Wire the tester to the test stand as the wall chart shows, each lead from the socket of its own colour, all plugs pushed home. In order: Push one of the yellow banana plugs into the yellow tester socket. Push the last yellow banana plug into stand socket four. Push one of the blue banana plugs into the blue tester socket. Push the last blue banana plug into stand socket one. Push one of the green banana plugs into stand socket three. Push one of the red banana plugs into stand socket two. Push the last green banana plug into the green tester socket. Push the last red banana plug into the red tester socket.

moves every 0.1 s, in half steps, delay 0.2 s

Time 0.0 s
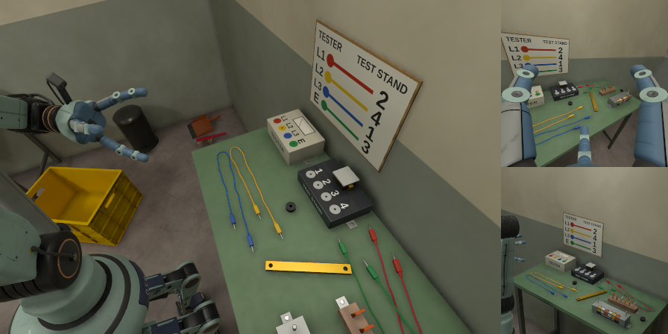C549 R426574346597508479478538410142t500418647i571541647m429541647e391520291

hold
B501498499
B502493495
B504487490
B505480485
B507474481
B508470478
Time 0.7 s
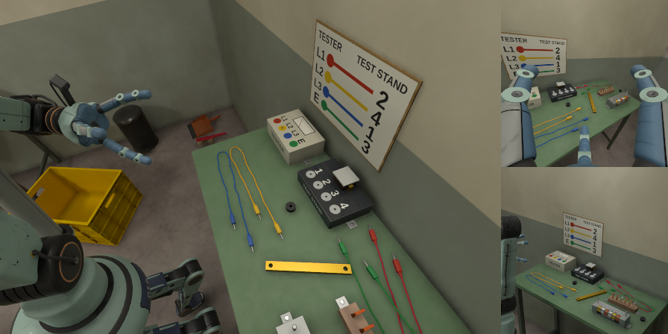C549 R431574341597508476475538411142t500418647i571541647m429541647e395520287

B509467476
B510466475
B510466475
B509467475
B508469477
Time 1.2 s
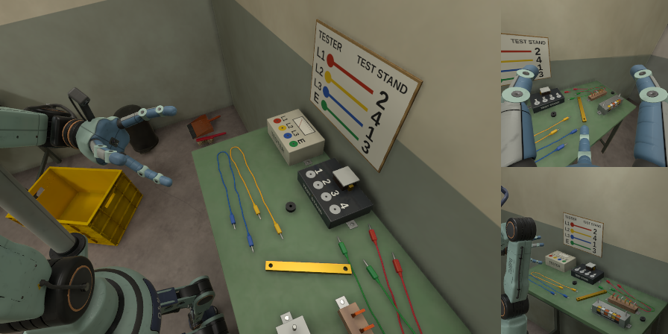C549 R448574323594508468467538413142t500418647i571541647m429541647e407520273

B507473480
B506478484
B505484488
B503491493
hold
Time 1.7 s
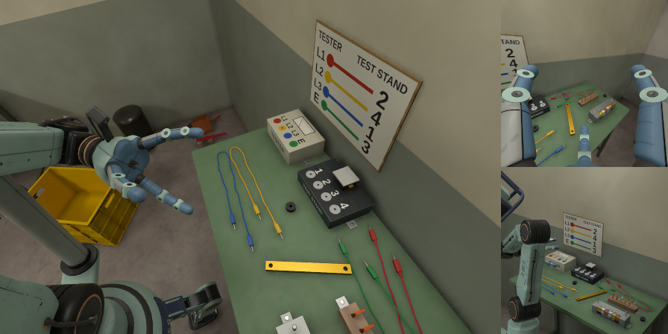C549 R460574309592508461461538416142t500418647i571541647m429541647e415520261

hold
hold
hold
hold
hold
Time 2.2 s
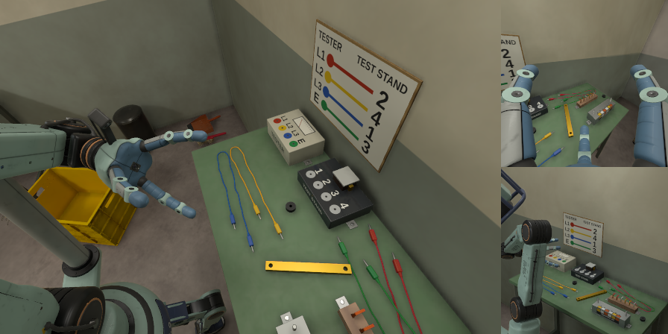C549 R460574308592508461461538416142t500418647i571541647m429541647e416520261

R503506503503502500500t500502500i498499500m502499500
R507514507506504500500t500512500i490494500m510494500
R510520512508508497500i490494500m510494500
R512524514513512495500t500510499i491495499m509495499
R515530516517514497500t500507499i491495499m509495499
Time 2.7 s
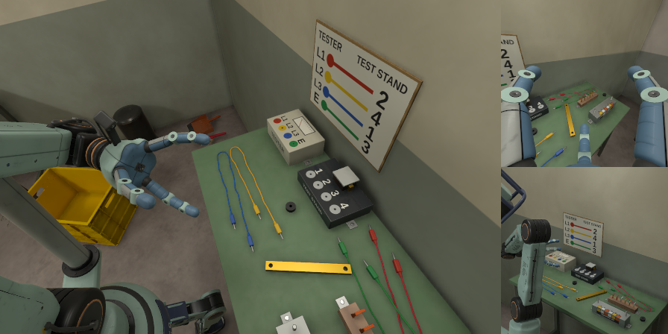C549 R462576309590508458458541419128t500428647i562536647m438536647e415520265

R518532519520516497500t500506500i490495500m510495500
R519534521521518495500t500506500i489494500m511494500
R519534521521516495500t500506500i489494500m511494500
R518532519521516495500t500507500i490494500m510494500
R518532519521518495500t500508500i490494500m510494500
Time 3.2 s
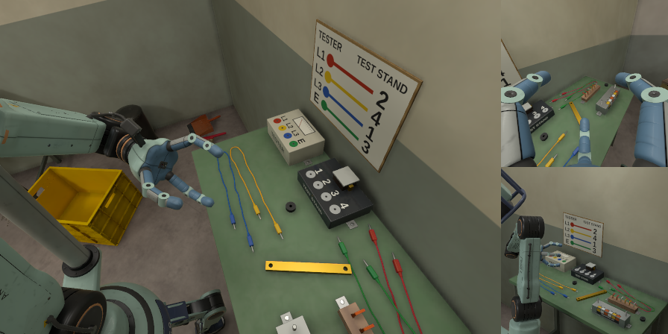C549 R466585314583513446449557435100t500438646i548528647m452528647e416521280

R519532521521518495500t500508500i490494500m510494500
R519532521521516495500t500509500i490494500m510494500
R519534521521516495500t500509500i490494500m510494500
R518532519520516497500t500511500i490494500m510494500
R518532519520518497500t500512500i490494500m510494500
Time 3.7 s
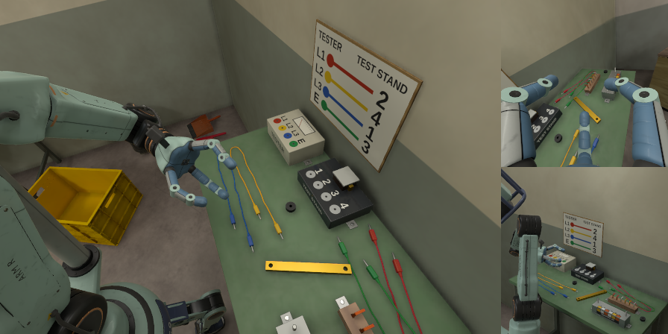C549 R471594319574521436443570457069t500451646i534520647m466520647e419525292

R519532521521518495500t500512500i490494500m510494500
R519534521521518495500t500512500i490494500m510494500
R520532519521516495500t500512500i495497500m505497500
R519532518521516495500t500512500i496498500m504498500
R519532518521518495500t500502500i496498499m504498499
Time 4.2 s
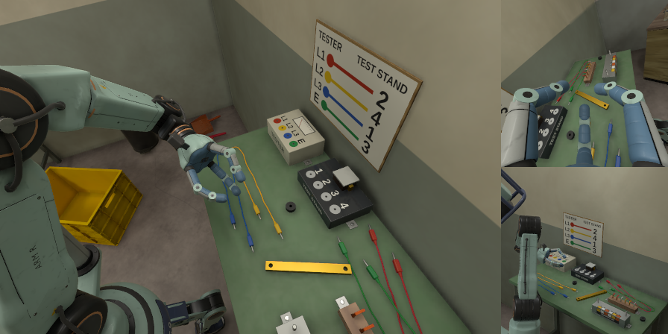C549 R476604324563531429441579482036t500469647i520512647m480512647e423529302

R518534519521516495500t500508497i486492494m514492494
R518534519521516495500t500503499i497498499m503498499
R519532518520516494500t500511497i491495495m509495495
R520532516521518495500t500501502i507504503m493504503
R519534518521518495500t500501500i500500501m500500501
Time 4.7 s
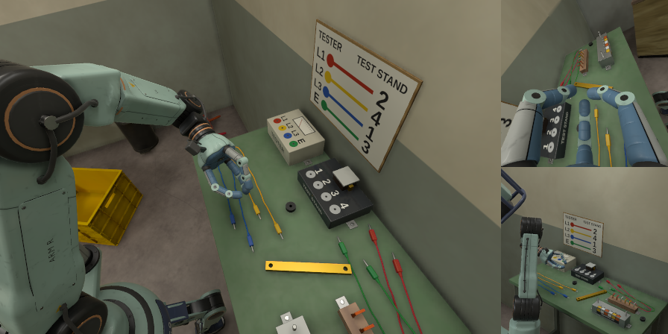C549 R481613329553542426445583507016t500479645i512507644m488507644e428534308

R518534516521518495500t500497502i507504503m493504503
R518534516521516495500
R519534515521516495500i504502501m496502501
R519534515521516495500
R519532515521518495500
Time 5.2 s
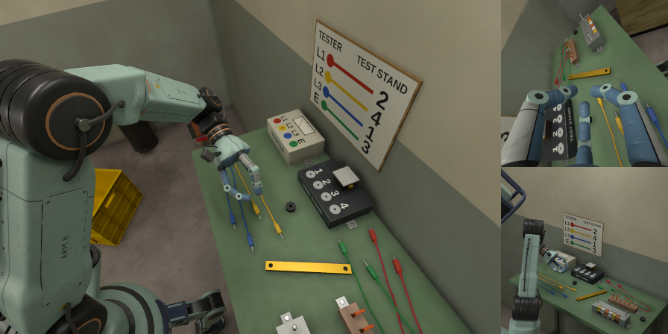C549 R485623334543554427452582532025t500479646i517510646m483510646e433538312

R517534514521518495500
R517536511521516495500
R519538509521516495500
R517538508521516495500
R516536507515512495500
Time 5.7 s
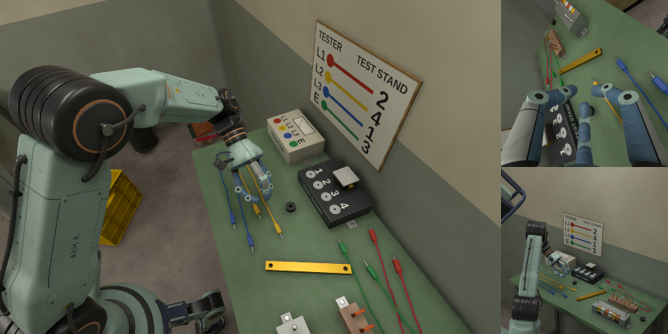C549 R490633338534566432463575555025t500479647i518510646m482510646e437542315

R513534501511508497500
R510526498
R506514497503502500500
R501506499
hold
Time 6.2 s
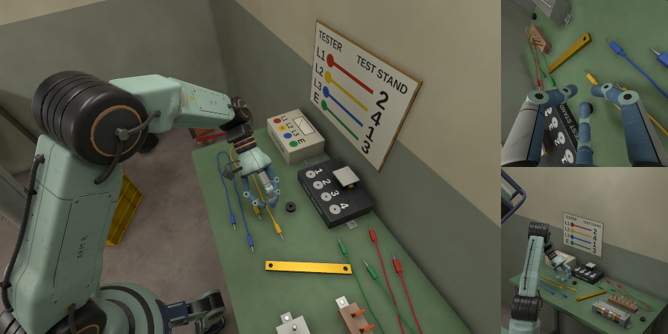C549 R493641338530571436469571564025t500479647i518510646m482510646e440545316

hold
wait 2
R501506493500502500500
R505514486500504500500
R509524476500506500500
R512532467500508500500
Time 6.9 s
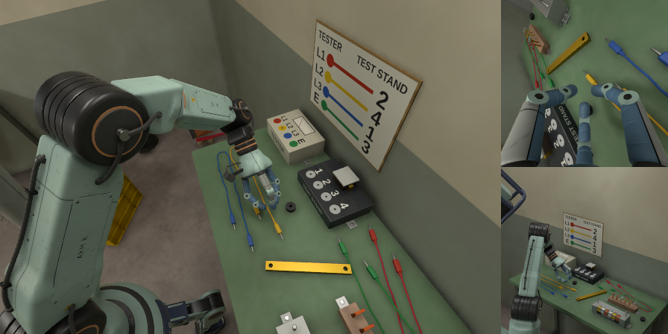C549 R493643337529571436470571564025t500479647i518510646m482510646e441545315

R512538467500510500500
R509540473500510500500
R506534481
R504528487
R503520494
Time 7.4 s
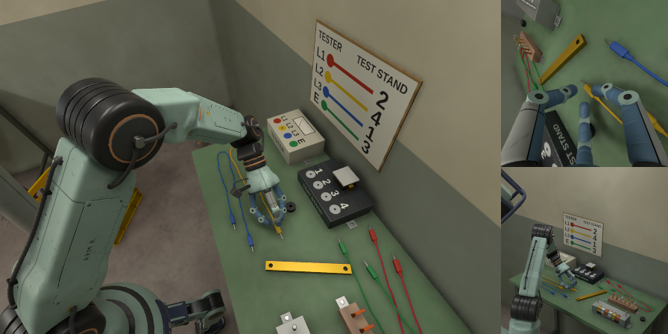C549 R496652329524571434475571566025t500479647i518510646m482510646e446548316

R501514499t500505500i497498500m503498500
R500508500
R500506500t500505500i496498500m504498500
Rt500504500i496498500m504498500
R500504500t500502499i497499499m503499499
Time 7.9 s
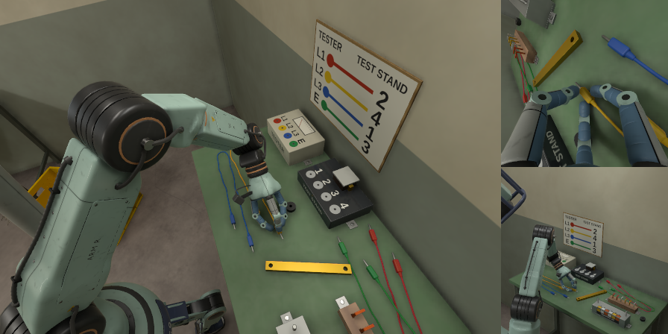C549 R496656328524571434475571566018t500484647i515508646m485508646e447550317

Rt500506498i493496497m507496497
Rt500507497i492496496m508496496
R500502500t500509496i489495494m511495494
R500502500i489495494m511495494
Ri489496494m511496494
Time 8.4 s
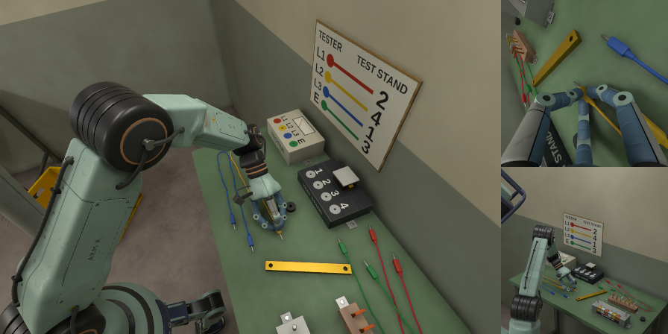C549 R496657328524571434475571566007t500492644i512505645m488505645e447550317

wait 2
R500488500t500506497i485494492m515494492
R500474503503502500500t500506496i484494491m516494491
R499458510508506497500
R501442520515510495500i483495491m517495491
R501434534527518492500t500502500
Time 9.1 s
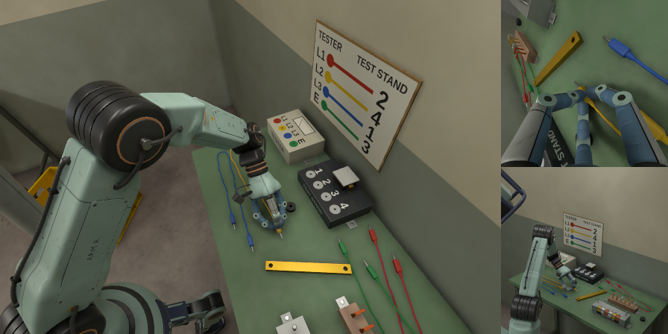C549 R496653329524572435476570568003t500495642i511503644m489503644e446547315

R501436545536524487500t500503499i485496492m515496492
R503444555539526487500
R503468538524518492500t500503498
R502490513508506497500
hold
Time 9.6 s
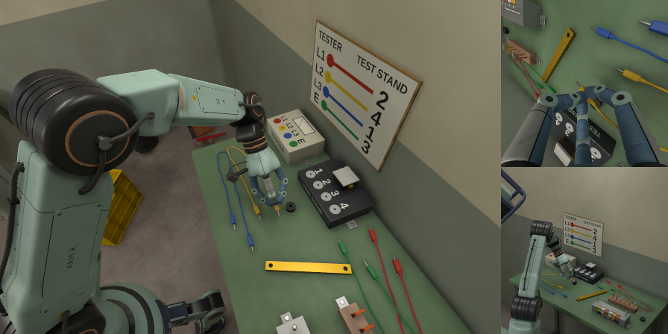C549 R497637340521586453497549587001t500496641i511502644m489502644e441539307

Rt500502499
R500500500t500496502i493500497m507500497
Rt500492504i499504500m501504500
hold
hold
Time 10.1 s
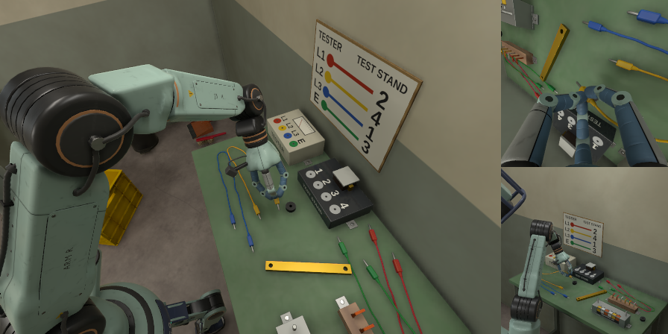C549 R497637341521586454498548588003t500495642i511502644m489502644e441539307

Rt500504498i490497495m510497495
Rt500510494i484492490m516492490
Rt500510494i484492490m516492490
Rm516494491
Rt500502500i489497495m511497495
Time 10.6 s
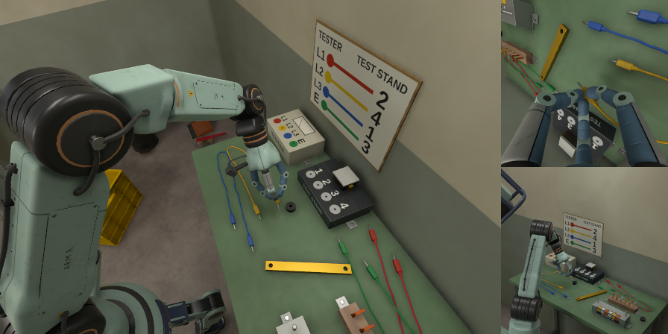C549 R497637341521586454498548588003t500494642i511503644m489503644e440539307

Rt500495503i497502500m503502500
Rt500494503i499503501m501503501
hold
Rt500501500i495499498m505499498
Rt500508496i488494493m512494493
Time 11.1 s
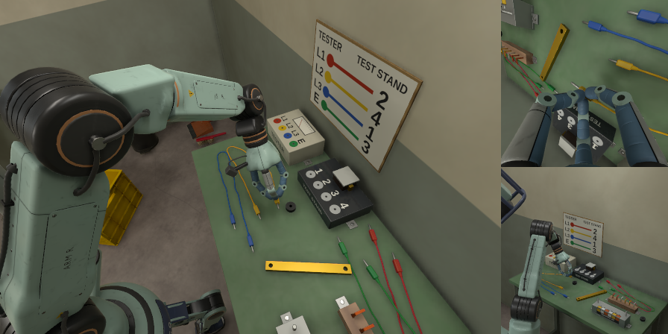C549 R497637341521586454498548588006t500490644i510505645m490504645e440539307

Rt500511494i484492490m516492490
R498502496497498500500
R498506490494496503500t500506497m515494491
R497512483489494503500
R497514483487492505500
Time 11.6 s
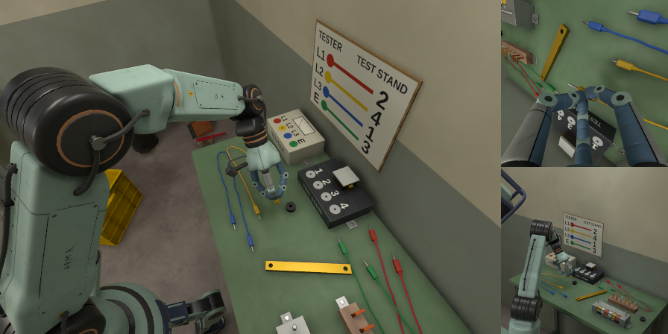C549 R497637340521586453497549587002t500495642i510502644m490502644e441539307

R497510492t500506497
hold
hold
R500500500t500501499i490498495m510498495
Rt500495502i498502500m502503500
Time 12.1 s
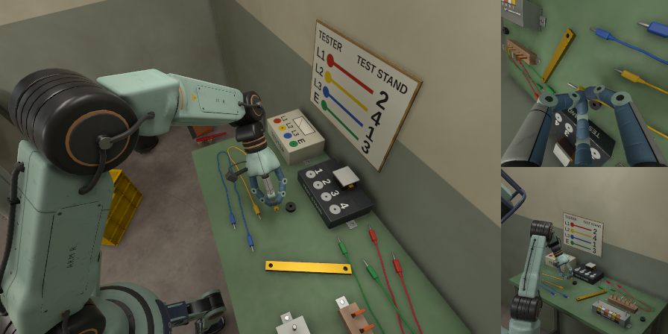C549 R496640338521583448492554584001t500495643i510502644m490502644e441540308

Rt500494502i499503500m501503500
Rt500499500i494500497m506500497
Rt500507497i488495493m512495493
Rt500511494i485492490m516492490
Rt500508496
hold
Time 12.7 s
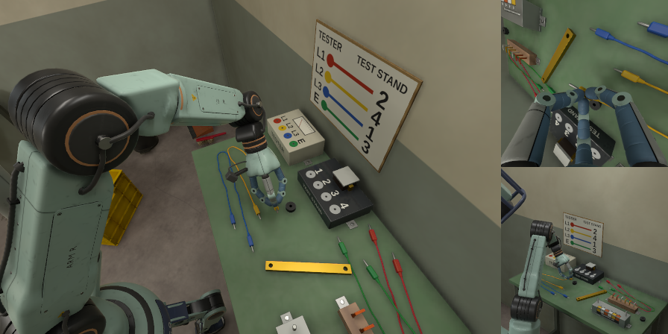C549 R496640338521583448492554584003t500494643i510503644m490503644e441540308

Rm515495491
hold
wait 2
Rt500503499i488497494m511497494
Rt500496502i496502499m504501499
hold
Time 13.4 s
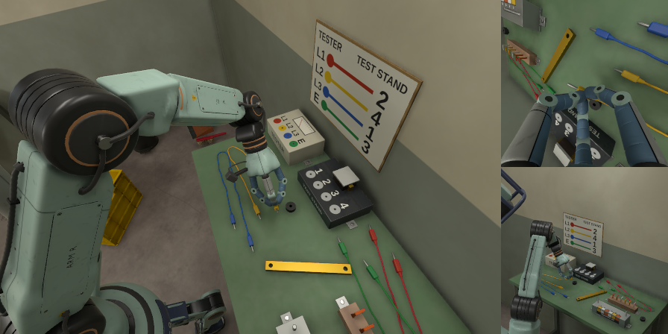C549 R496640338521583448492554584002t500495643i510502644m490502644e441540308

R498508493494496503500t500503498i490497494m510497494
R497520486487492505500t500508495i485493490m516494490
R497528483483488503500
R497532483479486505500i485494491
R497530483482488505500t500506497
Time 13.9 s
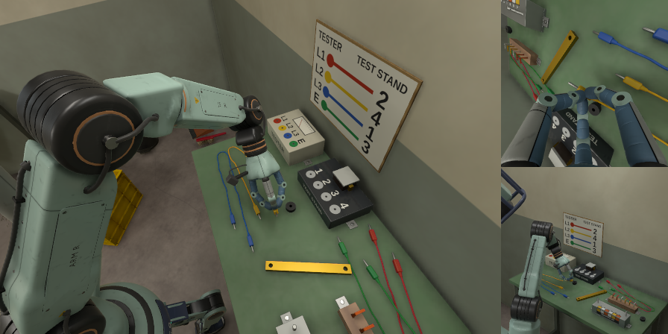C549 R496643335522580443486560579002t500495642i510503644m490502644e442542310

Rm515495491
hold
R500500500
Rt500502499i489497495m511498495
Rt500496502i497502499m503502499
Rt500494502i499503500m501503500
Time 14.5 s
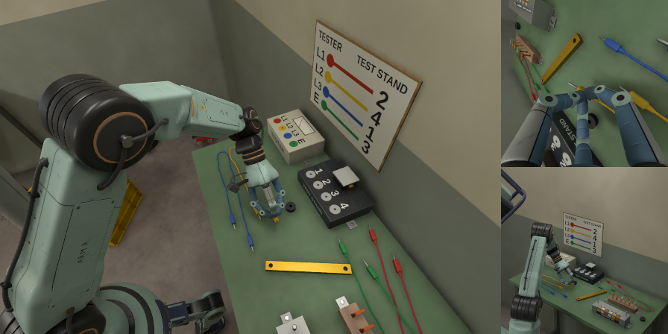C549 R495647333523575438481566573002t500495642i510503644m490502644e444545313

Rt500495502i499502500
R498516496493496502500t500501500i495499498m505499498
R498538490485490505500t500507497i490495494m511495494
R498542490486492506500t500505498i492496496m508497496
R498528493t500495501i499501499m501502499
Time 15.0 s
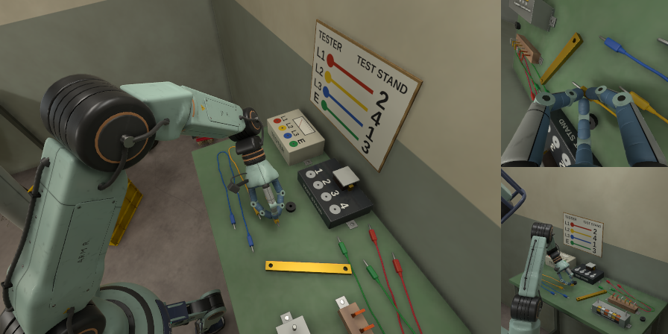C549 R495649332524573436479568570005t500491644i510505645m490504645e445547316

R498514496t500487503i506506502m494507502
R499508499t500487503i508507502m492508502
R500504500497500497500t500491502i508506502m491507502
R501502501493500496500i505503501
R500500503490500496500m498501500
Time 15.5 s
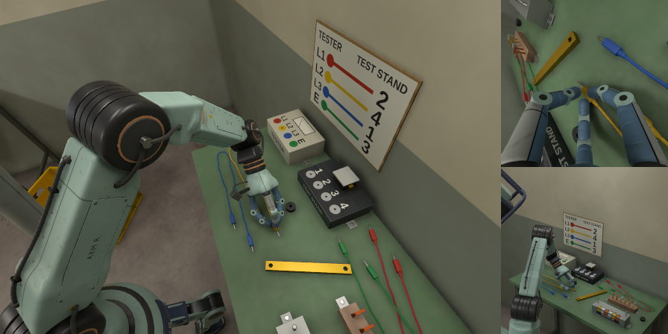C549 R495655330524571434476571566020t500481646i515509646m485509646e446550318

R499498501489500498500
R499498501491500497500m501499500
hold
hold
hold
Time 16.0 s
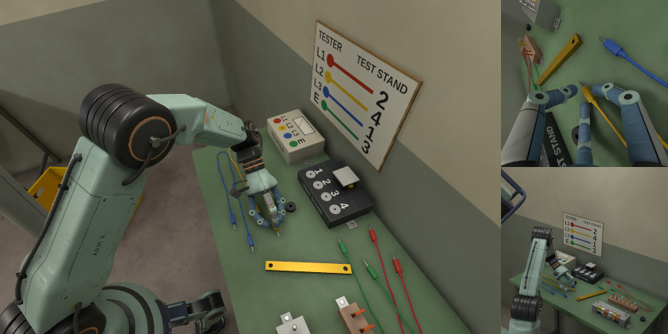C549 R495655330526564428478577560027t500479647i519511647m481511646e446553321

hold
R501506499500498500500
R500510497500496500500t500505500i496497500m504498500
R500508497500496500500
R500506500t500505500i496498500m504498500
R500506500t500501500i499500500m501500500
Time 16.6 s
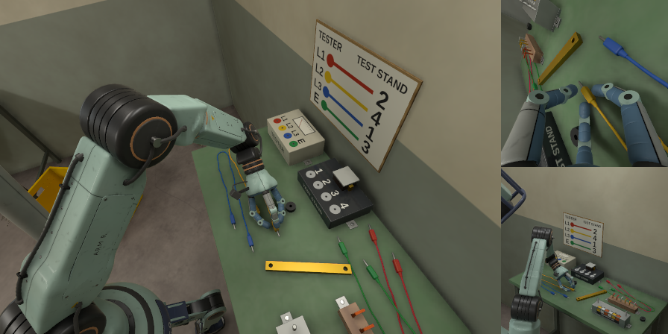C549 R495656330528564428477577560022t500481647i517509646m483509646e446553321

Rt500504498i495498498m505498498
R500504500t500508497i490496496m509496496
Rt500507497i491497496
R500504500t500507497i489496495m510496495
Rt500505497i489496494m511496494
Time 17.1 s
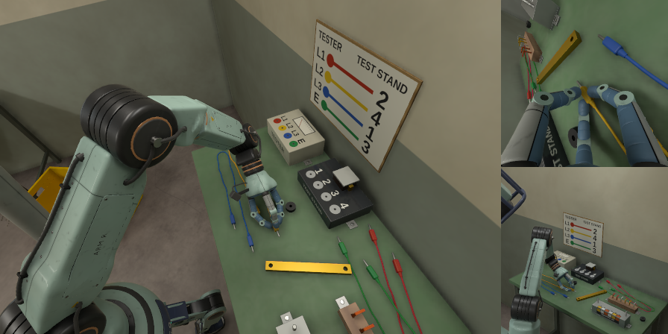C549 R495657330528564429477577560009t500489645i512505645m488505645e447554321

hold
hold
hold
R500488500
R500474503503500500500
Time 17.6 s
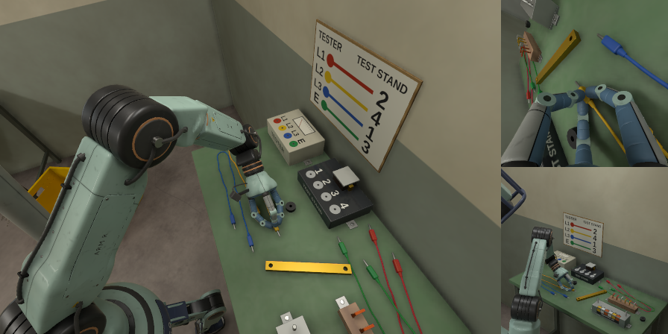C549 R495657330528564429477577560005t500492643i512503644m488504644e447554321

R502456510508504497500t500502499i489498495
R502442518517510494500
R502436532528518491500
R503436547536526487500
R505440556541528486500
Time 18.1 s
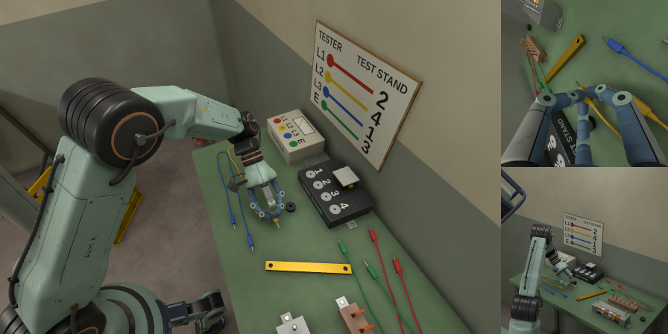C549 R495645335526572435485569571005t500492643i512503645m488504644e443546315

R506446561542528484500
R506456563541526486500
R507462569541526486500i488498494m511498495
R508466573542528484500
R508468573542528484500
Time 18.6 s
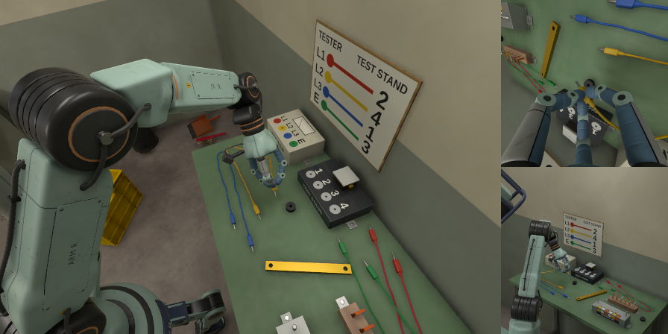C549 R496632353523589460514538592005t500492643i512503645m488504644e439540310

R508472573541526486500
R508476576542526484500
R508480576542526484500
R510482575542526484500
R510486578542526484500
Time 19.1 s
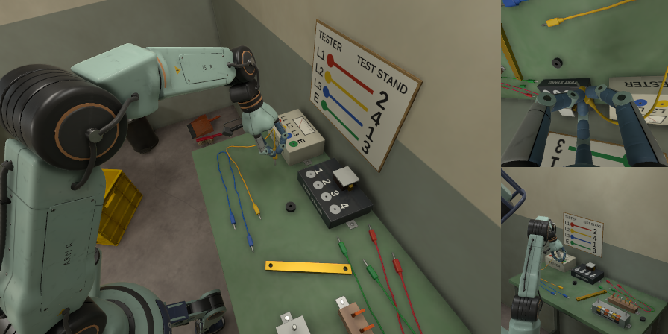C549 R499625374530595489541498591005t500492643i512504645m488504644e437539309

R510488578542526484500
R511492579542526484500
R513498580542526484500
R513506580543526483500
R514514576540524483500
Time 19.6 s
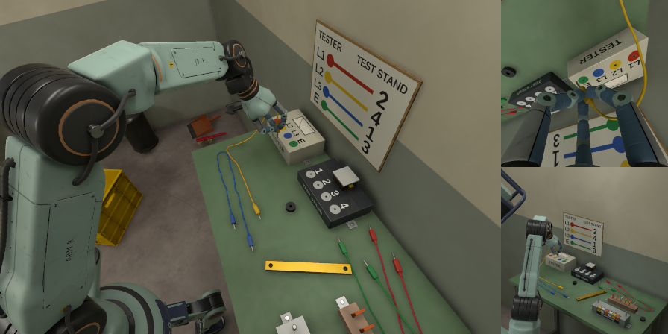C549 R502622397543589515560459569005t500492643i512504645m488504644e436540313

R512524563534520488500m512498494
R510532548525514491500
R507534528515508492500
R502526510
R500514500503500500500
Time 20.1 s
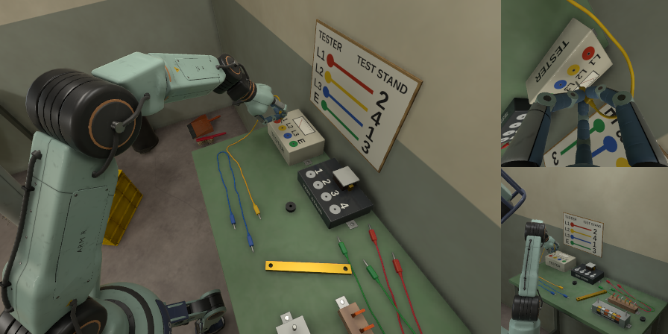C549 R505628412556578529564437544005t500492643i512504645m489504644e437546320

hold
hold
Ri487499494
hold
hold
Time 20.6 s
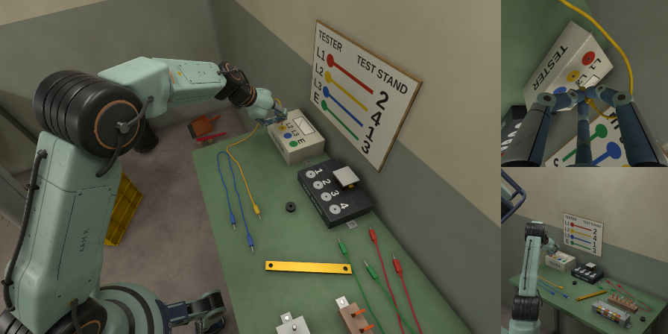C549 R505630412556577530564437543005t500492643i512504645m489504644e437546320

hold
R503506503t500501500
R506512503501500501500
R504516501503500503500
R503516500503500503500
R501516501
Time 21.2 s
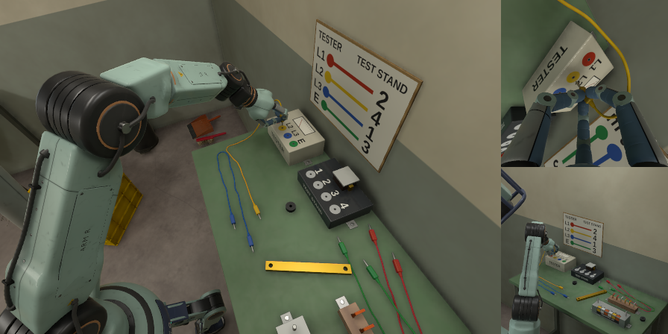C549 R506631413555577531565437543005t500492643i511504645m489504644e438547320

R500516500
R500512500
hold
Ri488496494m512496494
hold
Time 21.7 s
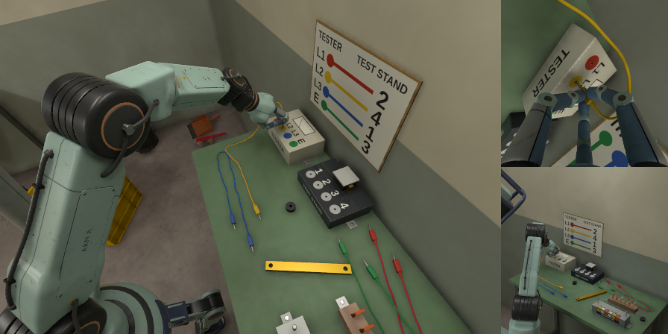C549 R506634413555577532565437542005t500493643i511505645m488505644e438548321

hold
R500500500
R501494501500500500500
R501492501
R500490500i487498493
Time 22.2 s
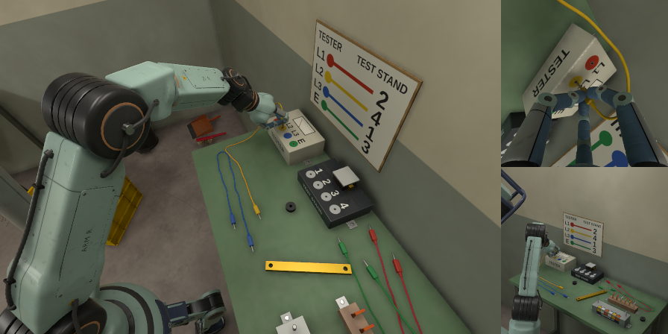C549 R506633413555577531565437542005t500493643i511504645m488505644e438547321

hold
Rm512498494
Ri487498494
hold
hold
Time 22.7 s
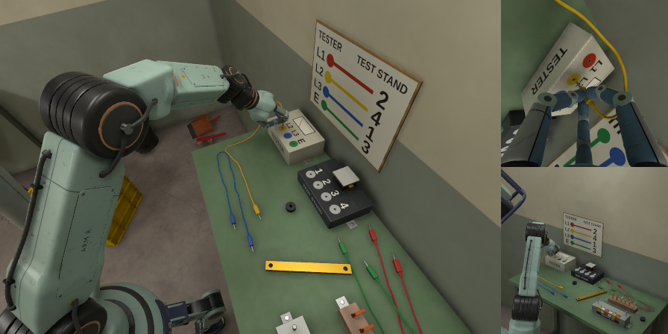C549 R506632413555577532565437542005t500493643i511504644m488504644e438547320

R499502499499500501500
R499502499497500503500
R500502500497500503500
R500504500497500503500
R500510500
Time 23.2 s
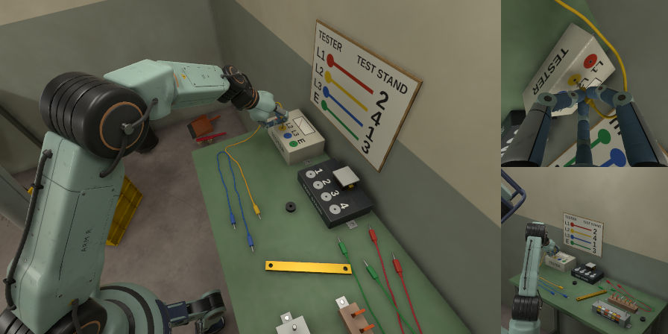C549 R506632413554578531566438543005t500493643i511504644m488504644e438547321

R500516500
hold
R500504500
hold
hold
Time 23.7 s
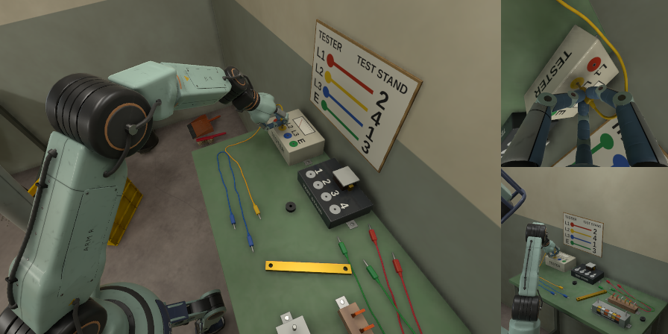C549 R506635413553579530566439543005t500493643i511504645m488504644e438548321

hold
R501510501t500504498i483496491m516496492
R501518501i482495490m517495491
R500524500t500504498
R500526500i482494489
R500526500m517494490
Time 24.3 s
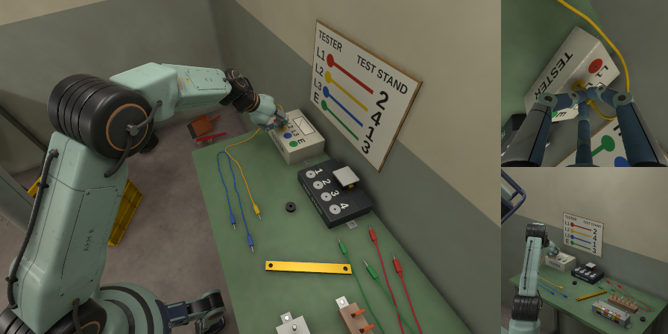C549 R506637413553579530566439543004t500494642i511505644m489505644e439549322

R501528501t500502499i483494490m517494491
R503528503t500501499
Rt500504498i485492492m515492492
hold
hold
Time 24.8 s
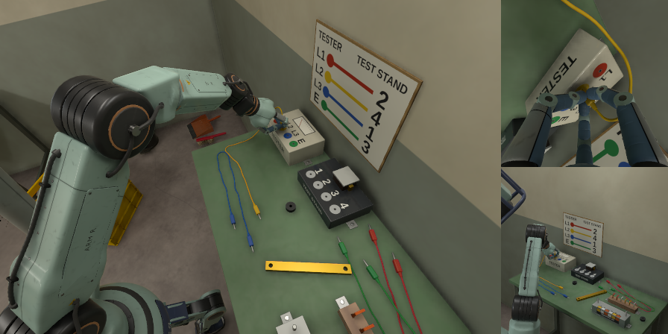C549 R506639412554579531566438543004t500496642i511505644m489506644e439550323

hold
R501508501t500502499i492496496m508496496
R500498500500500500500t500500499i499500500m501500500
R500496500t500498500i501501500m498501500
R499492499t500498500i501502500
R493488496
R487486491
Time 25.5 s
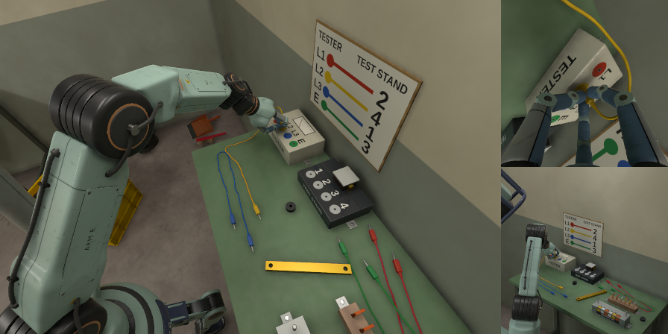C549 R506638412554579531566438543008t500494642i513506645m486506644e439549322

R478480482t500497500i502501499m498502500
R469474474497498500500m499501500
R466474469486492503500t500492502i503501501m498502501
R466480466476486508500t500491503i503502502m498502501
R469486463468480511500t500491503i503502502m497502502
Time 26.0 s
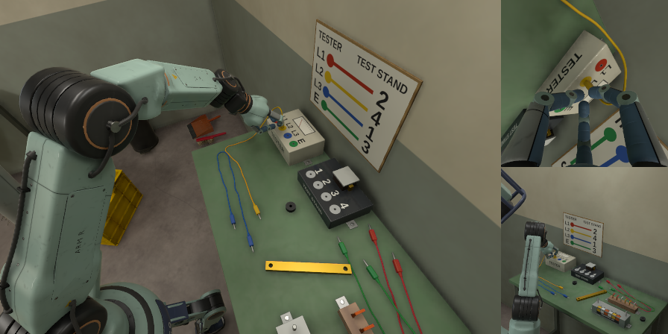C549 R499632407553580529565440547014t500489643i515508644m485508644e435542316

R472488463462476514500t500494503m498502502
R473492461460474517500i502502501
R476496461460474517500t500498501i501501501
R477498460459474514500
R479502458459474514500
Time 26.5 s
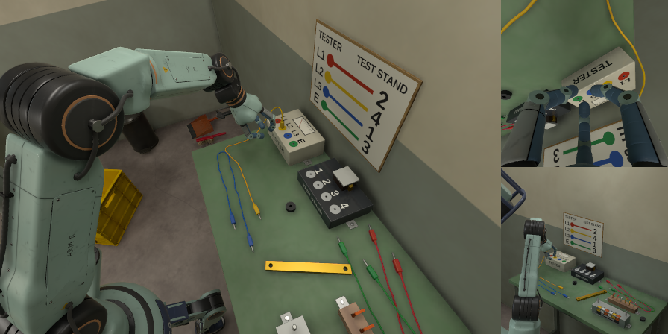C549 R491629396537592510556469577025t500480647i518510646m482510647e434540314

R479504458459474514500
R480506457458474516500
R482508458459474514500m499500500
R482512458459474514500
R483514457459474514500
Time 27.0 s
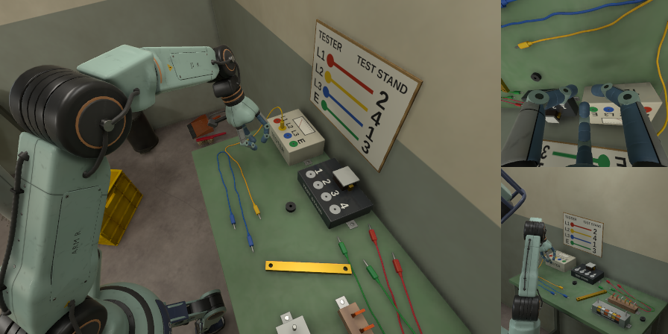C549 R485630383526595483535507593026t500479647i518510647m482510647e435543318

R484514458459474514500
R484516458459474514500
R484518458459474514500
R486522459458474513500
R487522461459474514500
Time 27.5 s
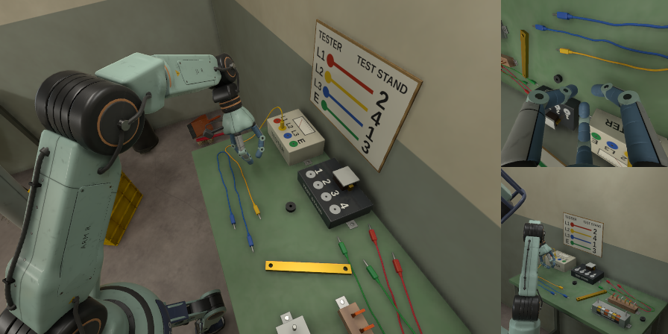C549 R480634371522586454508545589026t500479647i518510647m481510647e435548323

R489524459459474514500
R490526461461474513500
R493528463468478511500
R496528469476486508500
R499524477485492505500
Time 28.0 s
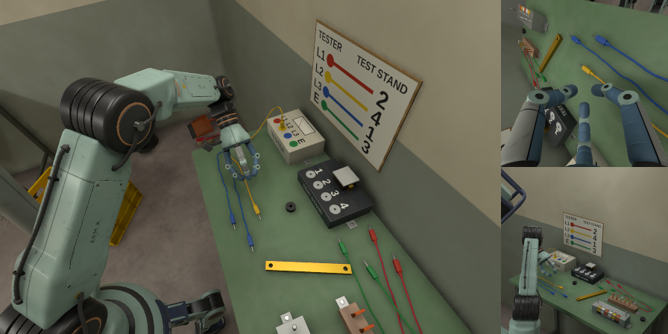C549 R478641359526569432481573566026t500479647i518510647m481510647e436554329

R500520486
R501510493
hold
R500500500
hold
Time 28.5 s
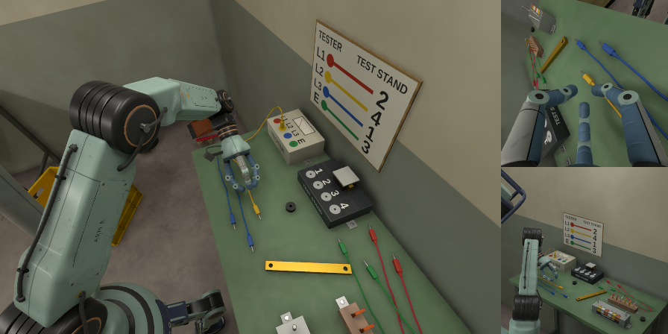C549 R477644355528565429477576560026t500479647i518510647m481510647e436556330

hold
R503504491
R506510481
R510518471
R514524464499500501500
R513530463
R512534467
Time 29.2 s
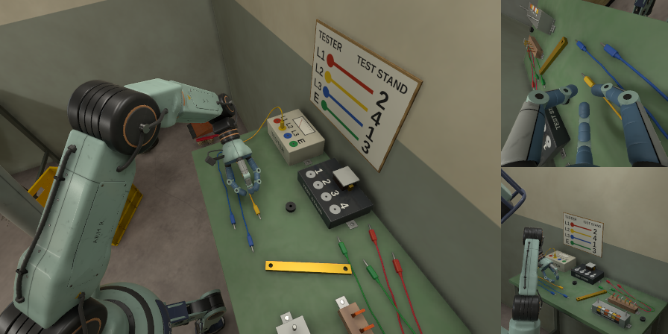C549 R479647350527564429477577560026t500479647i518510647m481510647e438555328

R508532477
R505526486
R504520493
R503516497t500505500i495498500m505498500
R500510500
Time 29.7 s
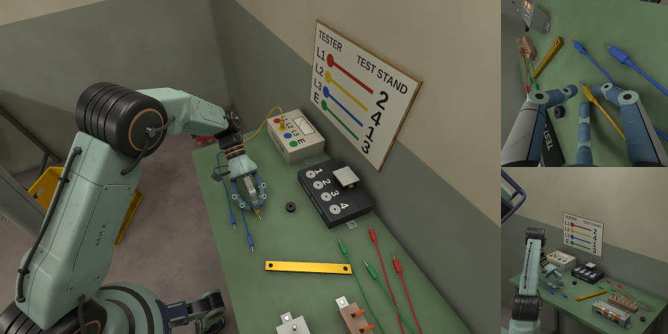C549 R482655344527564428477577560026t500479647i518510647m481510647e441556328

Rt500505500i495499500m505499500
R500506500t500502499m503501499
R501506499t500505498i493499497m507499497
Rt500508496i489497495m511497495
R500504500t500507497i491498496m509498496
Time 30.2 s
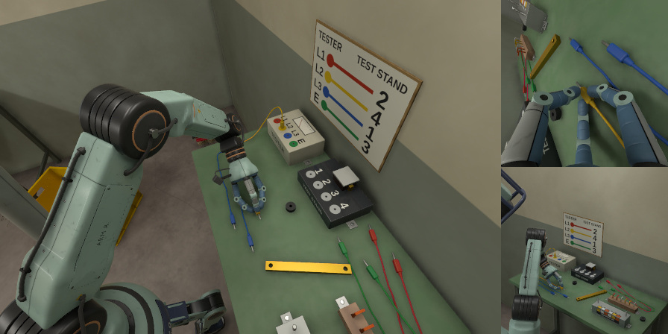C549 R482657344527564428477577560013t500485646i513504646m487505645e441557329

R500504500t500506497i489497495m511497495
Ri488497494m512497494
Rt500504498
Rm512498495
Ri488498495
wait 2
R500490500
R501474499503500500500
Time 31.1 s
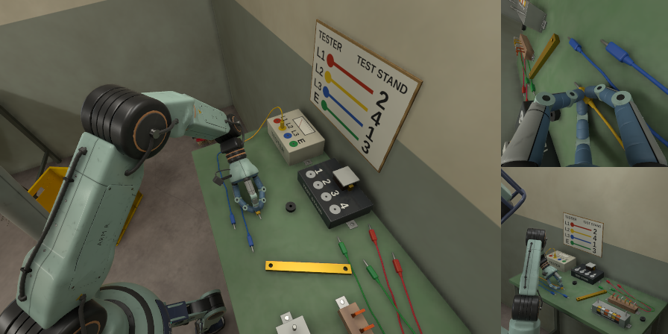C549 R482657344527564428477577560006t500491643i511502645m488502644e441557329

R501454499508504500500i488498494
R504436496517508499500m513497494
R510422493530514498500t500502499
R514414491539520496500
R524410489545524496500i487498493
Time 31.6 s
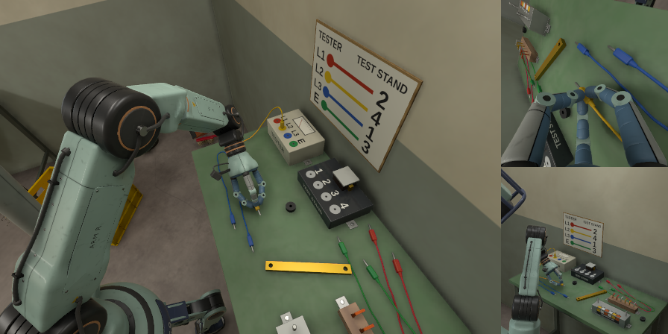C549 R483646343525571434480571568005t500492643i511503645m488503645e439546319

R529418486545522496500
R539424485544522494500m513498493
R547428481544522494500
R559438481545522496500
R569450479547522494500
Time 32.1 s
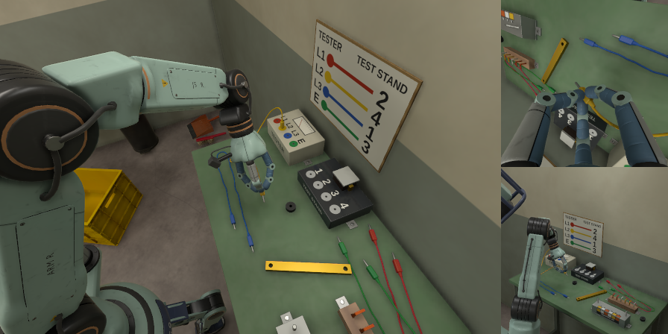C549 R491624341517592464500536593005t500492643i511503645m489503645e433530295

R576466478544522494500
R579480478545522496500
R583496479547522494500
R581510480547522494500
R577526482547522494500
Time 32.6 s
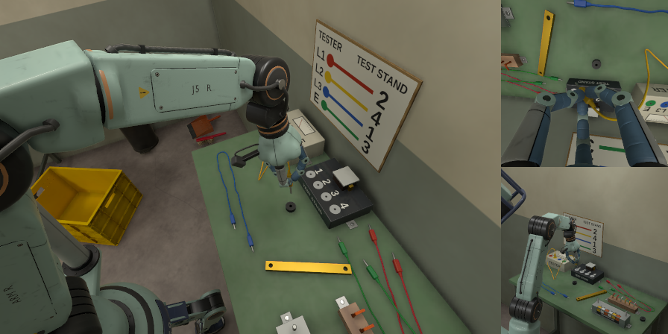C549 R511614337518598503522494597005t500492643i511503645m489503645e433527284

R573540483544520494500
R563556488547520494500
R551566493545520496500
R537570493538518495500
R520562497527512495500t500501500
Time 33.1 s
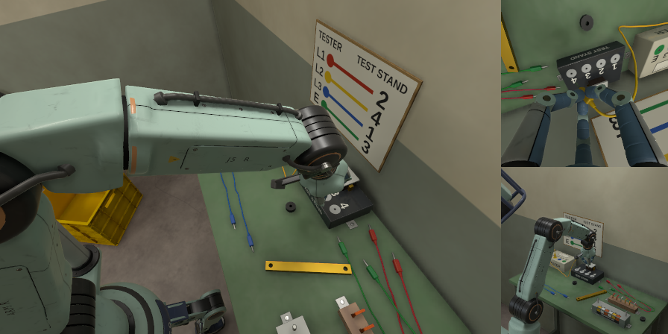C549 R531624334527588539540453579005t500492643i511503645m489503645e442530281

R506550500516508498500m514498494
R501532501
R499516501i486499493
R499506501m514498493
hold
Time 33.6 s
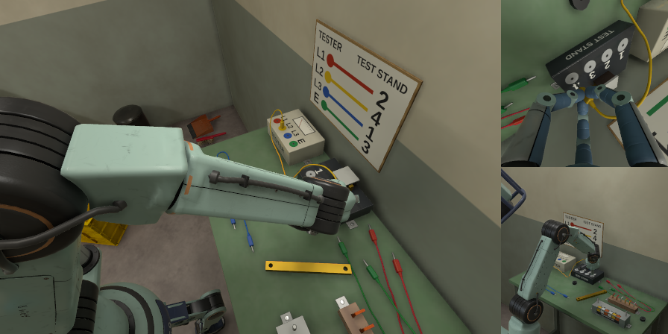C549 R536636333533580550545440566005t500492643i511503645m489503645e447533281

hold
hold
hold
R501502499503500497500
R504508498503500494500
R503510500
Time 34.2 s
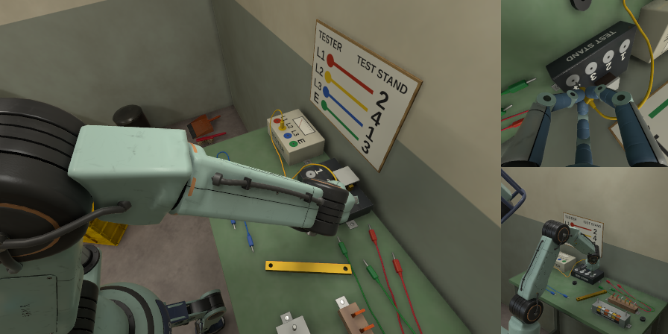C549 R536636333533580551545440566005t500492643i511503645m489503645e448533281

R501510501
R500514500
R500516500
R500510500
R500504500
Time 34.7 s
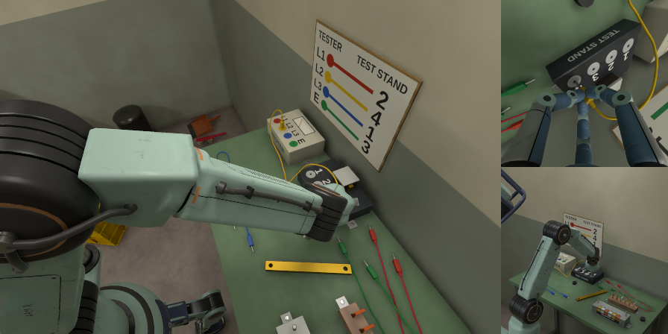C549 R536640333535579551544438566005t500492643i511503645m489503645e449535281

hold
hold
hold
R500508500t500504498i482496490m518495489
R501516501i481496490m519495489
R501522501i481495489m519495489
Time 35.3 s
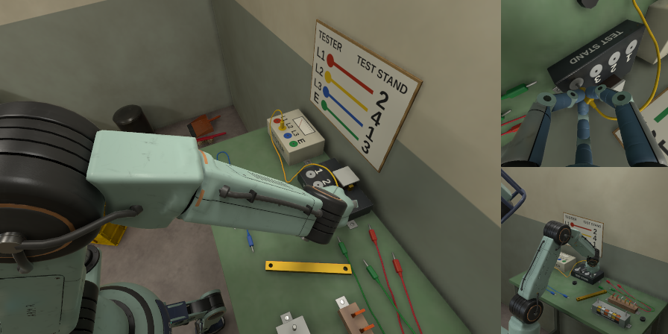C549 R536640332535579551544438565005t500492643i511504645m489504645e450535281

R501524501
R500524500
R500526503t500502499i482495490
R502524504
Rt500504497i484492491m516492491
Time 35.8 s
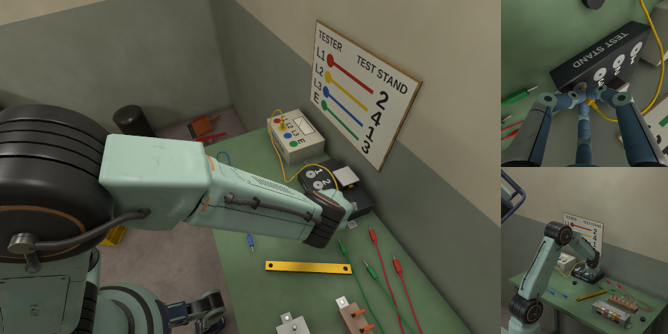C549 R536644332535578551543438565004t500494642i511505644m489505644e452536282

hold
R502516504
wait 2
R500506503500500500500t500502499i492496496m509496496
R500498500t500500501i499500500m501500500
R500496500500500500500t500498500i502501500m498501500
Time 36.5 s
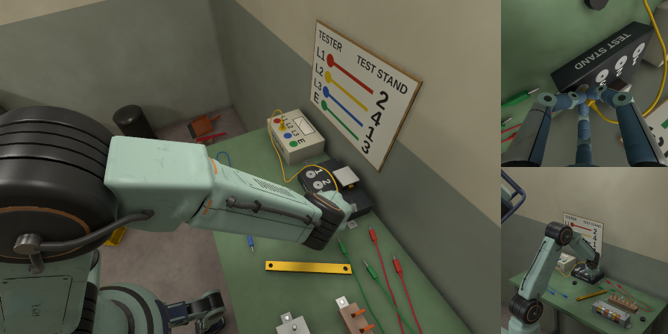C549 R536644332535578552543438565004t500495641i511505644m489505644e451536282

R499492499i501502500m499502500
R496488496
R491484489i499501500m501501500
R485476481t500497500i502501500m498502499
R478466474497498500500
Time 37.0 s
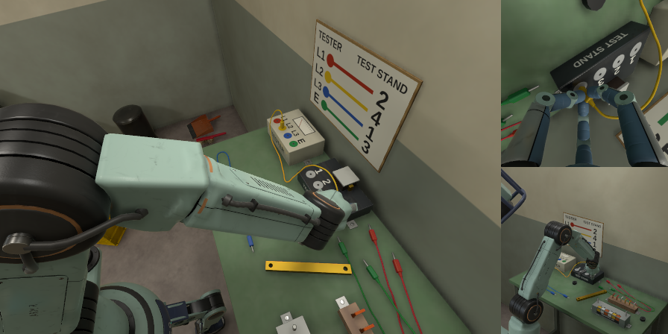C549 R536642331535578552543437565009t500493641i513506645m486506645e449534281

R471462470487494502500t500494502i503502500m498502500
R464458469476490505500t500492504i503503502m498502502
R458458472465486508500t500492504i503503502m498502502
R454458473456482509500t500493503m498502502
R451464476454482509500
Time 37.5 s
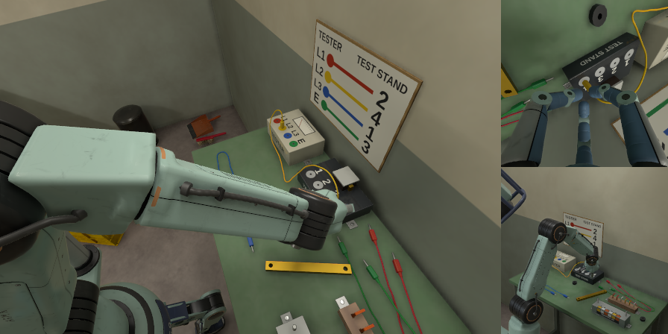C549 R528632324531584544540447574018t500485644i516508645m484508645e438528278

R446468482452482507500i501501500
R440474491452482507500
R436480498454482509500t500499500i501501500
R437490506454480509500
R435500513454480509500
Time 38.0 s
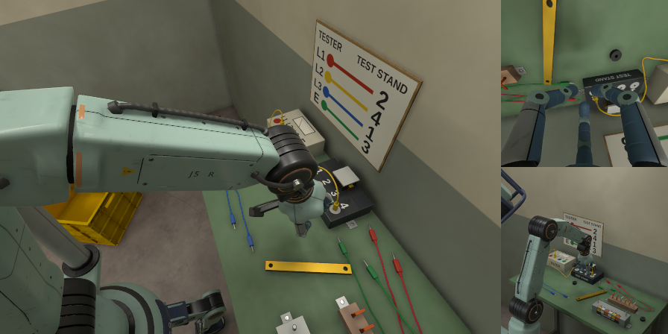C549 R512624319520598510528485595025t500480646i518510646m482510647e428524278

R437508520454482509500
R439514525455482507500
R440522529455480507500
R443526532455482507500
R447532533455482507500
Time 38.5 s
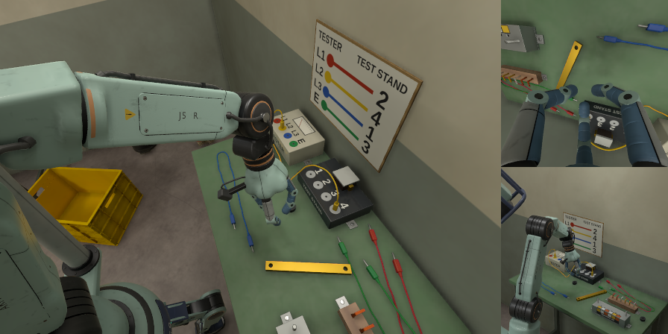C549 R494625322515595471509528596026t500479646i518510646m482510647e430526286

R450538533456482509500
R450542533456482509500
R454546531458482507500
R461548524463484507500
R472544515475490506500
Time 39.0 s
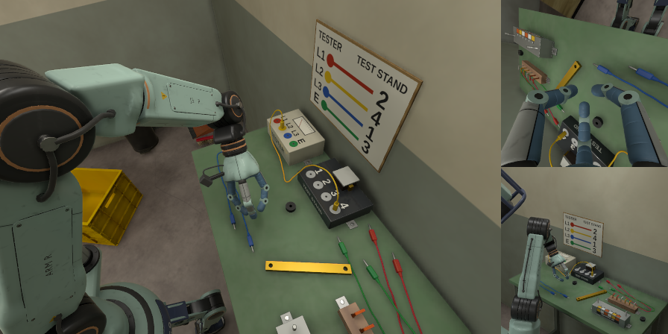C549 R480635329518576437490565575026t500479646i518511646m482510647e435537308

R485534505486494503500
R494524497
R498514496
hold
R500500500
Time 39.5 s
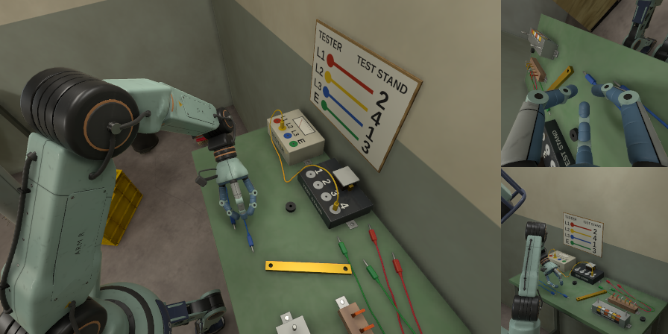C549 R475644331521565426483576562026t500479646i518511646m482510647e437544317

hold
hold
R502506489
R506514476
R509528462499502501500
R510538454
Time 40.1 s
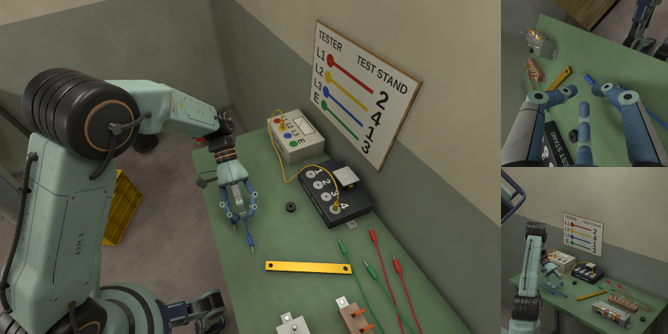C549 R475645330520565427483576563026t500479646i518511646m482510647e438543316

R507540463
R505534477
R504528487
R503520494499500499500t500504500i496498500m505498500
R501512499
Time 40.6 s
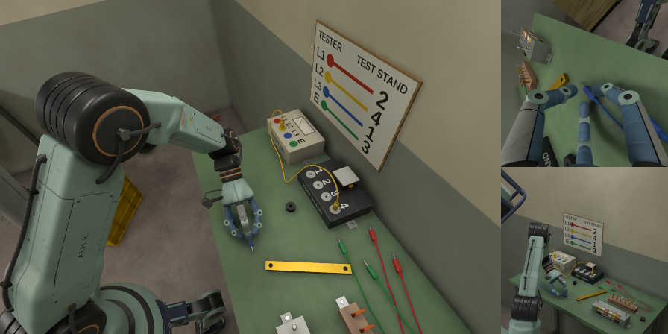C549 R477654320519564426483576562026t500479646i518511646m482510647e441546316

R500506500i496499500m505498500
R499506499t500504500i496500500
Rt500502499i497500499m504499498
R500504500t500505498i493498497m508497496
Rt500505498i492498497m509497496
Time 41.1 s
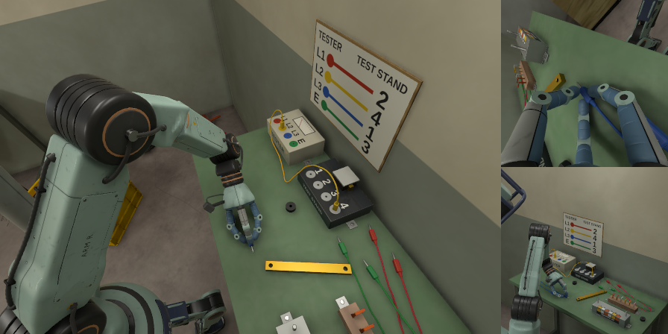C549 R477656320520564426484577562014t500484646i514506646m487505646e442547317

R500504500t500507497i489497495m511496494
Rt500505497i489497494m512496494
hold
Rt500502499i489498495
hold
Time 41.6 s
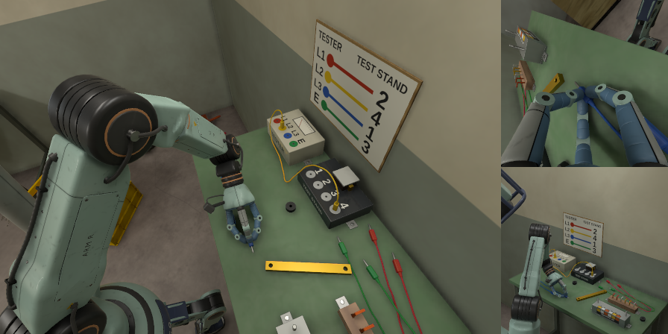C549 R477657320520564426484577562006t500491643i512503644m489503645e442547318

hold
R500488500
R500474503503502500500
R503456511508506497500
R508442518514510494500
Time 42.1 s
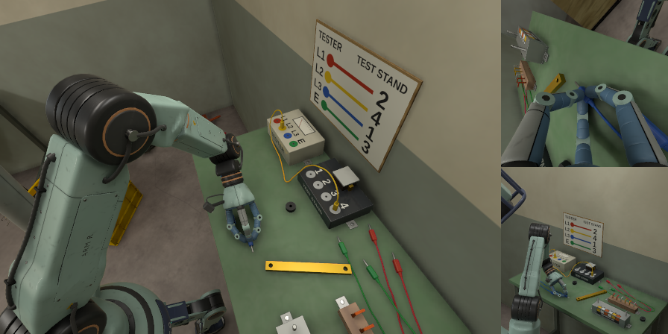C549 R477654320519565426484576563006t500491643i512503644m489503645e441546316

R514436532525516491500
R519434547535522486500
R523440557540526483500i488498495m512498494
R523448563540526483500
R526456568540526483500
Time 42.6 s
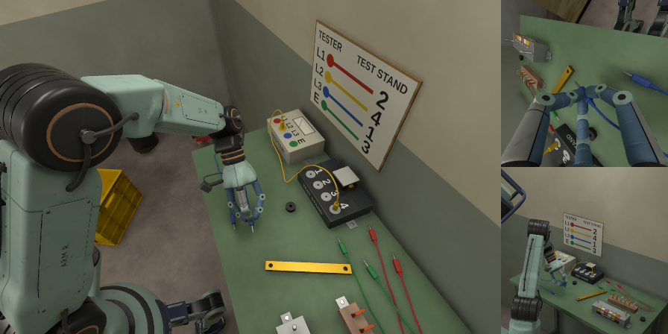C549 R481639331516580442503558581006t500491643i512503644m489503645e436536306

R528462570541526486500t500501500
R528466573542526484500i488498494
R528472573540524483500
R531474575540524483500t500501499
R529478574540524483500m513498494
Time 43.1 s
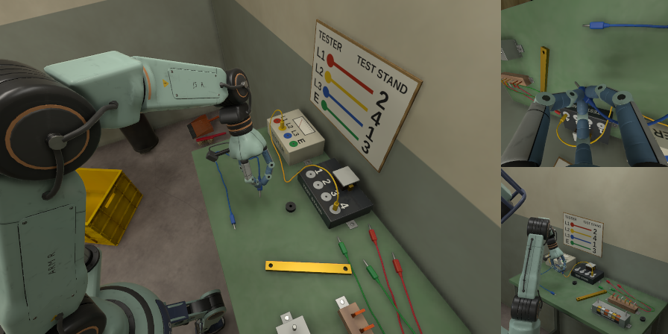C549 R489629352518594472532522592006t500491643i512503645m489503645e435533302

R531482575542526484500
R531484575542524484500
R531488575540524483500
R532490577540524483500
R534494578543524483500
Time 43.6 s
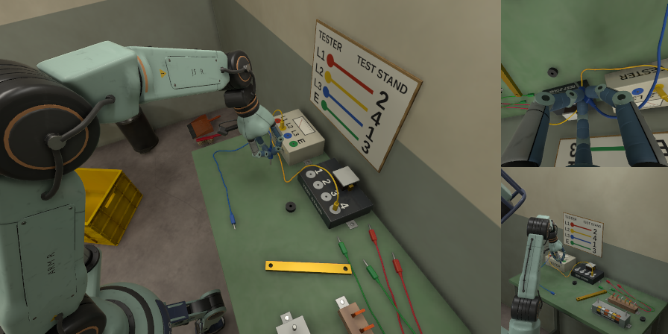C549 R497624374529596502554482582006t500491643i512503644m489503645e435534302

R532500577543524483500
R534506578542526482500
R532514574539524485500i488499494
R526526563534518488500
R520534546524512489500
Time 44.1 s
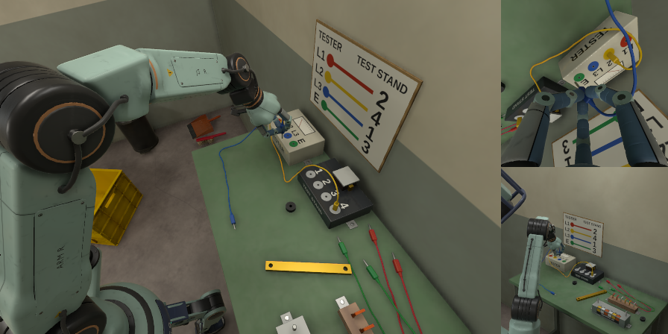C549 R507624395547584527566447553006t500491643i512503644m489503645e437538308

R512534525514508494500
R506528511507504496500
R500514503503500497500m513498493
hold
hold
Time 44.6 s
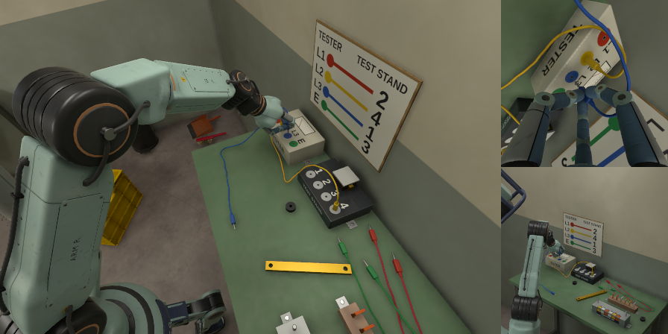C549 R510631402553578534566437542006t500491643i512503644m489503645e439542313

hold
Ri487499494
hold
Rt500500501
hold
R500502500m513499494
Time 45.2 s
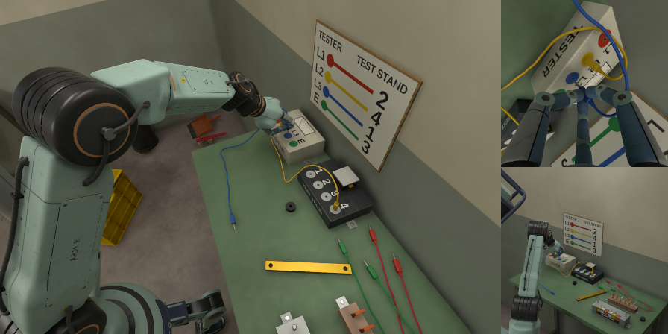C549 R510631402553578534566437542006t500491643i512503644m489503644e439541313

R500506500t500501499
R500508500501500499500
R500508500
R500510500
R500514500
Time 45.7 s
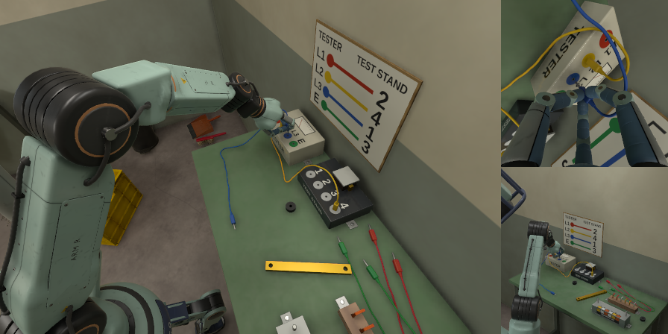C549 R510632402554577534565436541006t500491643i512503644m489503645e439542313

R500516500
R500510500
hold
Rt500499500m514498493
Ri487498494
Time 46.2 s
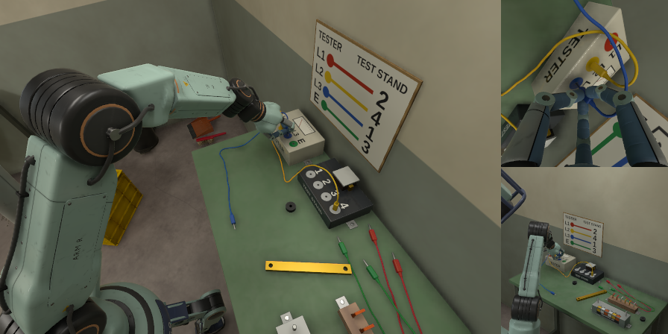C549 R510635402554577534565436541006t500491643i512504644m489503645e439543314

hold
Rt500502499i489497495m511496494
hold
hold
R501510501t500504498i485495492m515495491
R501518501t500505497i484495491m516495490
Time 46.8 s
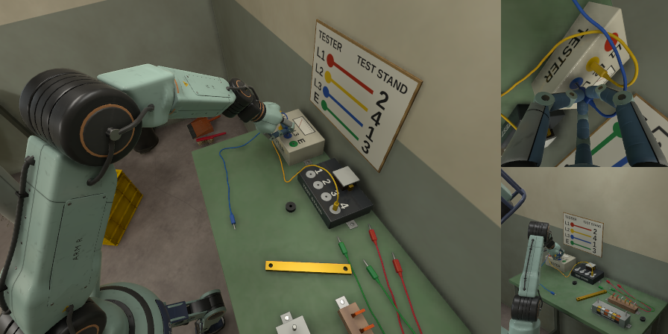C549 R510635402554577534565436541006t500491642i512503644m489503645e439543314

R500524500
R500524500t500504498m516495491
R501526499
R503530500i484494491
hold
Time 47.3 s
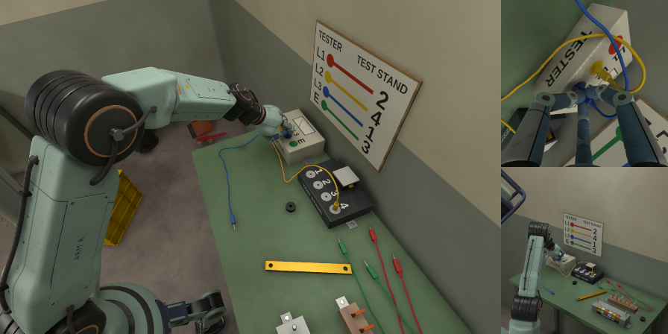C549 R510638402554577535565436541004t500494641i512504644m490504644e440544315

R501518501i485493492m516493491
hold
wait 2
R503510500t500501499i492496496m508496496
R501500499500500500500t500500499i499500500m501500500
R500496500t500498500i501501500m498501500
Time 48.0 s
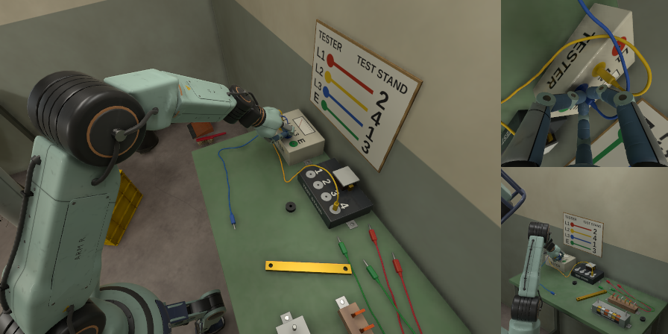C549 R510638402554577535565436541004t500494641i512505644m489504644e440544315

R499494499m499501500
R494490495
R487486491m500501500
R477480484499500501500t500498501i501502500m498501500
R468476476496498502500t500498500i501502499
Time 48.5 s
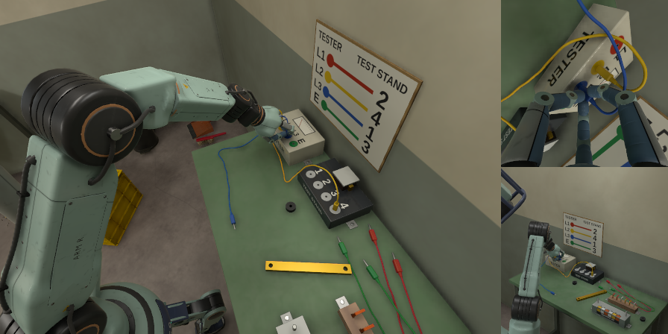C549 R509636401554577535565436541009t500492641i514506645m488505644e439542313

R462476470487492505500t500494503i502502501m497503501
R461478466478486509500t500492504i502502502m497504502
R461484463469482512500t500491504i503503502m497504502
R459488465462478514500m497503501
R459492465458476516500t500496502
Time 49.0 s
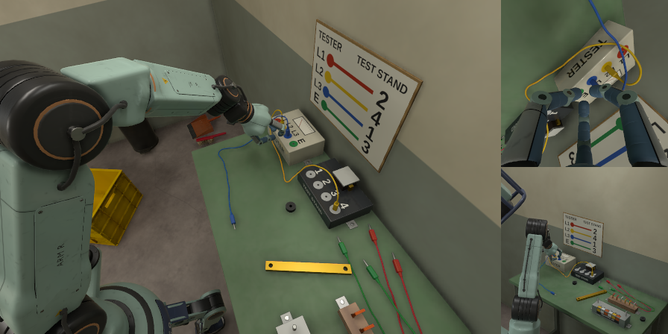C549 R499630392547584528563446556019t500484645i516509646m484509646e434535306

R459496465458474518500
R461498463458474518500t500498501
R462500462458476516500
R463502463458476516500
R463506463460476517500
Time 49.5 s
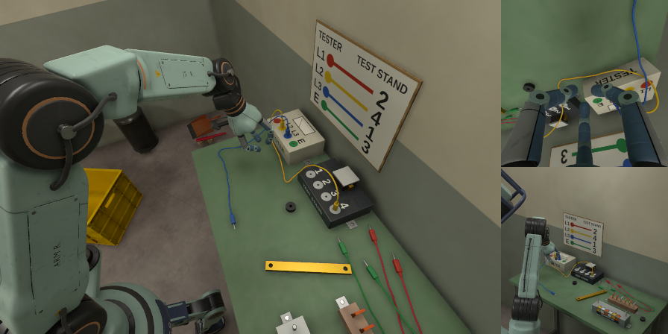C549 R487629382530595503552482584025t500479647i518510646m482510646e433535307

R463508463460476517500
R463510463458476516500
R463512463458476516500
R465514462458474516500
R466516460458476516500
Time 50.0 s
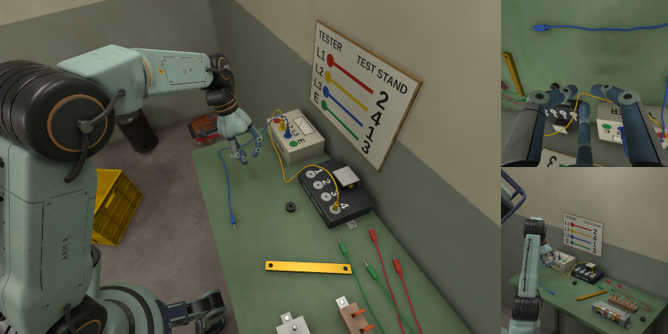C549 R476631370519594472530522593026t500479647i518510646m482510646e433539313

R465518462459476514500
R466522463461476515500
R468524461460476517500
R470526461458476516500
R472528463459476514500
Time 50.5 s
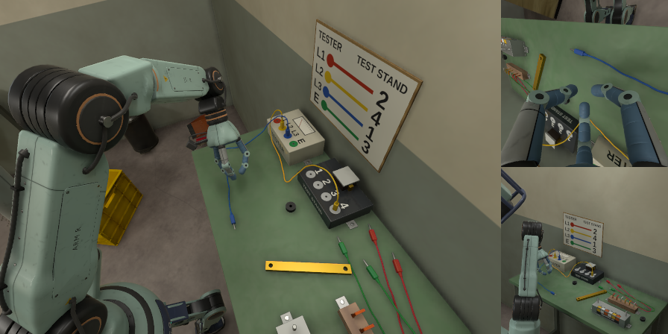C549 R467636359516580443502558582026t500479647i518510646m482510646e432544321

R478530465468480511500
R483530468478486509500
R489524476486492506500
R495518485
R498512493497498500500
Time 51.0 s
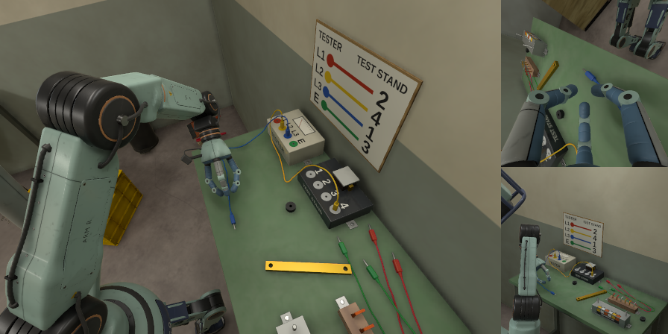C549 R462643349520565426484576563026t500479647i518510646m482510646e432549327

hold
hold
hold
hold
R504506487
R506514476501502501500
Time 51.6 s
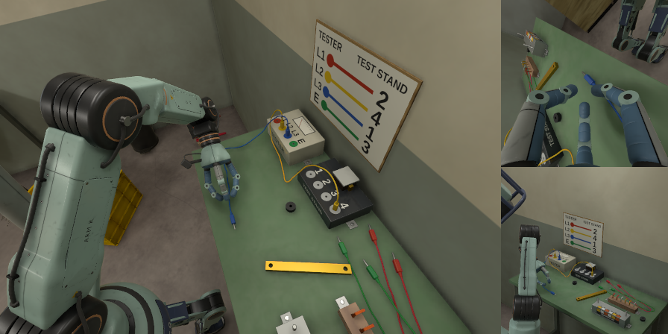C549 R461645348521564426483577562026t500479647i518510646m482510646e432550327

R510526463
R510536454
R509538462
R506534476
R502526489
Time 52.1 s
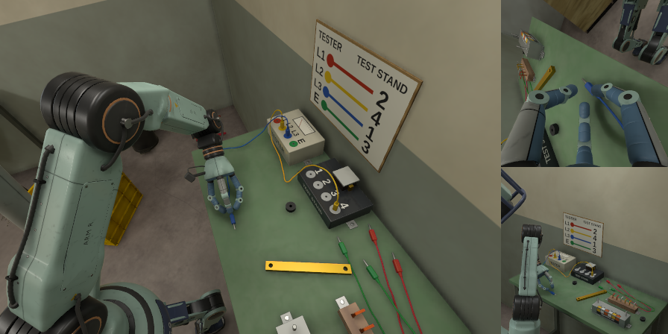C549 R464652339520564426483577562026t500479647i518510646m482510646e434549325

R501518496t500506500i497498501m504498501
R500512497
Rt500506500i496499501
R501506499t500502499i498501499m502501499
R501506499t500505498i494499498m506498498
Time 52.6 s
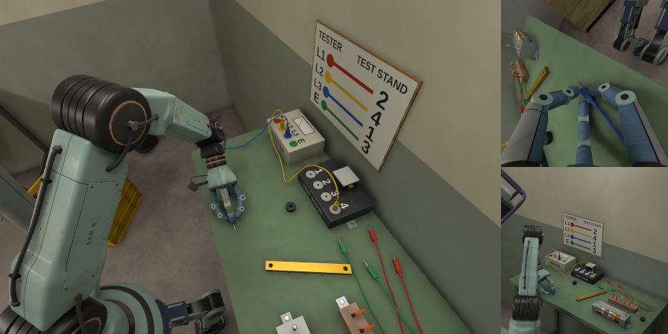C549 R464656337520564426483577562016t500485647i515506647m485506647e435551326

R500506500t500508496i490497495m510496495
Rt500507497m509497496
R500504500t500507497i489496495m511496495
Ri488496494m512496494
hold
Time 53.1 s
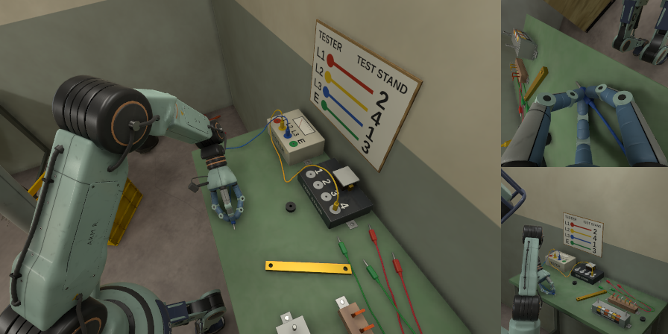C549 R464657337520564426483577562006t500491644i512503644m489503645e436551327

Rm512497494
Ri488498494
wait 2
R500488500501502501500
R503474500503502500500
R503454500507506496500
R504438501512512490500
R509428503521520484500m513498494
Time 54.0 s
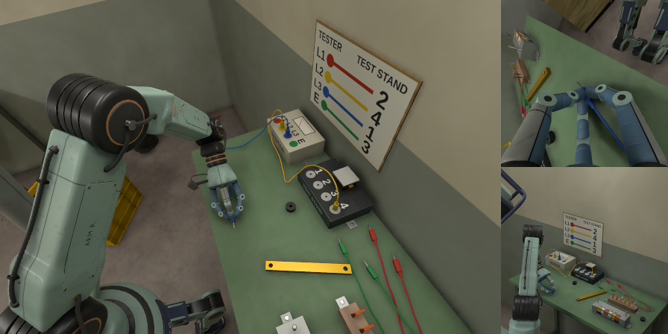C549 R464652337519566427486575565005t500492644i512503644m489503645e435547323

R514424505530528479500
R520422508533530476500
R524424512533530476500
R532428516533530476500i487497494m512497494
R540436518533530476500
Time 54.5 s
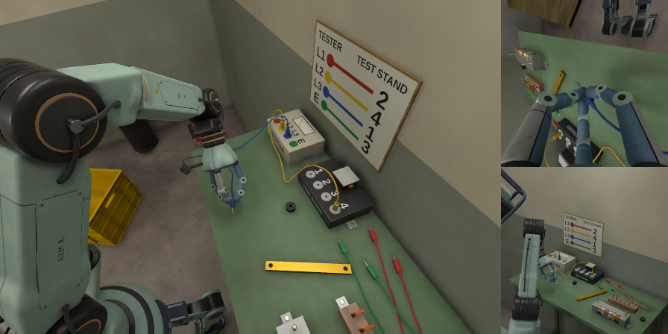C549 R469631340517580443517555582005t500492644i512504644m489504645e431534306

R546444524533530476500
R552452527532530478500
R556460531532530478500
R563468535535530475500
R565478536533530473500
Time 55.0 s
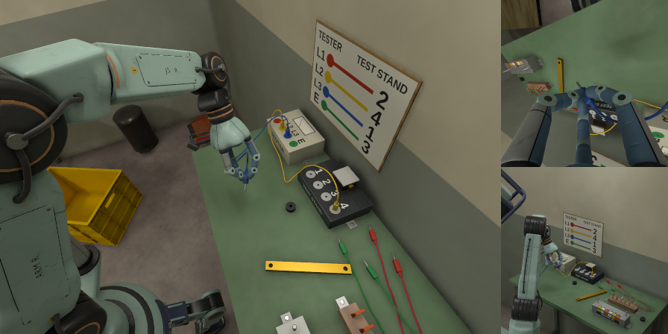C549 R482617347522591464550521584005t500492644i512504645m489504645e429529297

R566486535532528475500
R568496536533528476500i487498494m513497494
R566506535535530475500
R565514536535530475500
R565520536535528475500
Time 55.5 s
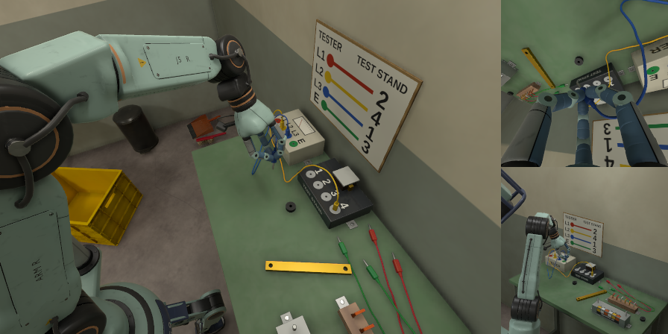C549 R501614358536592485573483566005t500493644i512504645m489504645e432530297

R561530535535528475500
R558540532535528475500i486497493m513497493
R552550529532528475500
R542560526532528475500
R527562517528522479500
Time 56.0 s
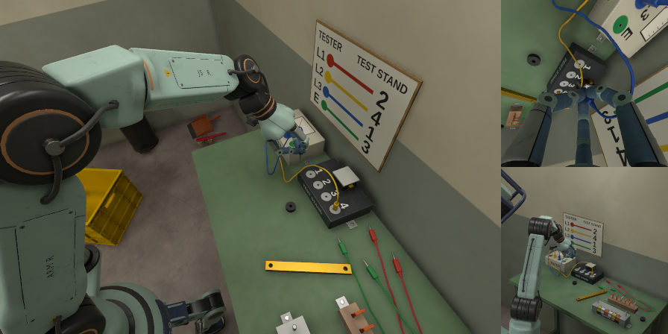C549 R518623367554584500580449533005t500493644i512504645m489504645e437535302

R515558511521516487500
R506544505512508493500
R503530503505504494500i486498493
R500516500
hold
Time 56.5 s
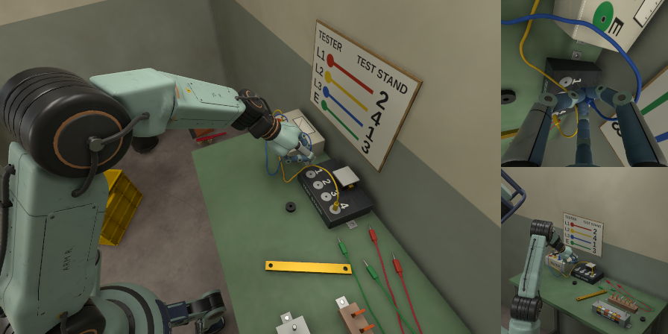C549 R523636370564577504576436513005t500493644i512504645m489504645e441539307

hold
Rt500502499m514497493
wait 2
R501510499500500503500
R503518494500500506500
R504514487499500507500
R502504480500500506500t500505498i488495494m512496494
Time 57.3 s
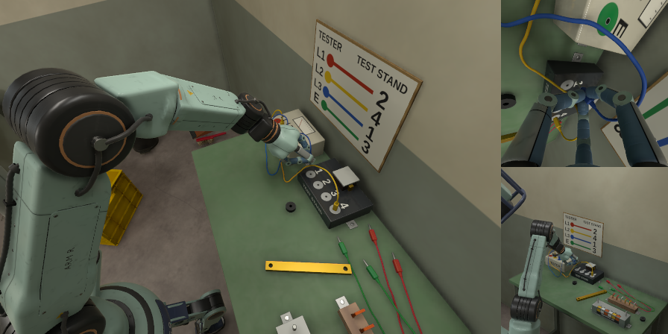C549 R523638370563578504577437513005t500493644i512504645m489504645e442540307

R501498479502500504500
R498498482
R501500487i487496494m513495494
R501500493
hold
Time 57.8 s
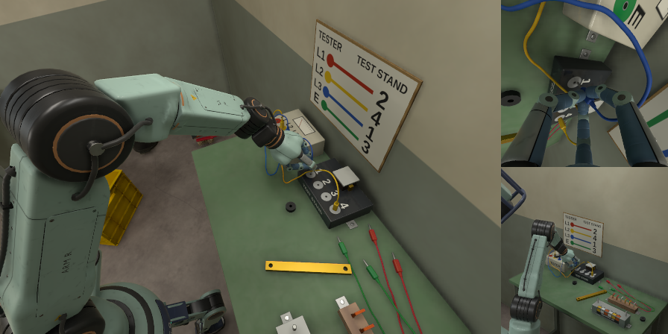C549 R523639365560580505579440512005t500493644i512504645m489504645e442538305

Rt500505497m513495493
Ri486495493
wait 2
R500500500500500503500
R499500501502500504500
R500500500502500504500
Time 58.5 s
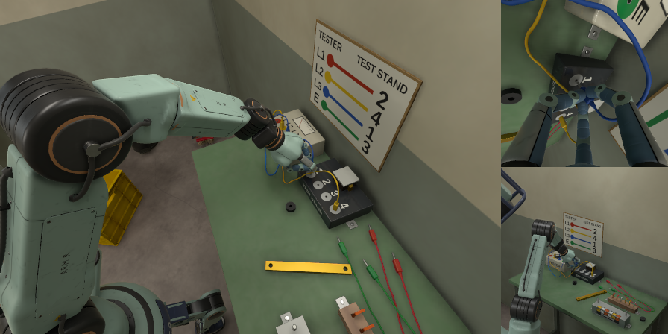C549 R523639365560580505579440512004t500493644i512503645m489503645e442538304

R501502499502498504500
R500508500
R500514500501500501500
R500512500
hold
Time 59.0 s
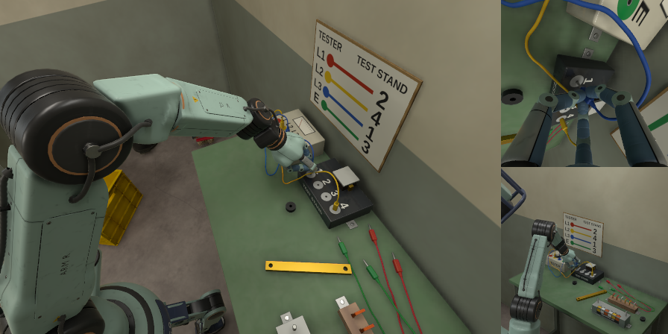C549 R523640365557582506581443512004t500493644i512503645m489503645e443539304

hold
hold
hold
R500510500t500508496i483493490m517493490
R500516500t500509495i482493489m518493489
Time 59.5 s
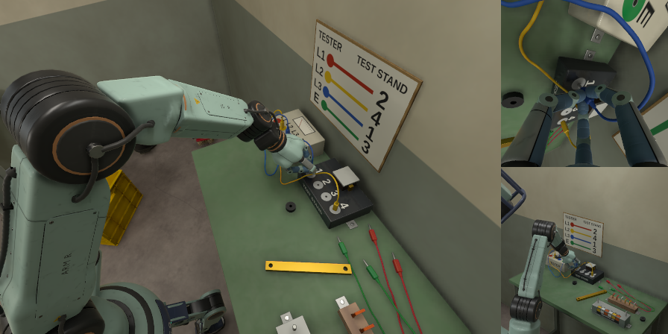C549 R523641365557582506581443512004t500494644i512503645m489503645e443539304

R501520501
R501522501m518492489
R500524500i482493490
R501528499
R503524500
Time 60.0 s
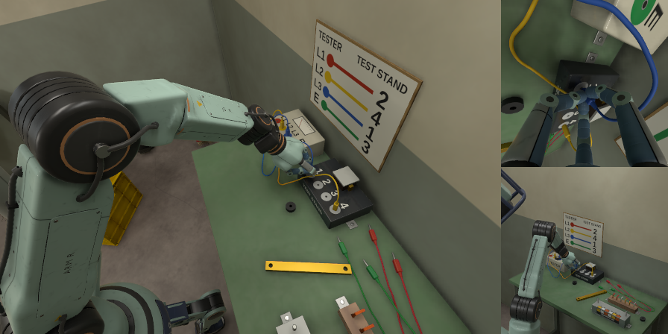C549 R523644365557582507581442512003t500495643i512504645m489504645e444540306

hold
hold
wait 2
R500508500499500501500t500504498i484492491m516492491
R500500500500500500500t500497501i492497496m508497496
R500496500t500488503i501503500m498502500
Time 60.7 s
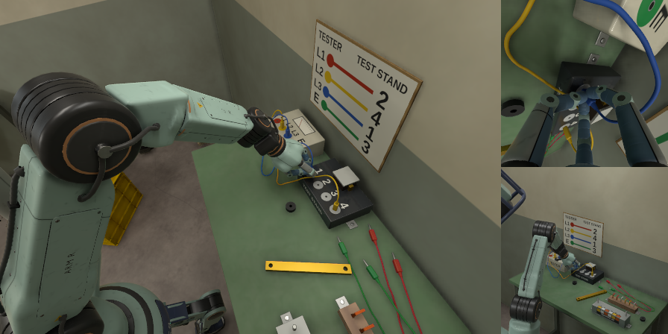C549 R523645365558581507581442512003t500496642i511505645m489505645e444540306

R497492500t500486503i504505501m495505501
R491490497t500488503i504506501m495505501
R484484496t500492501i506506501m493506501
R476476491t500496501i504503501m496503501
R470470483502502504500i502501500
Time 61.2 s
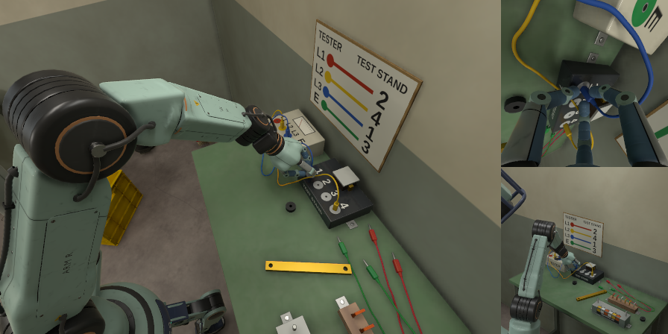C549 R521642364558581507580442512022t500481646i516510646m484509646e442538304

R473464464506508511500
R481462447512514519500
R495468432515522528500
R509476423518526533500
R520484423521528536500
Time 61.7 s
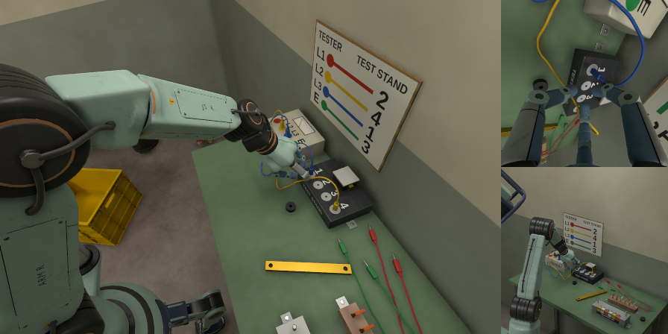C549 R515633353547588508588453499027t500479647i518511646m481511647e436531293

R526490423521528536500
R532494425521528536500
R536498427521528536500
R539502427521528536500
R540504428520528535500
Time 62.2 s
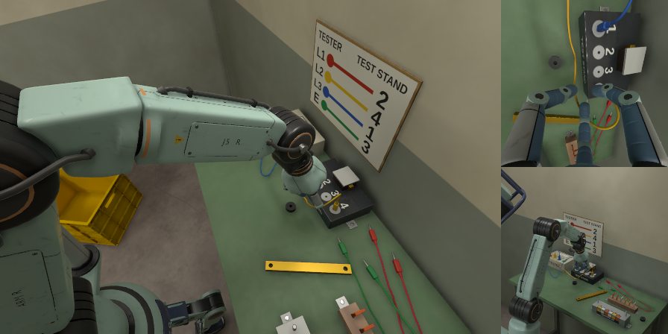C549 R522630332519596518594487468027t500479647i518511646m481511647e441530285

R542506429521528533500
R543508431522526535500
R546510428521526536500
R546514428520528535500
R546516431520528535500m499500500
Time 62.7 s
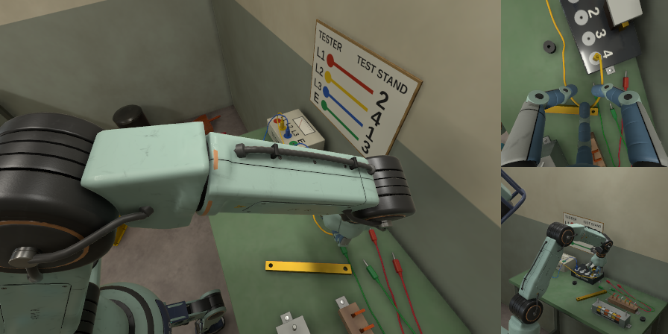C549 R534632313494593536580525446026t500479647i518511646m483510647e457539278

R547516429520528535500
R547518432521528533500
R547522435522528535500
R549526436521528536500
R549530436520528535500
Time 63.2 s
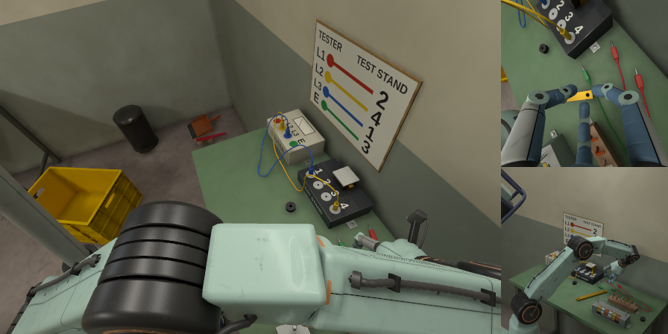C549 R546636295478579557551559437026t500479647i518511646m482510647e477559265

R544530448516522526500
R534530461512516519500
R521528478506510511500
R510524493503506506500
R503514500
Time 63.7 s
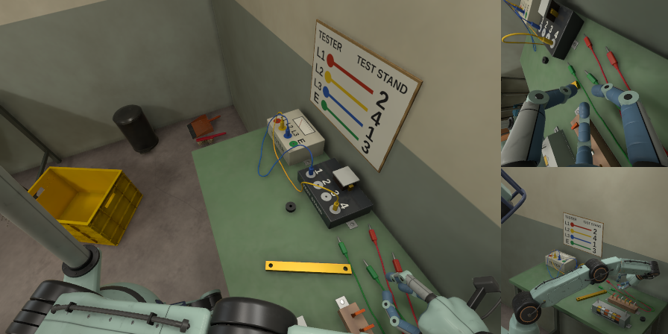C549 R556643283473565571524576440026t500479647i518511646m482510647e489586253

R501504501
hold
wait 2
R496504510
R494510521
R490516531
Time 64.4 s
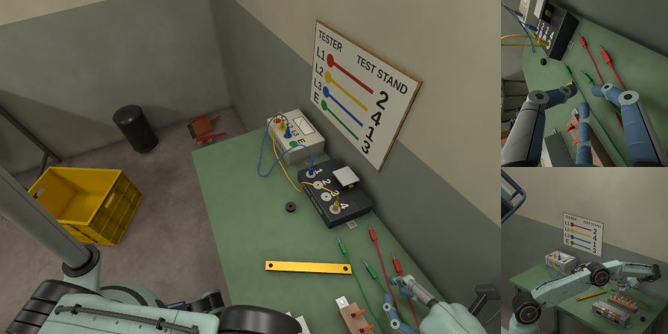C549 R556645283473564572523577440026t500479647i518511646m482510647e489587253

R486524539
R484530540501502499500
R486532536
R491532527
R495528517
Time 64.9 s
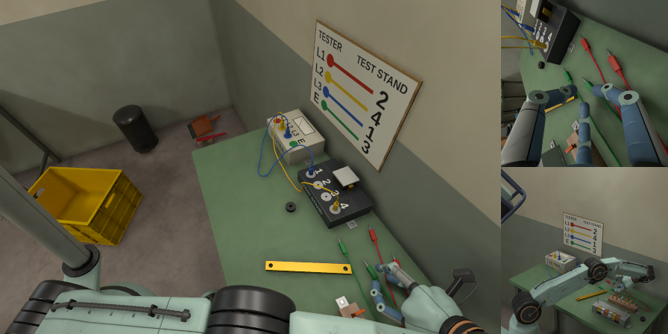C549 R553651292474564572522577440026t500479647i518511646m482510647e487581259

R497520509
R499514504t500506500i496497500m504498500
R499512501
Rt500506500m504500501
R501508501t500501499i499502500m501503500
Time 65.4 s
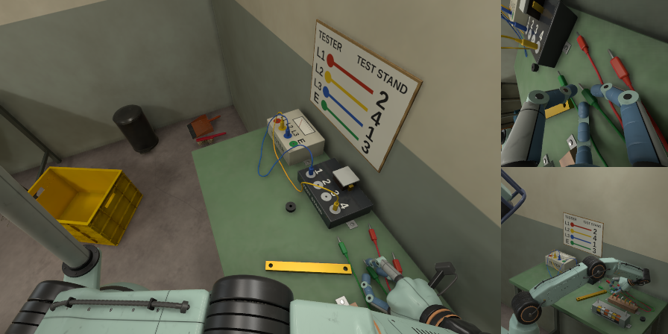C549 R552656295474564572523577440021t500481647i516507646m483507646e488582260

R501508501t500505498i495500499m505501499
Rt500508496i491498496m509498496
R499508501
Rt500507497i489497495m511498495
Rt500506497i489497495m511498495
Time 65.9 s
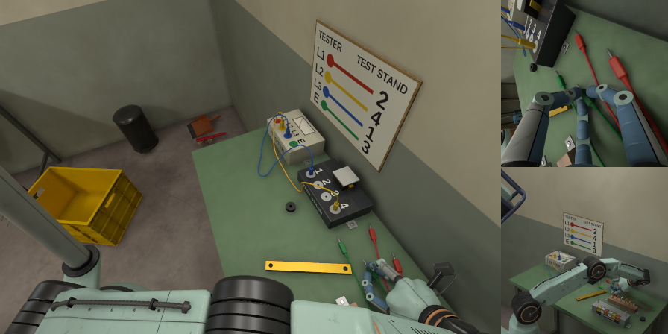C549 R552657295474564572523577440008t500490644i512503644m488503644e488583260

R500506500
hold
Ri489498495
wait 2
R499490501499500499500
R500474503500498497500
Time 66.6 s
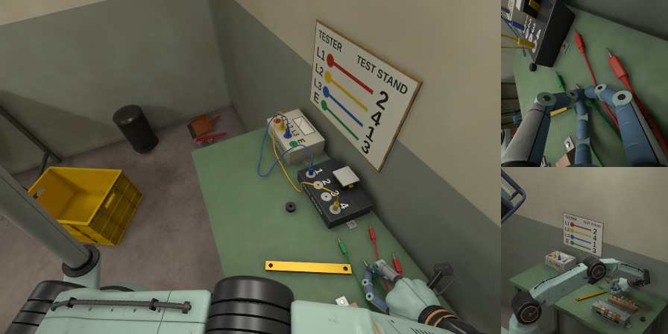C549 R552657295474564572523577440006t500491644i512503644m489502644e488583260

R499456507497494492500
R498444511492490485500
R496432521485482475500
R495432528479474467500
R493432534478472463500
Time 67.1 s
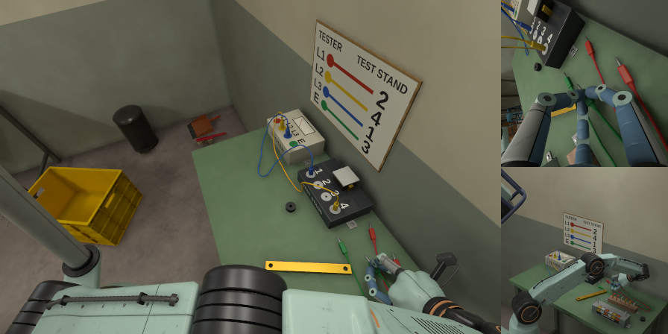C549 R552647297476569568533572439005t500492643i512503644m489503644e484571264

R491434538478472463500m511497495
R489440544476474464500
R487444549478474463500
R486448553478472463500
R485452554478472463500
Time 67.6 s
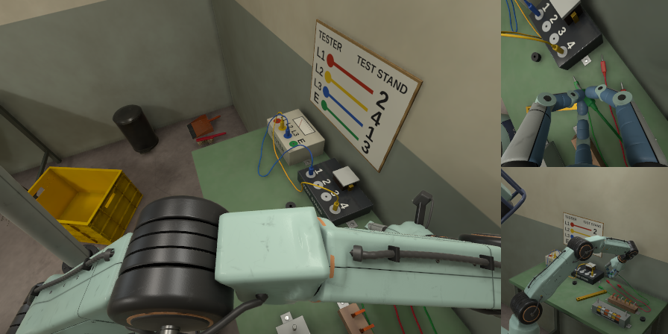C549 R550630308489588546569540440005t500492643i512504644m488503644e470551275

R481458559478472463500
R478464562478474463500
R475472564478474463500
R471480566478472463500
R467494565478472463500m512497494
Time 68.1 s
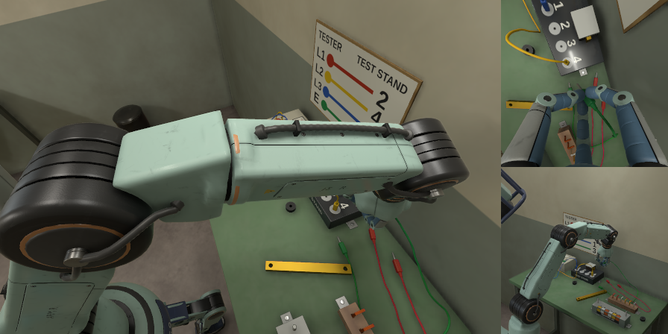C549 R545619323513595527590500456005t500492643i512504644m488503644e453538283

R464508562478474463500
R464524556478474463500
R465538549478472463500
R470550535479474464500
R475556523480474465500i489496495
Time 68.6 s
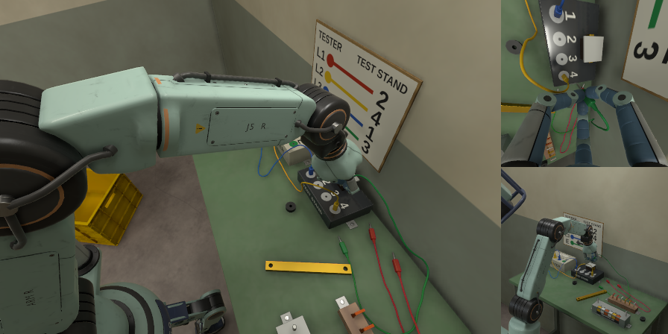C549 R537621339542590514591460485005t500492643i512504644m488503644e440531288

R482558516483478471500
R488554510486482476500t500504498
R495542506492488485500
R497528503497496492500
R500516500t500504498
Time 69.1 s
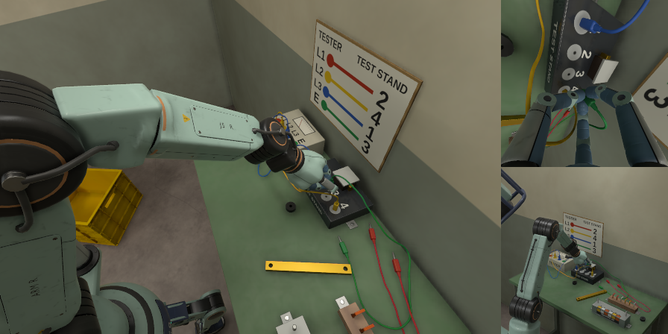C549 R531635344562578511577437510005t500493643i512504645m488503644e440532292

R501506499
R501500499500500500500i488496494
hold
hold
R499502499497500503500
R499506499494500503500
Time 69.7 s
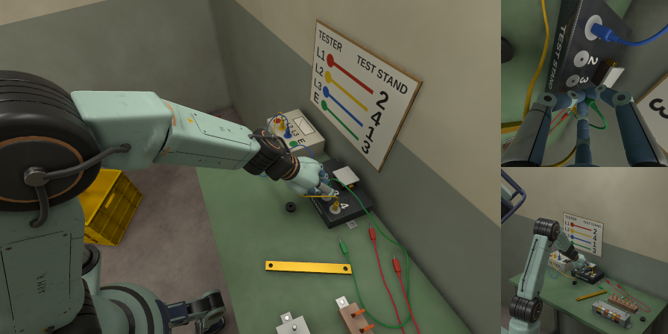C549 R531638344563577511576436511005t500493643i512504645m488503644e441533293

R499508499
R500508500499500501500
R500512500
R500516500
R500512500
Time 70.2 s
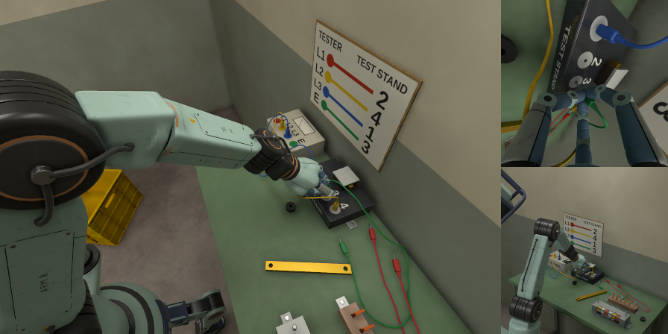C549 R531640344562578509577437513005t500493643i512504645m488503644e442534294

hold
hold
hold
hold
R500508500t500507496i485494491m515495491
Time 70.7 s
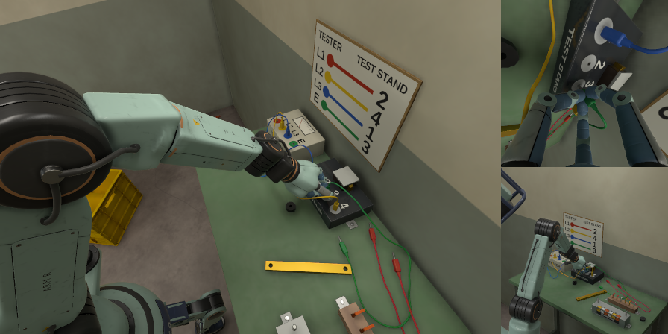C549 R531642344562578509577437513005t500493643i511504645m488503644e443534294

R500516500t500508496i484493491m516494491
R500522500
R500522500i484493491
R500524500m517494491
R503526500
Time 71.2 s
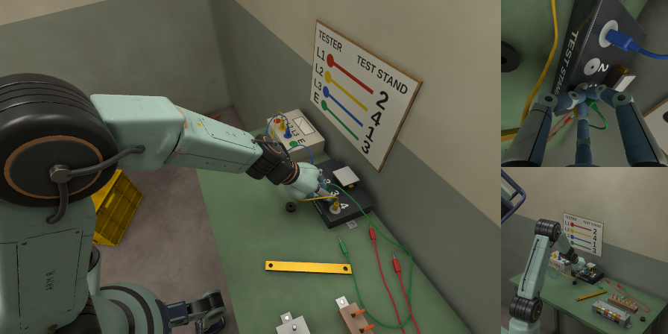C549 R531645344562578509577437513003t500495642i511504644m489504644e444535295

R503522500
hold
hold
hold
hold
R501508499t500503499i485492492m515492492
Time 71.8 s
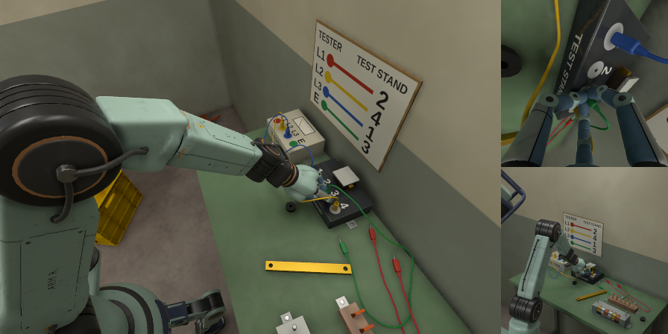C549 R530646344563577510576437513003t500496642i511506645m489505645e445536296

R501500499500500500500t500496502i493496497m507497497
R499496499t500488504i501502501m498502501
R497492497t500486504i504504502m495505502
R493490499i504505501
R487486496t500490502i506505501m494505501
R476478491t500491501i504503500m496503500
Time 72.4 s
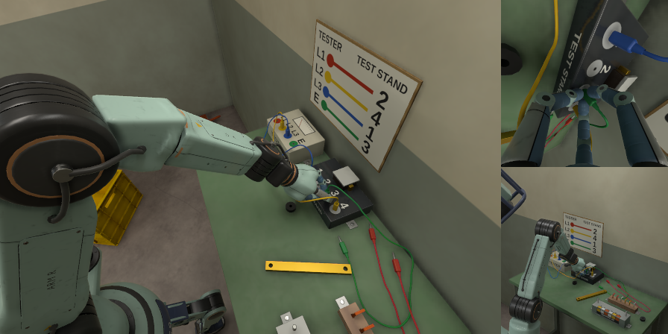C549 R530644344563577510576437513015t500486645i514507646m486507646e443535295

R468468484503504503500t500496501i502501500m498501500
R471460475510510510500t500499500
R476460467516518515500t500502500
R487462458521526522500
R498468452525530526500
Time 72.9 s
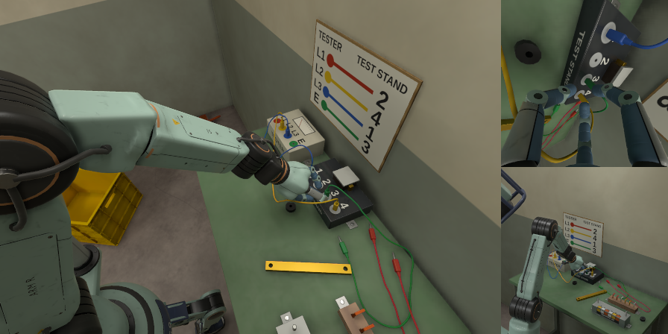C549 R523636339560580511580440505027t500477647i518511647m482511647e435528287

R511470450528532526500
R517476450528532526500
R521482451529532527500
R525486450529534527500
R530488451528534526500
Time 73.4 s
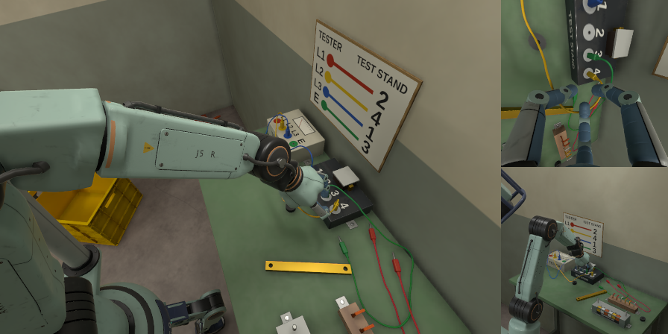C549 R525628326544588516587462469026t500479647i518511647m482510647e432526280

R532490451528532526500
R534494452529532525500
R535496454529532525500
R537498455528532526500
R538502453528532526500
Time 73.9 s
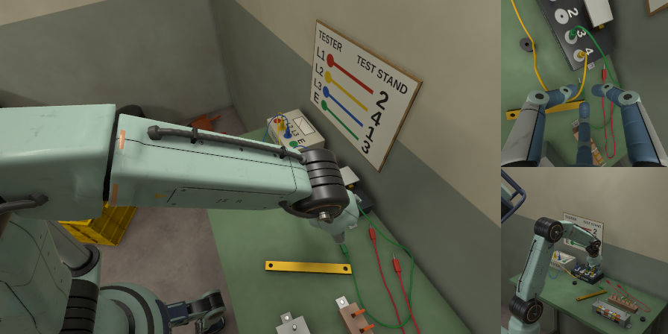C549 R533626313529591530577496437026t500479647i518511647m482510647e440528277

R539504452528532526500t500501499
R538506453528532523500
R541508453529534525500t500506498
R541510451528534526500t500511496
R542510449528532526500t500517494
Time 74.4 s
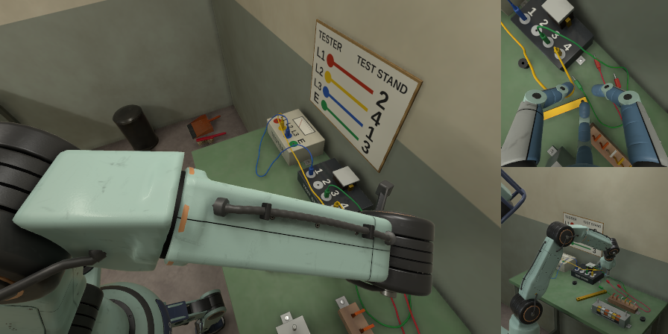C549 R544627302519587546552532420033t500468650i518511647m482510647e454536271

R543510445528532523500t500524492
R548512440530534523500t500532490
R549514436532536524500t500540488
R550518435532538524500t500545485
R553522432532540522500t500551482
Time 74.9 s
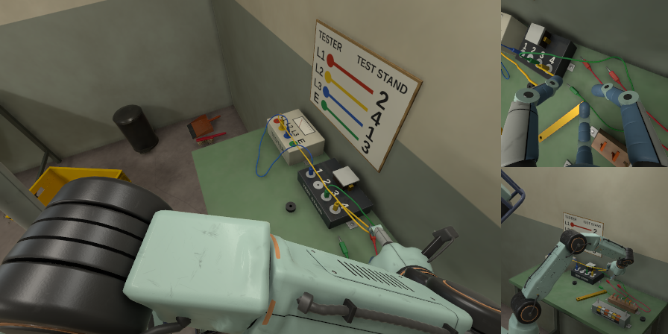C549 R553633296513577562518560422044t500452652i518511647m482510647e467548265

R549528433530536520500t500555479
R495510509501498501500t500504498i501501500m498501500 B500500502
Rt500482509
Rt500477512
Ri501500500
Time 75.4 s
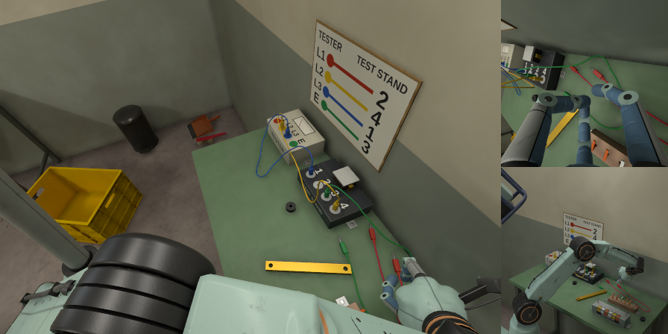C549 R557636292514573567505567426015t500497638i518511647m481511647e470551262

hold
hold
Rt500499500
hold
hold
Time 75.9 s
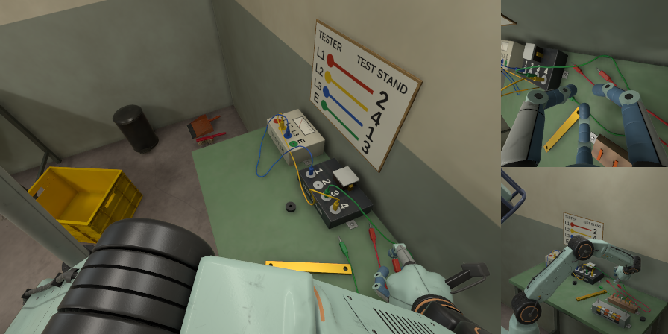C549 R557636293514573567505567426029t500478647i519511647m480511647e470551263

hold
R506508503503504503500t500502499i498499499m502499499
R511516505504510504500t500505498i493496497m506496497
R520526508509514505500t500502500i497498499m502499499
R523536511510518507500t500503499i495497498m505497498
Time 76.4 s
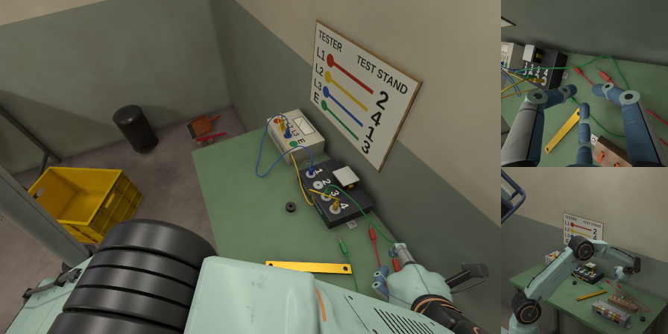C549 R558638293515572568501568427025t500479646i518510646m482510646e471552263

R524540509512522508500t500506498i493496497m508496497
R523540511512522508500t500498501i503502502m498501502
R522540509513520507500
R519542509513520507500
R514538508507514504500m497502501
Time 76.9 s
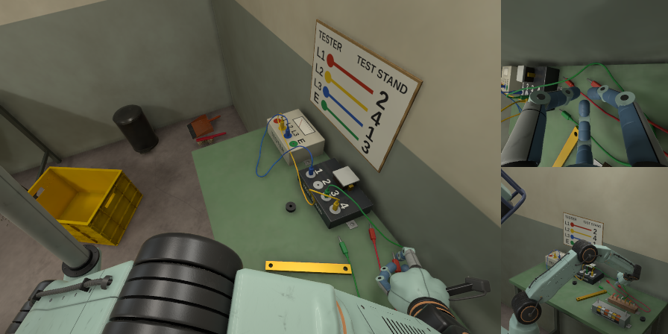C549 R565648296523566572483575436021t500481646i515509646m485509646e477560262

R510530507
R504522504
R501516501t500505500i495497500m504498500
R501508501
R501506501t500505500m504499500
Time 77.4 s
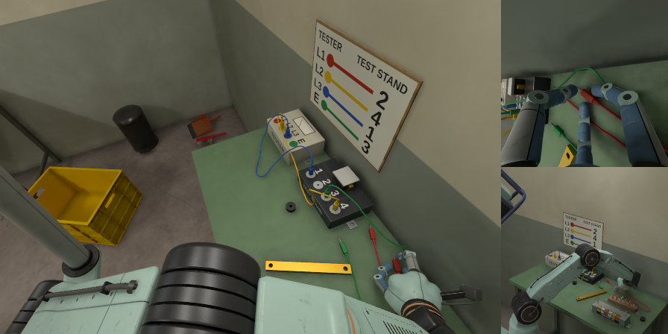C549 R567656297526564572478577440024t500480647i517509647m482509646e480564262

R500506500t500501500i497499499
R500506500t500505498i493497497m506498497
R500506500t500509496i489494494m511496495
Rt500507497i490496495
Rt500506497i489495494m512496495
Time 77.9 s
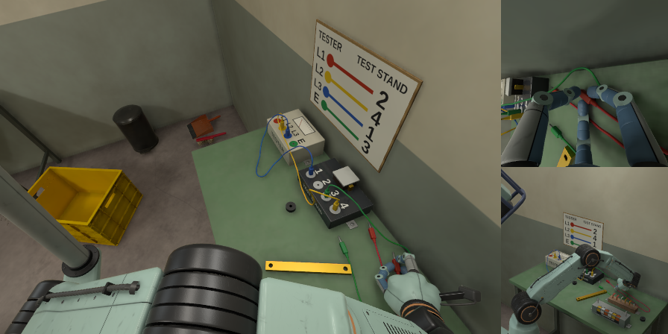C549 R567656297526564572478577440010t500488645i511505645m487504645e480565262

R499504501t500505498i487496494m513497494
hold
R501502501i487496494
Rm513497494
Rt500504498
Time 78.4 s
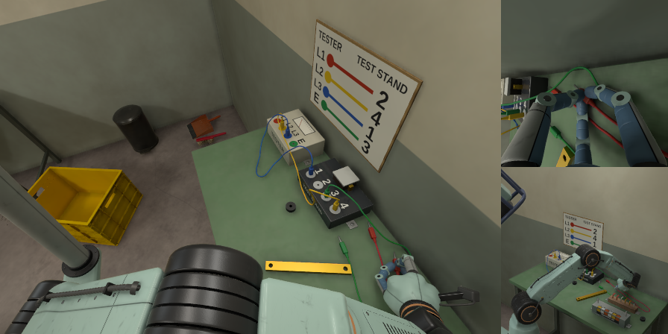C549 R567657297526564572478577440005t500492643i511503645m488502645e480565262

hold
hold
R499490501
R499476501
R499456504494494497500i487496493
R496440507486488492500
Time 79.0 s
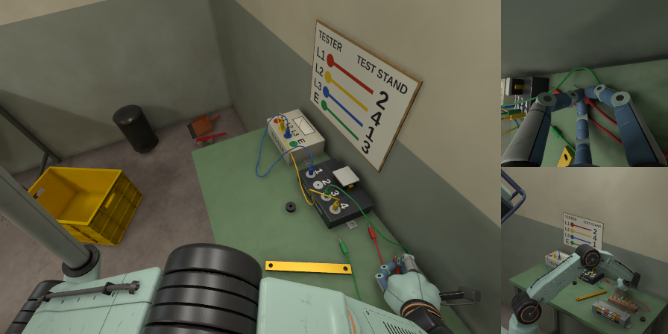C549 R567655298526564572478577440005t500492643i511503645m488502645e479563263

R491428513477482487500
R487422520471476481500
R484424529467472480500
R480430536465472479500
R474436542465472479500
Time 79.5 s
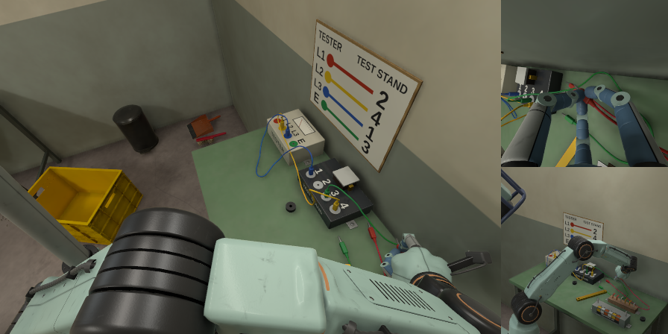C549 R564636302523576561501563422005t500492643i511503645m488502645e470551268

R469440548465472481500
R466444553465472481500
R464452556465472479500
R462462558467472480500
R460466564467472480500
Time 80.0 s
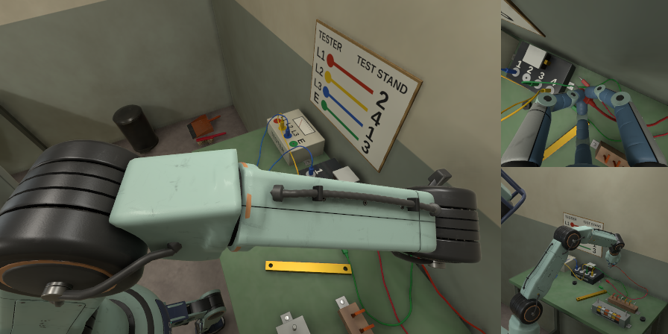C549 R556621315526587541533532411005t500492643i511503645m488502645e456539277

R458474565467472480500
R457480567467472480500
R455490565467472480500
R456498568465472479500
R456506568465472479500
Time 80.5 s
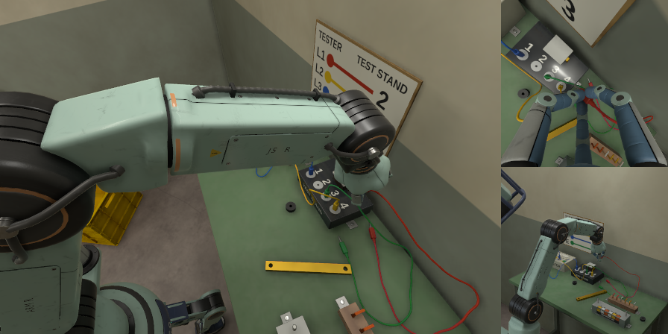C549 R544615332535591521559495419005t500492643i511503645m488502645e445533285

R455516565465472481500
R457528561467472480500
R461540556465472479500
R465552549465472479500
R472560539467472480500
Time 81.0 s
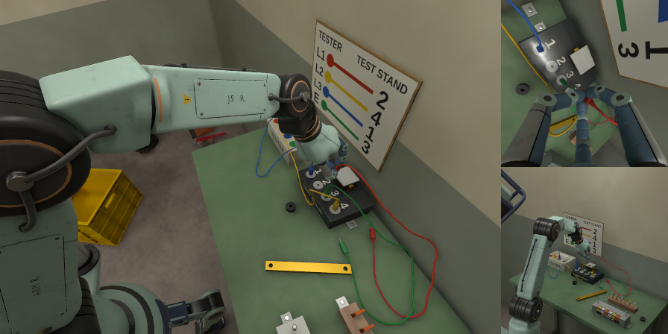C549 R532621349550586503573459445005t500492643i511503645m488502645e440532293

R481562526474476484500
R489556515481484488500
R495542506490490493500i487495493
R497528503496496496500
R500514500499498499500
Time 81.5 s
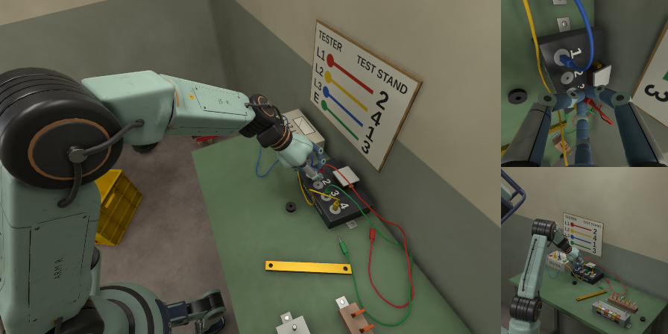C549 R527635355562579495574440470005t500492643i511503645m488502645e442537302

hold
hold
hold
hold
R499502501499500499500
R497506503496500499500
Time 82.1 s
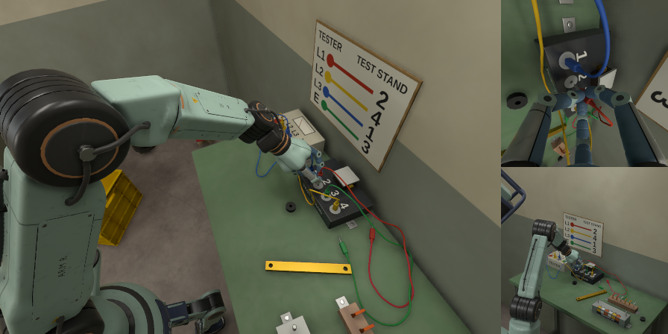C549 R527637355562578495574440471005t500492643i511503645m488502645e442538302

R497508503493500499500
R499508501493500499500
R500514500
R500516500
R500510500
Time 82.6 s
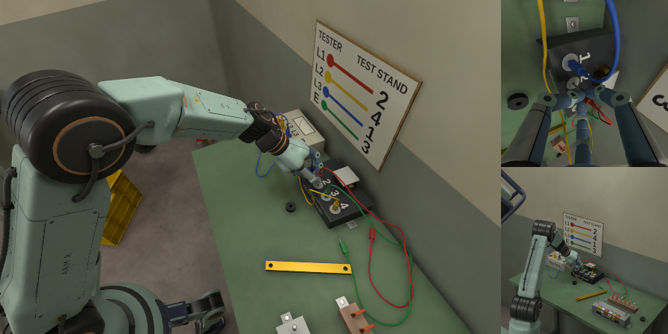C549 R527639356563577492574437474005t500492643i511503645m488502645e443539305

R500504500
hold
hold
hold
R500508500t500507496i484493490m518495490
R500516500t500508496i483492490m519494490
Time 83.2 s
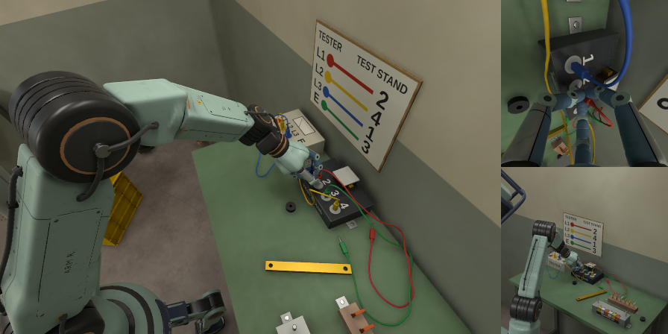C549 R527641356563577492573437474005t500492643i511503645m488502645e443540305

R500522500
R503524500i482492490
R503524500i482492489
R503526500t500505497
R503524500
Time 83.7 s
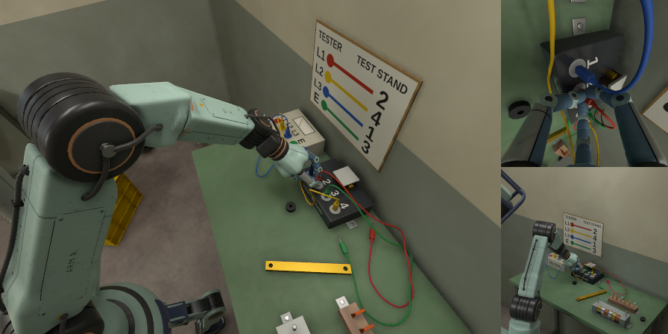C549 R527644355563577492573437474003t500495642i511504645m488504645e444541307

Rt500506497
Rt500505497
Ri481491489
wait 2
R501506501500500500500t500503499i483492491m516492491
R500498500t500496502i492497496m508497496
R500494500t500488504i501503500m499502500
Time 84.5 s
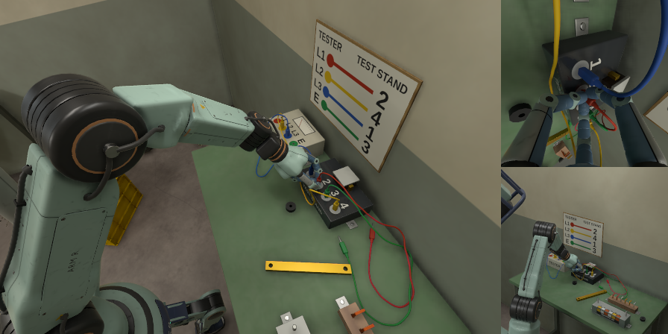C549 R527645355564577492573437474003t500496642i511505645m489505645e445541307

R497492500t500486504i505505501m496505501
R497484500i505506501m496505501
R497476500t500492501i507507500m494506501
R497464500t500496500i504503500m496503500
R496450499t500498500i502501500m498501500
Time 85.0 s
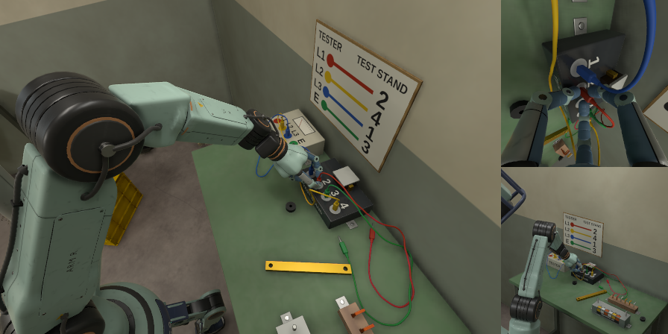C549 R526642355564577492573437474020t500482646i516509647m485509646e443540305

R494428497501502501500
R493412496504506504500
R495406487516514512500
R499410477526522522500
R503420465531526526500
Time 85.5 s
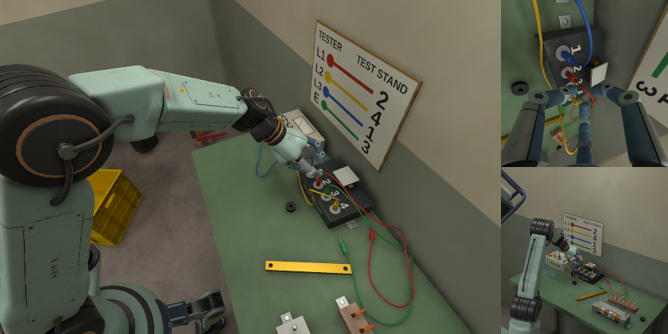C549 R525624355561579492574440469026t500479646i518511646m482511646e437533297

R506436453532528527500
R511454439532528527500
R515472429533528529500
R516494424532528527500
R517506423532528527500
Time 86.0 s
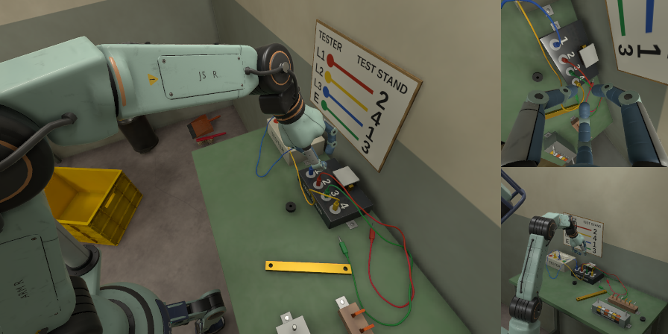C549 R526606343540591505573472437026t500479646i518511646m482510646e434527285

R517518423533528526500
R517526426533528526500
R516534427533528529500
R518540432533528529500
R518546434532528527500
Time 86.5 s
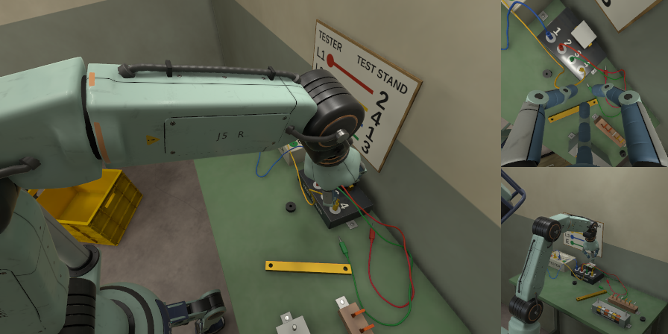C549 R531610322521594527555512417026t500479646i518511646m482510646e438528278

R516550439532528527500
R515556443533528526500
R515562446533528526500
R513568454532528527500
R512570464531528526500
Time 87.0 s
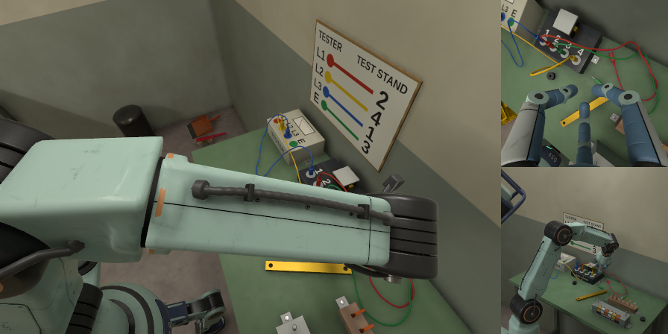C549 R535623306508585552524549416026t500479646i518511646m482510646e451535271

R508568477526522522500
R505558489519516515500
R503544497512510508500
R500530500506504503500
R499514501
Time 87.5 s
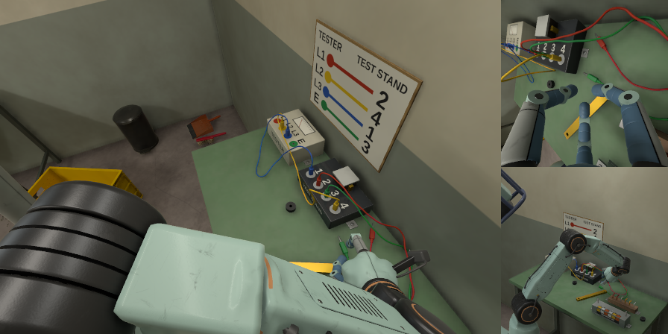C549 R538640299505572569496570428026t500479646i518511646m482510646e464544265

hold
hold
hold
hold
R503504508501504501500
R503512520501506501500
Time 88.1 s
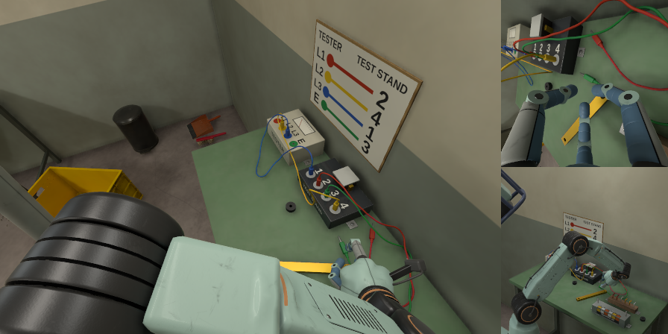C549 R537642299505571570495571429026t500479646i518511646m482510646e465545265

R505520530503510500500
R505528535504514498500
R505534538506516500500
R505536535506514500500
R505534524
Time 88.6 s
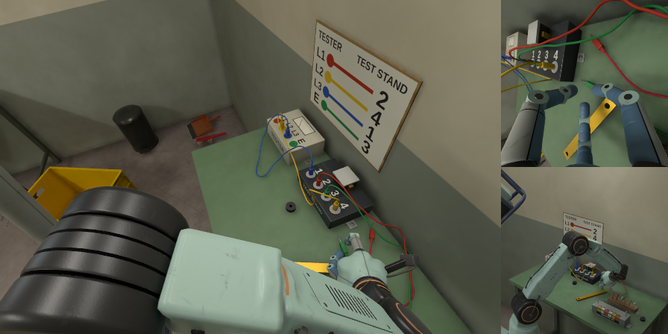C549 R539647306511569572488572432026t500479646i518511646m482510646e466547268

R503528514501504499500
R502520507
R500514503t500504500i496498500m504498500
R500510503
Rt500505500i496498500m504498500
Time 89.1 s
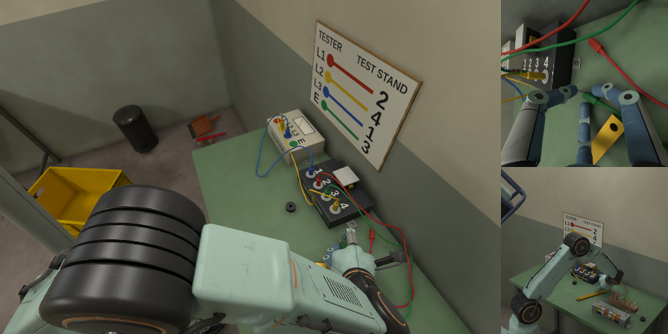C549 R540655311515567572485574434026t500479646i518511646m482510646e469550270

R500504500t500504500i496498500m504499500
R500504500t500503499i496499499m504499499
R500504500t500506497i492496496m508497496
R500504500i492497496m508497496
R500504500t500506497i489495494m511495494
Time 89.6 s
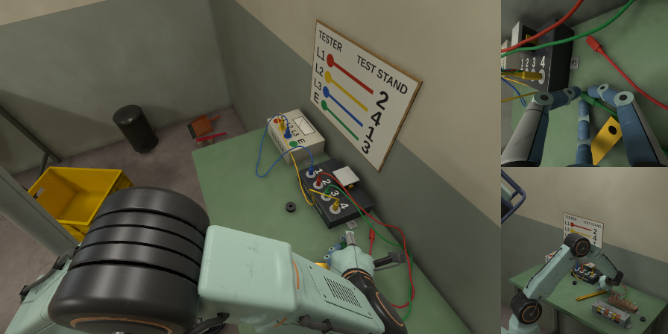C549 R540656311516567572485574434013t500486646i514506646m487506646e469550270

Rt500505497i488496494
Rm511497494
Rt500502499
hold
hold
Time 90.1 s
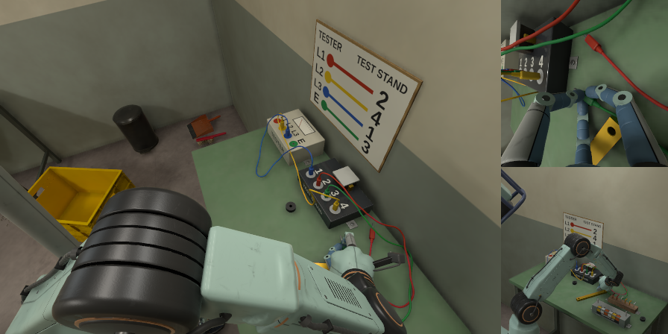C549 R540657311515567572485574434006t500492642i512504645m488503644e470550270

R503496506500506500500
R506494514500516500500
R508494521500524500500
R508496524500528500500m511498495
R509500522500528500500
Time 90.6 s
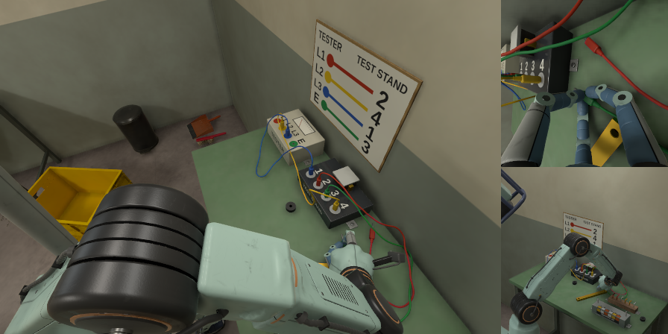C549 R541656313521567571480574436006t500492643i512504645m488503644e468548271

R508502518500522500500i491498496m509498496
Rt500501500i497499499m503499499
R501498501501500499500t500499500i501501500m499500500
R503498497501490499500t500497500i503502500m497502500
R503498494501482499500t500495500i503502500m497502500
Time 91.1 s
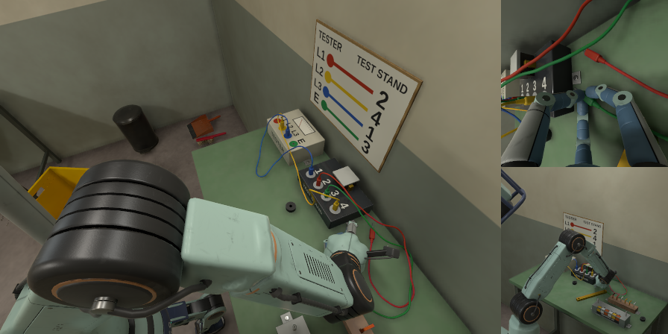C549 R543656317533568566469574440007t500492643i513504645m487503645e465546274

R501496493504476498500t500496500
R501494493504474498500t500496501i502502500m498502500
R503496491503474500500t500495502i502503501m498503501
R501496493503476500500t500494503i502504501m498504501
R501498496m498504501
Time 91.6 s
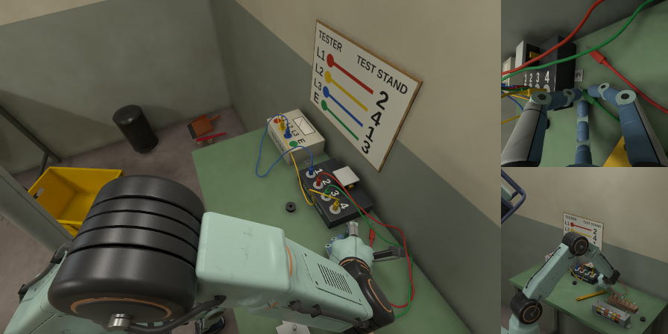C549 R543655316521565573482576437016t500486643i516506645m484506645e470551271

R501500499500496500500t500496502i501502501m499503501
hold
hold
hold
R499502501501506499500
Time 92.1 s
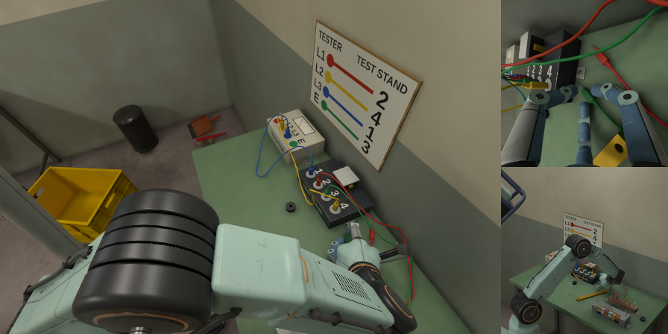C549 R543654315514565575487576437025t500479646i518510646m482510646e471552271

R499504501501510499500
R499504501501508499500
R500506500t500505500i496498500m504498500
R500506500
R500506500t500505500i496498500m504498500
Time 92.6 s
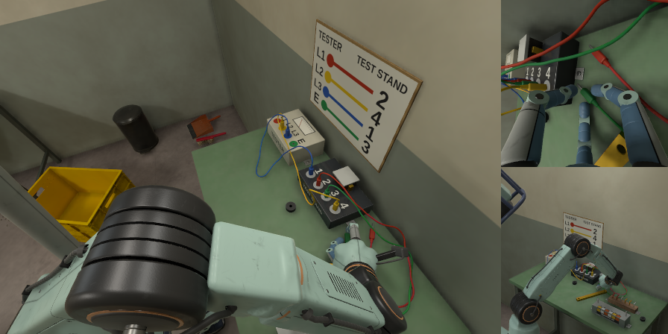C549 R543655315519564575484577438024t500480647i517510647m483509646e470552271

Rt500501500i498500500m501500500
R500504500t500504498i494498498m505498498
R501504501t500508496i490495495m510496495
R501504501t500507497m509497496
Rt500507497i489495494m511496495
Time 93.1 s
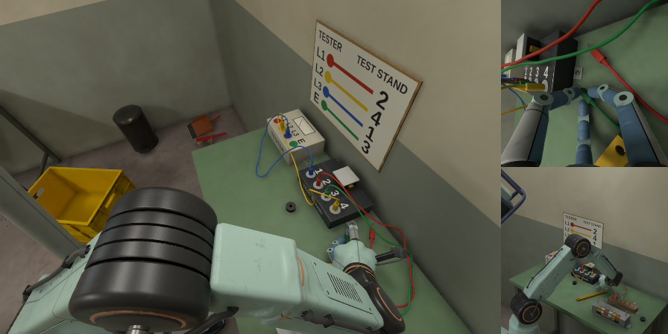C549 R543656315519564575484577438010t500488645i512505645m488505645e471552271

R500502500i489496494m511496495
Ri488496494
hold
hold
R501488499m511498494
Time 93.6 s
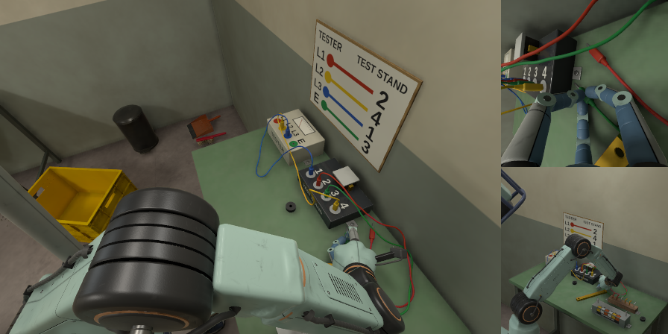C549 R543657315519564575485577438005t500492643i512503645m488503645e471552271

R501474496499498499500
R501454496496492493500m512498494
R501438496491488489500
R503422497485480481500
R500412500479470475500
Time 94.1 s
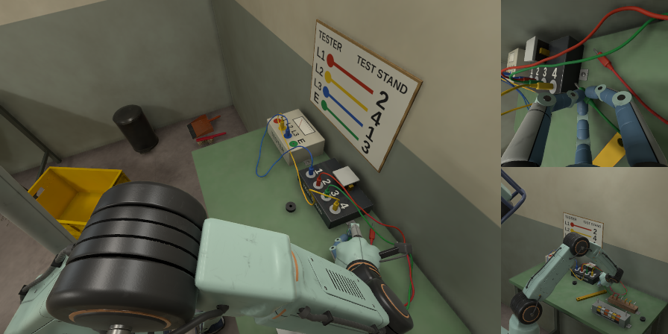C549 R543647314518565573491575435005t500492643i512503645m488503644e467547271

R499408507476466472500
R498410514476468472500
R495412523476468472500
R493416531476468472500
R487422543478468471500
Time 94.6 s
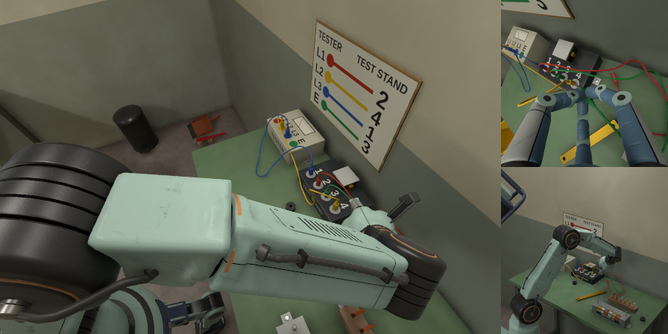C549 R543623317516576563530558424005t500492643i512503645m488503644e454537273

R483430553478468471500
R481438564476466472500
R478446570476466472500i488497495
R476458576478468471500
R472468580478468471500i488497494
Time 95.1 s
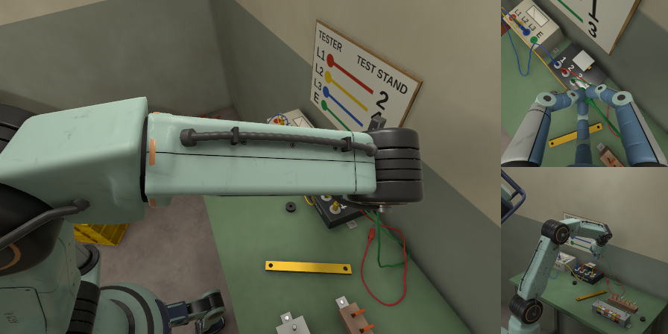C549 R538605332519584551565528430005t500492643i512504645m488503644e443531279

R470478582478468471500m512499495
R469488583478468471500
R467498585479468472500
R467504585478468474500m512498494
R467512585476466472500
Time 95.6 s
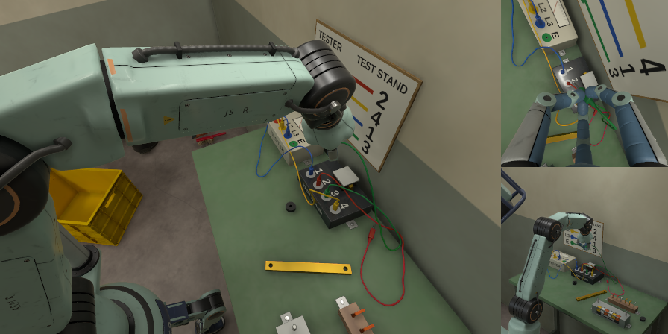C549 R530600354529587540587493451005t500492643i511503645m488504645e437529285

R467520585478468471500i488498494
R466528580478468471500
R466536578478466471500
R468546572478468471500
R470554568478468471500
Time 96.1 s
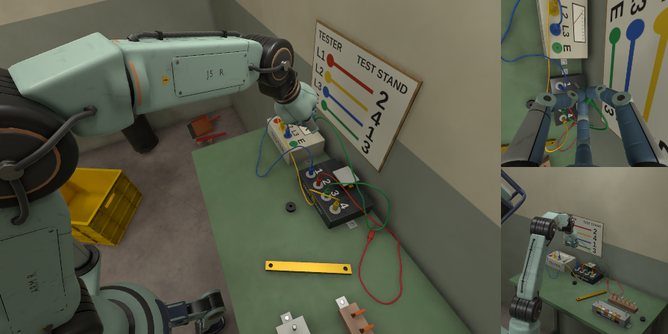C549 R521606377541585532591462485005t500493643i511504645m488504645e436531294

R472564559478466471500m513498494
R478570547478468471500
R486568533482474478500
R491560519487482485500
R496546507493490490500
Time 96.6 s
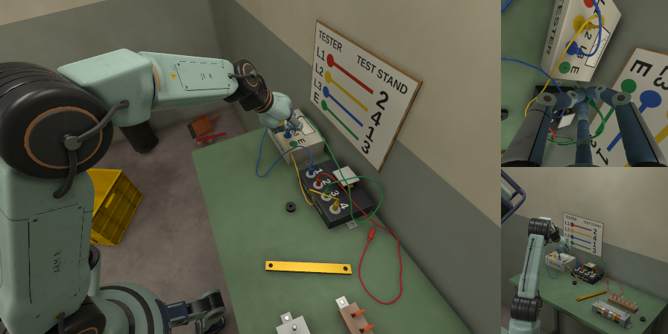C549 R514624391553579529578440520005t500493643i511504645m488504645e437537306

R499528501497496494500
R500514500
hold
Rm513499494
hold
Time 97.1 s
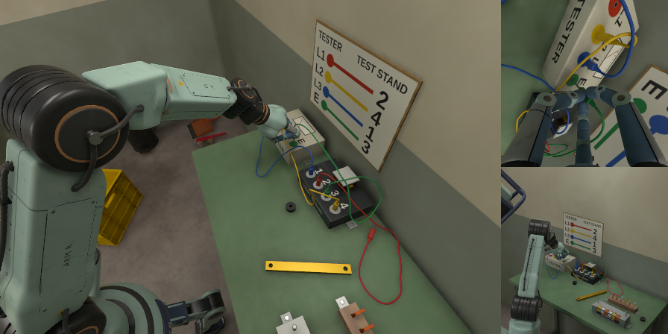C549 R514631392556578529574438526005t500493643i511504645m488504645e438539309

hold
R500502500499500499500
R500506500497500497500
R500508500497500497500
R500510500
R499514501
R499516501
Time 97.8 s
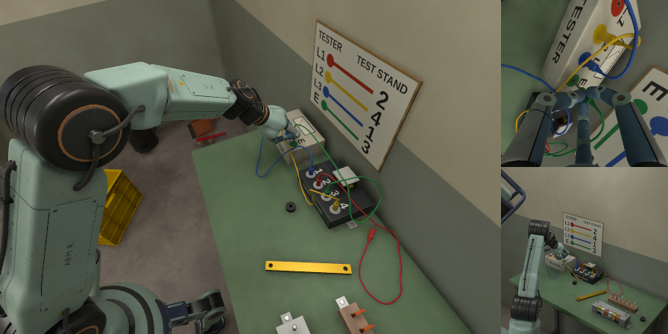C549 R514632392557577528573437527005t500493643i511504645m489504645e439539309

R500510500
hold
Rt500501500i487497493
R500502500
hold
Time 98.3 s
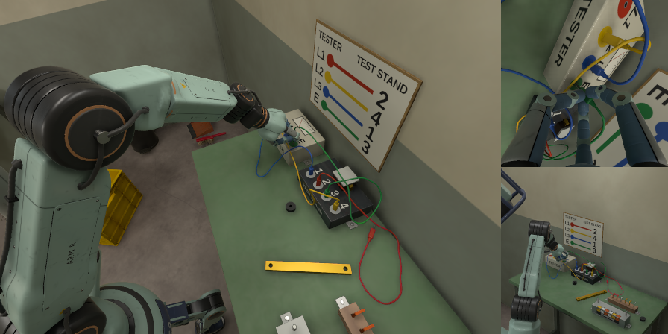C549 R513634392557577528573437527005t500493643i511504645m489504645e439540310

hold
R500508500t500504498i484495491m517496491
R500516500t500505497i483494490m518496490
R501522501m518495490
R501524501i482494490
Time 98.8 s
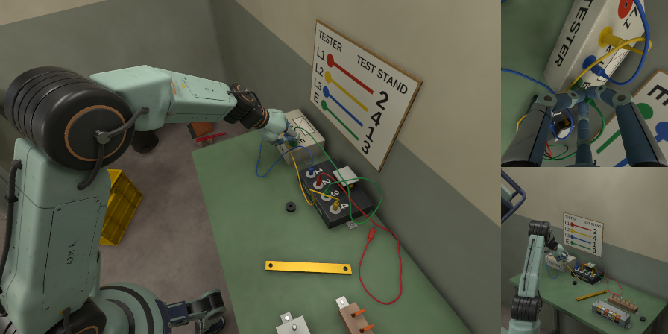C549 R513635392557577528573437527004t500494643i511504645m489504645e439540311

R500524500t500503498
R501528501
Rt500505497i483492490m516492490
R503518500t500505498m516492491
hold
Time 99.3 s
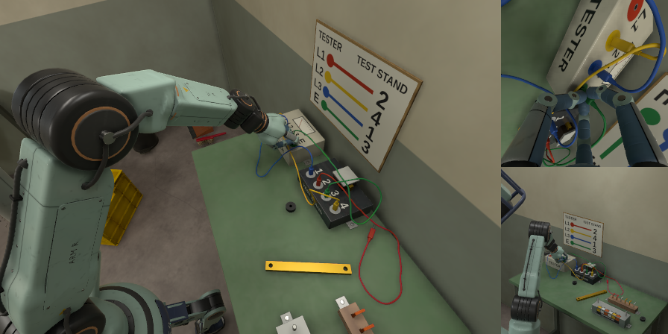C549 R513639392558577528572436527004t500495641i511505645m489505644e440542312

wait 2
Rm517491491
R504514501t500503498i484491491m516492491
R503506500t500498501i490495495m510495495
R501498499500500500500t500490504i499500500m501501500
R500494497t500487505i505504502m496504502
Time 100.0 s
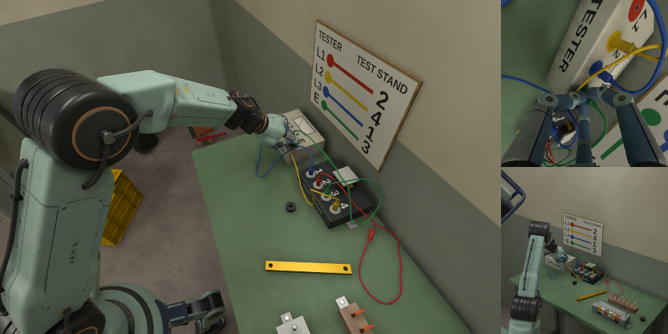C549 R513638392557577528572436527004t500496642i511505645m489505645e440541311

R497492497t500487504i505505502m495505502
R497484497i504505501m495505502
R494476497t500493501i504504501m495503501
R491462495t500496500i503502500m497502500
R490448488t500499500i501500500
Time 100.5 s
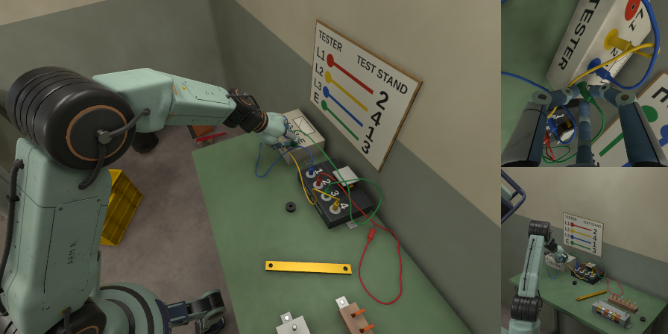C549 R513636391558577528572436527022t500481647i516510647m484510647e439539309

R493430472501502501500
R500424456506508505500
R511430444516520515500
R521444437523530522500
R523460437526534525500
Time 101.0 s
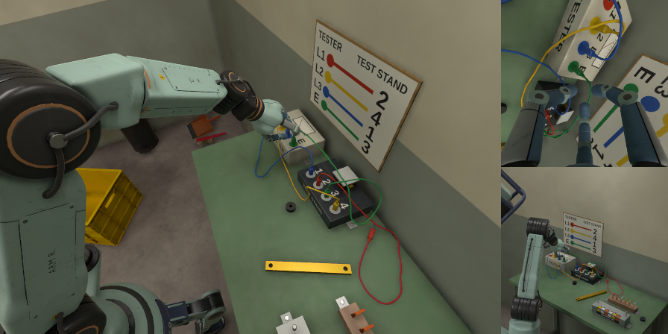C549 R511619384556577529575438521026t500479647i518510647m481511646e433531298

R525470438529536525500
R526476440529536525500
R529480437529536525500
R529484437526534525500
R528488438526534525500
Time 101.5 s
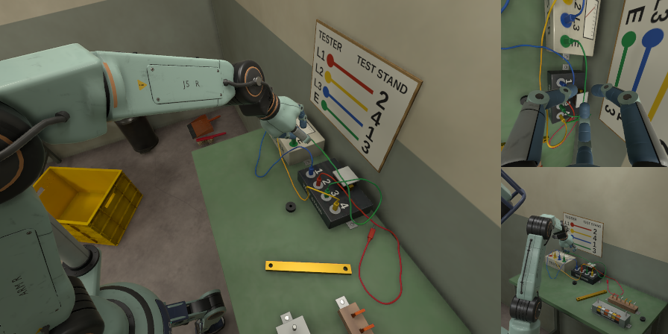C549 R518609367548581533588457479026t500479647i518510647m481511646e431526287

R529490437528536523500
R530492435529536525500
R529498437528534526500
R530502435526536525500
R532504437528536523500
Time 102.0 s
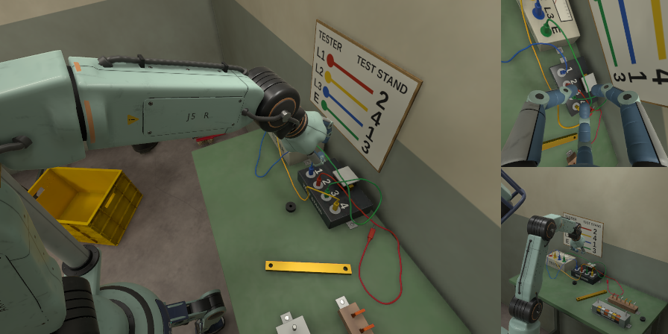C549 R527606350541582540581487443026t500479647i518510647m481511646e431525281

R531506438528534523500
R531512438528534523500
R531516438529536525500
R529522440528536526500
R531526444526534525500
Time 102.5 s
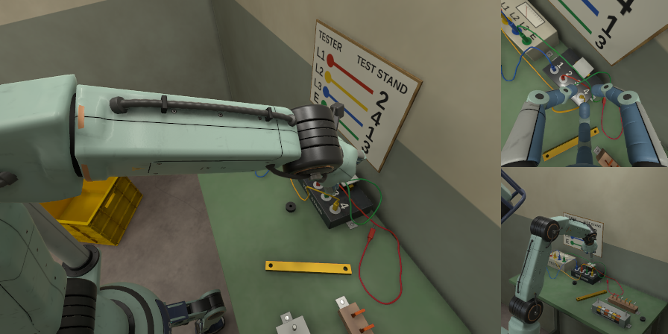C549 R535608332537579548556522420026t500479647i518510647m481511646e434526277

R532532445528534523500
R531538447528536523500
R527544451528536523500
R524550457528536523500
R523556464529536525500
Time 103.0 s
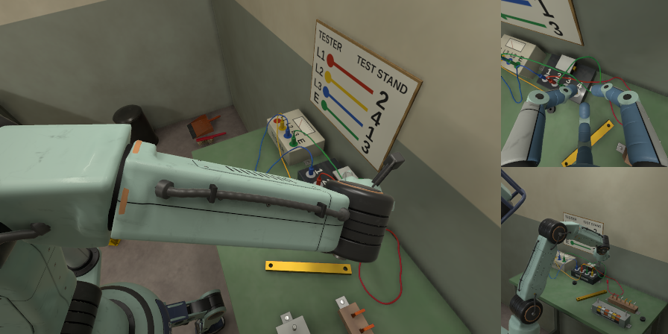C549 R544616317537574557519553418026t500479647i518510647m481511646e444530274

R520560472526534525500
R518566478526534525500
R514568485526534522500
R508564491522528518500
R506554497516520512500
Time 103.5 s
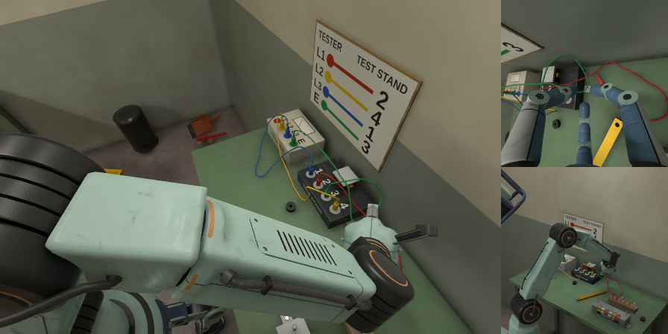C549 R549632309540567562479573435026t500479647i518510647m481511646e455537271

R504540501509510508500
R501524501503504503500
R499510501500502500500
hold
R500500500500500500500
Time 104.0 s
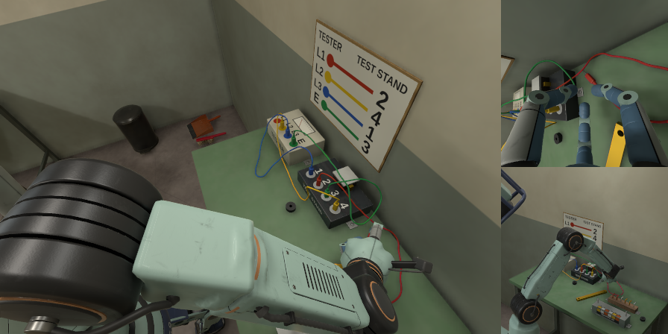C549 R551643308543564564465577446026t500479647i518510647m481511646e461542271

hold
hold
R506510508t500502500i499499500m502499500
R513522515t500503499i496498499m503498499
R523536525500502500500t500507497i492495496m507496497
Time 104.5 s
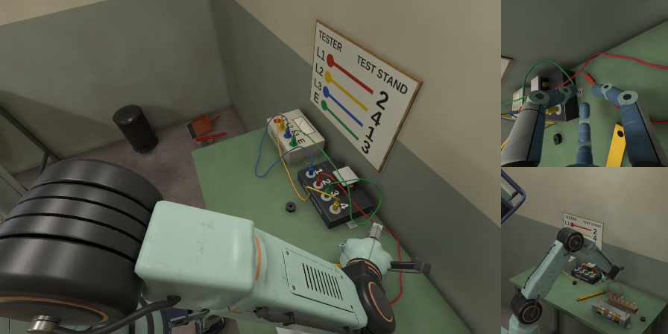C549 R551644309543564564465577446026t500479647i518510647m482511646e461542271

R529544530t500501500i499500500m501499500
R525542532t500499501i502501501
R519530523
R513520518
R509514514t500504500i497498500m503498500
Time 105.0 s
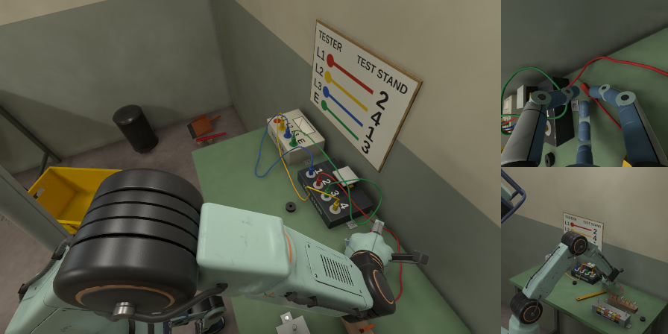C549 R557654316543564563464576447021t500482647i516509646m484509646e469550274

R506508505i496498500
Rt500502500i498499500m501500501
R500504500t500504498i495498498m504498498
Rt500507497i491495496m508496496
R500504500t500508496i489494494m511495495
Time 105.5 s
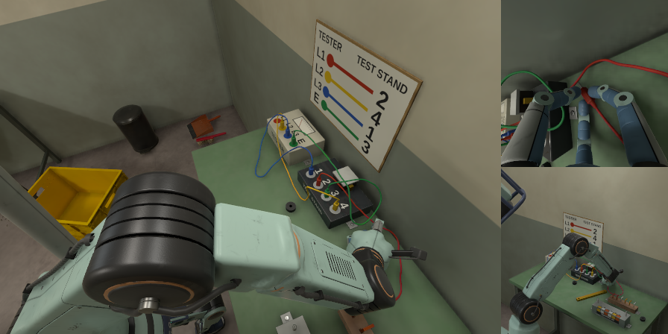C549 R558656318543564563464577447014t500485646i513507646m486506646e471552275

Rt500504498i492497496m508497497
Rt500504498i489496494m511497495
R500502500t500504498i488496494m512496494
hold
hold
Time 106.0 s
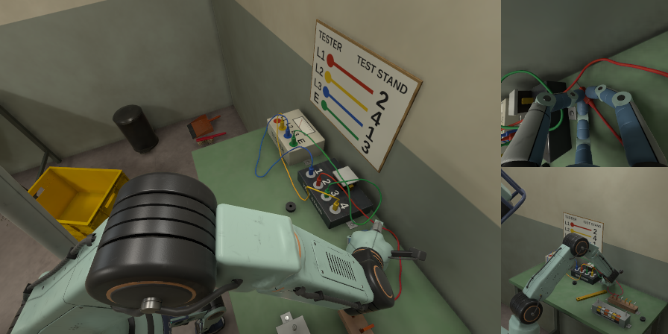C549 R558657318543564563464577447005t500493643i511504645m488504645e471553275

Rm512497494
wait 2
R494494492t500502499m512498494
R488484483499500499500
R481464474494498497500
R473446467491494495500
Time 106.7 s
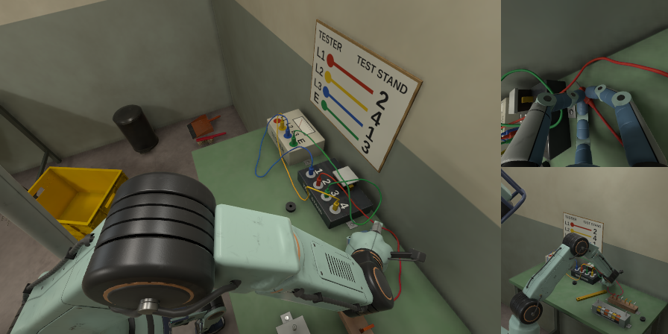C549 R557655316544564563464577446005t500493643i511504645m488503645e469551275

R472416468484484488500
R472392477477476481500
R476386494475470477500
R481388512474468475500
R485394527474466475500
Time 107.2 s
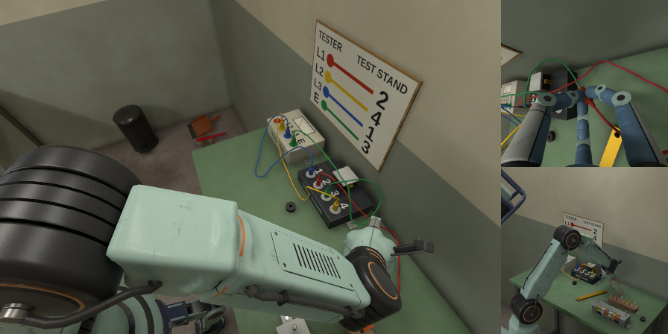C549 R550632310543568559485570430005t500493643i511504645m488503645e453536272

R486402539475464477500
R485410551475464477500i487497493
R482418563477464475500
R480428571475464477500
R479436579475462477500
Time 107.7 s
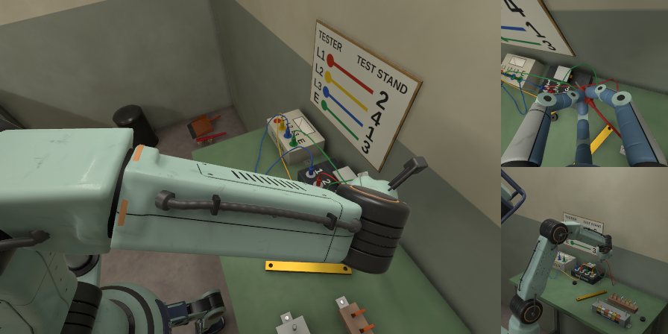C549 R546606322540572556526550417005t500493643i511504645m488503645e439528275

R476446587477462478500m513498494
R473456590477462478500
R471464596477462478500
R468472599477464481500i487498494
R467480603475464480500
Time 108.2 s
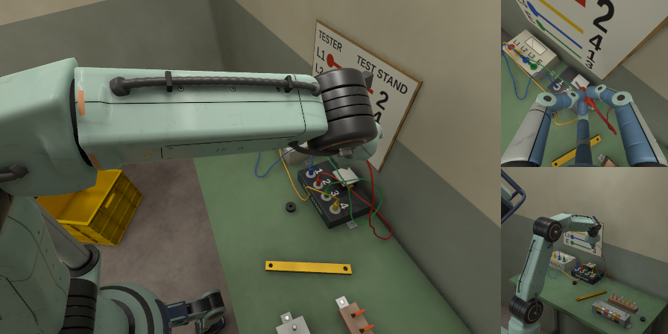C549 R539592345536577553563522425005t500493643i511504645m488503645e436527280

R465486602477462478500
R462492605477462478500
R460498605477466478500
R457506608475466477500
R455512606477466475500
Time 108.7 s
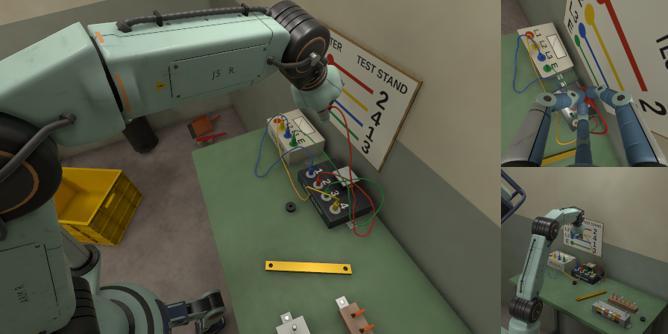C549 R528589374535581546586491450005t500493643i511504645m488503645e437530290

R455522603477468475500
R454530602477470475500m513499493
R451540602475470474500
R451550599472470474500i487497493
R453564588472472474500
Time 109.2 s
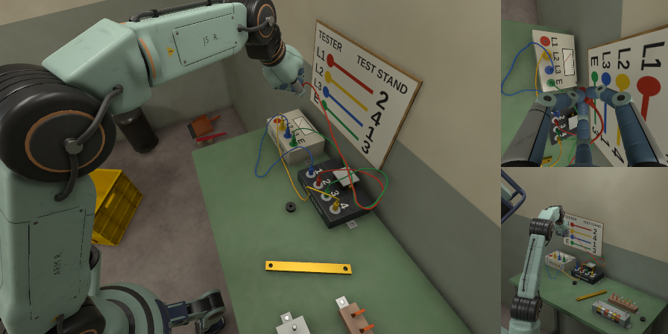C549 R515596402542582538591462483005t500493643i511504645m488504645e438538307

R457576578472474474500
R462588563469476474500
R469598551468478476500
R478590532474482481500
R488574516481488488500
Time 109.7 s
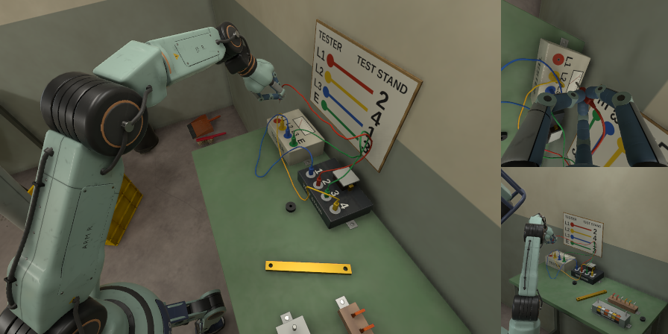C549 R504618421554580526579441519005t500493643i511504645m488504644e436551326

R496550504489494495500
R499530501494498497500
R500514500m513499494
Rt500501500
Ri487498493
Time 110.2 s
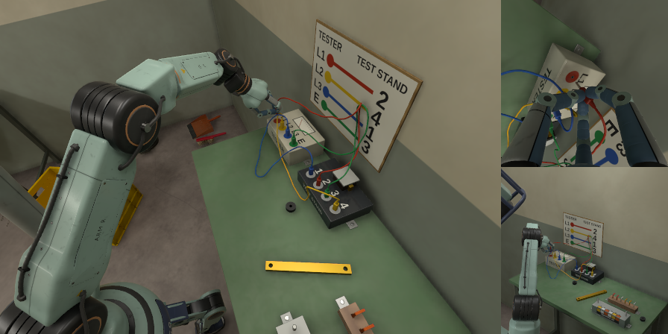C549 R502631423557579521574439530005t500493643i511504645m488504644e436557332

hold
hold
R499504501500500497500
R497510500501500496500
R497512500
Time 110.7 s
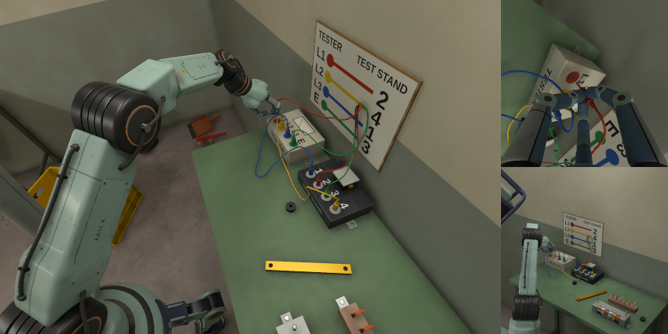C549 R502631423558579521573439529005t500493643i511504645m488504644e436557332

R499512499t500504498i488495494m512496494
R500516500
R501518501
R500512500
hold
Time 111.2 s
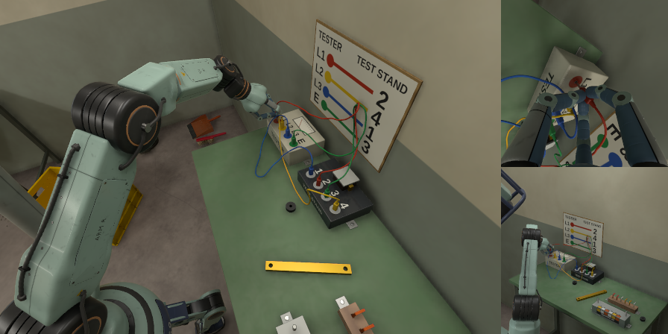C549 R502635423559578521572438529005t500494643i512504645m489504644e436557332

hold
hold
hold
R503510500
R503518500t500506497i483493491m515493492
R501524499i482493490m516493491
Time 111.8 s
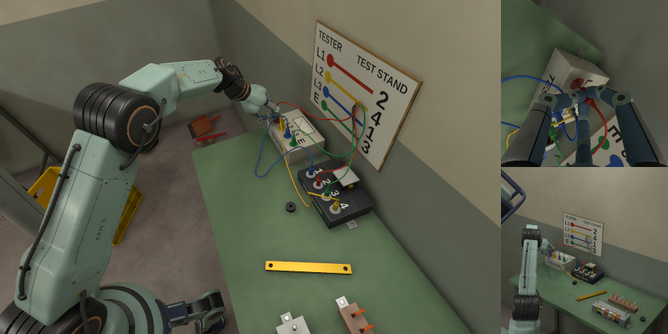C549 R502635423559578521572437529004t500494643i512504645m489504644e436558332

R501526499500500500500t500506497
R503526500t500506497m517492491
R503530500
R504528501i482491489m517491490
Rt500505497
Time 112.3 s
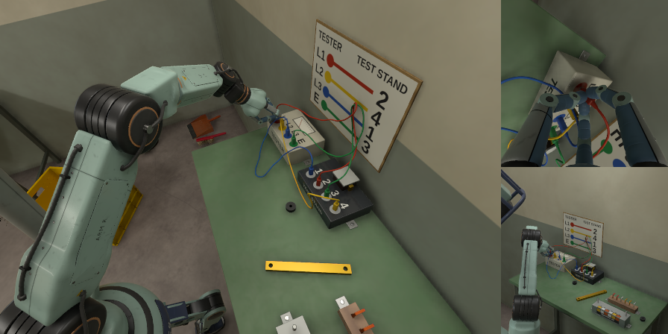C549 R501639423560577521572437529003t500496642i511505645m489506645e436559333

hold
hold
R504520501
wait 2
R501510501499500501500t500503498i484492491m516492491
R500500500500500500500t500496501i492497496m508496496
R499494501500500500500t500488504i502502500m499502500
R497492500t500486504i505504501m495504501
R497486500i505505501m495505501
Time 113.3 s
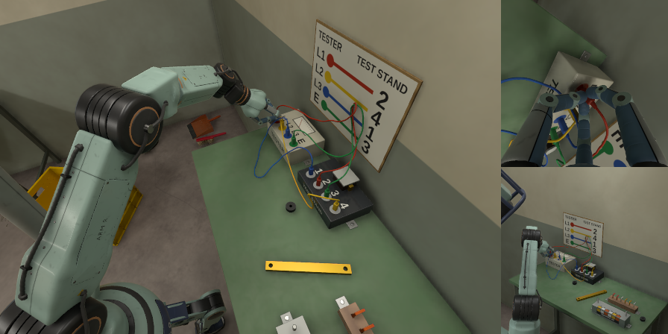C549 R501638423560577521571436529005t500494643i512505645m488505645e436558333

R496480499m496505501
R491472497i501502501m497504502
R486460495t500497500i502502500m495505501
R473446491i502501500m497502501
R459436489t500494500i505503500m495502500
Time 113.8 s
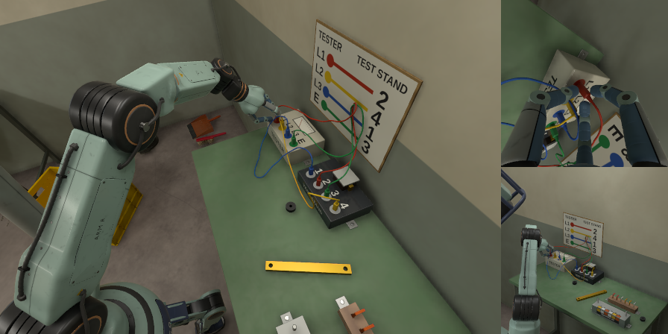C549 R500633423560577521572437529023t500481646i516510647m483510647e434555331

R443428485t500485500i514507500m488506499
R429422480
R417424477i509505500m491504500
R417430477t500497500m496502500
R430448481
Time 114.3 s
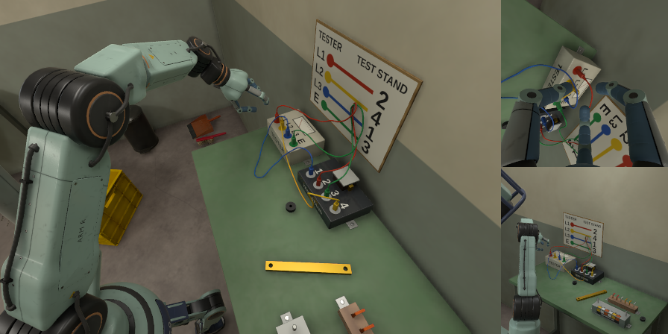C549 R485614419560577522571436529050t500466646i529516647m472517646e425542322

R450466486
R470478491
R483488495
R491494497
R497498500
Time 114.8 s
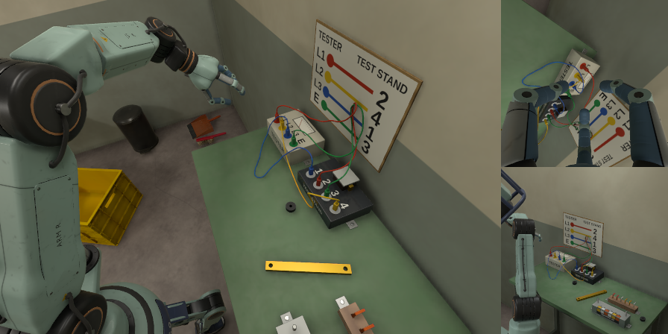C549 R470603415560577521571436529055t500465646i530517647m469518646e420536316

hold
hold
hold
hold
hold
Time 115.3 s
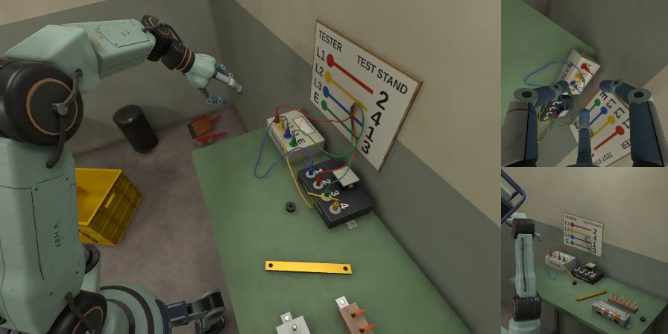C549 R470602415560577521572437529055t500465646i530517647m469518646e420536316

hold
hold
hold
hold
hold
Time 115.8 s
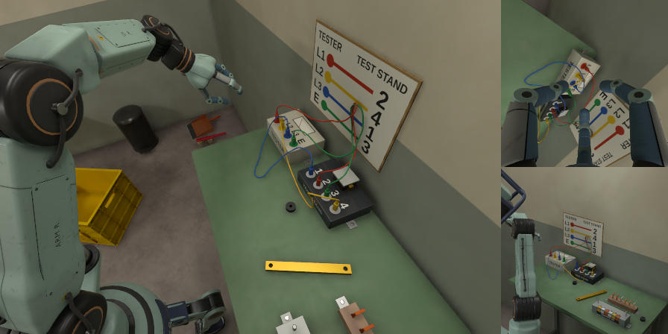C549 R470602415560577521572437529055t500465646i530517647m469518646e420536316

done
